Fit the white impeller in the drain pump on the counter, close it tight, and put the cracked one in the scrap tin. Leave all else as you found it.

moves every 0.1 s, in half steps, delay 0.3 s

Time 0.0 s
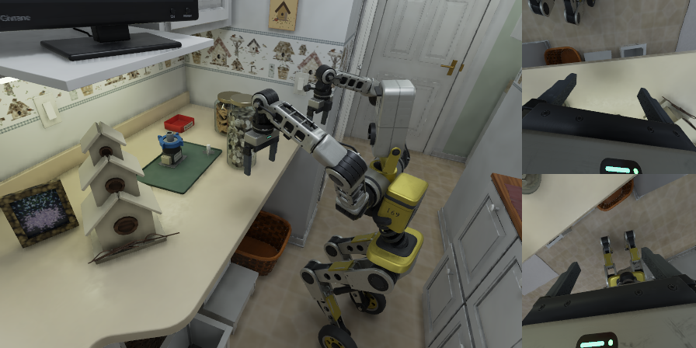C535 R566631523500600500565500576110e633598540 L509631442500600500435500424110e564605406

hold
R500496500 L500496500
R500488500e500488500 L500488500e500488500
R500478500e500476500 L500478500e500476498
R500468500e500464502 L500468500e500466498
R500460500e500460500 L500458500e500460500
R500450500e498458498 L500450500e500456504
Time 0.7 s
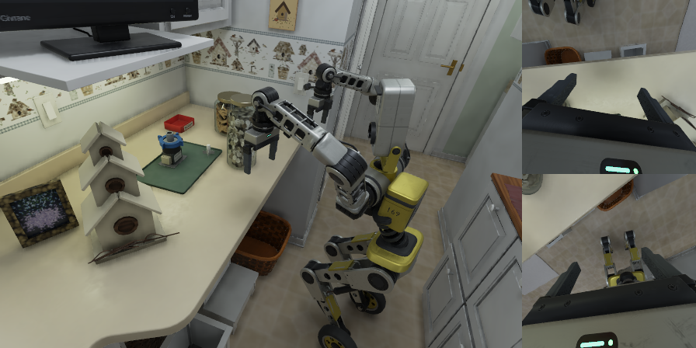C535 R566629523500600500565500576110e633597540 L509629442500600500435500424110e564604406

R500448500e496460496 L500448500e500456506
R500454500e498460498 L500454500e500458502
R500460500e500460500 L500460500e500460500
R500464500e502460502 L500464500e500460498
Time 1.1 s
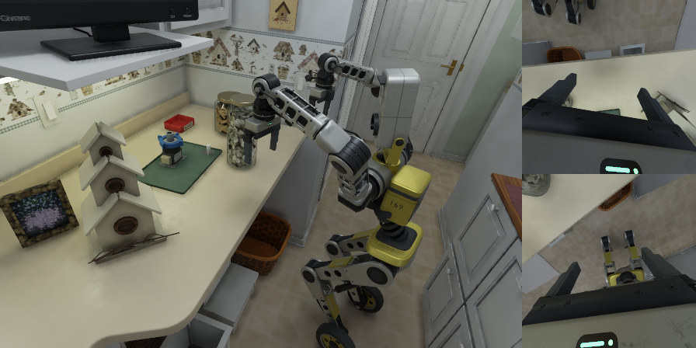C535 R567619523500600500565500576110e633589540 L509619442500600500435500424110e564595406

R500462500e500460502 L500462500e500460498
R500458500e500460500 L500460500e500460500
R500460500e500460500 L500460500e500460500
R500462500e500460500 L500460500e500460500
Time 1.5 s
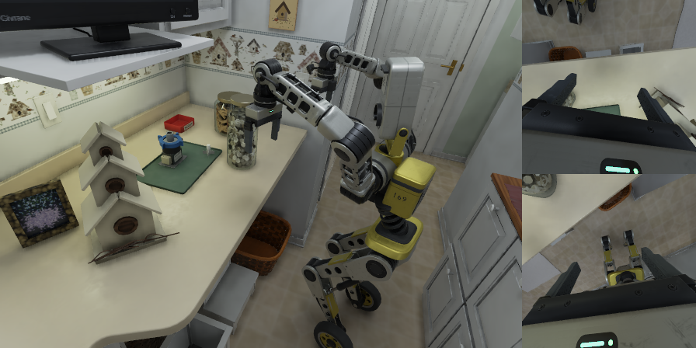C535 R567610523500600500565500576110e633580540 L509610442500600500435500424110e564586407

R500460500e500460500 L500460500e500460500
R500460500e500460500 L500460500e500460500
R500460500e500460500 L500462500e500460500
R500460500e500460500 L500460500e500460500
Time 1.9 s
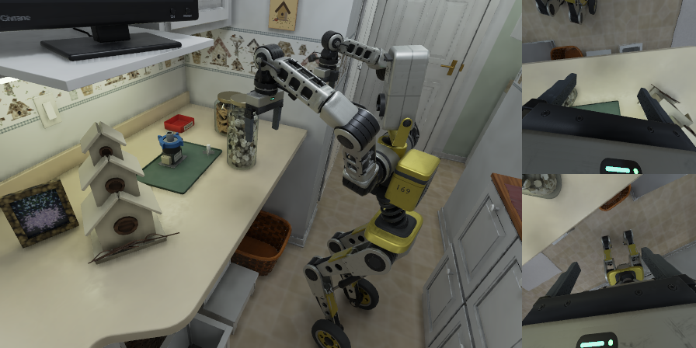C535 R566601523500600500565500576110e632571540 L509601442500600500435500424110e564577407

R500460500e500460500 L500460500e500460500
R500460500e500460500 L500460500e500460500
R500462500e500460500 L500462500e500460500
R500466500e502460502 L500464500e500462498
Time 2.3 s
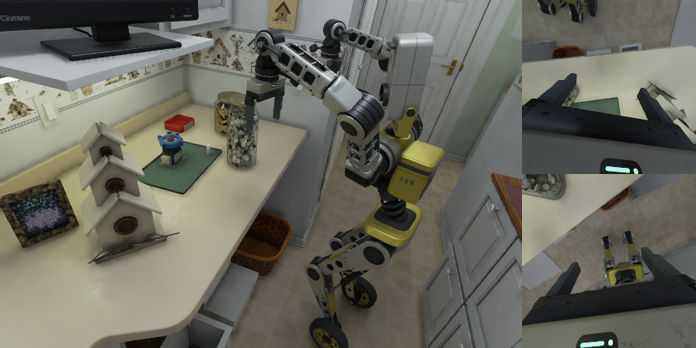C535 R566592523500600500565500576110e632562540 L509592442500600500435500424110e564568407

R500472500e504460504 L500472500e500464494
R500482500e504470502 L500482500e500474494
hold
hold
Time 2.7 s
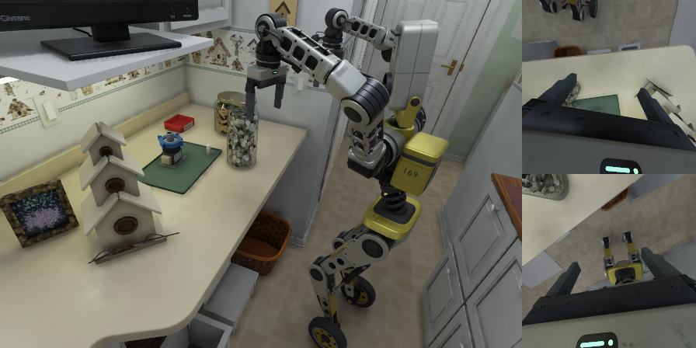C535 R567584523500600500565500576110e633553540 L509584442500600500435500424110e564559406

hold
hold
R500498500
hold
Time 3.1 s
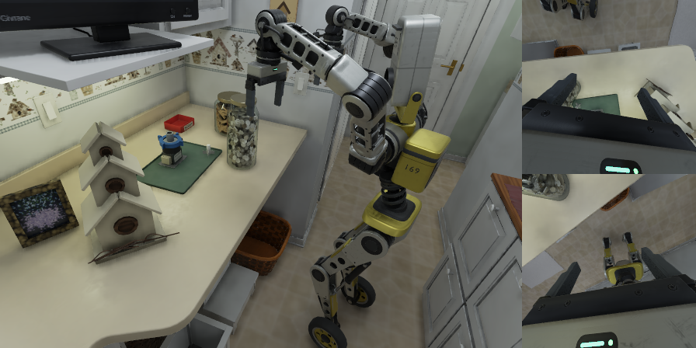C535 R566583523500600500565500576110e633549540 L509582442500600500435500424110e564556406

B500500505
B500500513
B500500521
L500500498 B500500529
B500500537
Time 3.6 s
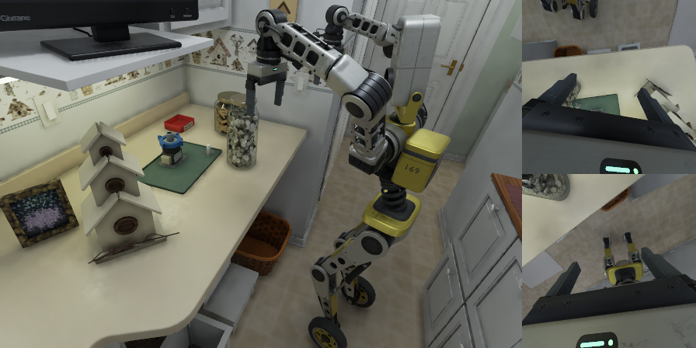C535 R566582522500600500565500576110e633549540 L509582441500600500435500424110e565556405

R500500498 L500500498 B500500544
B500500551
B500500557
B500500563
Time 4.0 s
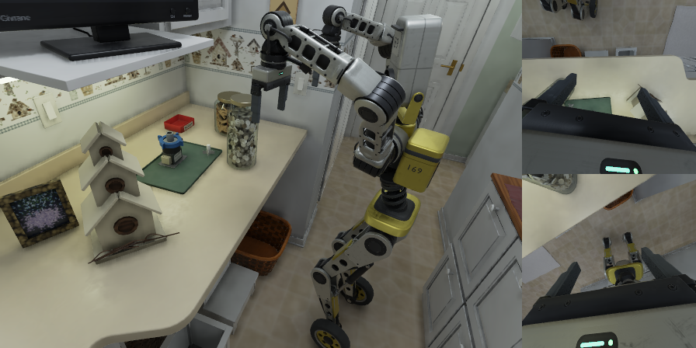C535 R562582516500600500558500582110e627549539 L512582430500600500442500418110e571556399

B500500568
L502500498 B500500572
B500500575
B500500578
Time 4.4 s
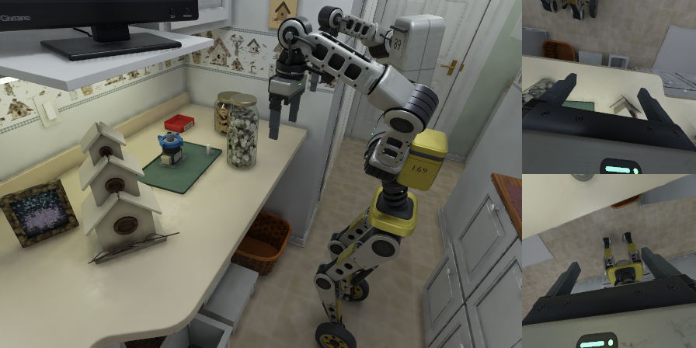C535 R557583502500600500543500590110e616549536 L522582409500600500457500410110e585556389

B500500580
B500500581
R500500498 B500500581
B500500580
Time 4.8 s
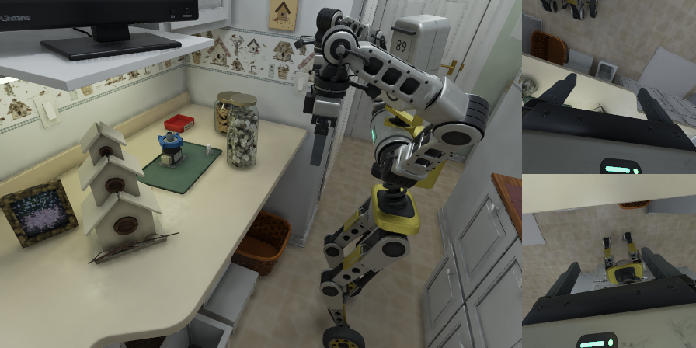C535 R553583483500600500521500598110e603549530 L541582384500600500479500402110e607556379

R500500500 B500500578
B500500576
B500500573
B500500568
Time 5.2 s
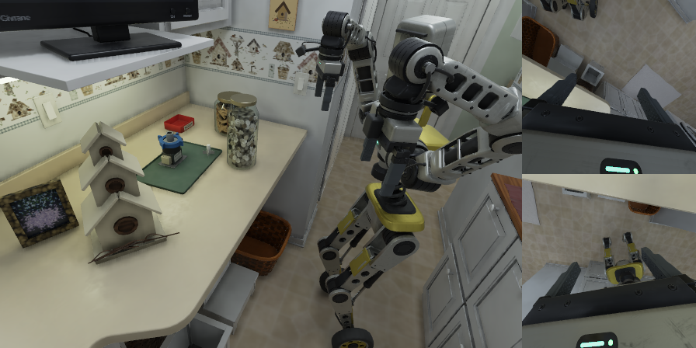C535 R553583461500600500496500600110e590549519 L567582363500600500504500400110e632556374

B500500563
B500500558
B500500552
L498500500 B500500545
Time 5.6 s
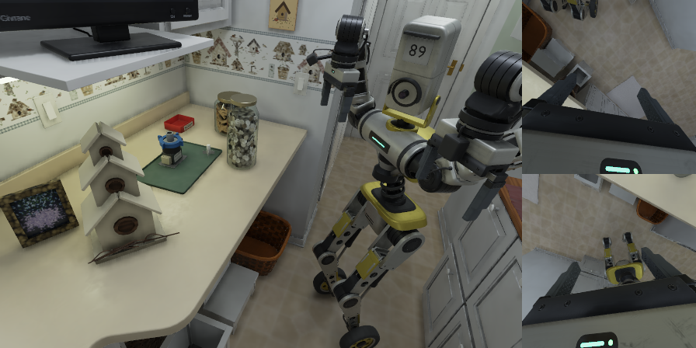C535 R559583443500600500474500596110e582549508 L594582350500600500526500404110e655556375

B500500538
R498500502 B500500530
B500500522
L498498502 B500500514
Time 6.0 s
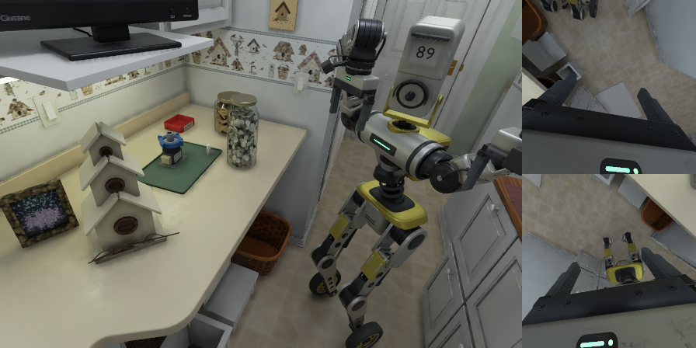C535 R565583430500600500458500591110e577549498 L615582344500600500542500409110e671556380

B500500506
L498500500 B505500501
B516500500
B529500500
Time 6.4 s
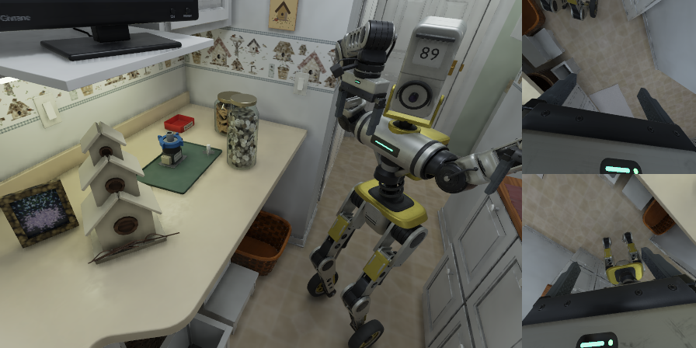C535 R569583425500600500452500588110e576549494 L624582343500600500548500412110e677556382

B540500500
B548500500
R498500500 B555500501
B561500501
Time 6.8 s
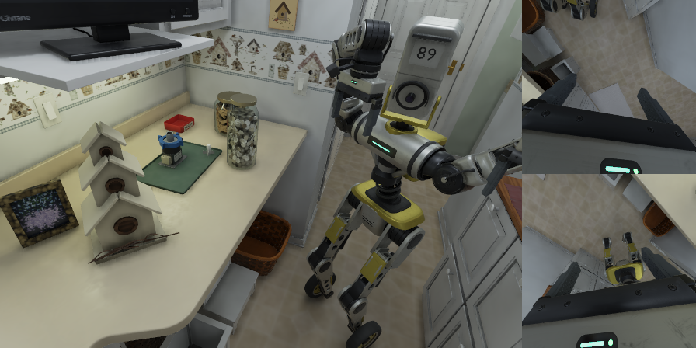C535 R563582422500600500452500587110e570549491 L619582340500600500549500413110e672556379

B563500500
B563500500
B561500500
B557500500
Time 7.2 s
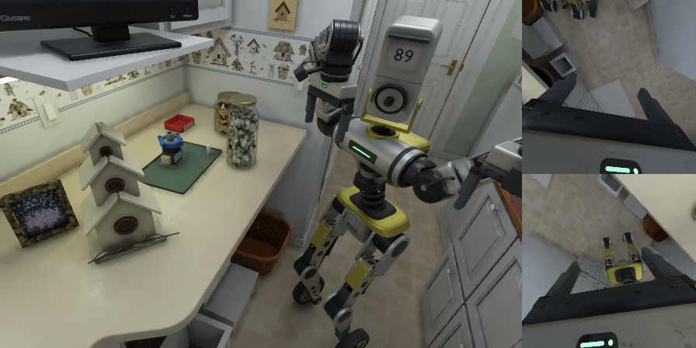C535 R542582411500600500451500587110e549549479 L598582328500600500549500413110e651556368

B549500500
B540500501
B530500501
B519500500
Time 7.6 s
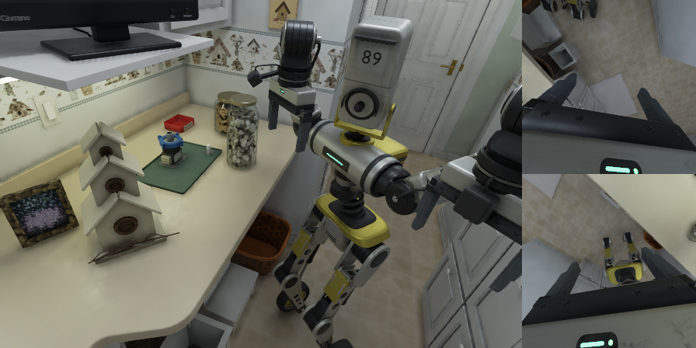C535 R518582397500600500452500587110e525549466 L574582315500600500549500413110e627556354

B508500499
hold
hold
hold
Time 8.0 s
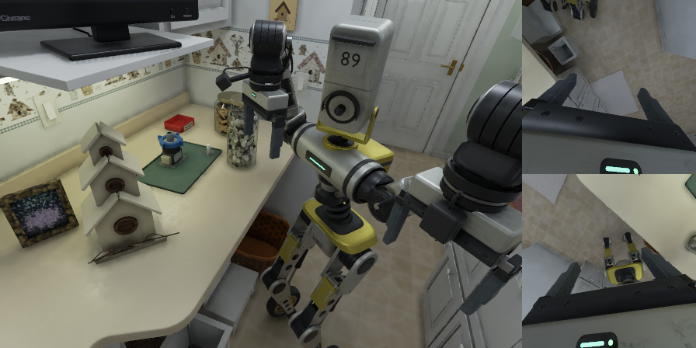C535 R505583390500600500451500587110e513549459 L561582308500600500549500413110e615556348

hold
L514518504500508500500e524518490
L534536512500516500500e552534487
L554556519500526500500e572548489
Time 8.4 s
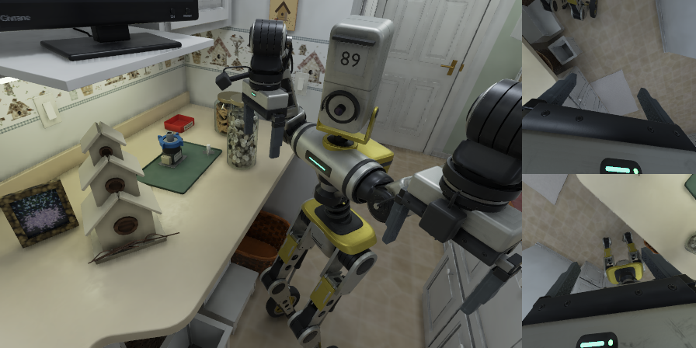C535 R506582391500600500451500587110e513549459 L562582308500600500549500413110e615556348

L566570525502532500500
L568576527500534500500e584566503
L568578525500536498500e576552527
L570576527500536498500e572554533
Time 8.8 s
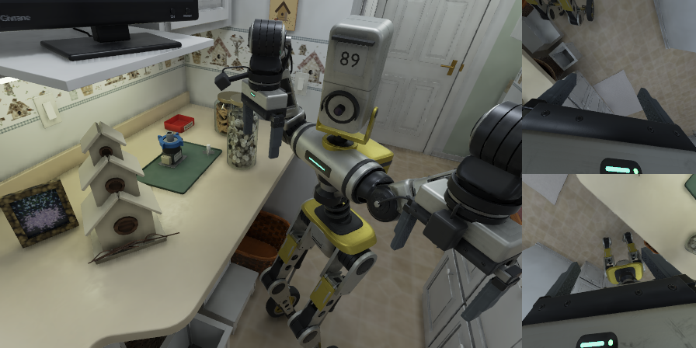C535 R506582390500600500451500587110e512549459 L568590310500600500538500407110e625563346

L570576527500534500500e570566531
L570576527502534500500e564570535
L570576527502536498500e558566547
L570576527500536498500
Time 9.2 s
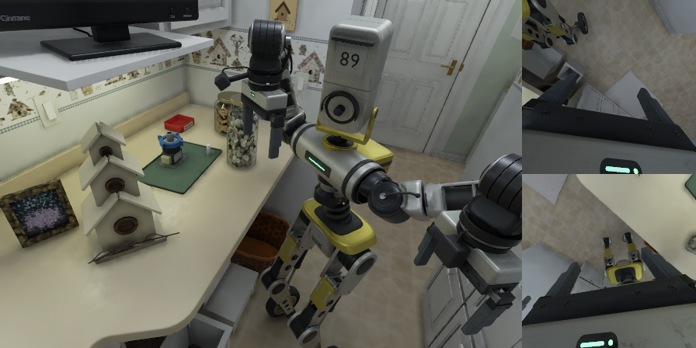C535 R505582390500600500451500587110e512549459 L583607316500600499512499401110e643577349

L568574527500534498500
L556560521500526498500
L540542514500518500500
L520522508500510500500
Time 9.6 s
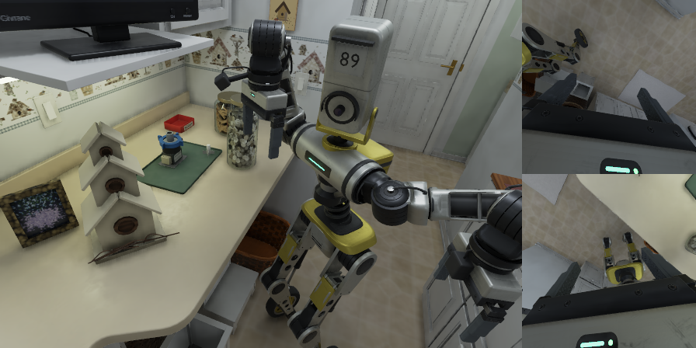C535 R505582390500600500451500587110e512549459 L599624322500600500484500401110e656592360

hold
L500500500500500498500
hold
hold
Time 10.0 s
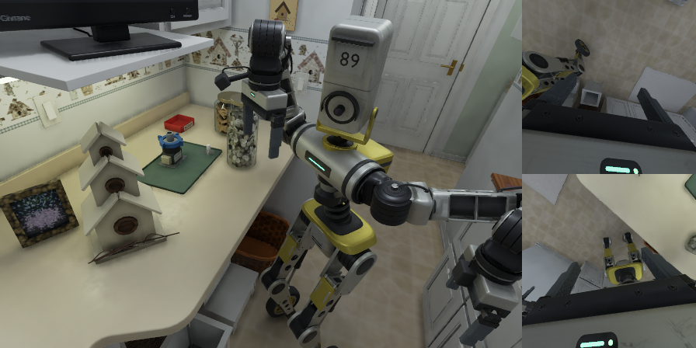C535 R506582390500600500451500587110e512549459 L608634326499600500469500405110e662601369

B499500498
B499500493
B500500488
B500500483
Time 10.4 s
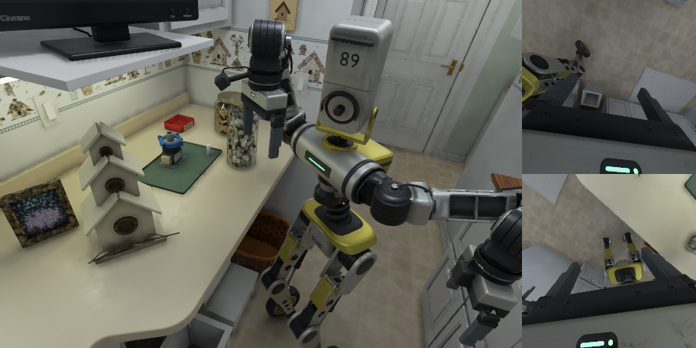C535 R506582390500600500451500587110e512549459 L608635326500600500469500405110e661600369

B500500478
B500500473
L500498500 B500500468
B500500464
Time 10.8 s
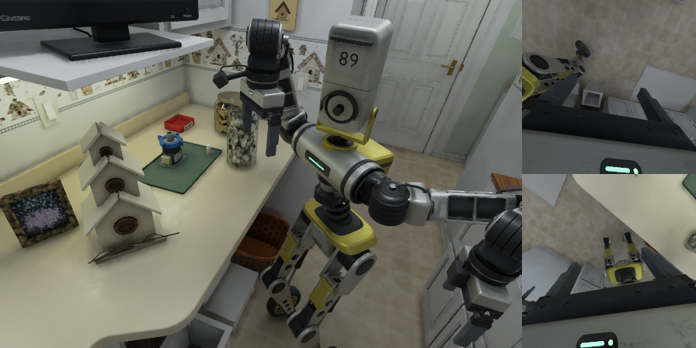C535 R504582393500600500455500589110e514549462 L603634324500600500465500406110e658600365

L498500500 B500500460
R500500502 B500500456
B500500451
B500500447
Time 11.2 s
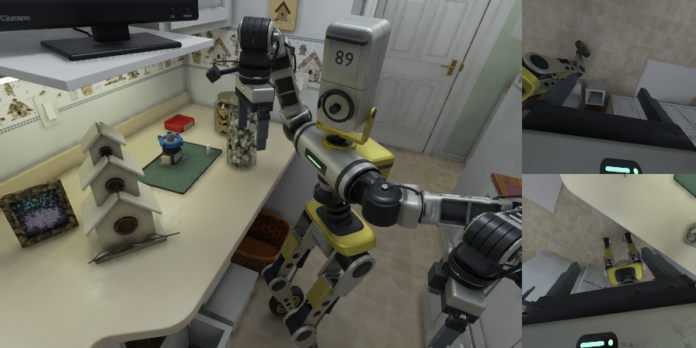C535 R500582400500600500463500593110e515549467 L593634322500600500457500410110e652600358

B500500443
B500500440
B500500436
B500500433
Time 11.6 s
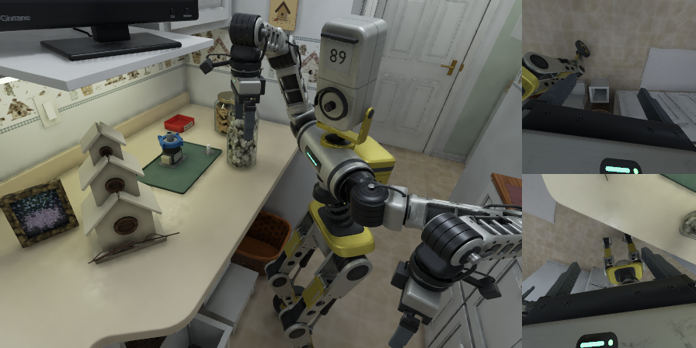C535 R495582412500600500477500597110e520549476 L575634321500600500444500417110e638600348

L498500500 B500500430
B500500428
B500500425
B500500423
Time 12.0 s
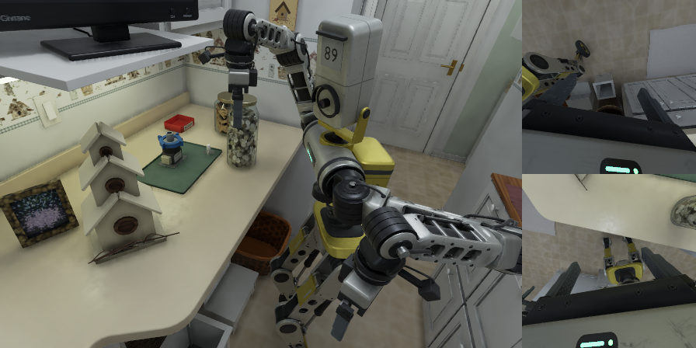C535 R490582428500600500497500600110e528549486 L551634323500600500429500429110e619600337

L500500500500502500500 B500500421
B500500419
B500500418
R500500502 B500500417
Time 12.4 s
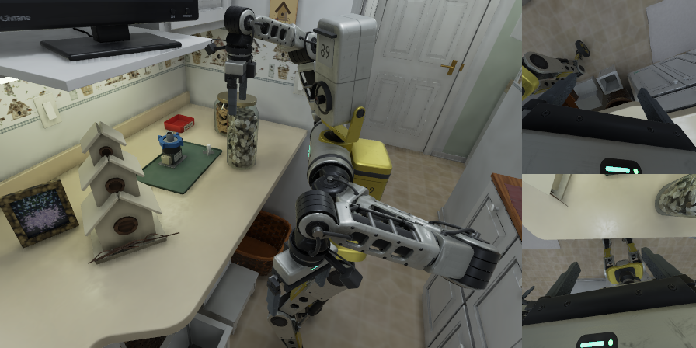C535 R490582448500600500520500598110e539549495 L525634332500600500415500448110e594600329

B500500416
B500500415
B500500415
B500500415
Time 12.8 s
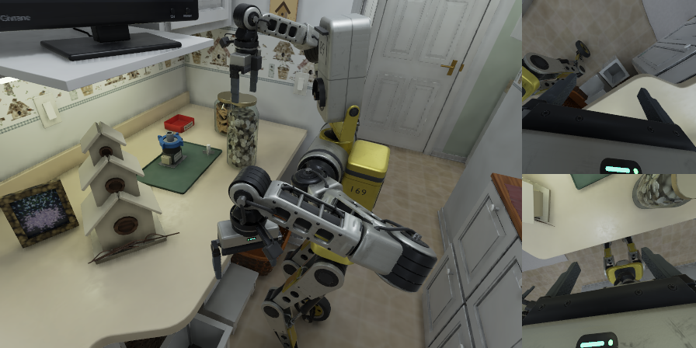C535 R494582469500600500544500590110e554549502 L499634348500600500404500472110e565600328

B500500416
B500500417
B500500417
B500500418
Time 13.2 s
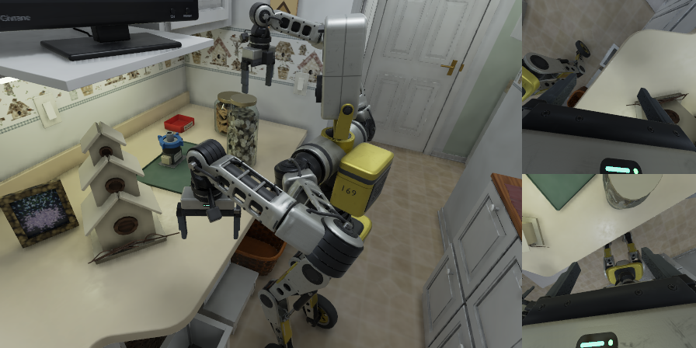C535 R504582489500600500566500575110e571549506 L477634371500600500400500498110e536600335

B500500420
B500500422
B500500424
B500500426
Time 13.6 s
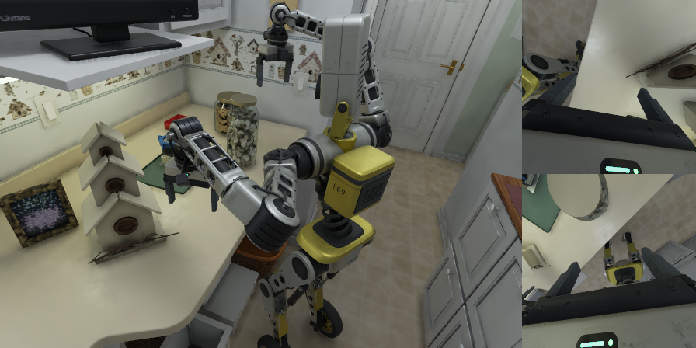C535 R519582505500600500583500556110e588549504 L463634398500600500403500523110e510600348

B500500429
B500500432
B500500435
B500500438
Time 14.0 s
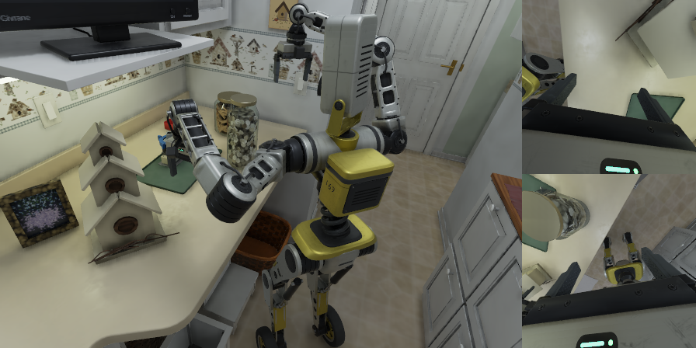C535 R536582517500600500594500535110e602549500 L456634426500600500411500545110e490600366

L500500498 B500500442
R498500500 B500500445
B500500449
B500500453
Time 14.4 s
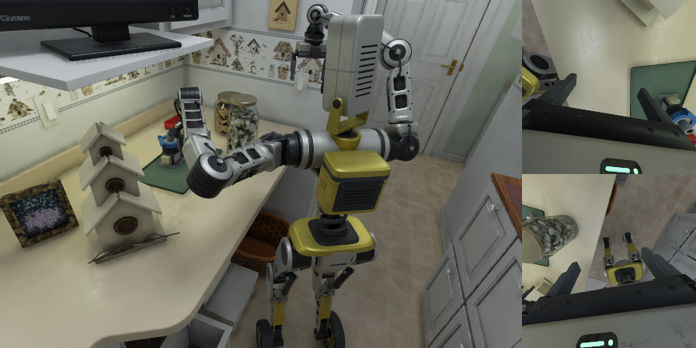C535 R552582523500600500599500515110e614549493 L455634450500600500422500563110e477600385

B500500458
B500500462
B500500467
B500500471
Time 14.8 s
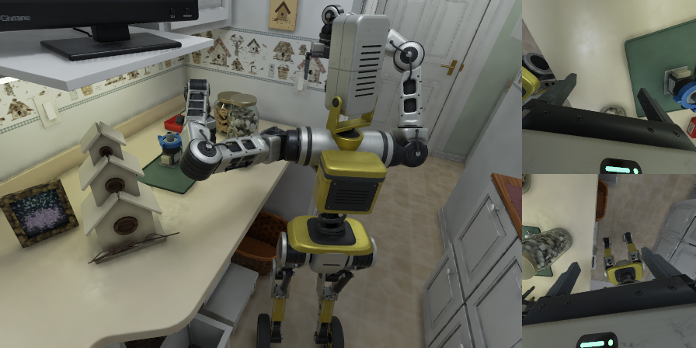C535 R565582526500600500600500499110e621549486 L458634469500600500433500574110e469600401

B500500476
B500500481
L500500498500498500500 B500500486
R498500498 B500500491
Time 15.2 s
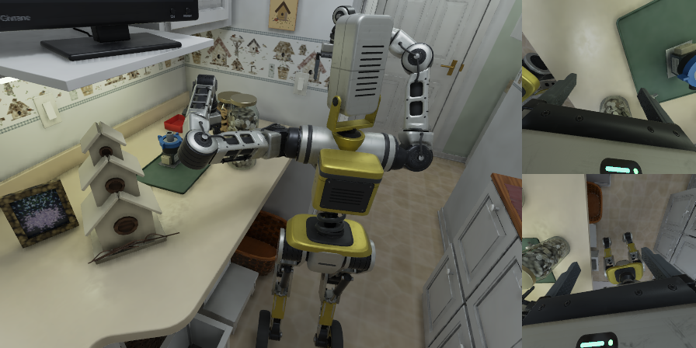C535 R574582526500600500599500489110e626549481 L462634481500600500441500581110e465600412

B500500495
hold
L498500500
hold
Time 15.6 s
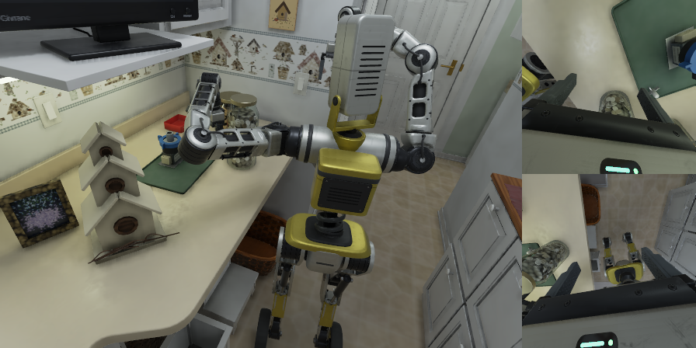C535 R578582526500600500599500484110e627549478 L464634486500600500444500583110e464600417

hold
L484500512500502500500
L464502526500504500500
L440504541500506500500
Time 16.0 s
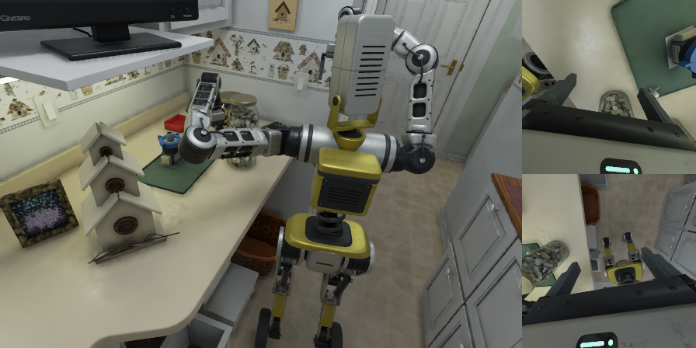C535 R578582526500600500599500484110e628549478 L464634486500600500444500583110e464600417

L421504553
L413504559500504500500e473476556
L413506559500506500500e477472560
L413504559502506502500e481470564
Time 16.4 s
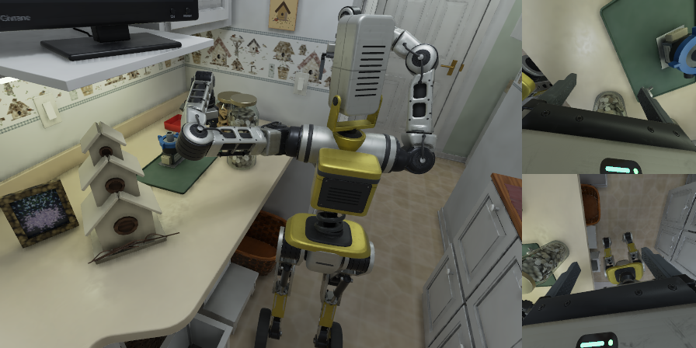C535 R578582526500600500599500484110e628549478 L456635492500600500447500585110e461600423

L411502559502504502500e479484570
L411502559502504502500e475502578
L413502559502506502500
L427500551500506502500
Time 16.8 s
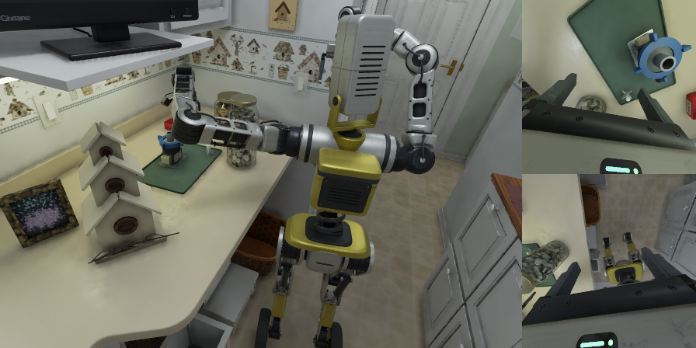C535 R578582526500600500599500484110e628549478 L437636504501600500450501587110e455594436

L446502539500504502500
L470512522
L490518506
L498514500
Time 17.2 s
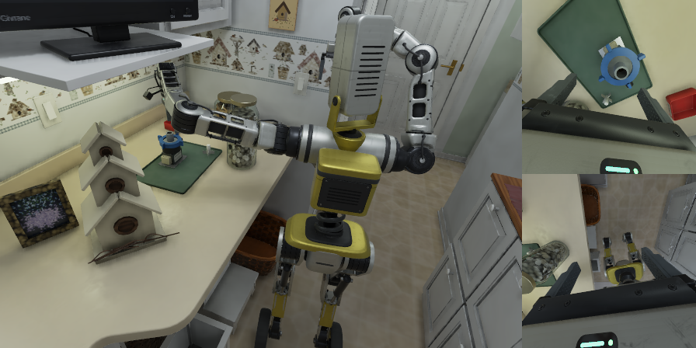C535 R578582526500600500599500484110e627550478 L419636517501600500453501588110e450597454

L500508500
L500504502
hold
hold
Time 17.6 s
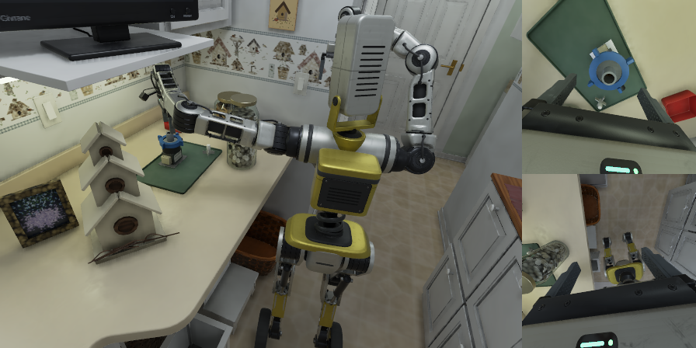C535 R578582526500600500599500484110e627550478 L415639519500600500454500589110e450598458

L498518498
L498538498
L498554498
L500562500
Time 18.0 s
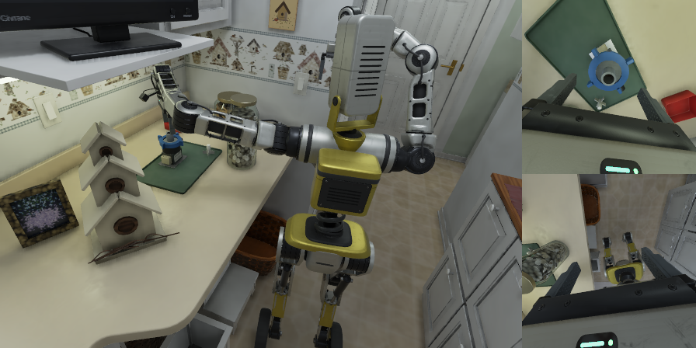C535 R578582526500600500599500484110e627550478 L415640519500600500454500589110e450598457

L500552500
L500538500
L500524500
L500514500
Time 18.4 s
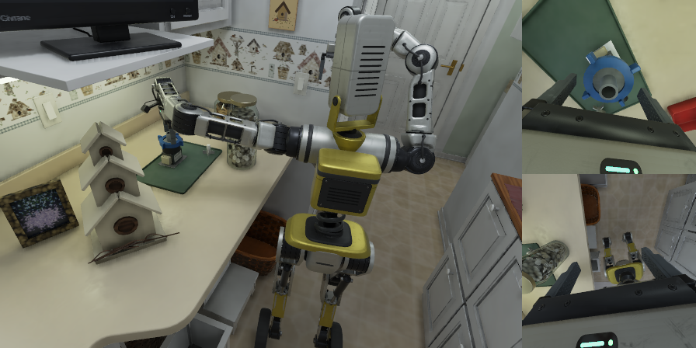C535 R578582526500600500599500484110e627550478 L415652519500600500454500589110e449600456

hold
hold
hold
L500500500500500500460
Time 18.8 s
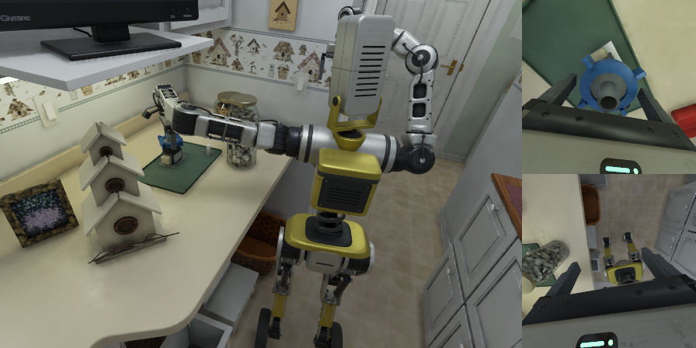C535 R578582526500600500599500484110e627550478 L415657519500600500454500589110e449600456

L500500500500500500460
L500500500500500500460
L500500500500500500490
L500500500500488500490
L500500500500464500490
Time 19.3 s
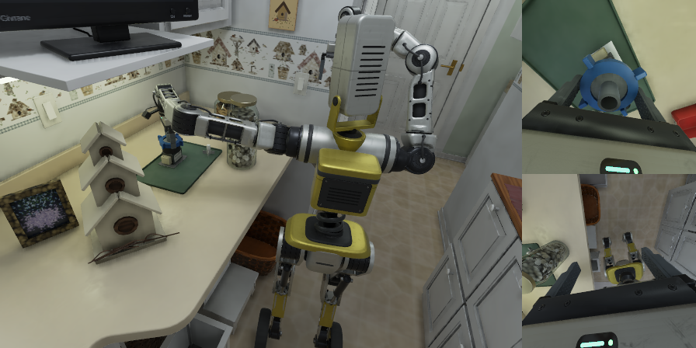C535 R578582526500600500599500484110e627550478 L415657519500600500454500589091e449600456

L500500500500438500500
L500502500500414500500
L500502500500400500500
L500502500500396500500
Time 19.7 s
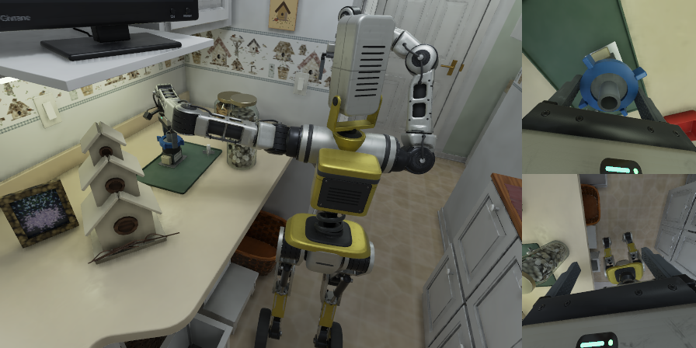C535 R578582526500600500599500484110e627550478 L415657519500600500438500579091e449600456

L500502500500396500500
L500502500500396500500
L500502498500396500500
L500502498500396500500
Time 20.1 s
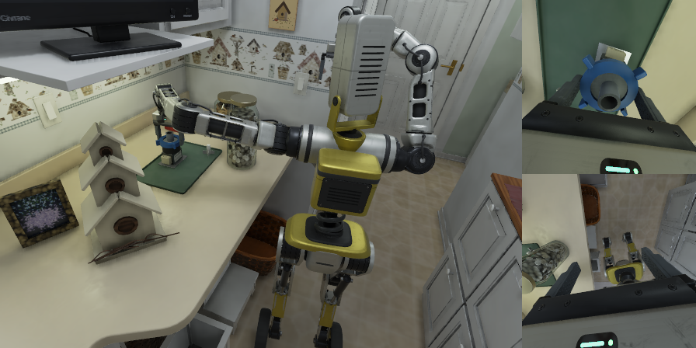C535 R578582526500600500599500484110e627550478 L415657519500600500401500515091e450599456

L500502500500396500500
L500502500500396500500
L500502500500396500500
L500502500500396500500
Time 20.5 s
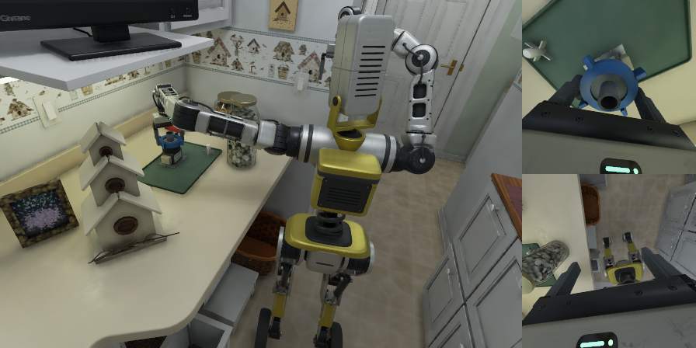C535 R578582526500600500599500484110e627550478 L415657519500600500420500440091e450597456

L500502500500396500500
L500502500500396500500
L500502500500396500500
L500502500500396500500
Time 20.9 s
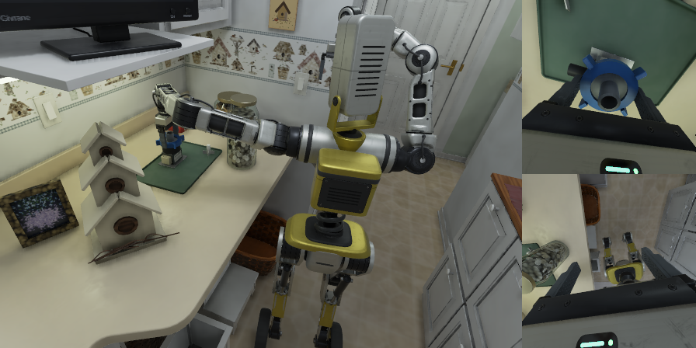C535 R578582526500600500599500484110e627550478 L414656519500600500487500401091e450595457

L500502500500396500500
L500502500500396500500
L500502500500396500500
L500502500500396500500
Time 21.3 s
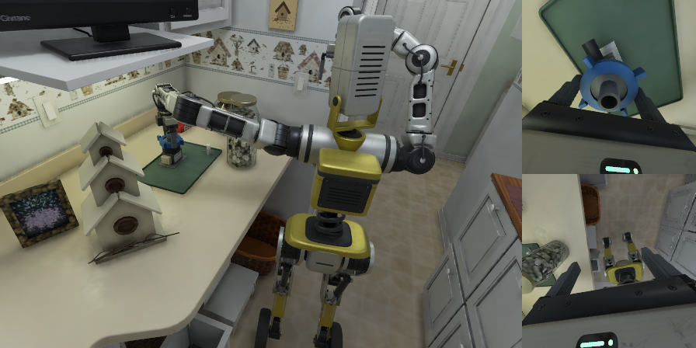C535 R578582526500600500599500484110e627550478 L414656519500600500561500421091e451593457

L500502500500408500500
L500502500500426500500
L500502500500452500500
L500502500500480500500
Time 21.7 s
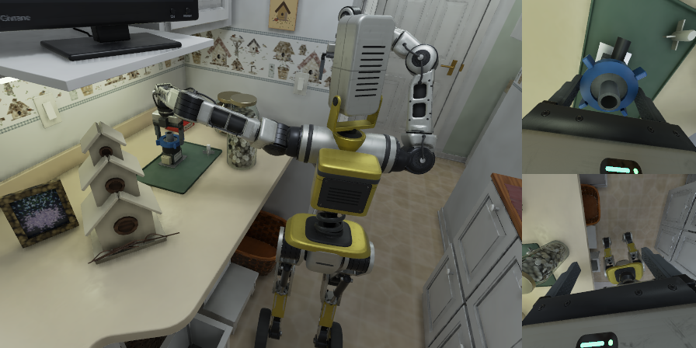C535 R578582526500600500599500484110e627550478 L415656519500600500599500487091e452590458

hold
hold
L500502500500500500519
hold
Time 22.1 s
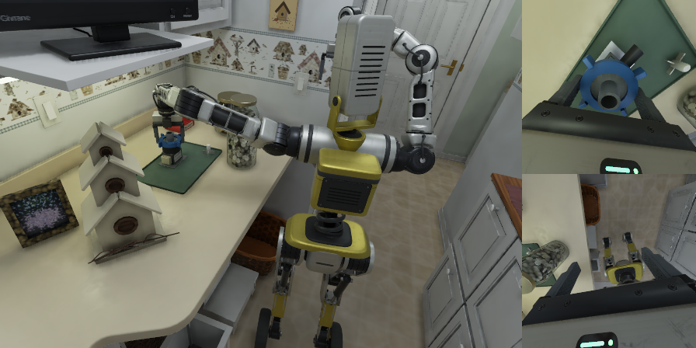C535 R578582526500600500599500484110e627550478 L415656519500600500599500517091e453589459

hold
hold
L500494500500506500500
L500482500500518500500
L500472500500528500500
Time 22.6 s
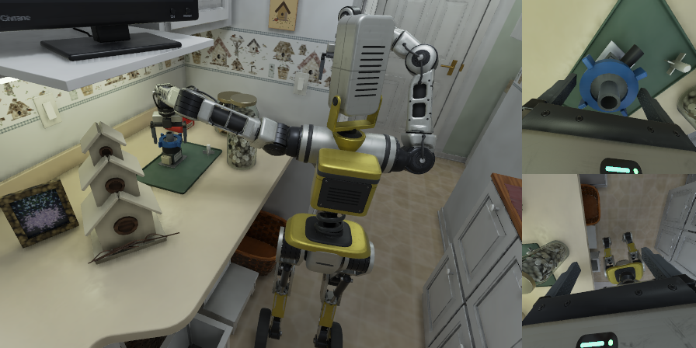C535 R578582526500600500599500484110e627550478 L415657519500600500599500517110e453589459

L500470500500534500500
L500476500500548500500
L500488500500570500500
L500500500500588500500e496508500
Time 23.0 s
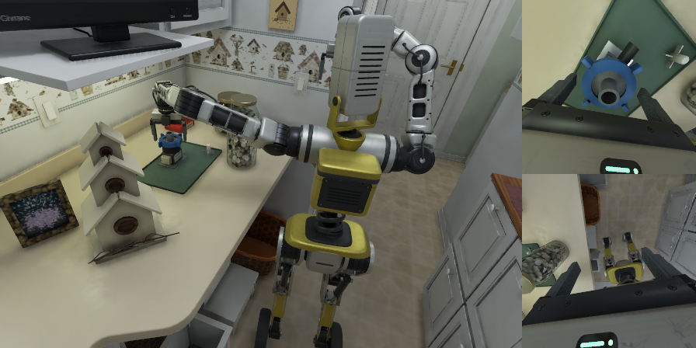C535 R578582526500600500599500484110e627550478 L415653519500600500600500505110e453588458

L500502500500598500500
L500500500500602500500
L500500500500602500500
L500502500500602500500
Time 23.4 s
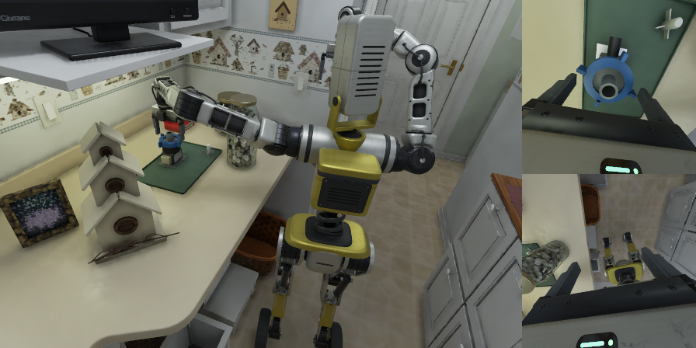C535 R578582526500600500599500484110e627550478 L415650519500600500590500455110e452589457

L500500500498602500500
L500500500500602500500
L500500500500602500500
L500500500500602500500
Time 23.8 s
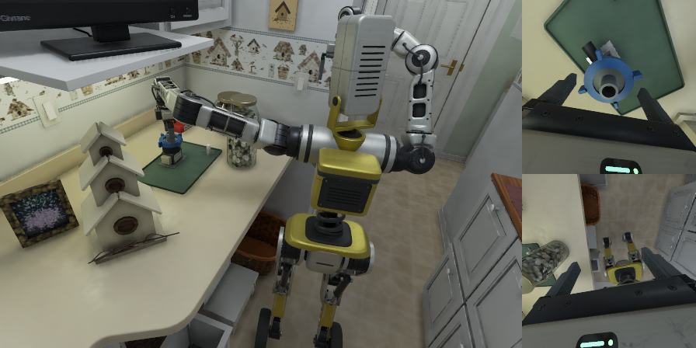C535 R578582526500600500599500484110e627550478 L415650519500600500532500405110e451592457

L500500500500602500500
L500500500500602500500
L500500500500602500500
L500500500500602500500
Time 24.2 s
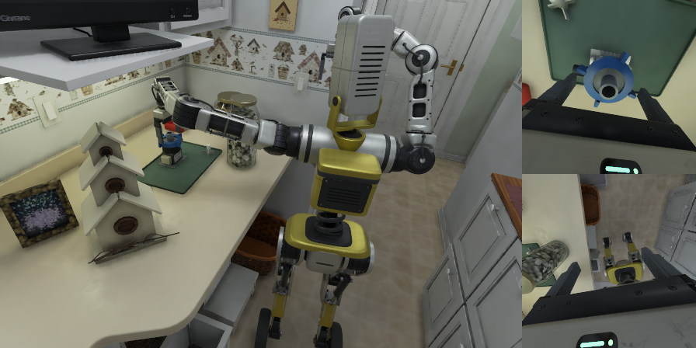C535 R578582526500600500599500484110e627550478 L415650519500600500456500410110e451595456

L500502500500602500500
L500502500500602500500
L500500500500602500500
L500498500500602500500
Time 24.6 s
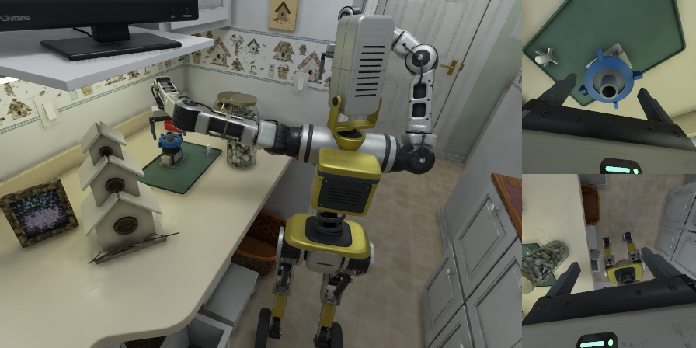C535 R578582526500600500599500484110e627550478 L415650519500600500405500467110e450597456

L500500500500600502500
L500500500500598500500
L500500500500594500500
L500508500500580500500
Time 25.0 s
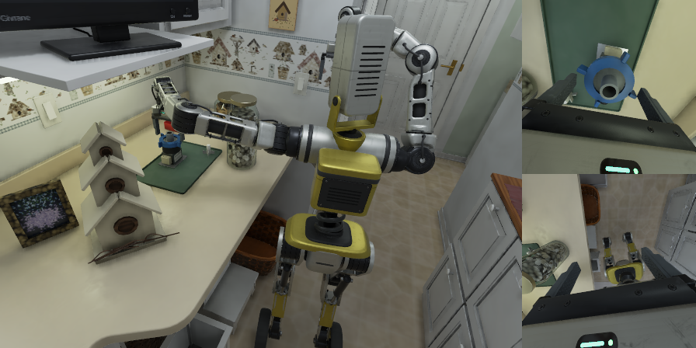C535 R578582526500600500599500484110e627550478 L415650519500600500410500544110e450599456

L498522500500558500500
L498530500500540500500
L500526500500530500500
L502516500500522500500
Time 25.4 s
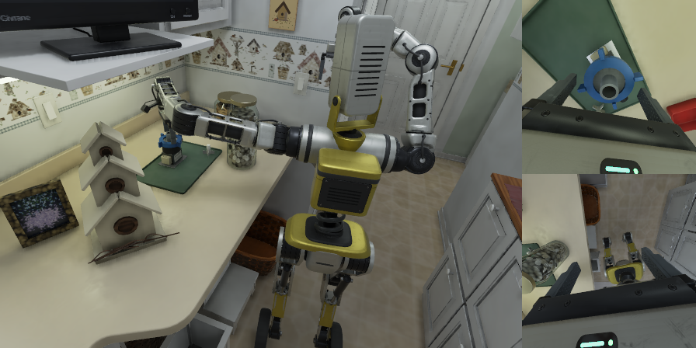C535 R578582526500600500599500484110e627550478 L415651519500600500459500591110e449600456

hold
L500502500
hold
hold
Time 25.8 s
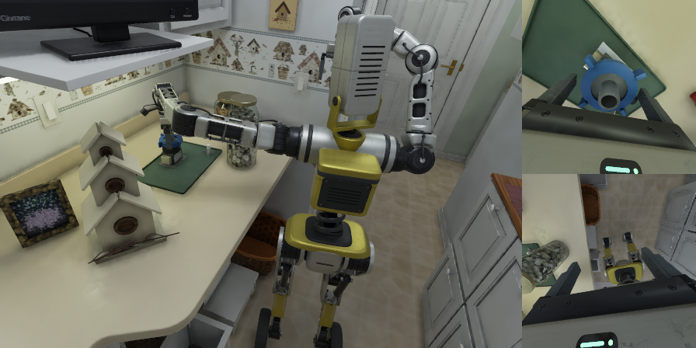C535 R578582526500600500599500484110e627550478 L415656519500600500483500599110e449601456

L500500500500500500460
L500500500500500500460
L500500500500500500460
L500500500500500500490
L500500500500486500490
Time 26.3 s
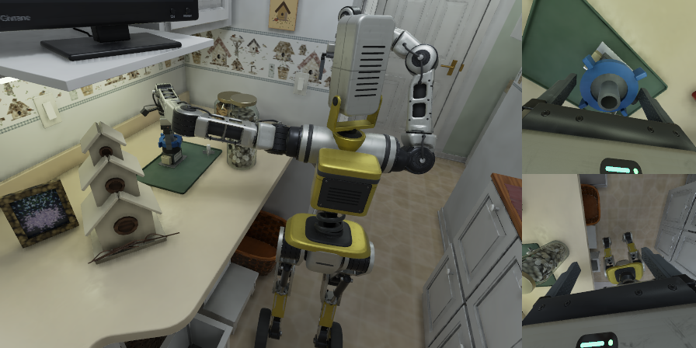C535 R578582526500600500599500484110e627550478 L415656519500600500483500599109e449601456

L500500500500464500490
L500500500500438500500
L500500500500416500500
L500502500500404500500
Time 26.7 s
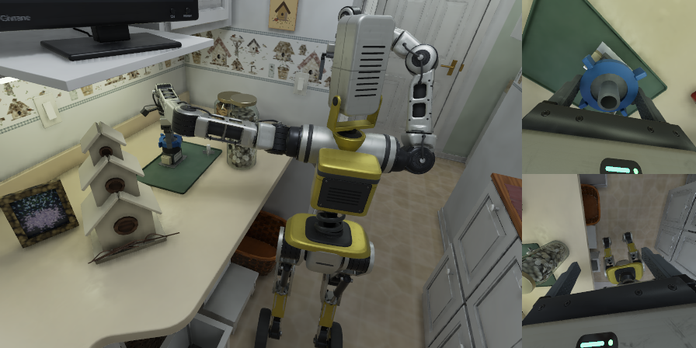C535 R578582526500600500599500484110e627550478 L415656519500600500479500598091e449601456

L500502500500398500500
L500502500500398500500
L500502500500398500500
L500502500500398500500
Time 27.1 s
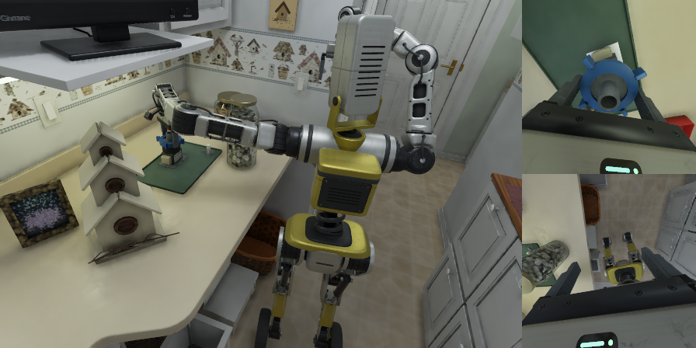C535 R578582526500600500599500484110e627550478 L415656519500600500428500570091e449600456

L500502500500398500500
L500502500500398500500
L500502500500398500500
L500502500500398500500
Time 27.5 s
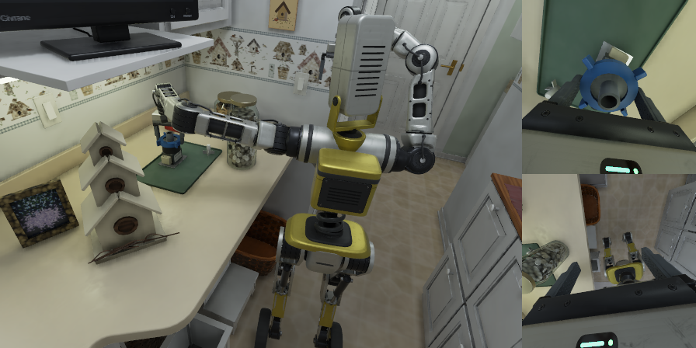C535 R578582526500600500599500484110e627550478 L415656519500600500400500499091e450599456

L500502500500398500500
L500502500500398500500
L500502500500398500500
L500502500500398500500
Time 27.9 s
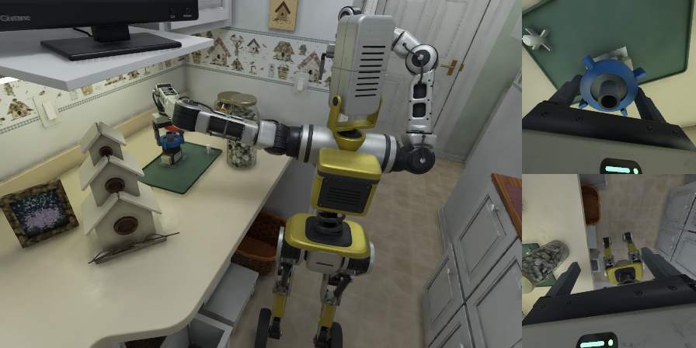C535 R578582526500600500599500484110e627550478 L415656519500600500429500429091e450597456

L500502500500398500500
L500502500500398500500
L500502500500398500500
L500502500500398500500e504482508
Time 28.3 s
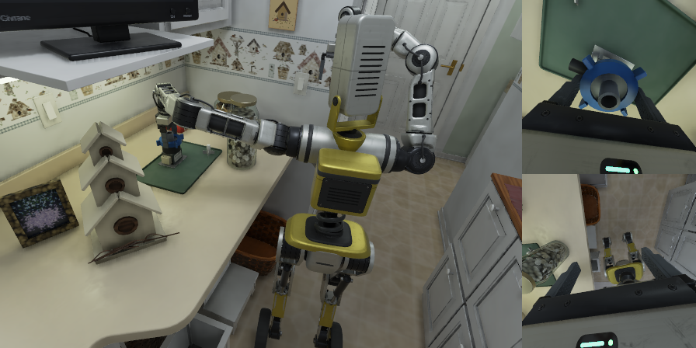C535 R578582526500600500599500484110e627550478 L415656519500600500500500400091e451595457

L500502500500396498500
L500502500500398500500
L500502500500398500500
L500502500500408500500
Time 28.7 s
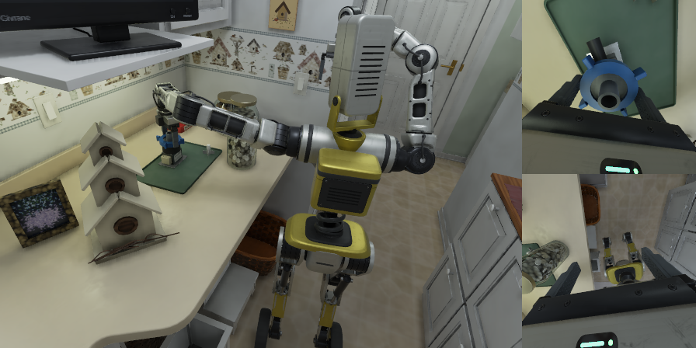C535 R578582526500600500599500484110e627549478 L415656519500600500570500429091e451592457

L500502500500428500500
L500502500500452500500
hold
L500502500500496500500
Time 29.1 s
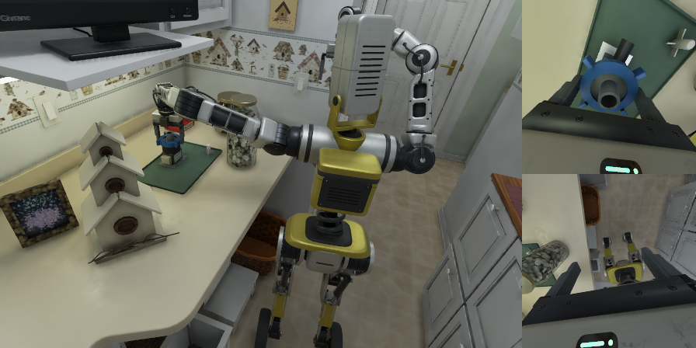C535 R578582526500600500599500484110e628549478 L415656519500600500600500496091e452589459

hold
hold
L500502500500500500519
hold
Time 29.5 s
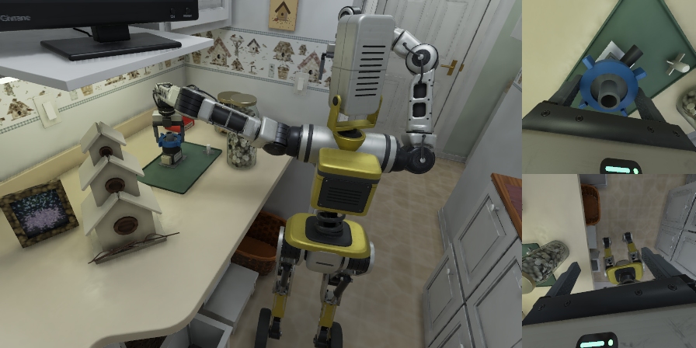C535 R578582526500600500599500484110e628549478 L415656519500600500598500517091e453588459

hold
hold
L500494500500508500500
L500482500500518500500
L498472500500528500500
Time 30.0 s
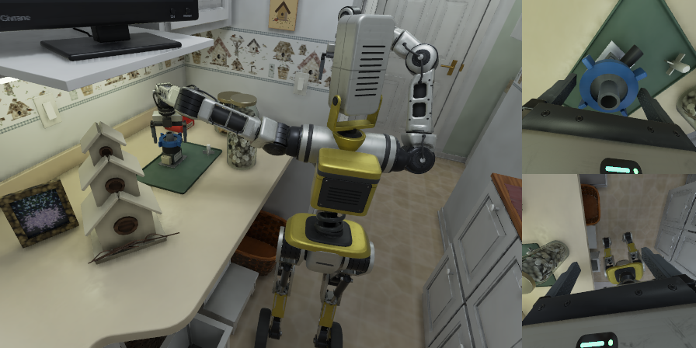C535 R578582526500600500599500484110e628549478 L415656519500600500598500518110e453588459

L498470498500534500500
L500476500500548500500
L500488500500570500500
L500500500500588500500
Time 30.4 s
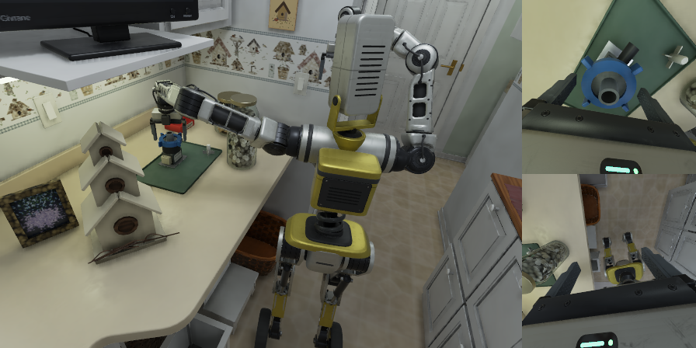C535 R578582526500600500599500484110e628549478 L414653519500600500600500505110e453588458

L500502500500598500500
L502500500498602500500
L502500500498602500500
L500500500500602500500
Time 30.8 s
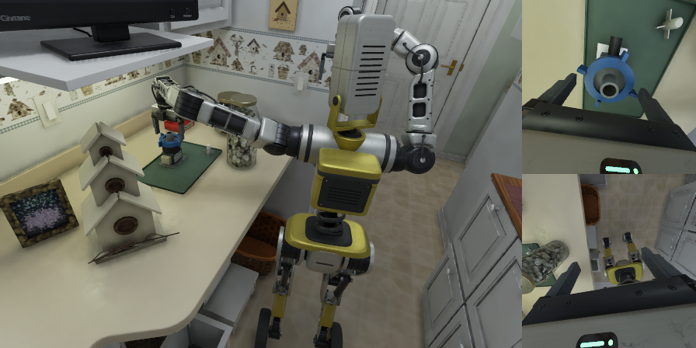C535 R578582526500600500599500484110e628549478 L414649519500600500590501456110e452589457

L500502500500602498500
L500502500500602500500
L500500500500602500500
L500498500500602500500
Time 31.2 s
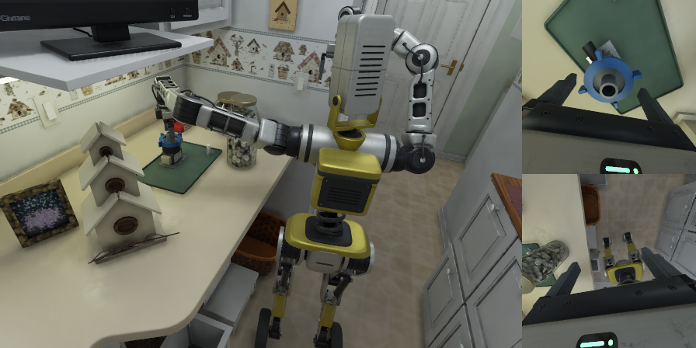C535 R578582526500600500599500484110e628549478 L415649519500600500533500405110e451592457

L500500500500602500500
L500500500500602500500
L500500500500602500500
L500500500500600500500
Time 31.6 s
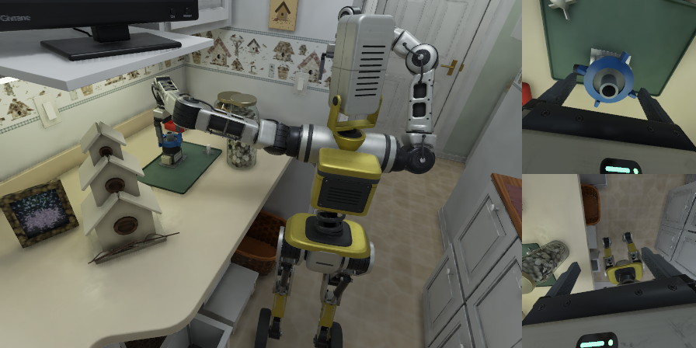C535 R578582526500600500599500484110e628549478 L415649519500600500456500410110e450595456

L500502500500600500500
L500502500500602500500
L500500500500602500500
L498498500500602502500
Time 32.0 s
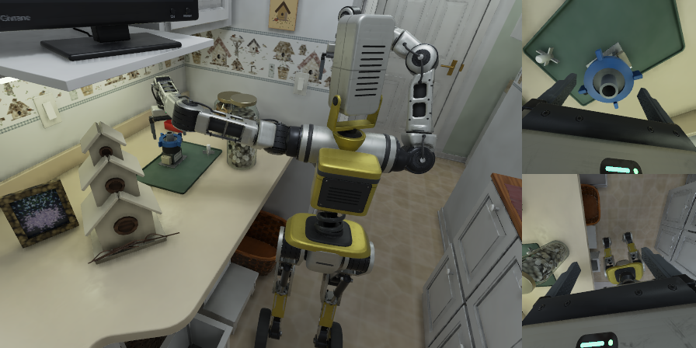C535 R578582526500600500599500484110e628549478 L415649519500600500406500466110e450597456

L498500500500602502500
L500500500500600500500
L500500500500594500500
L500508500500578500500
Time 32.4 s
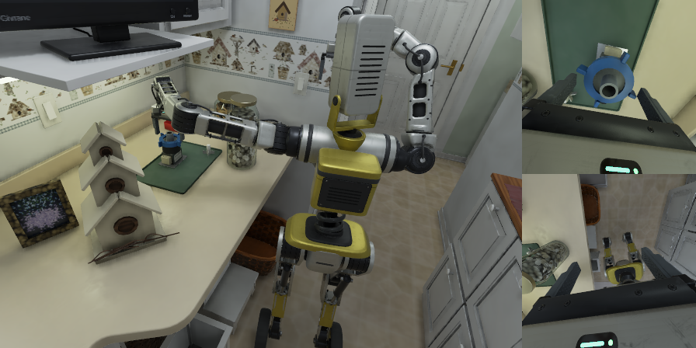C535 R578582526500600500599500484110e628549478 L414649519500600500409500542110e450599456

L502522500500558500500
L500530500500542500500
L500526500500532500500
L500516500500520500500
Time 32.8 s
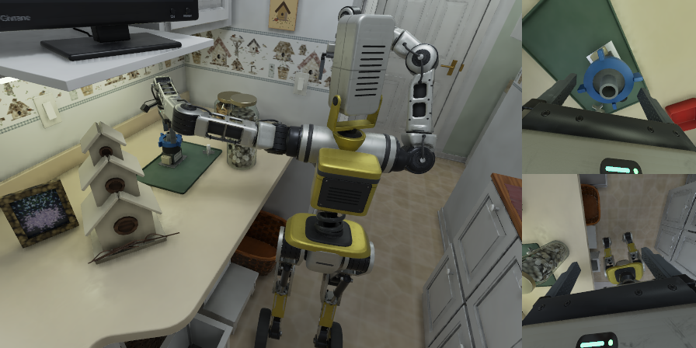C535 R578582526500600500599500484110e628549478 L414650519500600500458500591110e449600456

L500506502500508500500
hold
hold
hold
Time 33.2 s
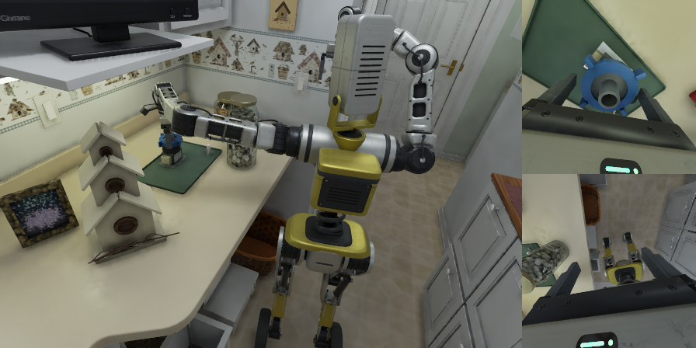C535 R578582526500600500599500484110e628549478 L414655519500600500482500598110e449601455

L500500498500500500460
L500500500500500500460
L500500500500500500460
L500500500500500500490
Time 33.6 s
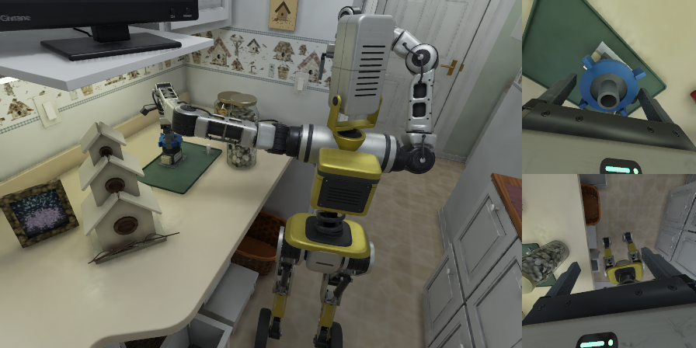C535 R578582526500600500599500484110e628549478 L414656519500600500483500599106e449601456

L500500500500488500490
L500500500500464500490
L500502500500438500500
L500502500500416500500
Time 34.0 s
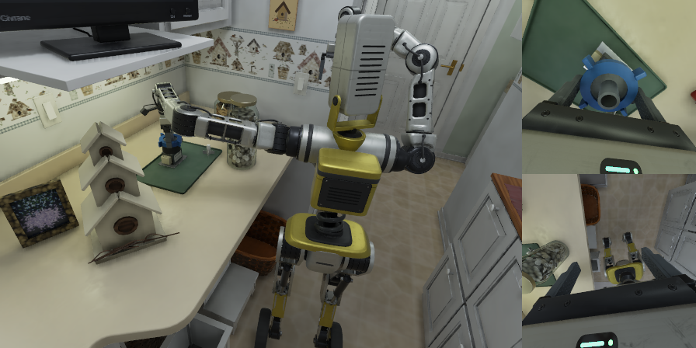C535 R578582526500600500599500484110e628549478 L414656519500600500482500598091e449601456

L500502500500404500500
L500502500500400500500
L500502500500400500500
L500502500500400500500
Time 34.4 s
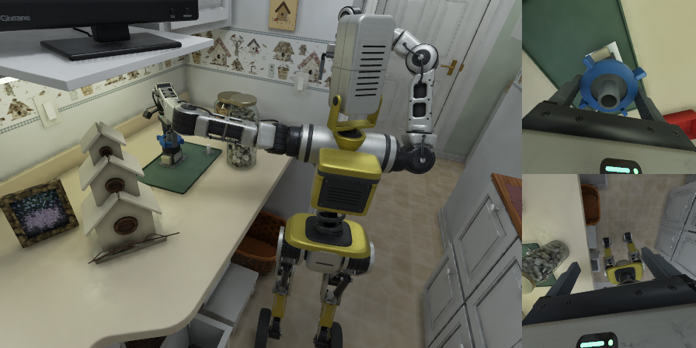C535 R578582526500600500599500484110e628549478 L415656519500600500435500576091e449600456

L500502500500400500500
L500502500500400500500
L500502500500400500500
L500502500500398500500
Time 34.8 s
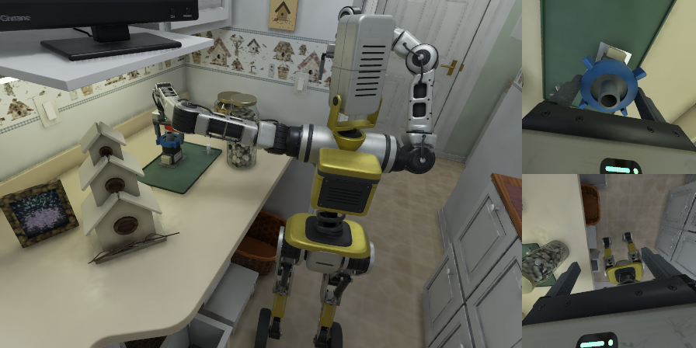C535 R578582526500600500599500484110e628549478 L415655519500600500401500510091e450599456

L500502500500398500500
L500502500500400500500
L500502500500400500500
L500502500500400500500
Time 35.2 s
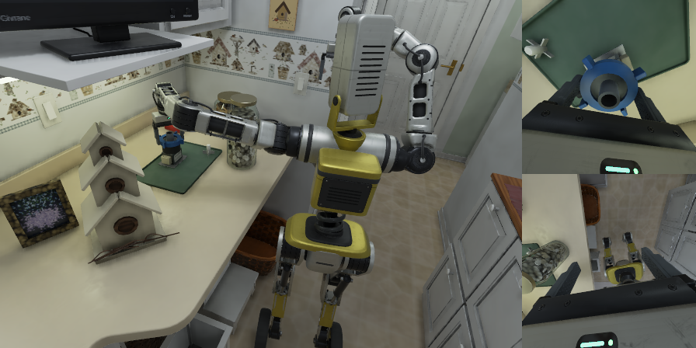C535 R578582526500600500599500484110e628549478 L415655519500600500422500438091e450597456

L498502500500400500500
L498502500500398498500e504484508
L498502500500398500500
L500504500500400500500
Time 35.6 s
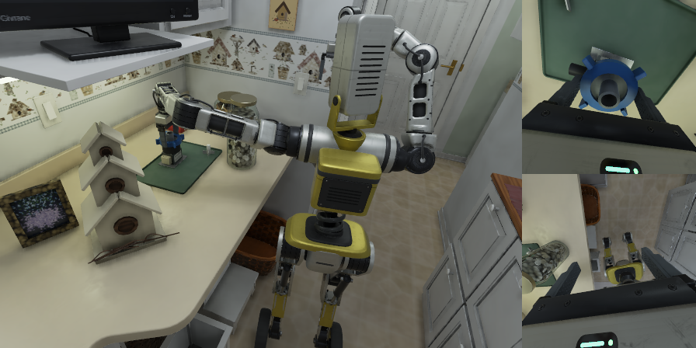C535 R578582526500600500599500484110e628549478 L415655519500600500486500401091e450595456

L500504500500410500500
L500504500500428500500
L500504500500454500500
L498504500500480500500
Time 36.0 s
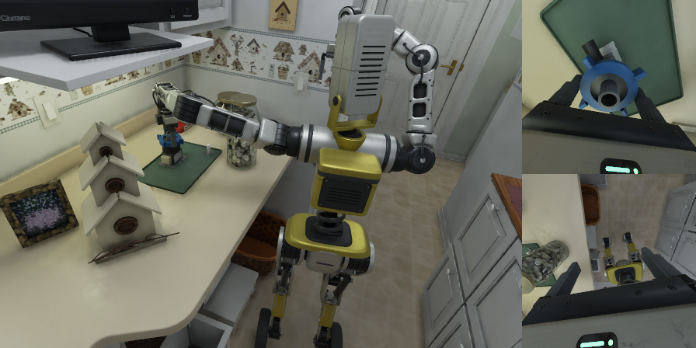C535 R578582526500600500599500484110e628549478 L415655519500600500558500419091e451592457

hold
hold
L500504500500500500510
L500504500500500500509
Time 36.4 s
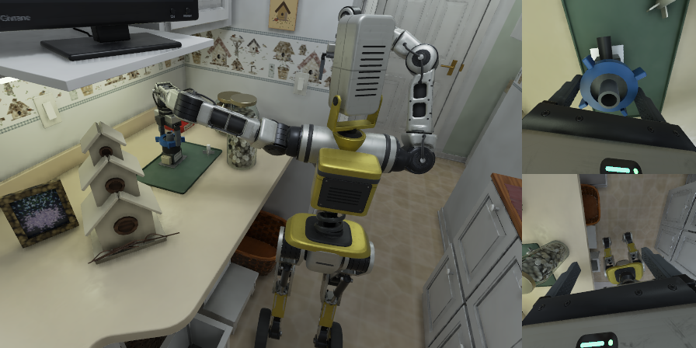C535 R578582526500600500599500484110e628549478 L415655519500600500579500439091e452591458

hold
hold
L500496500
L500484500
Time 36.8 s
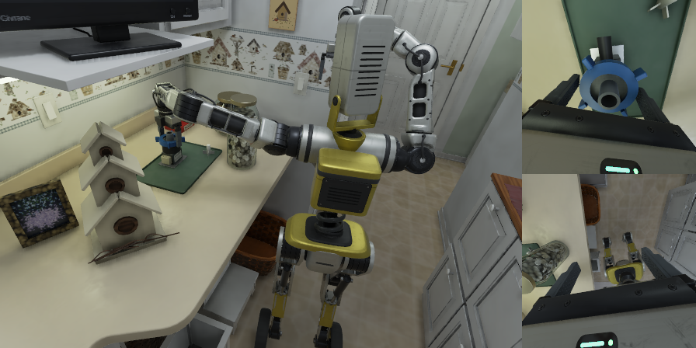C535 R578582526500600500599500484110e628549478 L415656519500600500580500439100e452591458

L498472500
L498474500
L500484498
L500492500
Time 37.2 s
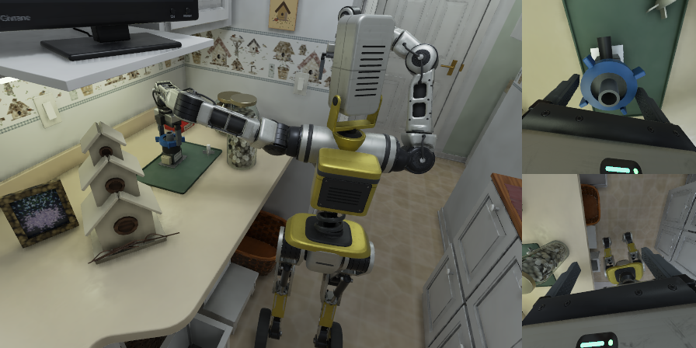C535 R578582526500600500599500484110e628549478 L415653519500600500579500439100e452590458

hold
hold
hold
L500500500500500500460
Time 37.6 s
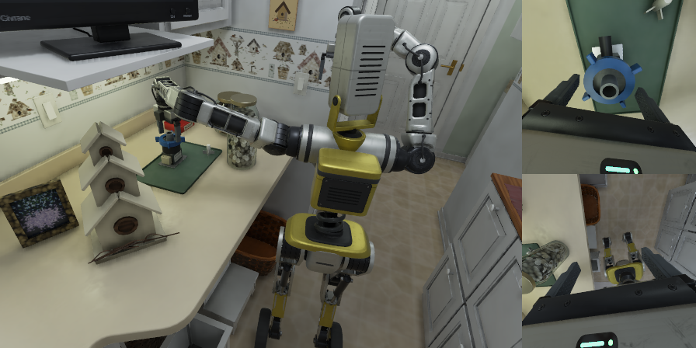C535 R578582526500600500599500484110e628549478 L414650519500600500579500439100e452590457

L502502500500500500460
L502502500500500500460
L500500500500500500460
L500500500500500500460
L500500500500500500490
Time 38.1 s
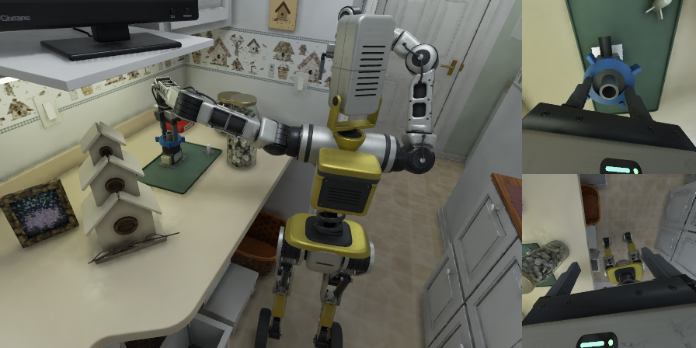C535 R578582526500600500599500484110e628549478 L415650519500600500579500439047e452590457

L500496500500500500490
L500488500500500500490
L500476500
L500466500
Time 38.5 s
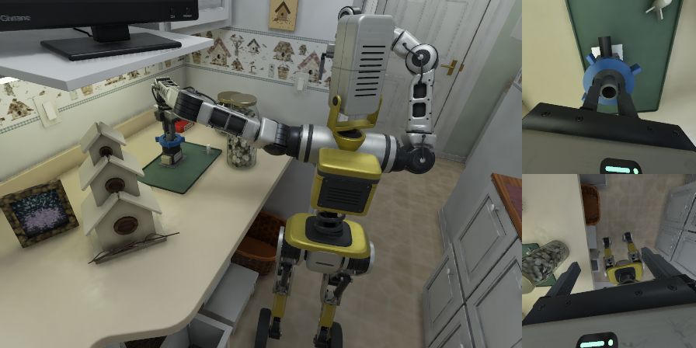C535 R578582526500600500599500484110e628549478 L415650519500600500579500439028e452590457

L500460500
L500456500
L502462484500498500500
L510478458500492500500
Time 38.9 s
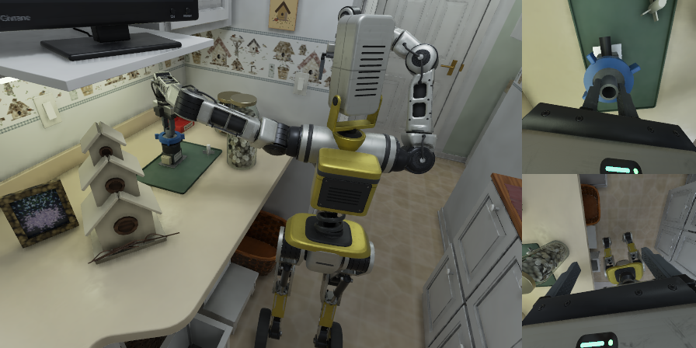C535 R578582526500600500599500484110e628549478 L415645519500600500579500439028e453589457

L517492432500484500500
L523504414500480498500
L525514406500480498500
L525520406500480500500
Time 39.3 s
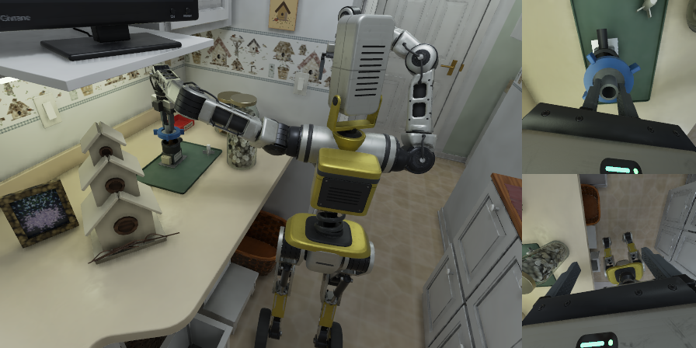C535 R578582526500600500599500484110e628549478 L416638513499600500582501443028e454585454

L523530416498478500500
L517548434498478498500
L508570460500480498500
L504588484500480500500
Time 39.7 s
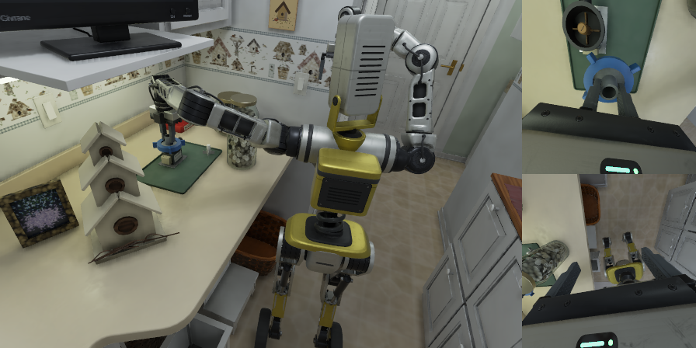C535 R578582526500600500599500484110e628549478 L421642492499600501590501456028e462581435

L502588498498480500500
L500574500500484500500
L500558500500490502500
L500546500
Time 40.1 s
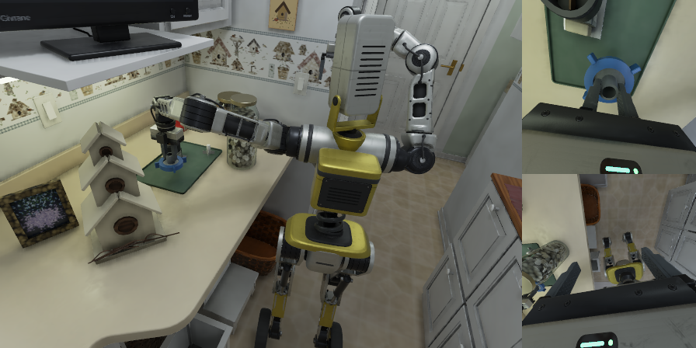C535 R578582526500600500599500484110e628549478 L423658485500600500596500471028e464583428

L500532500500498500500
L500520500
L500508500
L500502500
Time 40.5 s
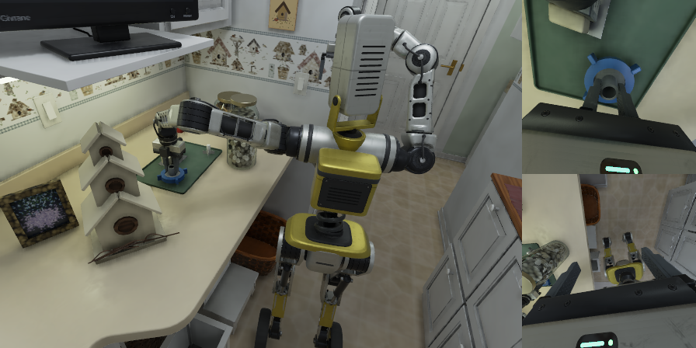C535 R578582526500600500599500484110e628549478 L423671485500600500597500478028e461586431

L500500500
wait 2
L500500500500500500510
L500500500500500500509
hold
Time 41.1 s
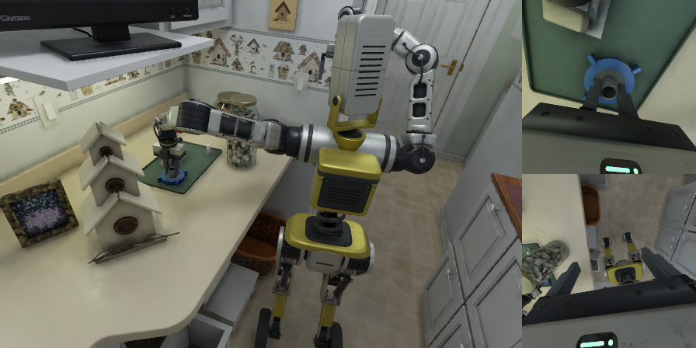C535 R578582526500600500599500484110e628549478 L423673485500600500598500478028e460587431

hold
L500494500
L500482500
L500470500
L500462500
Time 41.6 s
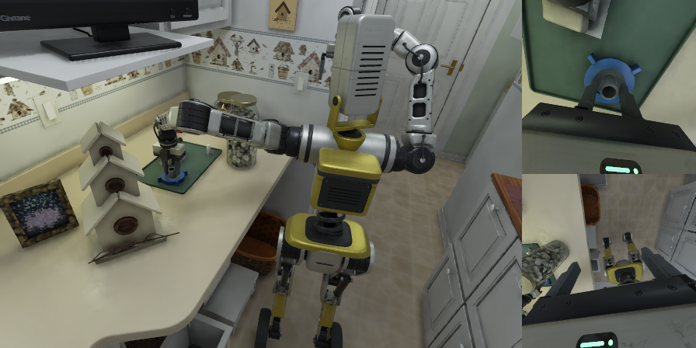C535 R578582526500600500599500484110e628549478 L423673485500600500598500478037e460587431

L498454504
L496444516
L492440534
L487442554
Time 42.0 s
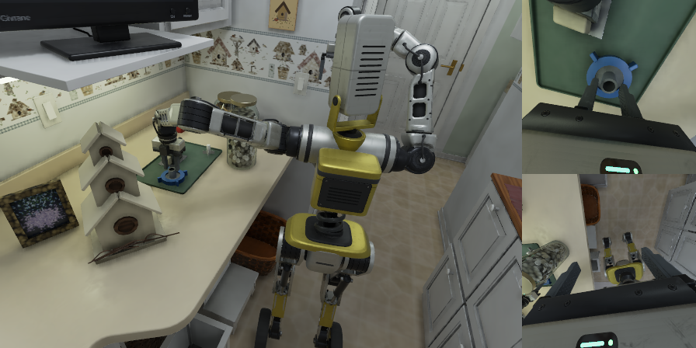C535 R578582526500600500599500484110e628549478 L423667485500600500598500478037e462585430

L483448568
L479454574
L479460578
L479468582
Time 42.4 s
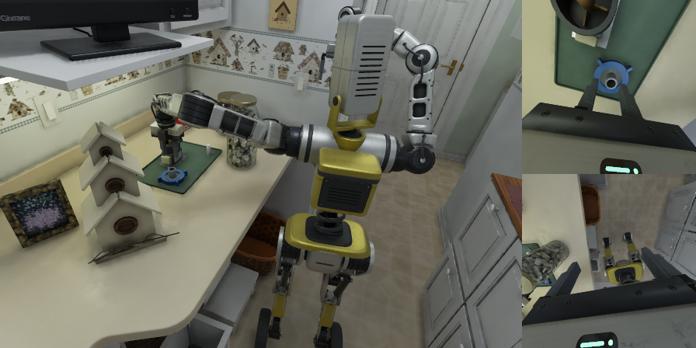C535 R578582526500600500599500484110e628549478 L421654492500600500598500478037e461583434

L481482576
L483502562
L490514540
L496520518
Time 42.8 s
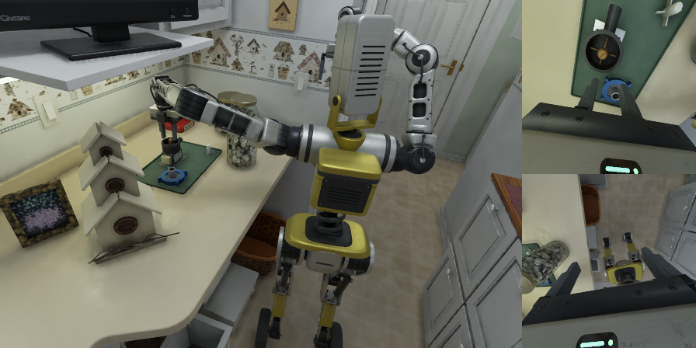C535 R578582526500600500599500484110e628549478 L417645510500600500598500478037e456584449

L498516504
L500510500
L500506500
hold
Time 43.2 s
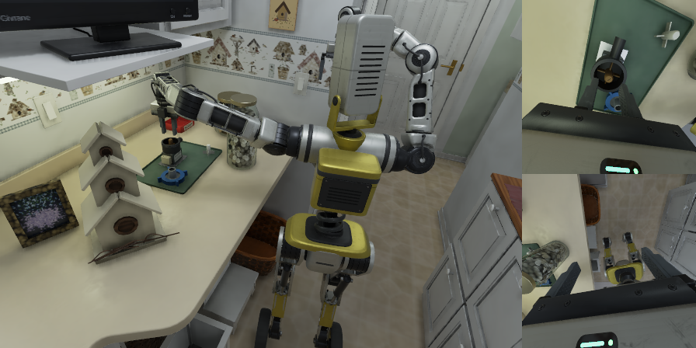C535 R578582526500600500599500484110e628549478 L415647519500600500598500478037e453588458

hold
hold
L500518500500500500493
L500536500
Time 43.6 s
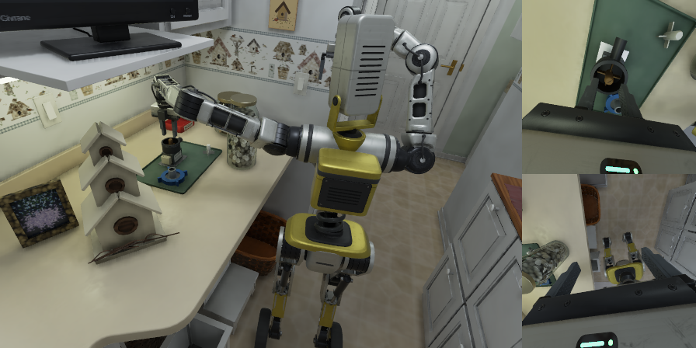C535 R578582526500600500599500484110e628549478 L414648519500600500598500478037e452589458

L502540500
L500532500
L500522500
L500514500
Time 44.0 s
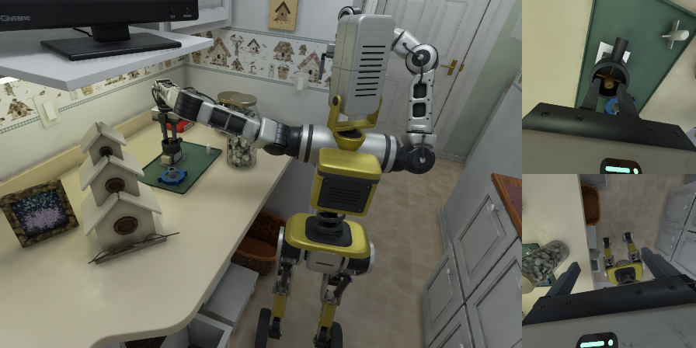C535 R578582526500600500599500484110e628549478 L414653519500600500598500478030e452590458

hold
hold
hold
L500500500500500500470
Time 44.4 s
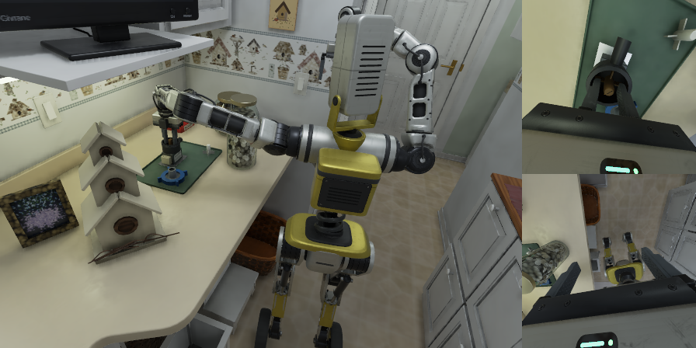C535 R578582526500600500599500484110e628549478 L415658519500600500598500478030e452591458

hold
hold
hold
L500490500
L500476500
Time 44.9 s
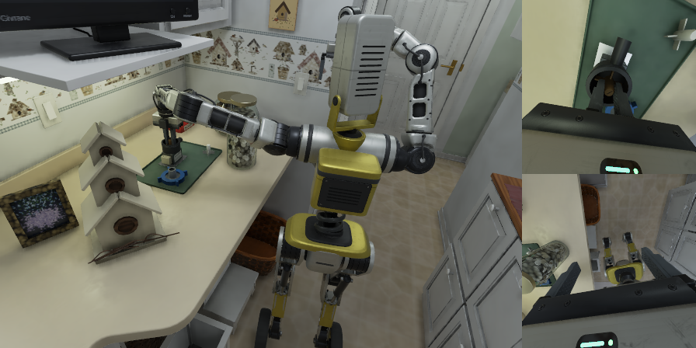C535 R578582526500600500599500484110e628549478 L415658519500600500598500478017e452591458

L500456500
L500436500
L516438496500502500500
L544460492500504500500
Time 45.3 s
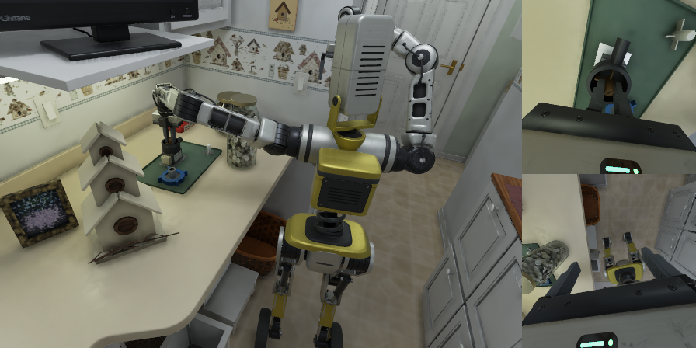C535 R578582526500600500599500484110e628549478 L415655519500600500598500478017e452591458

L570484491500506500500
L588502489500508500500
L594520487500508498500
L592534485500508498500
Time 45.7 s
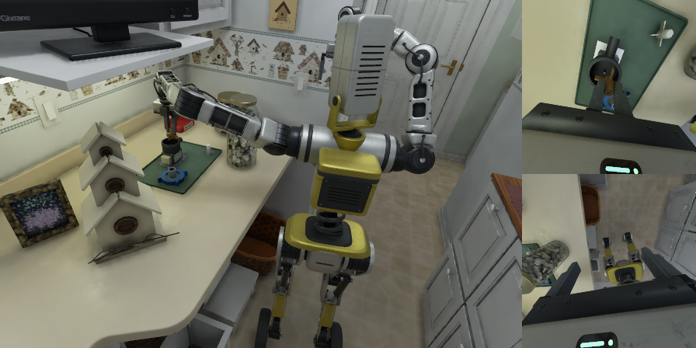C535 R578582526500600500599500484110e628549478 L419644518500600500597500477017e454586455

L574554489500508498500
L544578492500508498500
L520586498500506498500
L508576500500506500500
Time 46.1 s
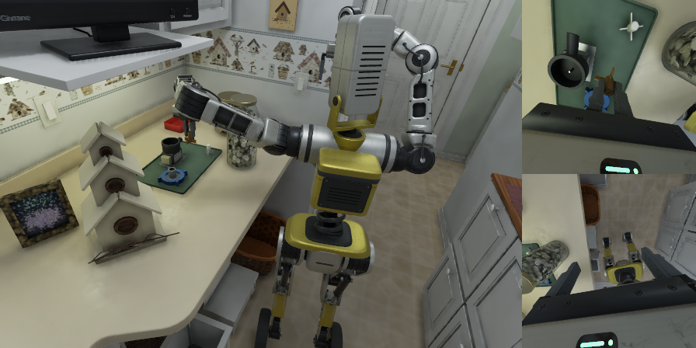C535 R578582526500600500599500484110e627549478 L439647515499600500596501471017e457582446

L502560500
L500548500500502500500
L500534500
L500520500
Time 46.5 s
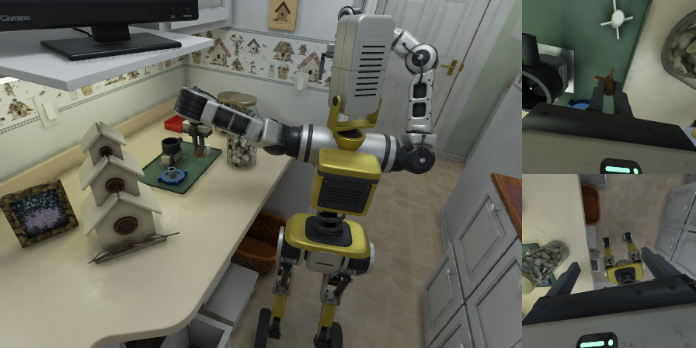C535 R578582526500600500599500484110e628549478 L445664515500600500594500466017e456584448

L500510498
hold
hold
hold
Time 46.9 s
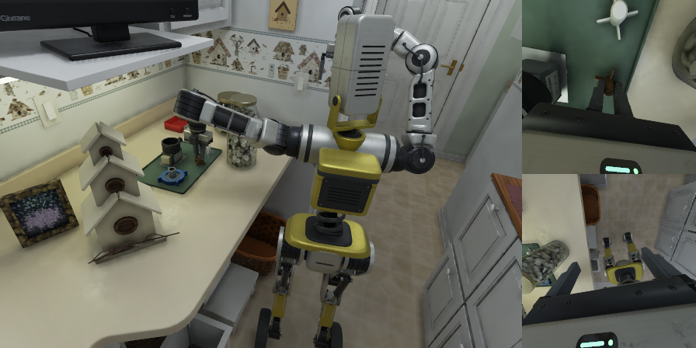C535 R578582526500600500599500484110e628549478 L445672515500600500594500465017e454586450

L500498500500500500525
hold
hold
hold
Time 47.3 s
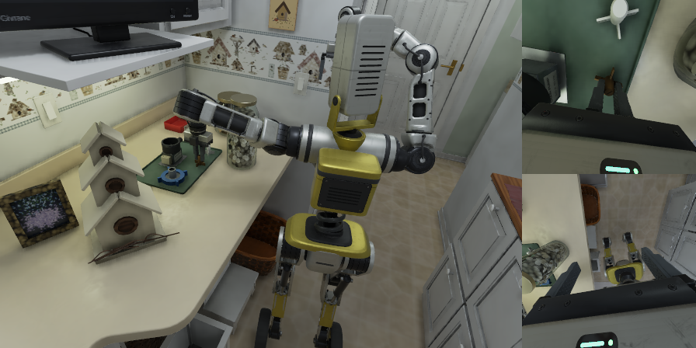C535 R578582526500600500599500484110e628549478 L445673514500600500594500465018e454586450

L498494502
L498484500
L500472500
L502462500
L504460514500504500500
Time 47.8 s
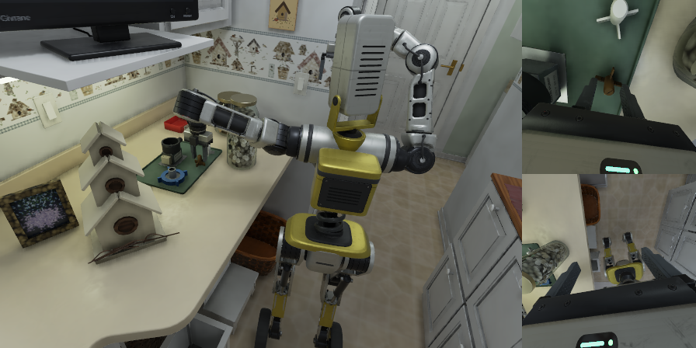C535 R578582526500600500599500484110e628549478 L445672515500600500594500465042e454586450

L510462540500508500500
L515470566500512500500
L519478586500516500500
L521490586500516500500
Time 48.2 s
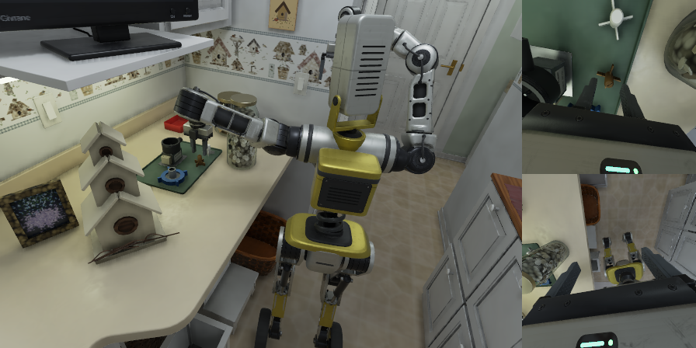C535 R578582526500600500599500484110e628549478 L445664516500600500593500464042e455585449

L517502572500514500500
L512512548500510500500
L506518520
L502516504
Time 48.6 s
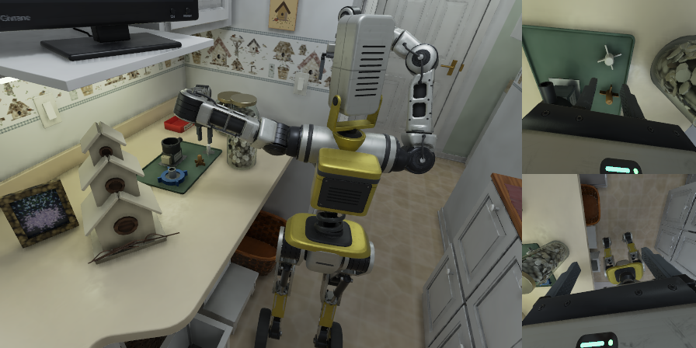C535 R578582526500600500599500484110e628549478 L449659533500600500589500454042e451592461

L500510500
L500506500
hold
hold
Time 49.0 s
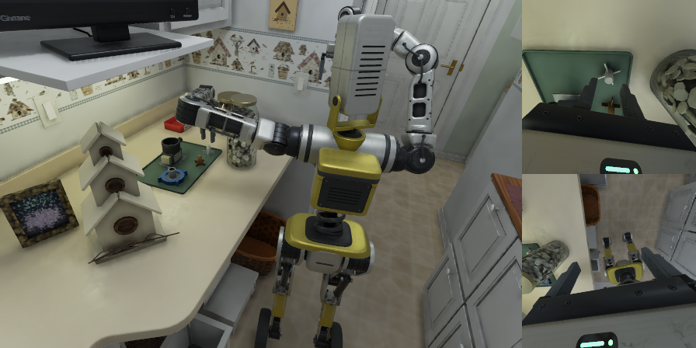C535 R578582526500600500599500484110e628549478 L451662539500600500587500450042e450598467

hold
L500518500
L500536500
L500540500
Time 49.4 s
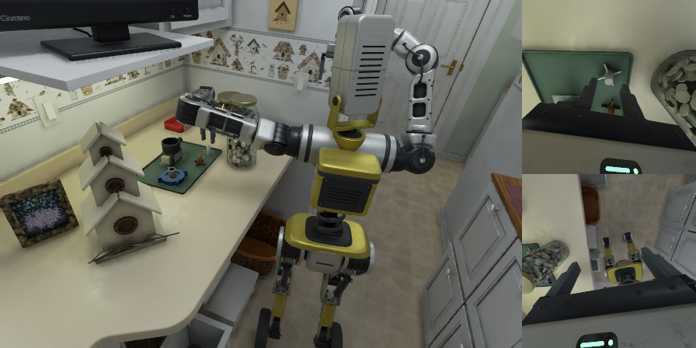C535 R578582526500600500599500484110e628549478 L451663539500600500587500450042e450598467

L500532500
L502524500
L500514500
L500506500
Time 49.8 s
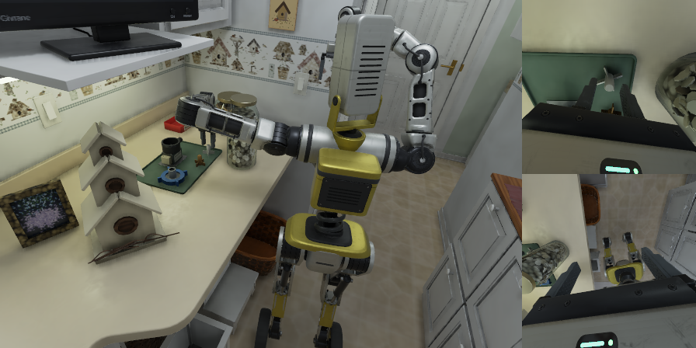C535 R578582526500600500599500484110e628549478 L451670539500600500587500450042e450599468

hold
hold
L500500500500500500460
L500500500500500500460
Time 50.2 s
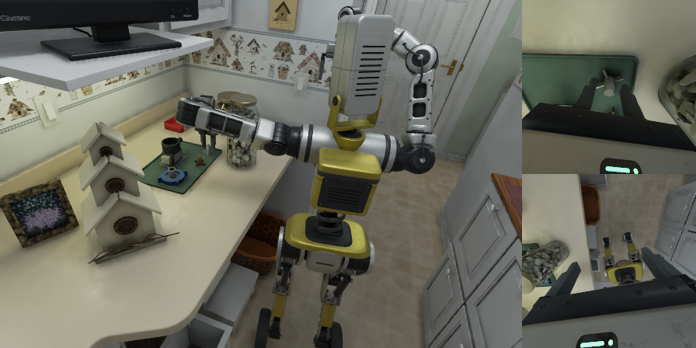C535 R578582526500600500599500484110e628549478 L451673539500600500587500450042e449600469

L500500500500500500475
hold
L500498500
L500490500
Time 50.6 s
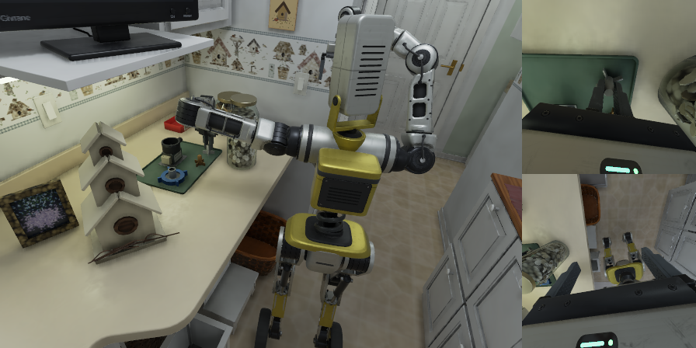C535 R578582526500600500599500484110e628549478 L451673539500600500587500450017e449600469

L498478500
L496458498
L492438496
L478426488
L462422480
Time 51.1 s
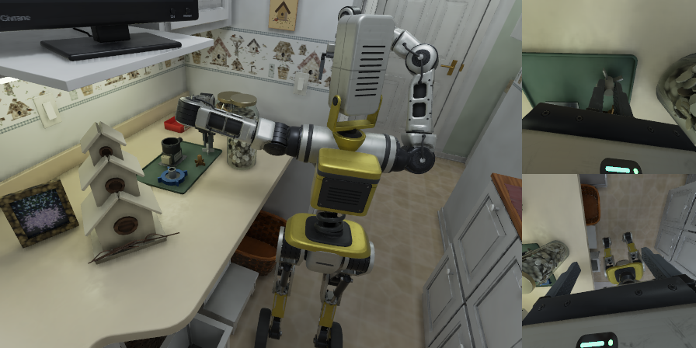C535 R578582526500600500599500484110e628549478 L451669539500600500587500450017e449599468

L448430471
L438440467
L428456461
L422468457
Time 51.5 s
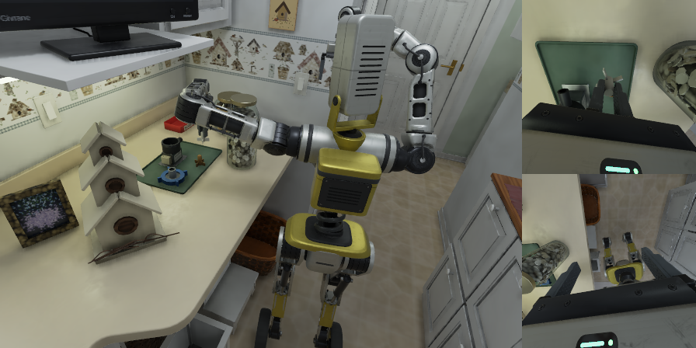C535 R578582526500600500599500484110e628549478 L445653535500600500587500450017e451594464

L418478455
L420488457
L430502463
L446512471
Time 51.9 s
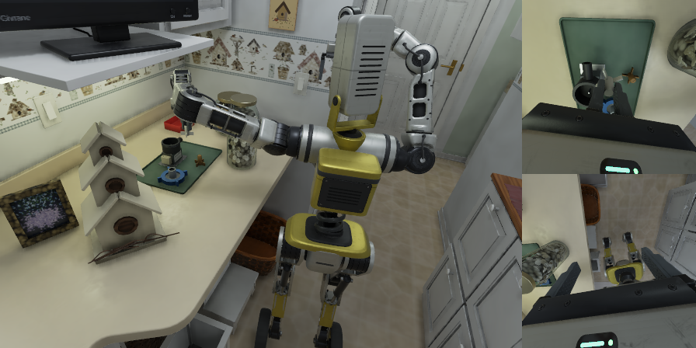C535 R578582526500600500599500484110e628549478 L429644527501600500587500450017e452590459

L472518486
L492520496
L500514500
L500508500
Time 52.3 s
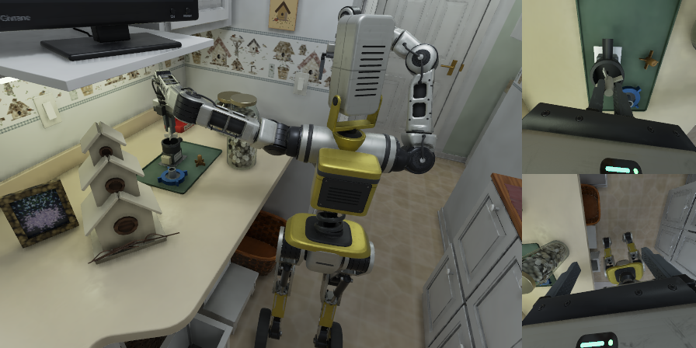C535 R578582526500600500599500484110e628549478 L415645519501600500587500450017e452591457

hold
hold
hold
L500512500
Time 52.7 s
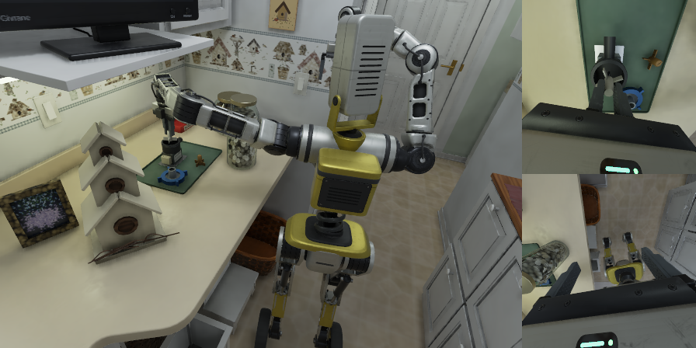C535 R578582526500600500599500484110e628549478 L415647519500600500587500450017e452591457

L500524502
L502526502
L500524500
L500526500
L500530500
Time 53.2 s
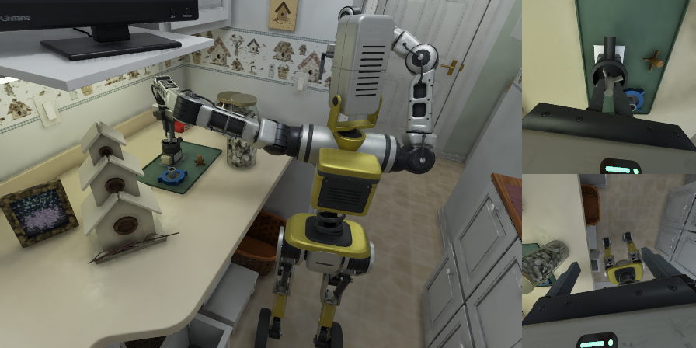C535 R578582526500600500599500484110e628549478 L415650519500600500587500450017e451592457

L500524500
L500514500
hold
hold
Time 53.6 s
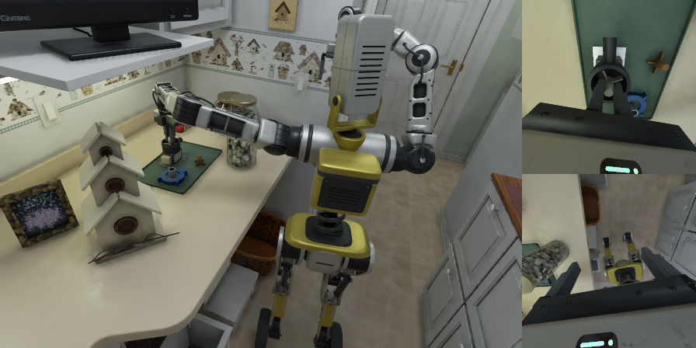C535 R578582526500600500599500484110e628549478 L415656519500600500587500450017e451593457

L500502500
hold
L500502500500500500518
hold
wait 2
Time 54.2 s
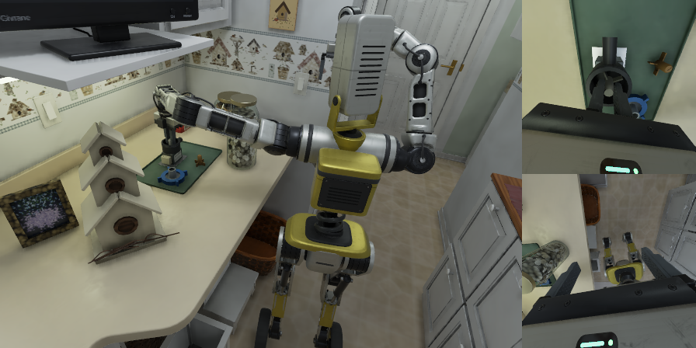C535 R578582526500600500599500484110e628549478 L415658519500600500587500450017e451594457

L500496500
L500486500
L500474500
L500464500
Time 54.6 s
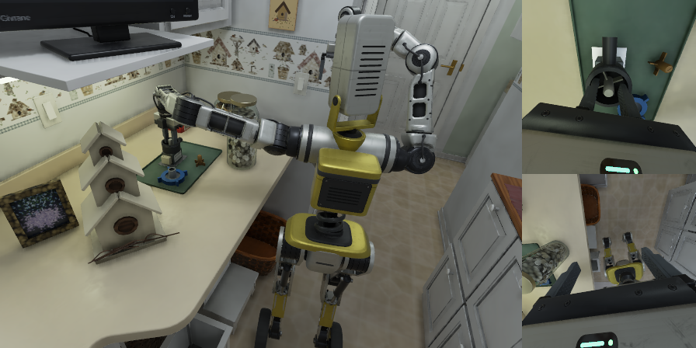C535 R578582526500600500599500484110e628549478 L415658519500600500587500450035e451594457

L500458496
L506466472500494500500
L515480442500486500500
L521498418500480500500
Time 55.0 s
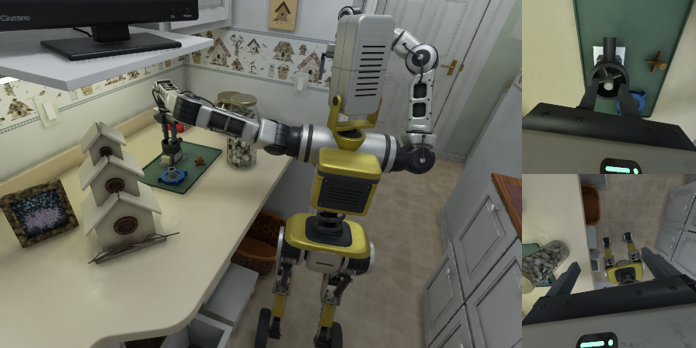C535 R578582526500600500599500484110e628549478 L415652519500600500587500450035e451593457

L523516406500478500500
L525532404500476498500
L523540408500478498500
L519544426500480500500
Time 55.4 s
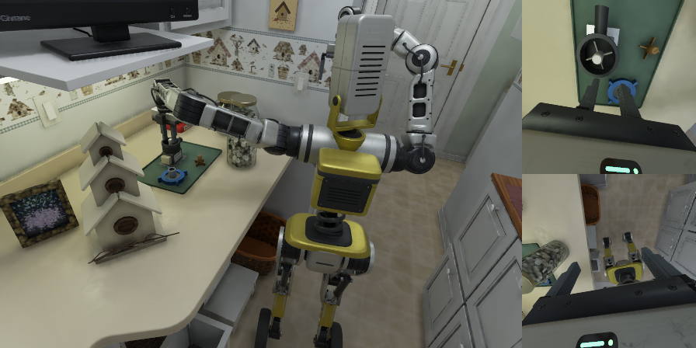C535 R578582526500600500599500484110e627549478 L418649505500600500592500461035e455587446

L515546448500484500500
L506538474
L500524492498498500500
L500514500
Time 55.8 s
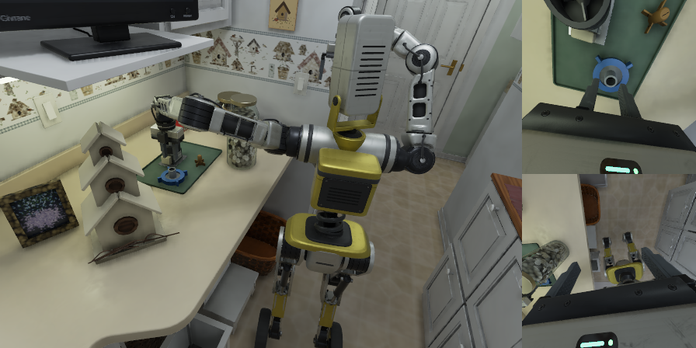C535 R578582526500600500599500484110e628549478 L423658487500600501597500476035e462584431

L500508502
hold
hold
hold
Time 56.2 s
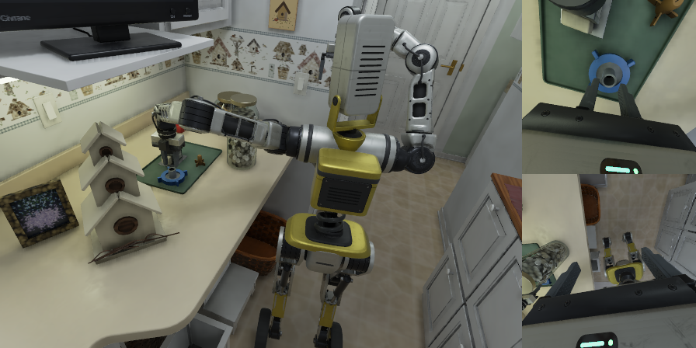C535 R578583526500600500599500484110e628549478 L423663485500600500598500478035e463585429

L500518500500500500513
L500536500
L500538500e490518502
L500532500
L500524502
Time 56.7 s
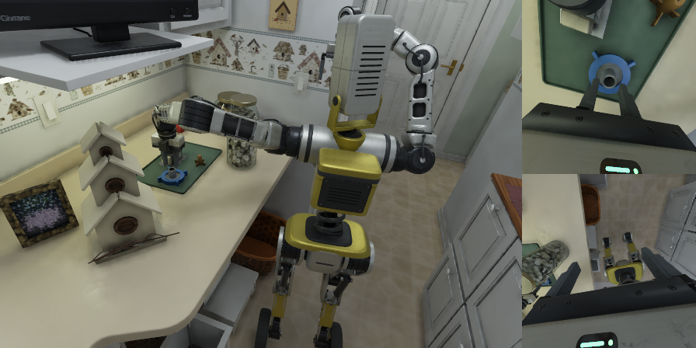C535 R578582526500600500599500484110e628549478 L423665485500600500598500478035e462585430

L500514500
hold
hold
L500500500
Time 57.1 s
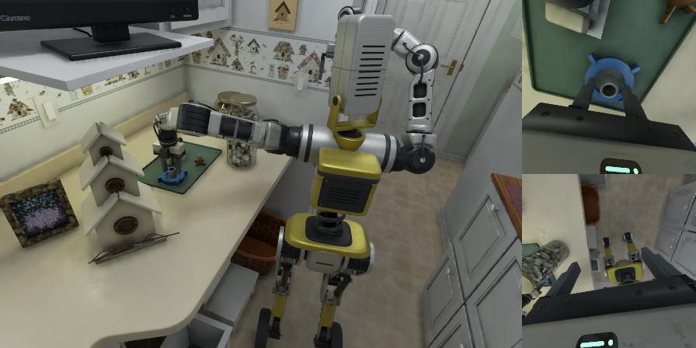C535 R578582526500600500599500484110e628549478 L423672485500600500598500478048e460588430

hold
L500500500500500500460
L500500500500500500460
L500500502500500500460
L500500500500500500490
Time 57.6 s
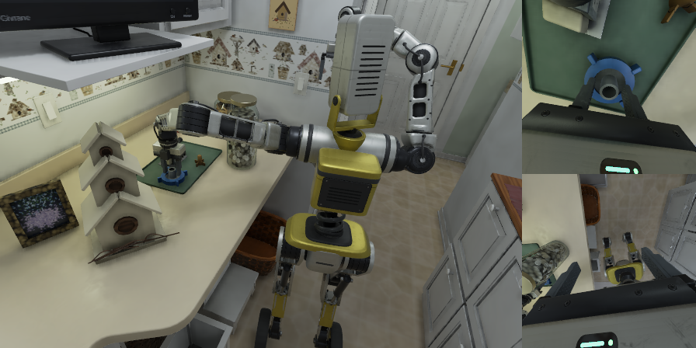C535 R578582526500600500599500484110e628549478 L423673485500600500598500478048e460588430

L500498500500500500490
L500490500500500500490
L500478500
L500456500
L500434500
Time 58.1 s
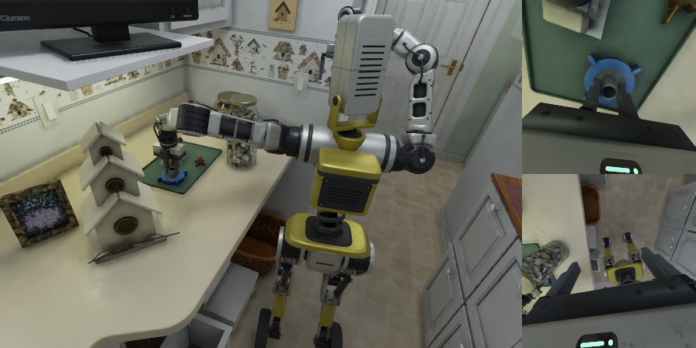C535 R578582526500600500599500484110e628549478 L423673485500600500598500478028e460588430

L500416500
L498408504
L494418524
L488434548
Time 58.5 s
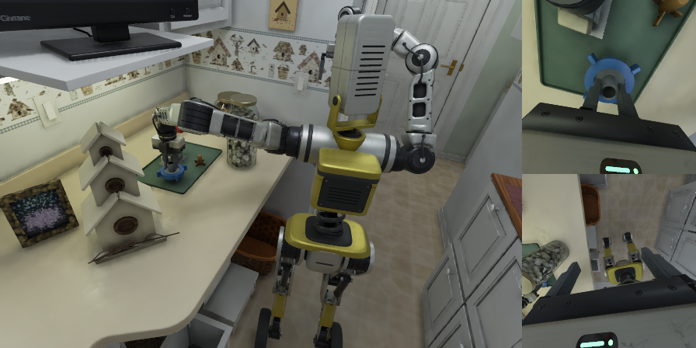C535 R578582526500600500599500484110e628549478 L423663485500600500598500478028e462585429

L481454572
L477470588
L477480594
L477484592
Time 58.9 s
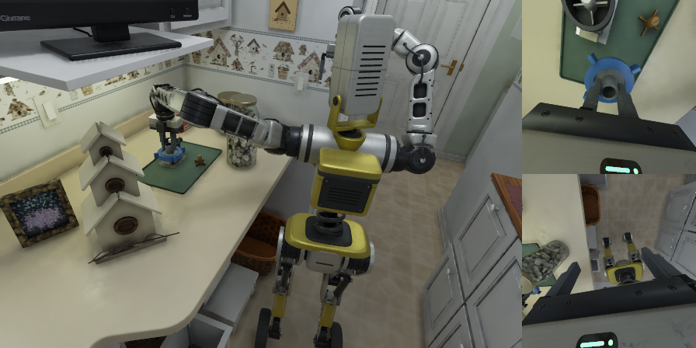C535 R578582526500600500599500484110e628549478 L422645491500600500598500478028e463581432

L479494580
L483504562
L492518534
L498528510
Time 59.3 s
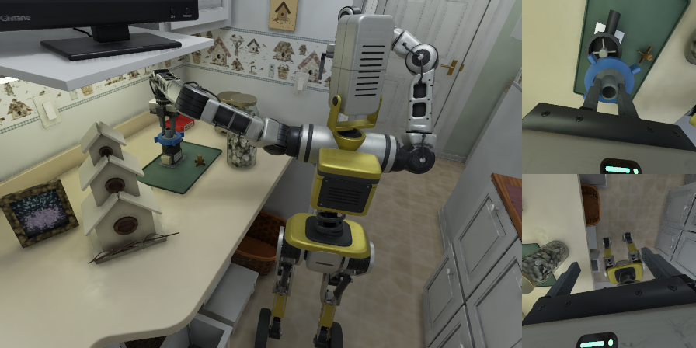C535 R578582526500600500599500484110e628549478 L417640510500600500598500478028e456583450

L500530500
L500528498
L500522500
L500514500
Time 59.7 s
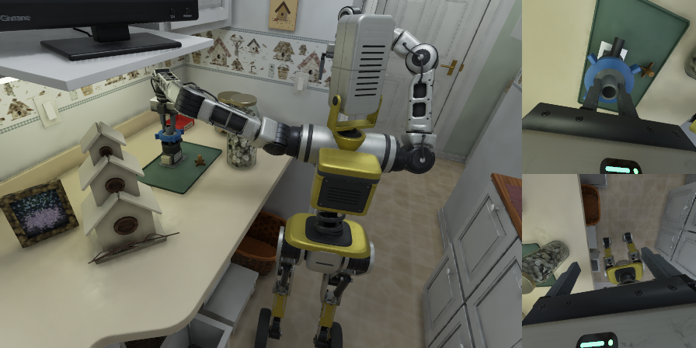C535 R578582526500600500599500484110e628549478 L415643519500600500598500478028e453587458

L500506500
L500502500
hold
hold
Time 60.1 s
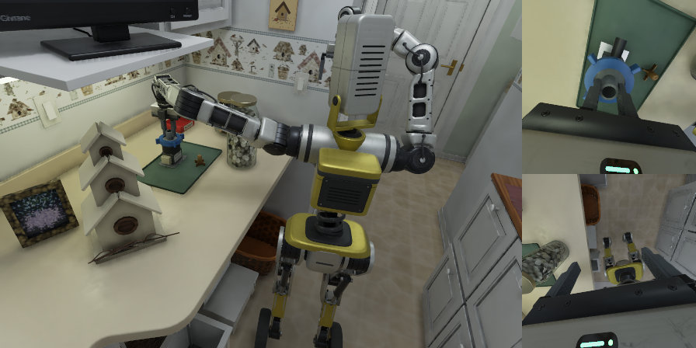C535 R578582526500600500599500484110e628549478 L414648519500600500598500478028e453588458

hold
L502500500
L502502500
L500506500
L500508500
L500508500
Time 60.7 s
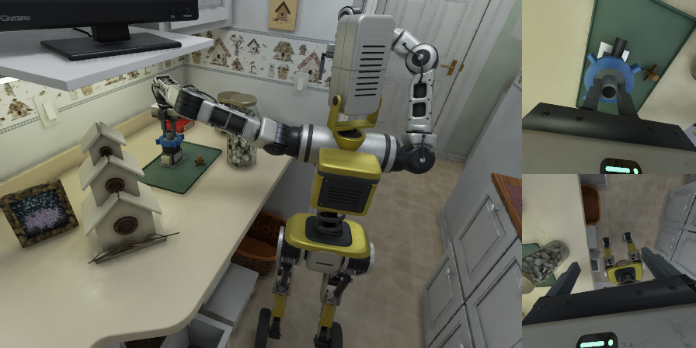C535 R578582526500600500599500484110e628549478 L415649519500600500598500478028e453588458

hold
hold
L500502500500500500540
L500502500500500500540
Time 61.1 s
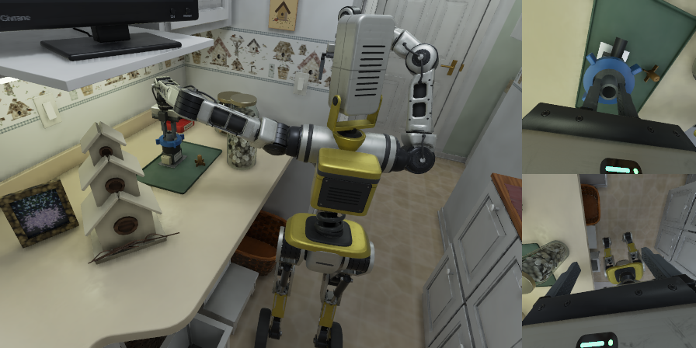C535 R578582526500600500599500484110e628549478 L415650519500600500598500478028e452589458

L500502500500500500540
L500500500500500500540
L500500500500500500540
hold
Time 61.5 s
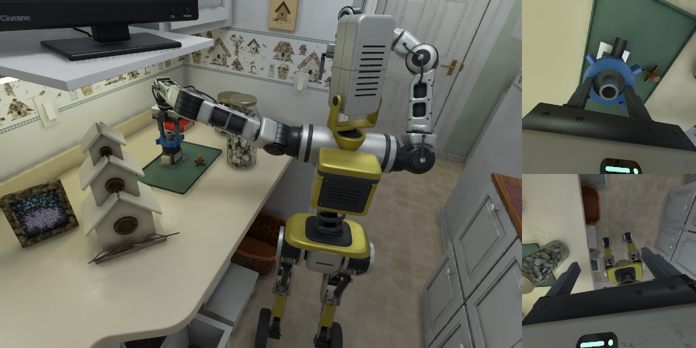C535 R578582526500600500599500484110e628549478 L415650519500600500598500478069e452589458

hold
hold
L500502500
L500512500
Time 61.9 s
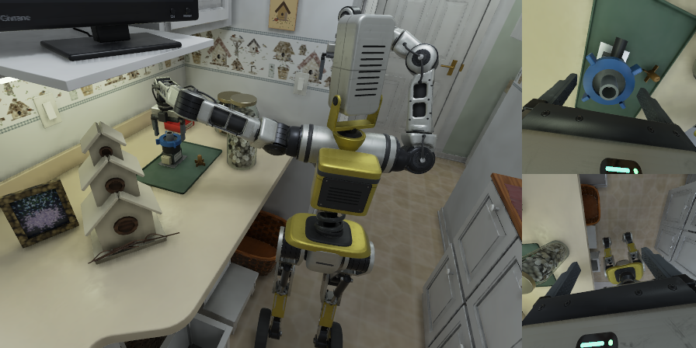C535 R578582526500600500599500484110e628549478 L415651519500600500598500478108e452589458

L500522500
L500522500
L500514500
L500506500
L500502500
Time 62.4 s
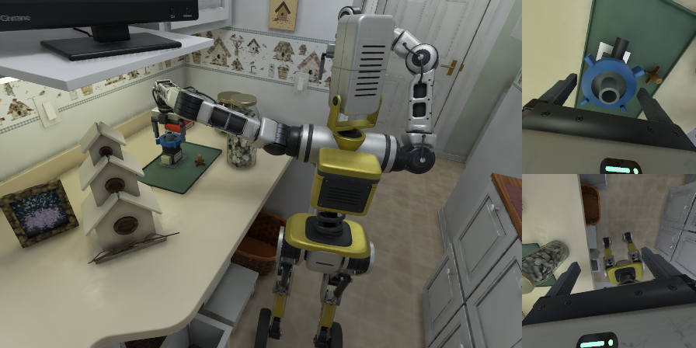C535 R578582526500600500599500484110e628549478 L415654519500600500598500478108e452589458

hold
hold
L500500500500500500460
L500500500500500500460
L500500500500500500460
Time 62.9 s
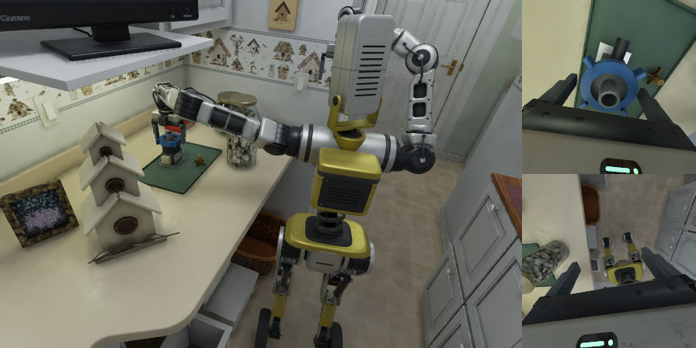C535 R578582526500600500599500484110e628549478 L415655519500600500598500478108e452590458

L500500500500500500490
L500500500500504500490
L500500500500524500490
L500500500500550500500
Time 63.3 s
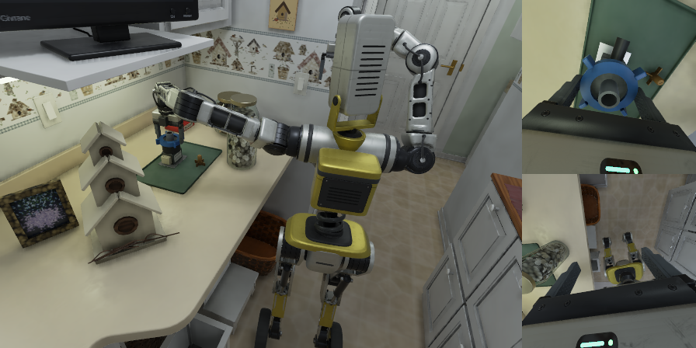C535 R578582526500600500599500484110e628549478 L415655519500600500598500478091e452590458

L500500500500578500500
L500502500500596500500
L500502500500604500500
L500502500500606500500
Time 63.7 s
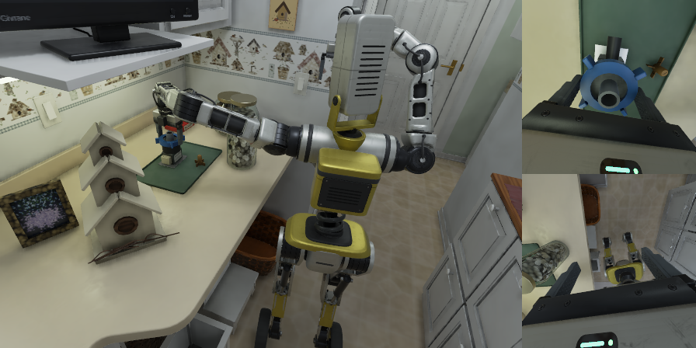C535 R578582526500600500599500484110e628549478 L415655519500600500588500453091e452591458

L500502500500606500500
L500502500500606500500
L500502500500606500500
L500502500500606500500
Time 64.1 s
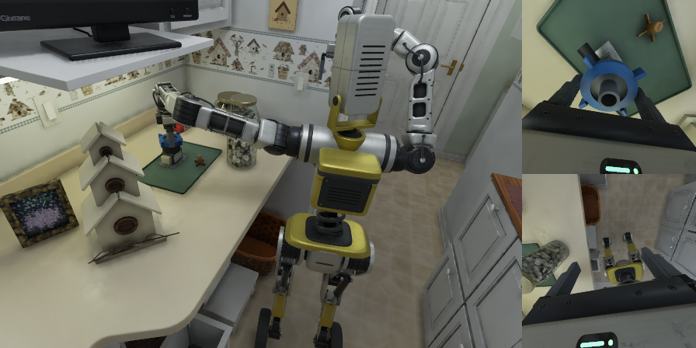C535 R578582526500600500599500484110e628549478 L415655519500600500528500404091e451594457

L500502500500606500500
L500502500500606500500
L500502500500606500500
L500502500500606500500
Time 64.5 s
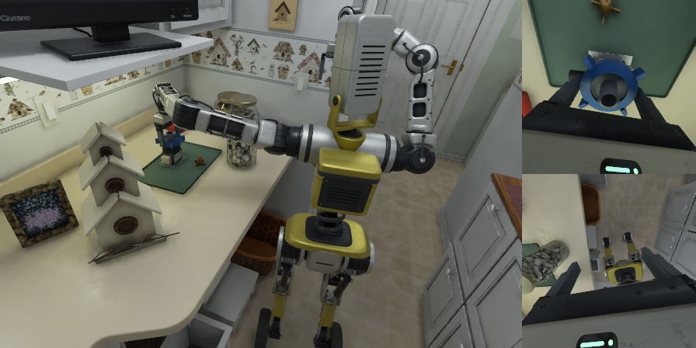C535 R578582526500600500599500484110e628549478 L415655519500600500450500413091e450596456

L500502500500608500500
L500502500500608500500
L500502500500606500500
L500502500500606500500
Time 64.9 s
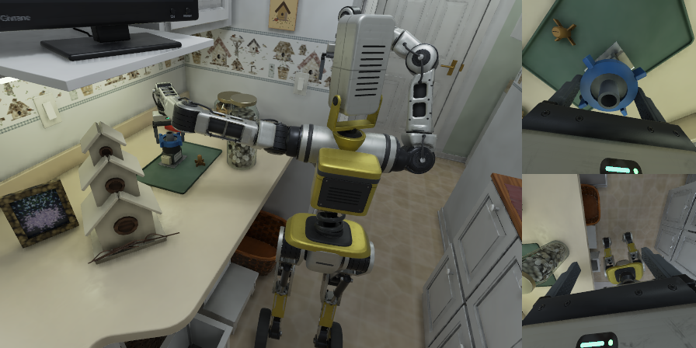C535 R578582526500600500599500484110e628549478 L415655519500600500403500477091e450598456

L500502500500606500500
L500502500500606500500
L500502500500606500500
L500502500500606500500
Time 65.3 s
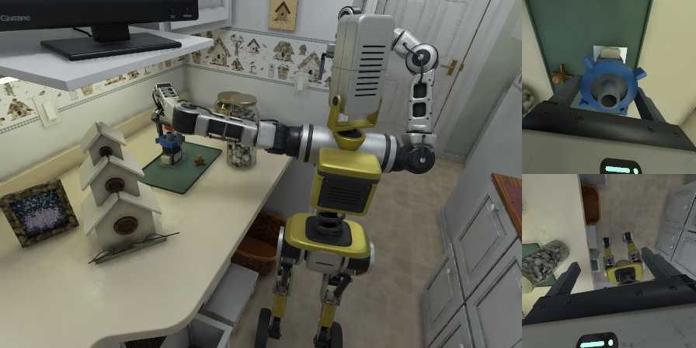C535 R578582526500600500599500484110e628549478 L415656519500600500416500555091e449600456

L500502500500606500500
L500502500500606500500
L500502500500606500500
L500502500500604500500
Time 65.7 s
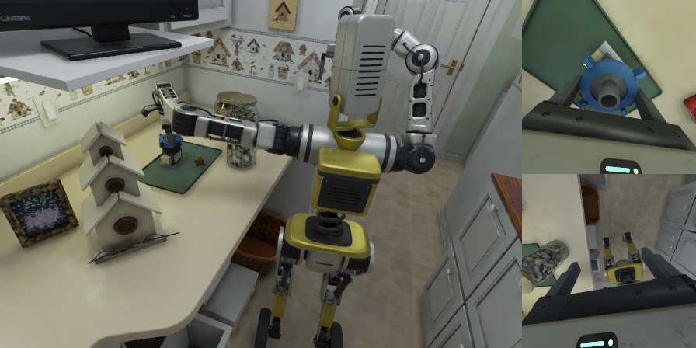C535 R578582526500600500599500484110e628549478 L415656519500600500482500598091e449601456

L500502500500586500500
L500502500500564500500
L500502500500536500500
hold
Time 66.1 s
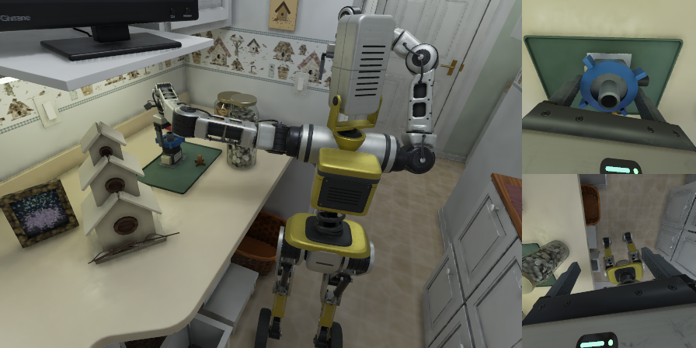C535 R578582526500600500599500484110e628549478 L415656519500600500556500583091e449602456

hold
L500502500500500500519
hold
hold
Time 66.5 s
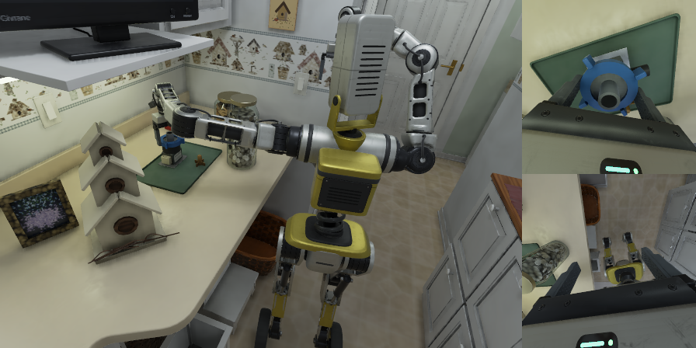C535 R578582526500600500599500484110e628549478 L415656519500600500573500568091e449602456

hold
L500496500500496500500
L500488500500488500500
L498478500500478500500
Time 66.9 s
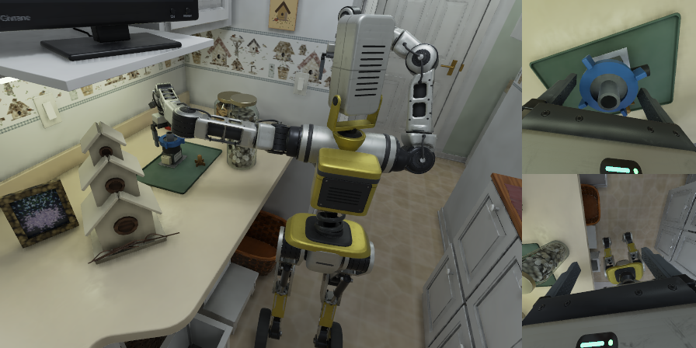C535 R578582526500600500599500484110e628549478 L415656519500600500574500568110e449602456

L498472500500468500500
L500472500500460500500
L500482500500440500500
L500494500500420500500
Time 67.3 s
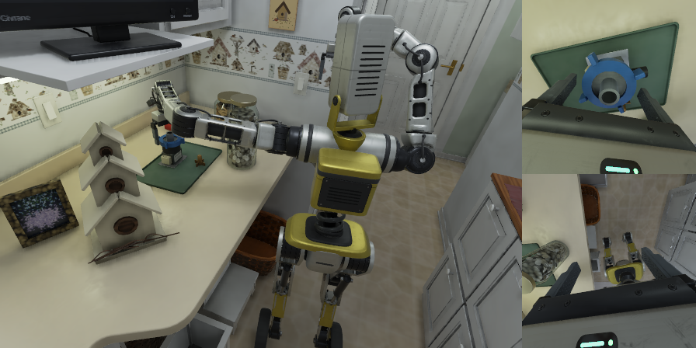C535 R578582526500600500599500484110e628549478 L414653519500600500565500576110e449602456

L500500500500408500500
L500500500500400500500
L500500500500398500500
L500500500500398500500
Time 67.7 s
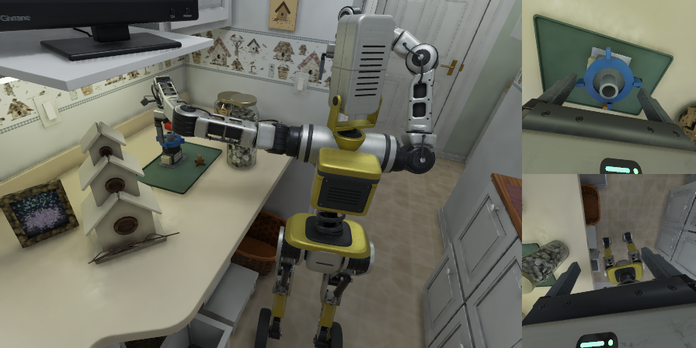C535 R578582526500600500599500484110e628549478 L414649519500600500519500598110e449601456

L500500500500398500500
L500500500500398500500
L500500500500398500500
L500500500500398500500
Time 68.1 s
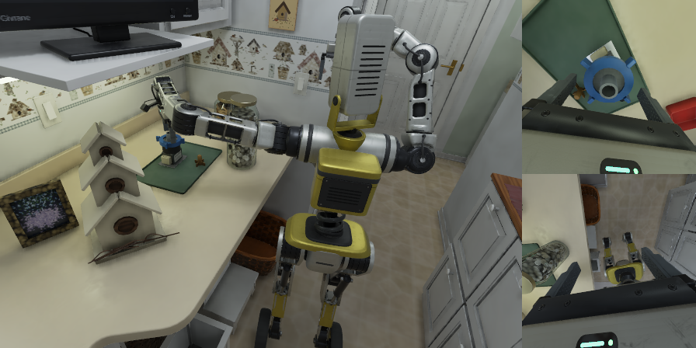C535 R578582526500600500599500484110e628549478 L414649519500600500445500583110e449600456

L500500500500400500500
L500500500500400500500
L500500500500398500500
L500500500500398500500
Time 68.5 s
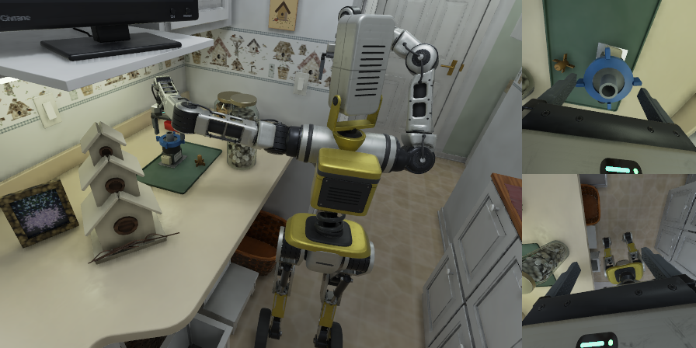C535 R578582526500600500599500484110e628549478 L414649519500600500402500520110e450598456

L500500500500398500500
L500500500500398500500
L500500500500398500500
L500500500500398500500
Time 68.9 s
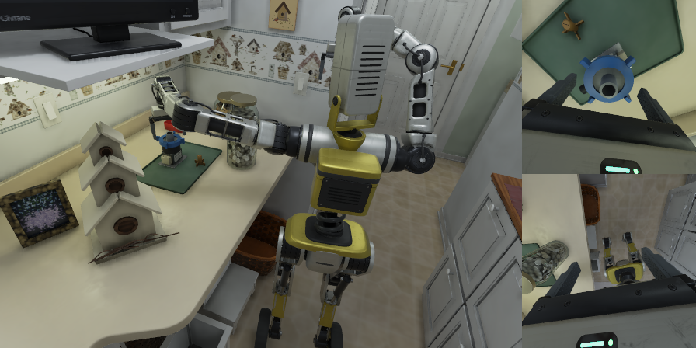C535 R578582526500600500599500484110e628549478 L414649519499600500416499446110e450597456

L500500500502398500500
L500500500502400500500
L500500500500404500500
L500502500500412500500
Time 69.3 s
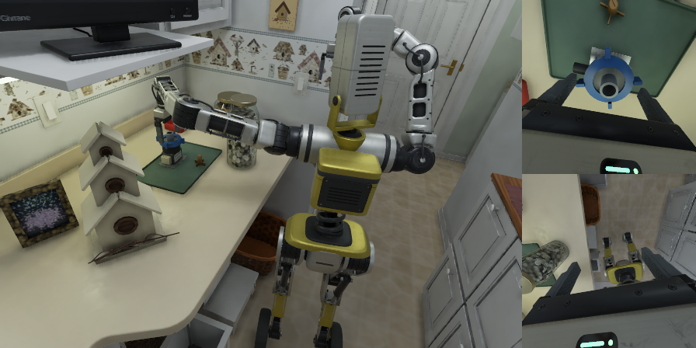C535 R578582526500600500599500484110e628549478 L414649519500600500479500402110e450595457

L500514500500432500500
L500528498500452500500
L502530500500466500500
L502522500500474500500
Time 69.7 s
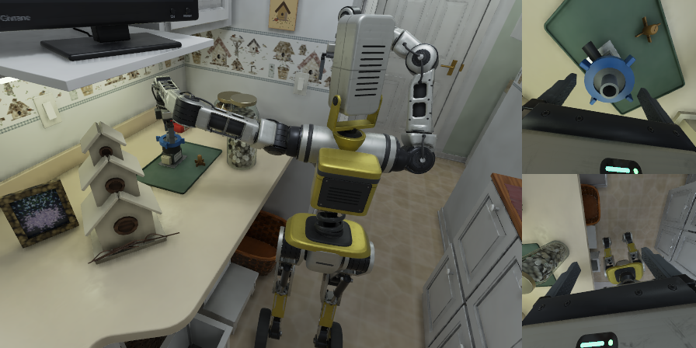C535 R578582526500600500599500484110e628549478 L414650519500600500546500411110e451593457

L500512500500484500500
hold
hold
hold
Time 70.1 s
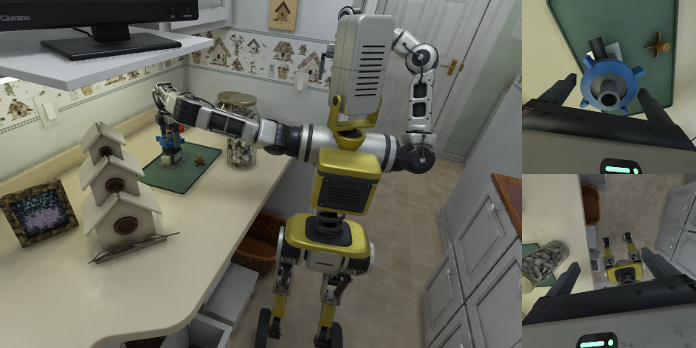C535 R578582526500600500599500484110e628549478 L415656519500600500567500426110e451594457

L500500500500500500460
L500500500500500500460
L500500500500500500460
L500500500500500500490
L500500500500514500490
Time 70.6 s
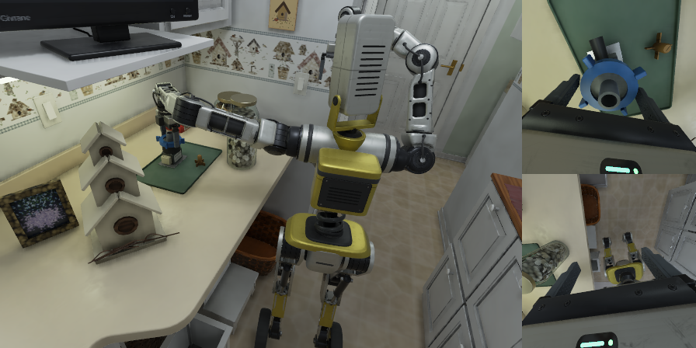C535 R578582526500600500599500484110e628549478 L414656519500600500568500426091e451594457

L500500500500536500490
L500500500500562500500
L500500500500586500500
L500502500500598500500
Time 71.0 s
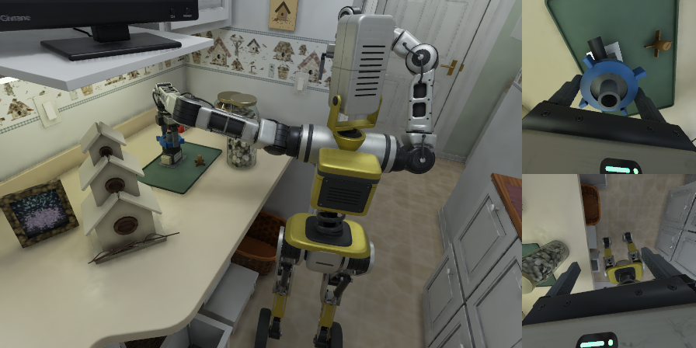C535 R578582526500600500599500484110e628549478 L414656519500600500562500421091e451594457

L500502500500602498500
L500502500500602498500
L500502500500602500500
L500502500500602500500
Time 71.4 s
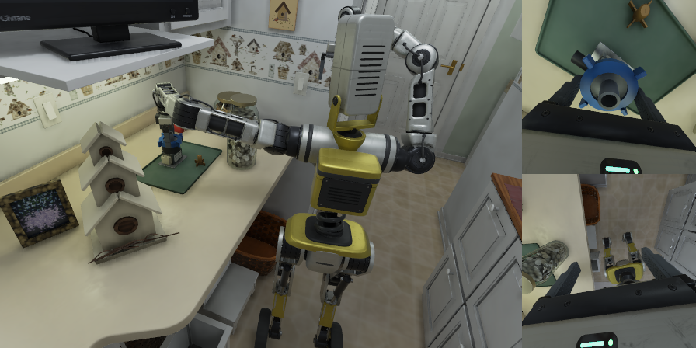C535 R578582526500600500599500484110e628549478 L414656519500600500500500400091e450596456

L500502500500602500500
L500502500500602500500
L500502500500602500500
L500502498500602500500
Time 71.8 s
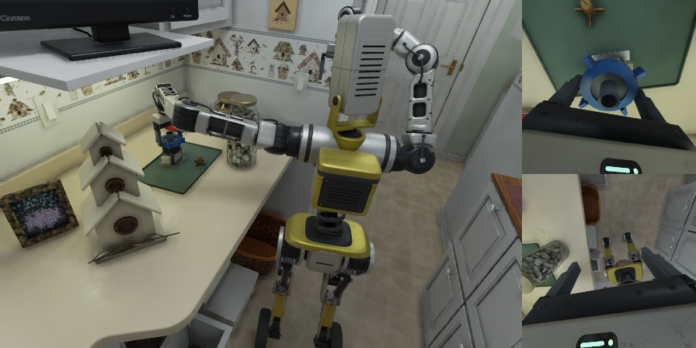C535 R578582526500600500599500484110e628549478 L414656519500600500430500429091e450598456

L500502498500604500500
L500502500500604500500
L500502500500602500500
L500502500500602500500
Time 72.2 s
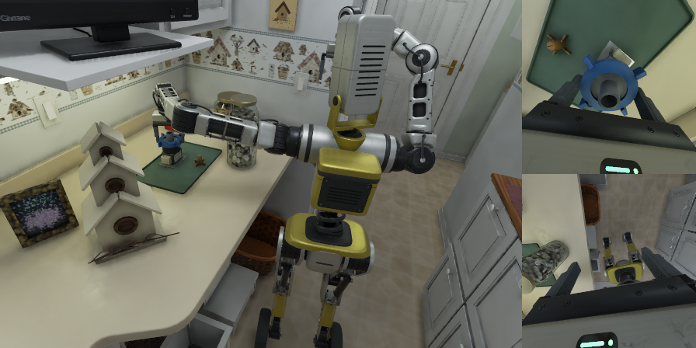C535 R578582526500600500599500484110e628549478 L415656519500600500400500499091e449599456

L498502500500602500500
L498502500500602500500
L498502500500602500500
L498502500500602500500
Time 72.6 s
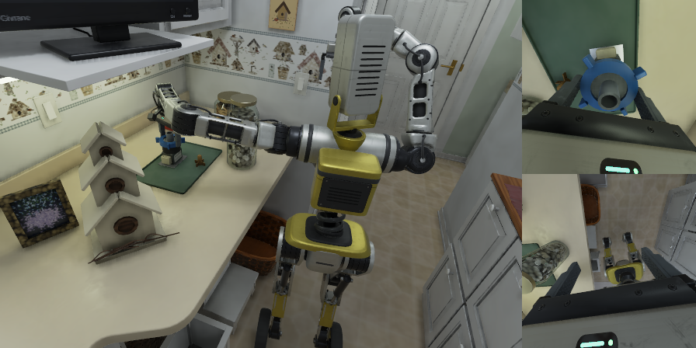C535 R578582526500600500599500484110e628549478 L415656519500600500428500570091e449600455

L498502500500602500500
L498502500500602500500
L498502500500604500500
L498502500500592500500
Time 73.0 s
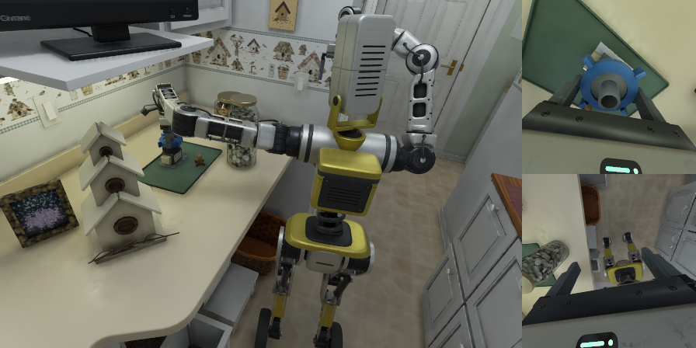C535 R578582526500600500599500484110e628549478 L415656519500600500498500600091e449601455

L498502500500572500500
L498502500500548500500
L498502500500522500500
hold
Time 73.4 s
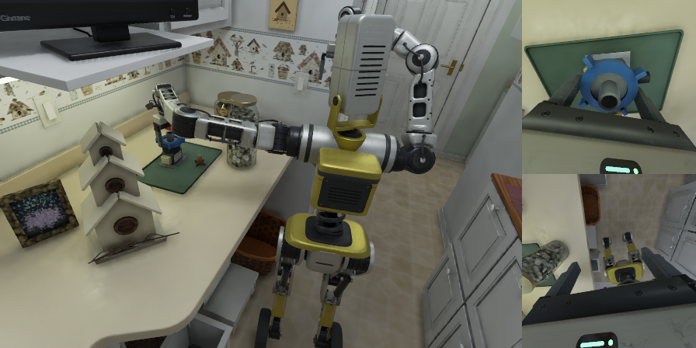C535 R578582526500600500599500484110e628549478 L415656519500600500564500577091e449602455

hold
L498502500500500500519
hold
L500500502
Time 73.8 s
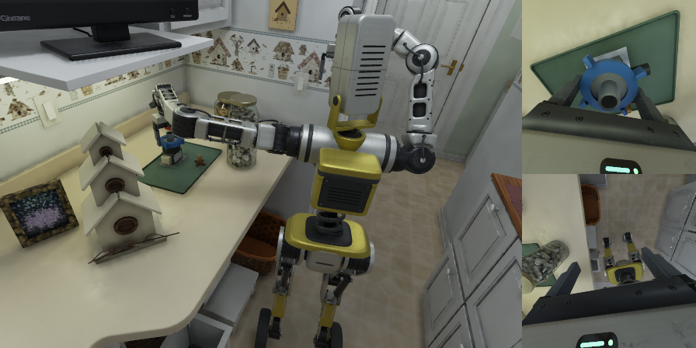C535 R578582526500600500599500484110e628549478 L415656519500600500575500566091e449603455

hold
L502498500500496500500
L500488500500488500500
L500478500500478500500
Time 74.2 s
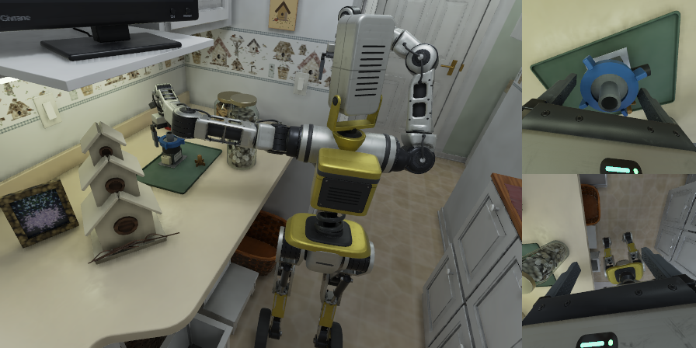C535 R578582526500600500599500484110e628549478 L414656519500600500576500566110e449603455

L500472500500468500500
L500472500500460500500
L500482500500440500500
L500494500500418500500
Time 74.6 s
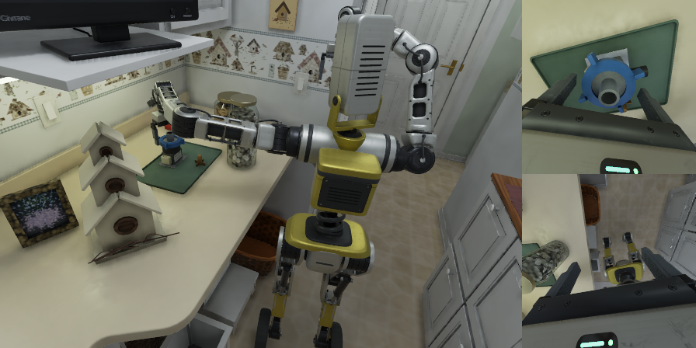C535 R578582526500600500599500484110e628549478 L415653519500600500567500574110e449602455

L500500498500404500500
L500500500500396500500
L500500500500394500500
L500500500500396500500
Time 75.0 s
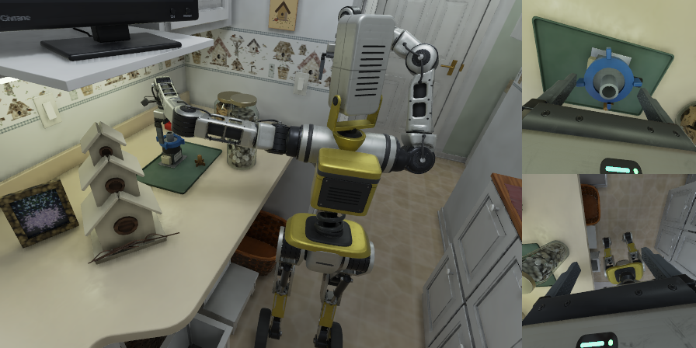C535 R578582526500600500599500484110e628549478 L414650519500600500521500598110e449601456

L500500500500396498500
L500500500500394498500
L500500500500394500500
L500500500500394500500
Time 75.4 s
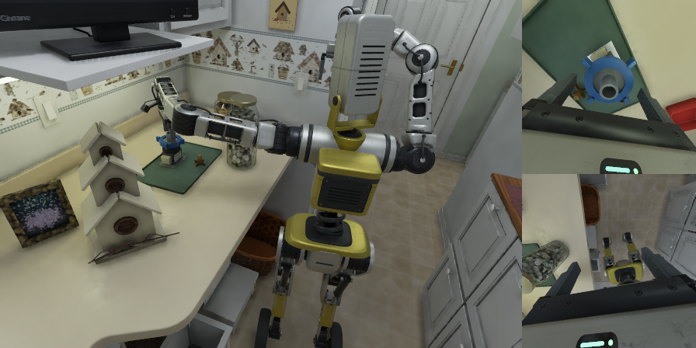C535 R578582526500600500599500484110e628549478 L414650519500600500444500583110e449600455

L500500500500396500500
L500500500500396500500
L500500500500394500500
L500500500500394500500
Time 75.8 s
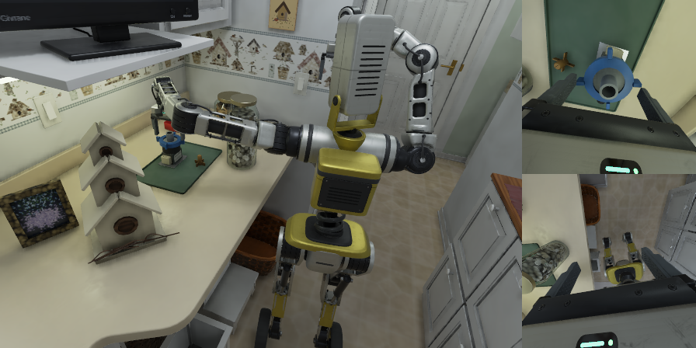C535 R578582526500600500599500484110e628549478 L414650519500600500401500517110e450599456

L500500500500394500500
L500500500500396500500
L500500500500396500500
L500500500500396500500
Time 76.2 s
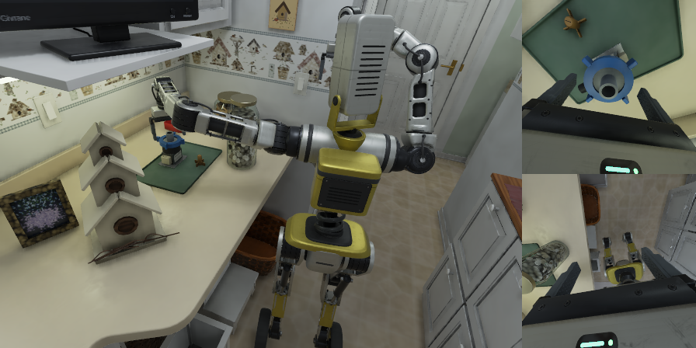C535 R578582526500600500599500484110e628549478 L414650519500600500420500440110e450597456

L500500500500400500500
L500502500500408500500
L500512500500436500500
L500522500502466500500
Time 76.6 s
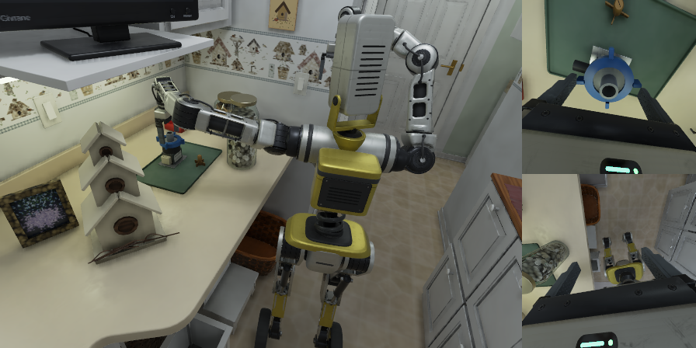C535 R578582526500600500599500484110e628549478 L414650519500600500486500401110e450595456

L500526500502486500500
L500520500500496500500
L500512500
L500504500
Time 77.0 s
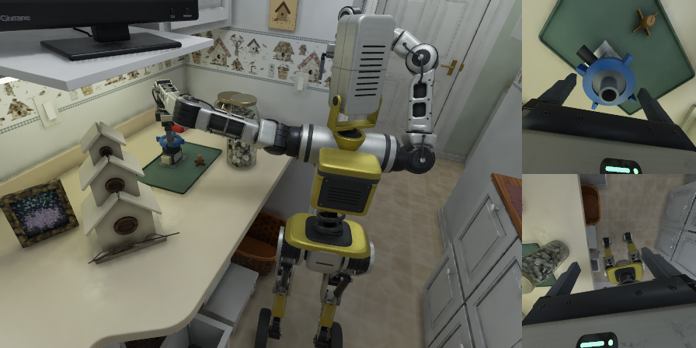C535 R578582526500600500599500484110e628549478 L414653519500600500528500404110e451595456

hold
hold
L500500500500500500460
L500500500500500500460
L500500500500500500460
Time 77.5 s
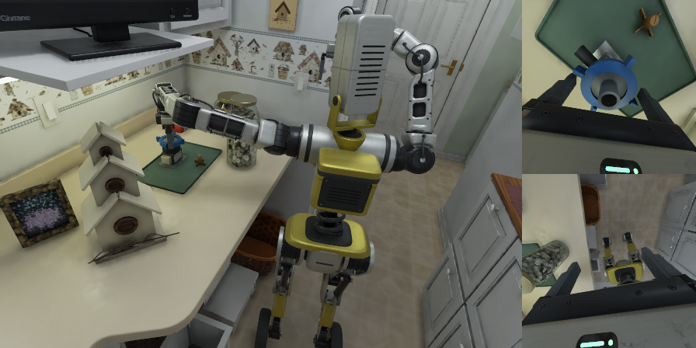C535 R578582526500600500599500484110e628549478 L414655519500600500528500404110e450595457

L500500500500500500490
L500500500500504500490
L500500500500522500490
L500500500500546500500
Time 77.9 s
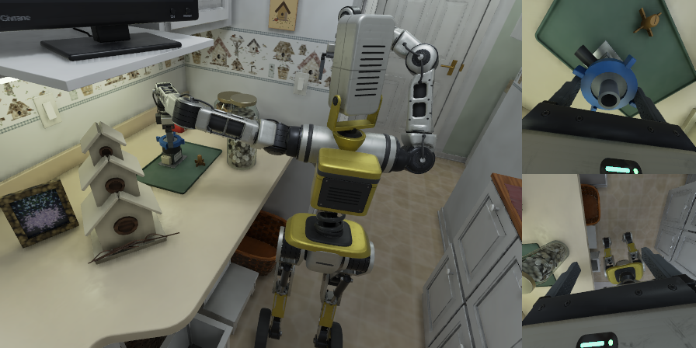C535 R578582526500600500599500484110e628549478 L414655519500600500528500404091e450595456

L500502500500570500500
L500502500500588500500
L500502500500594500500
L500504500500596500500
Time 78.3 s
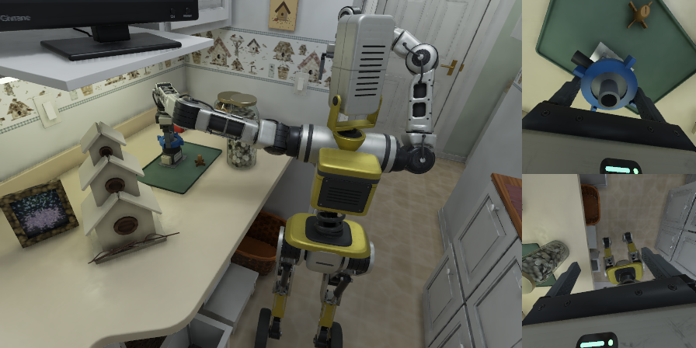C535 R578582526500600500599500484110e628549478 L414656519500600500504500400091e450596456

L500504500500596500500
L500504500500596500500
L500504500500596500500
L500504500500596500500
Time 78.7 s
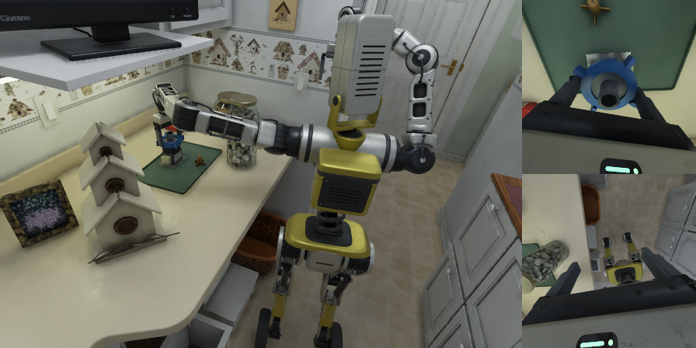C535 R578582526500600500599500484110e628549478 L414656519500600500437500422091e450597456

L500504500500598500500
L500504500500598500500
L500504500500596500500
L500504500500596500500
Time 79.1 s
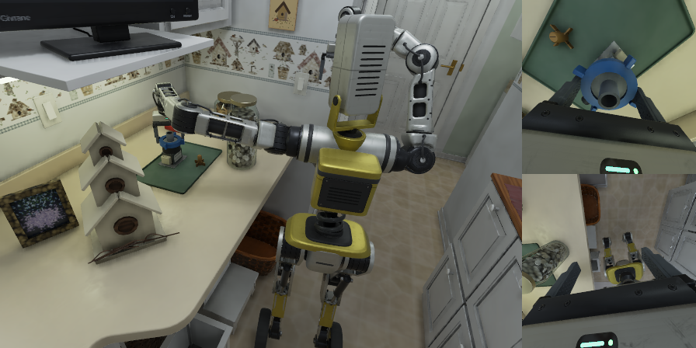C535 R578582526500600500599500484110e628549478 L415656519500600500401500484091e450599456

L498504500500596500500
L498504500500594500500
L498504500500582500500
L500504500500570500500
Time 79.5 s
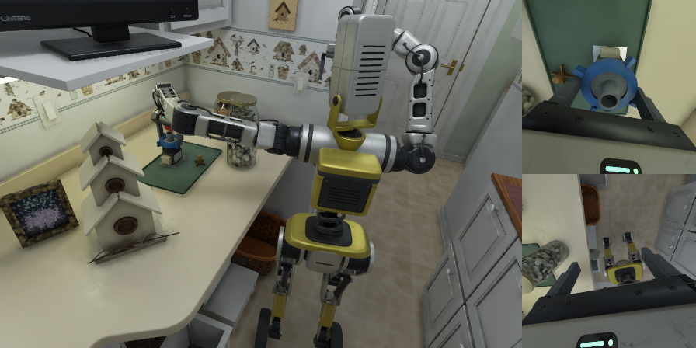C535 R578582526500600500599500484110e628549478 L415656519500600500416500555091e449600455

L502506500500558500500
L500512500500546500500
L500516500498542500500
L500518502498544500500
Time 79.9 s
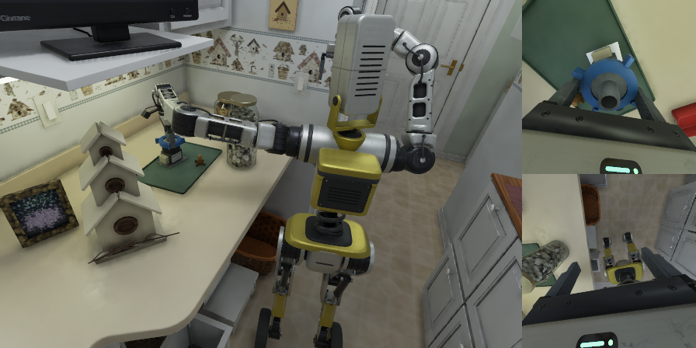C535 R578582526500600500599500484110e628549478 L414656519500600501460499591091e449601455

L500520502498546500500
L500520502498546500500
L498520502498542500500
L500520502498536500500
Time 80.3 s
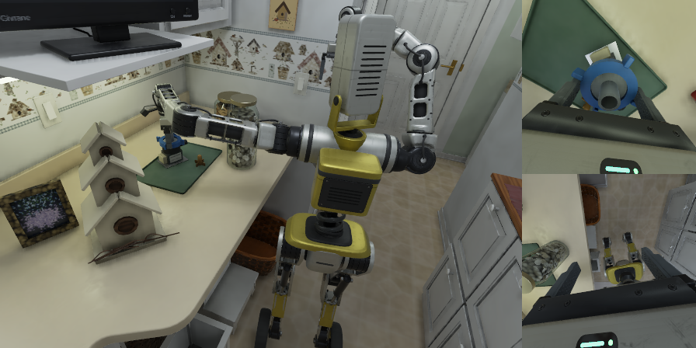C535 R579582526500600500599500484110e628549478 L415656519500600501487499599091e449601455

L500520502498524500500
hold
hold
L500508502498504500500
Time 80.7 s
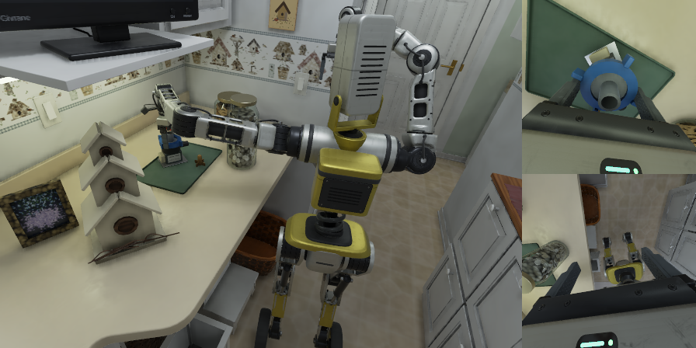C535 R579582526500600500599500484110e628549478 L414656519500600501509499600091e449602455

L500500502498498500500
L500498502498490500500
L500498500498476500500
L500498500498458500500
L498498498498442500500
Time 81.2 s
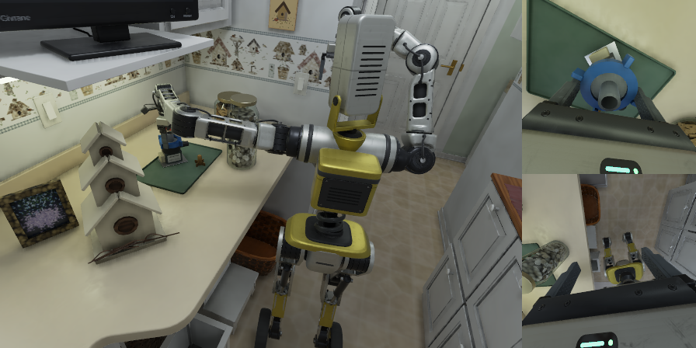C535 R578582526500600500599500484110e628549478 L414656519500600501510499600091e449602455

L498498498500434500500
L500498496500434500500
L500498498500448500500
L500498500500464500500
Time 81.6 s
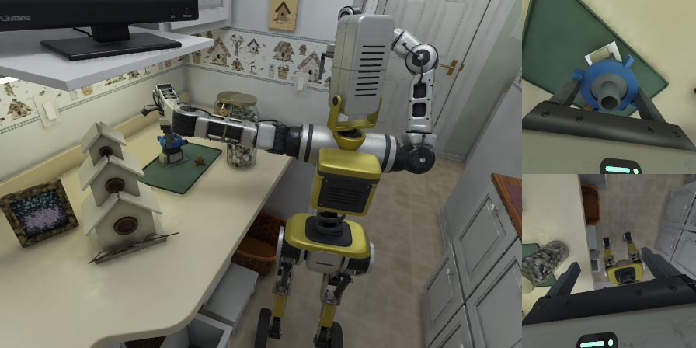C535 R578582526500600500599500484110e628549478 L415657519500600500482500598091e449601456

L500496502500482500500
L500496500500494500500
hold
L500498500
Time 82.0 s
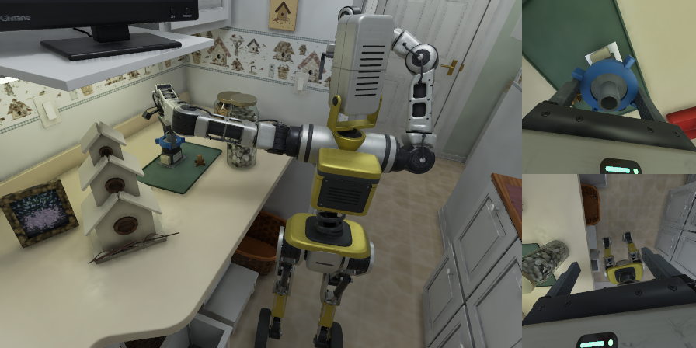C535 R578582526500600500599500484110e628549478 L414657519500600500445500584091e449601455

L500496500500500500519
hold
hold
hold
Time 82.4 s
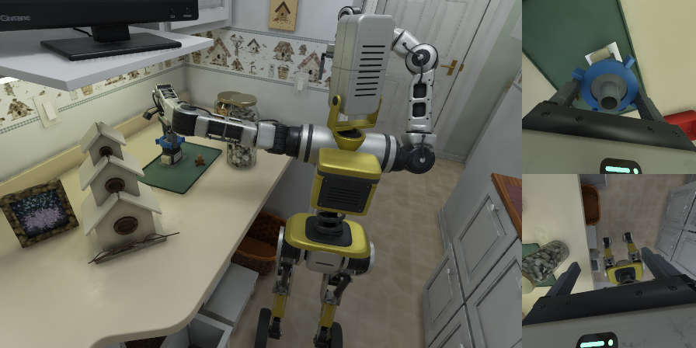C535 R578582526500600500599500484110e628549478 L414657519500600500443500582091e449601455

L500500500
L502484500
L502466500
L500448500
L504442498500502500500e500500502
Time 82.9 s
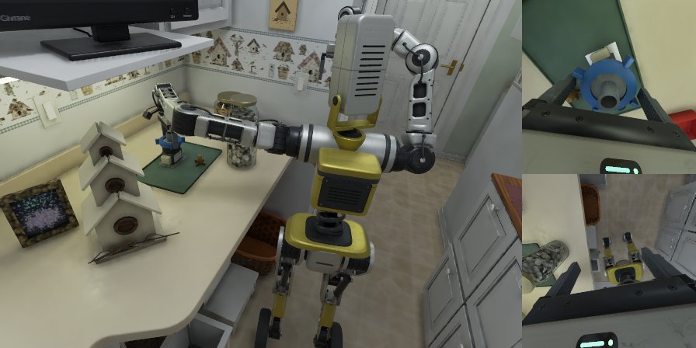C535 R578582526500600500599500484110e628549478 L414656519500600500443500582110e449601456

L526458496500508500500e502498488
L552480493500512500500
L574494489500516500500
L586504487500520500500
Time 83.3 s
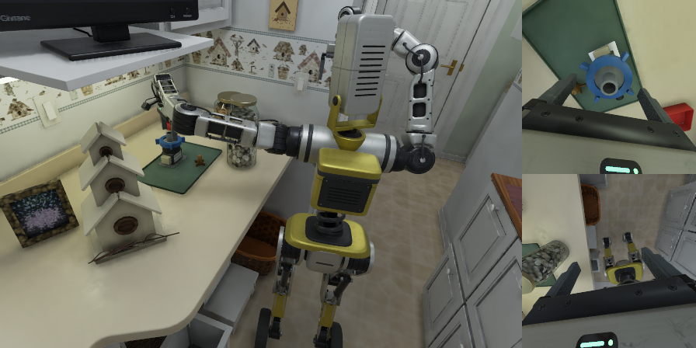C535 R578582526500600500599500484110e628549478 L415646519500600500443500582110e449600456

L590512489500520498500
L588522489498520498500
L566542491500522498500
L542562492500520498500
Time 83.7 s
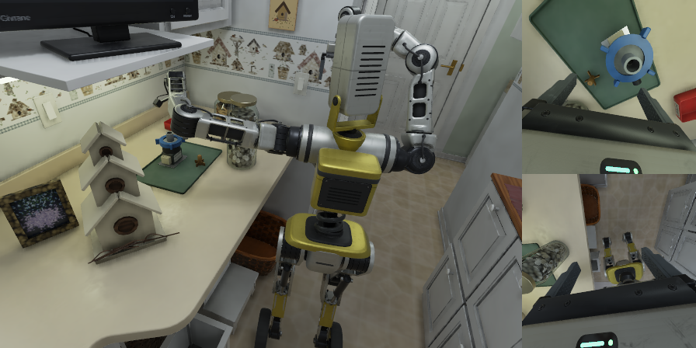C535 R578582526500600500599500484110e627549478 L430643517499600501454499589110e451598448

L520566498500518498500
L506560500500514500500
L500544500500508500500
L500526500
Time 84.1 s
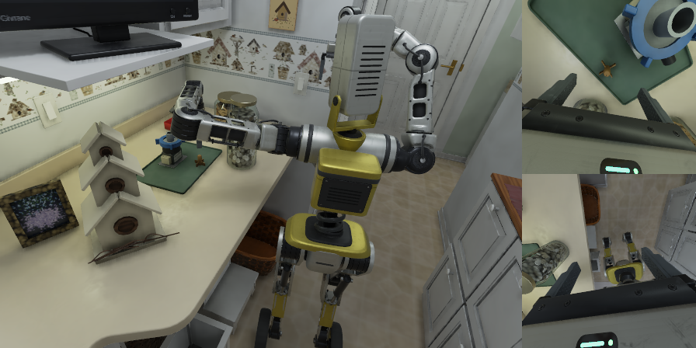C535 R578582526500600500599500484110e627549478 L444652515500600500468500595110e452597443

L498514500
L500508500
L500504500
hold
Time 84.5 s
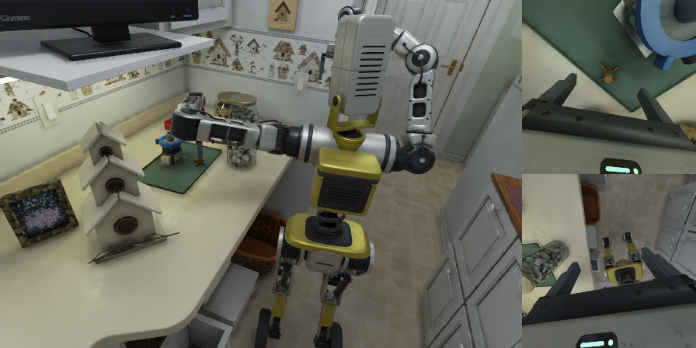C535 R578582526500600500599500484110e628549478 L445662515500600500475500597110e452598443

hold
L500518498500500500460
L500536498500500500460
L500538498500500500460
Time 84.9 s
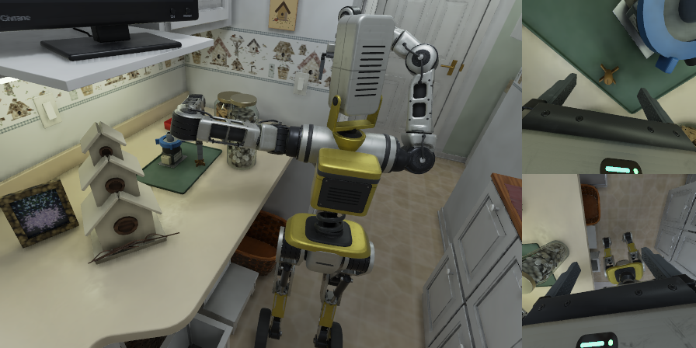C535 R578582526500600500599500484110e628549478 L445663515500600500475500597110e452598443

L500532500500500500471
L500522500
L500514500
hold
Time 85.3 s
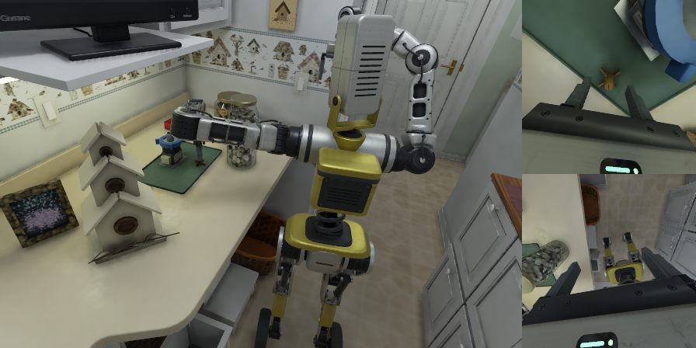C535 R578582526500600500599500484110e628549478 L445669514500600500475500597062e452599444

hold
hold
L500500500500500500460
L500500500500500500460
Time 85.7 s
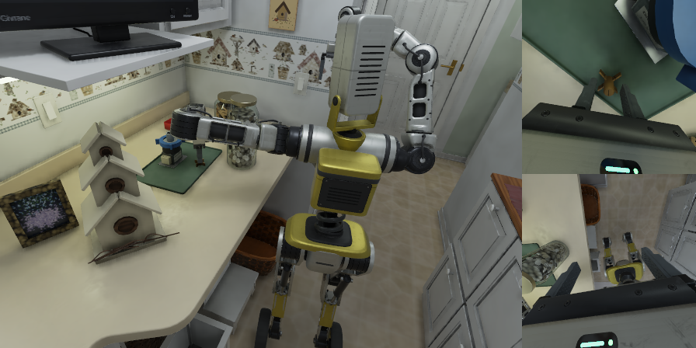C535 R578582526500600500599500484110e628549478 L445673514500600500475500597042e451599445

L500500500500500500460
hold
hold
hold
L500492500
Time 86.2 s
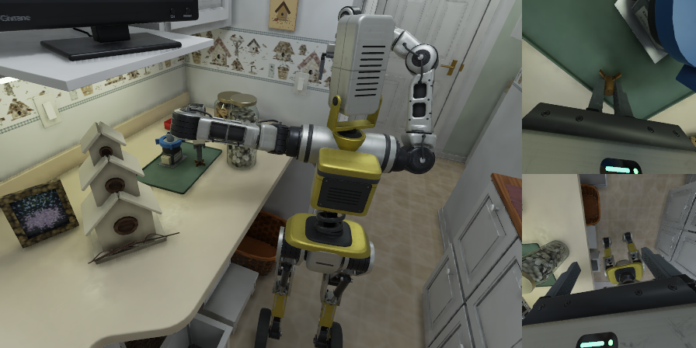C535 R578582526500600500599500484110e628549478 L445673514500600500475500597017e451599445

L500478500
L504472510500504504500
L508476530498514510500
L505484550496522514500
L493488564496526518500
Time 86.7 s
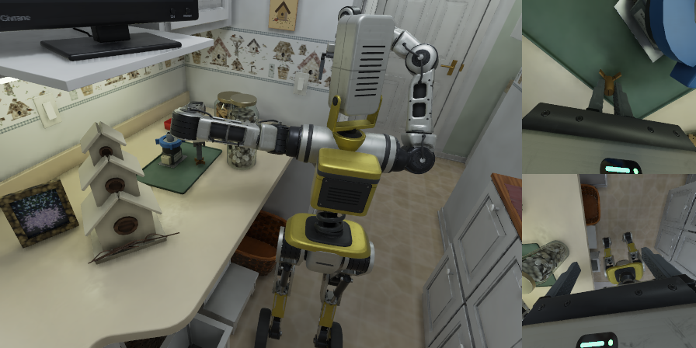C535 R578582526500600500599500484110e628549478 L445670514499600500475500597017e452599444

L483488570498528520500
L479488572500528522500
L475488572502528522500
L471488570502530520500
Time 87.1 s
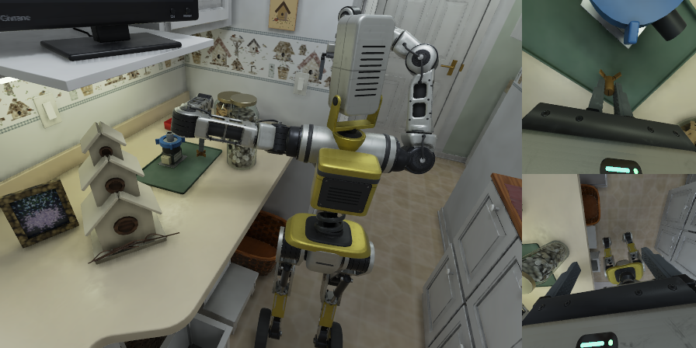C535 R578582526500600500599500484110e628549478 L445666526488599498492501600017e449601454

L469488570504530520500
L469490572506528522500
L469490572506528522500
L469488572508530520500
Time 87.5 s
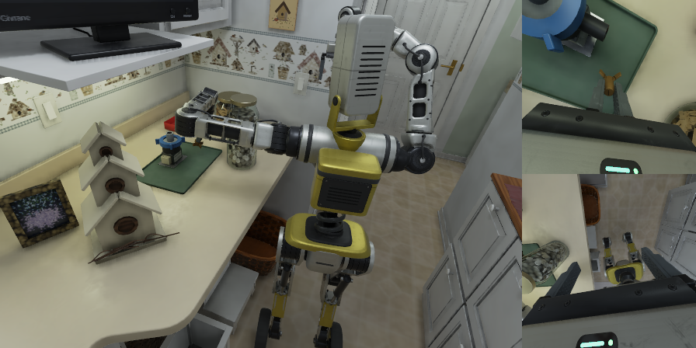C535 R578582526500600500599500484110e628549478 L439663542473596504515500599017e448607467

L467488574508530520500
L465490572510528520500
L465490574512528520500
L465488572512530518500
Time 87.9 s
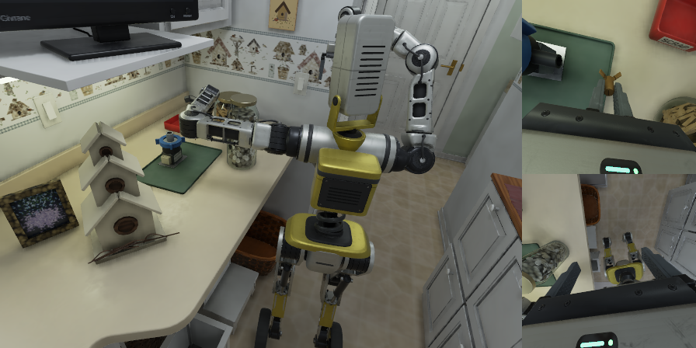C535 R578582526500600500599500484110e628549478 L432661558460591515536500593017e449613476

L465488572512530518500
L463490572514530518500
L463490572516530516500
L461490570516530516500
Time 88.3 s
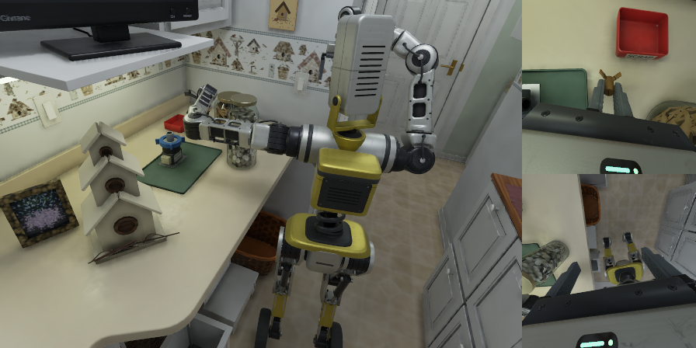C535 R578582526500600500599500484110e628549478 L425659573453583531555500583017e451618484

L459490568518530516500e508504524
L455490566518530514500e512504526
L455492554518526512500
L458500536516522510500
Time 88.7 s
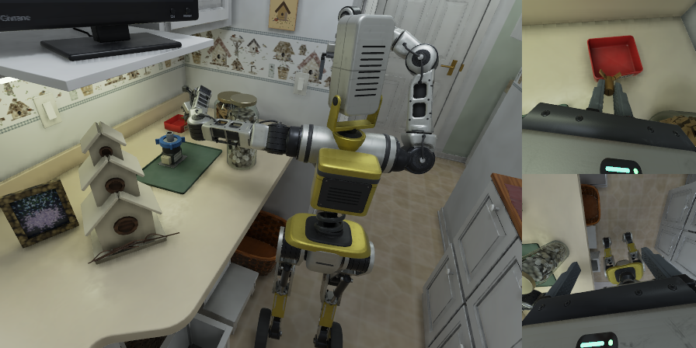C535 R578582526500600500599500484110e628549478 L416657589453573549573501569017e453622490

L466504518512516506500
L484510506
L496510500
hold
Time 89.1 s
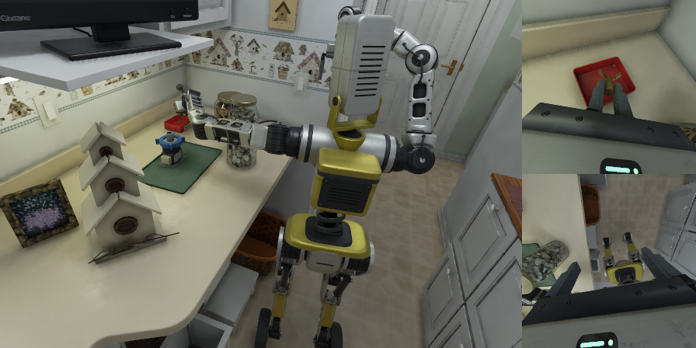C535 R578582526500600500599500484110e627549478 L407657599458563565584500554017e456624495

hold
hold
L492514500
L486528502
L488538502
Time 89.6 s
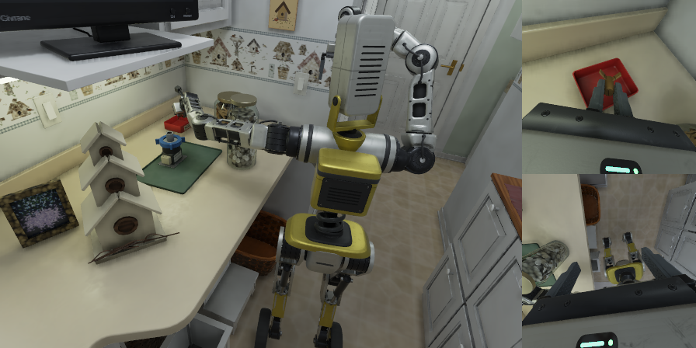C535 R578582526500600500599500484110e628549478 L406658599459562567585500553017e456625496

L492540502
L494536500500500502500
L498530500
L500522498
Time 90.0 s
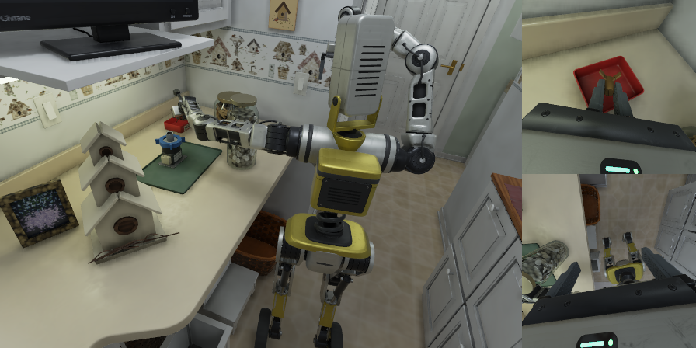C535 R578582526500600500599500484110e627550478 L404664600459562567585499553017e457626497

L500510500
L500504500
hold
hold
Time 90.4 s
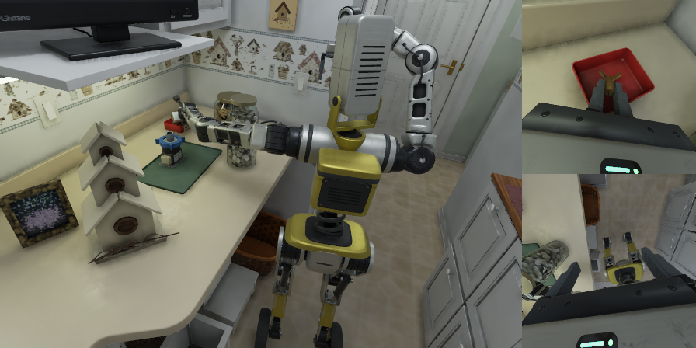C535 R578582526500600500599500484110e627550478 L403670599458561567585500553017e458629498

L500502500500500500519
hold
hold
hold
L502492500
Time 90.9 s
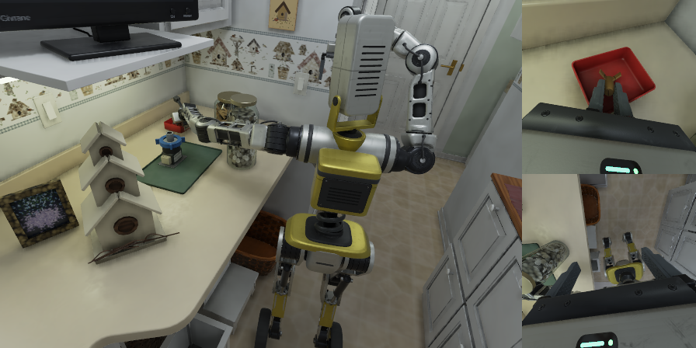C535 R578582526500600500599500484110e627549478 L403671599458561567585500553017e458629498

L502482500
L500468500
L498454500
L500440498
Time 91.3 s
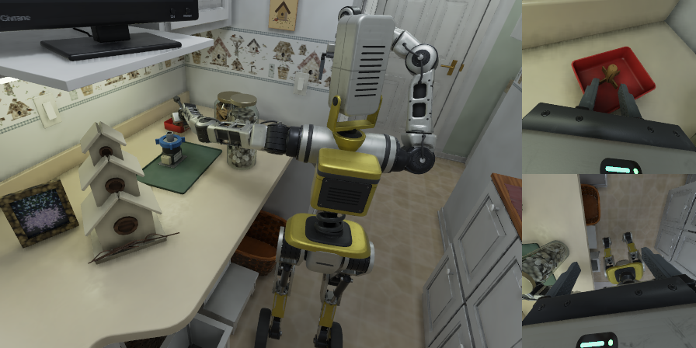C535 R578582526500600500599500484110e627550478 L403670600458561567585500553036e458629498

L504426496
L514418484
L530418466
L545432446
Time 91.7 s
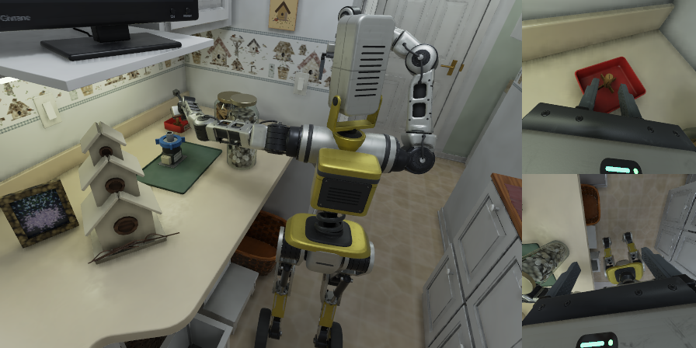C535 R578582526500600500599500484110e627550478 L403661599458561567585500553036e457626497

L557458433
L559480435
L547496448
L528502468
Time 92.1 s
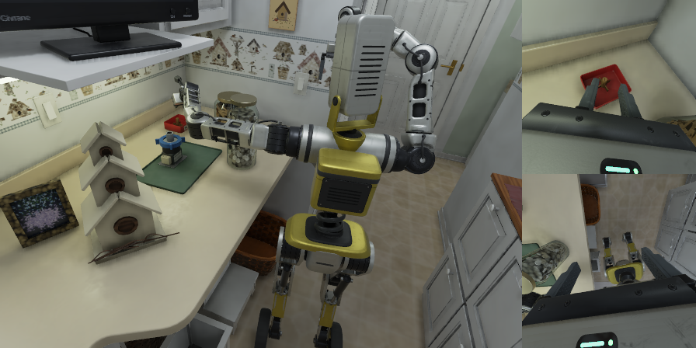C535 R578582526500600500599500484110e627550478 L410643592458561567585500553036e451619486

L512504488
hold
hold
hold
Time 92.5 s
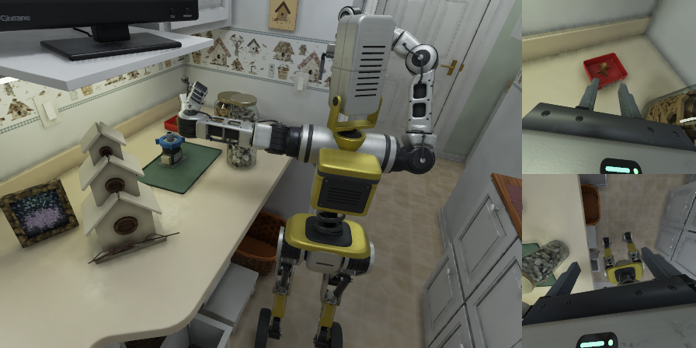C535 R578582526500600500599500484110e627550478 L419641581458561567585500553036e448611472

hold
hold
hold
hold
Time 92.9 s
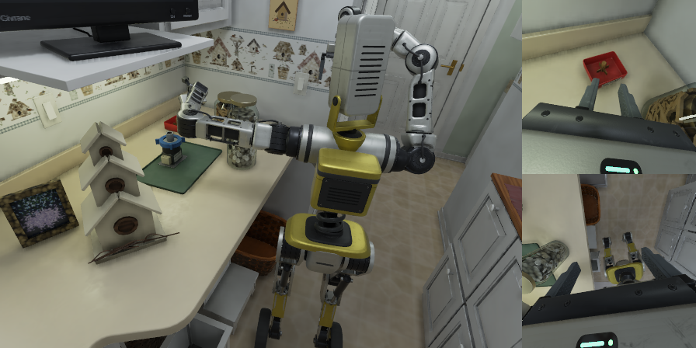C535 R578582526500600500599500484110e627550478 L420641581458561567585500553036e448611472

hold
hold
hold
hold
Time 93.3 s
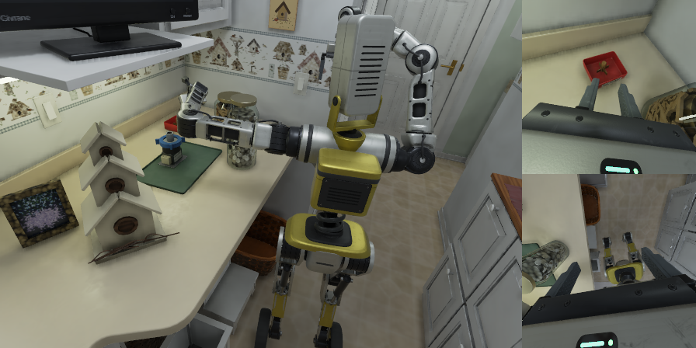C535 R578582526500600500599500484110e627549478 L420641581458561567585500553036e448611472

done
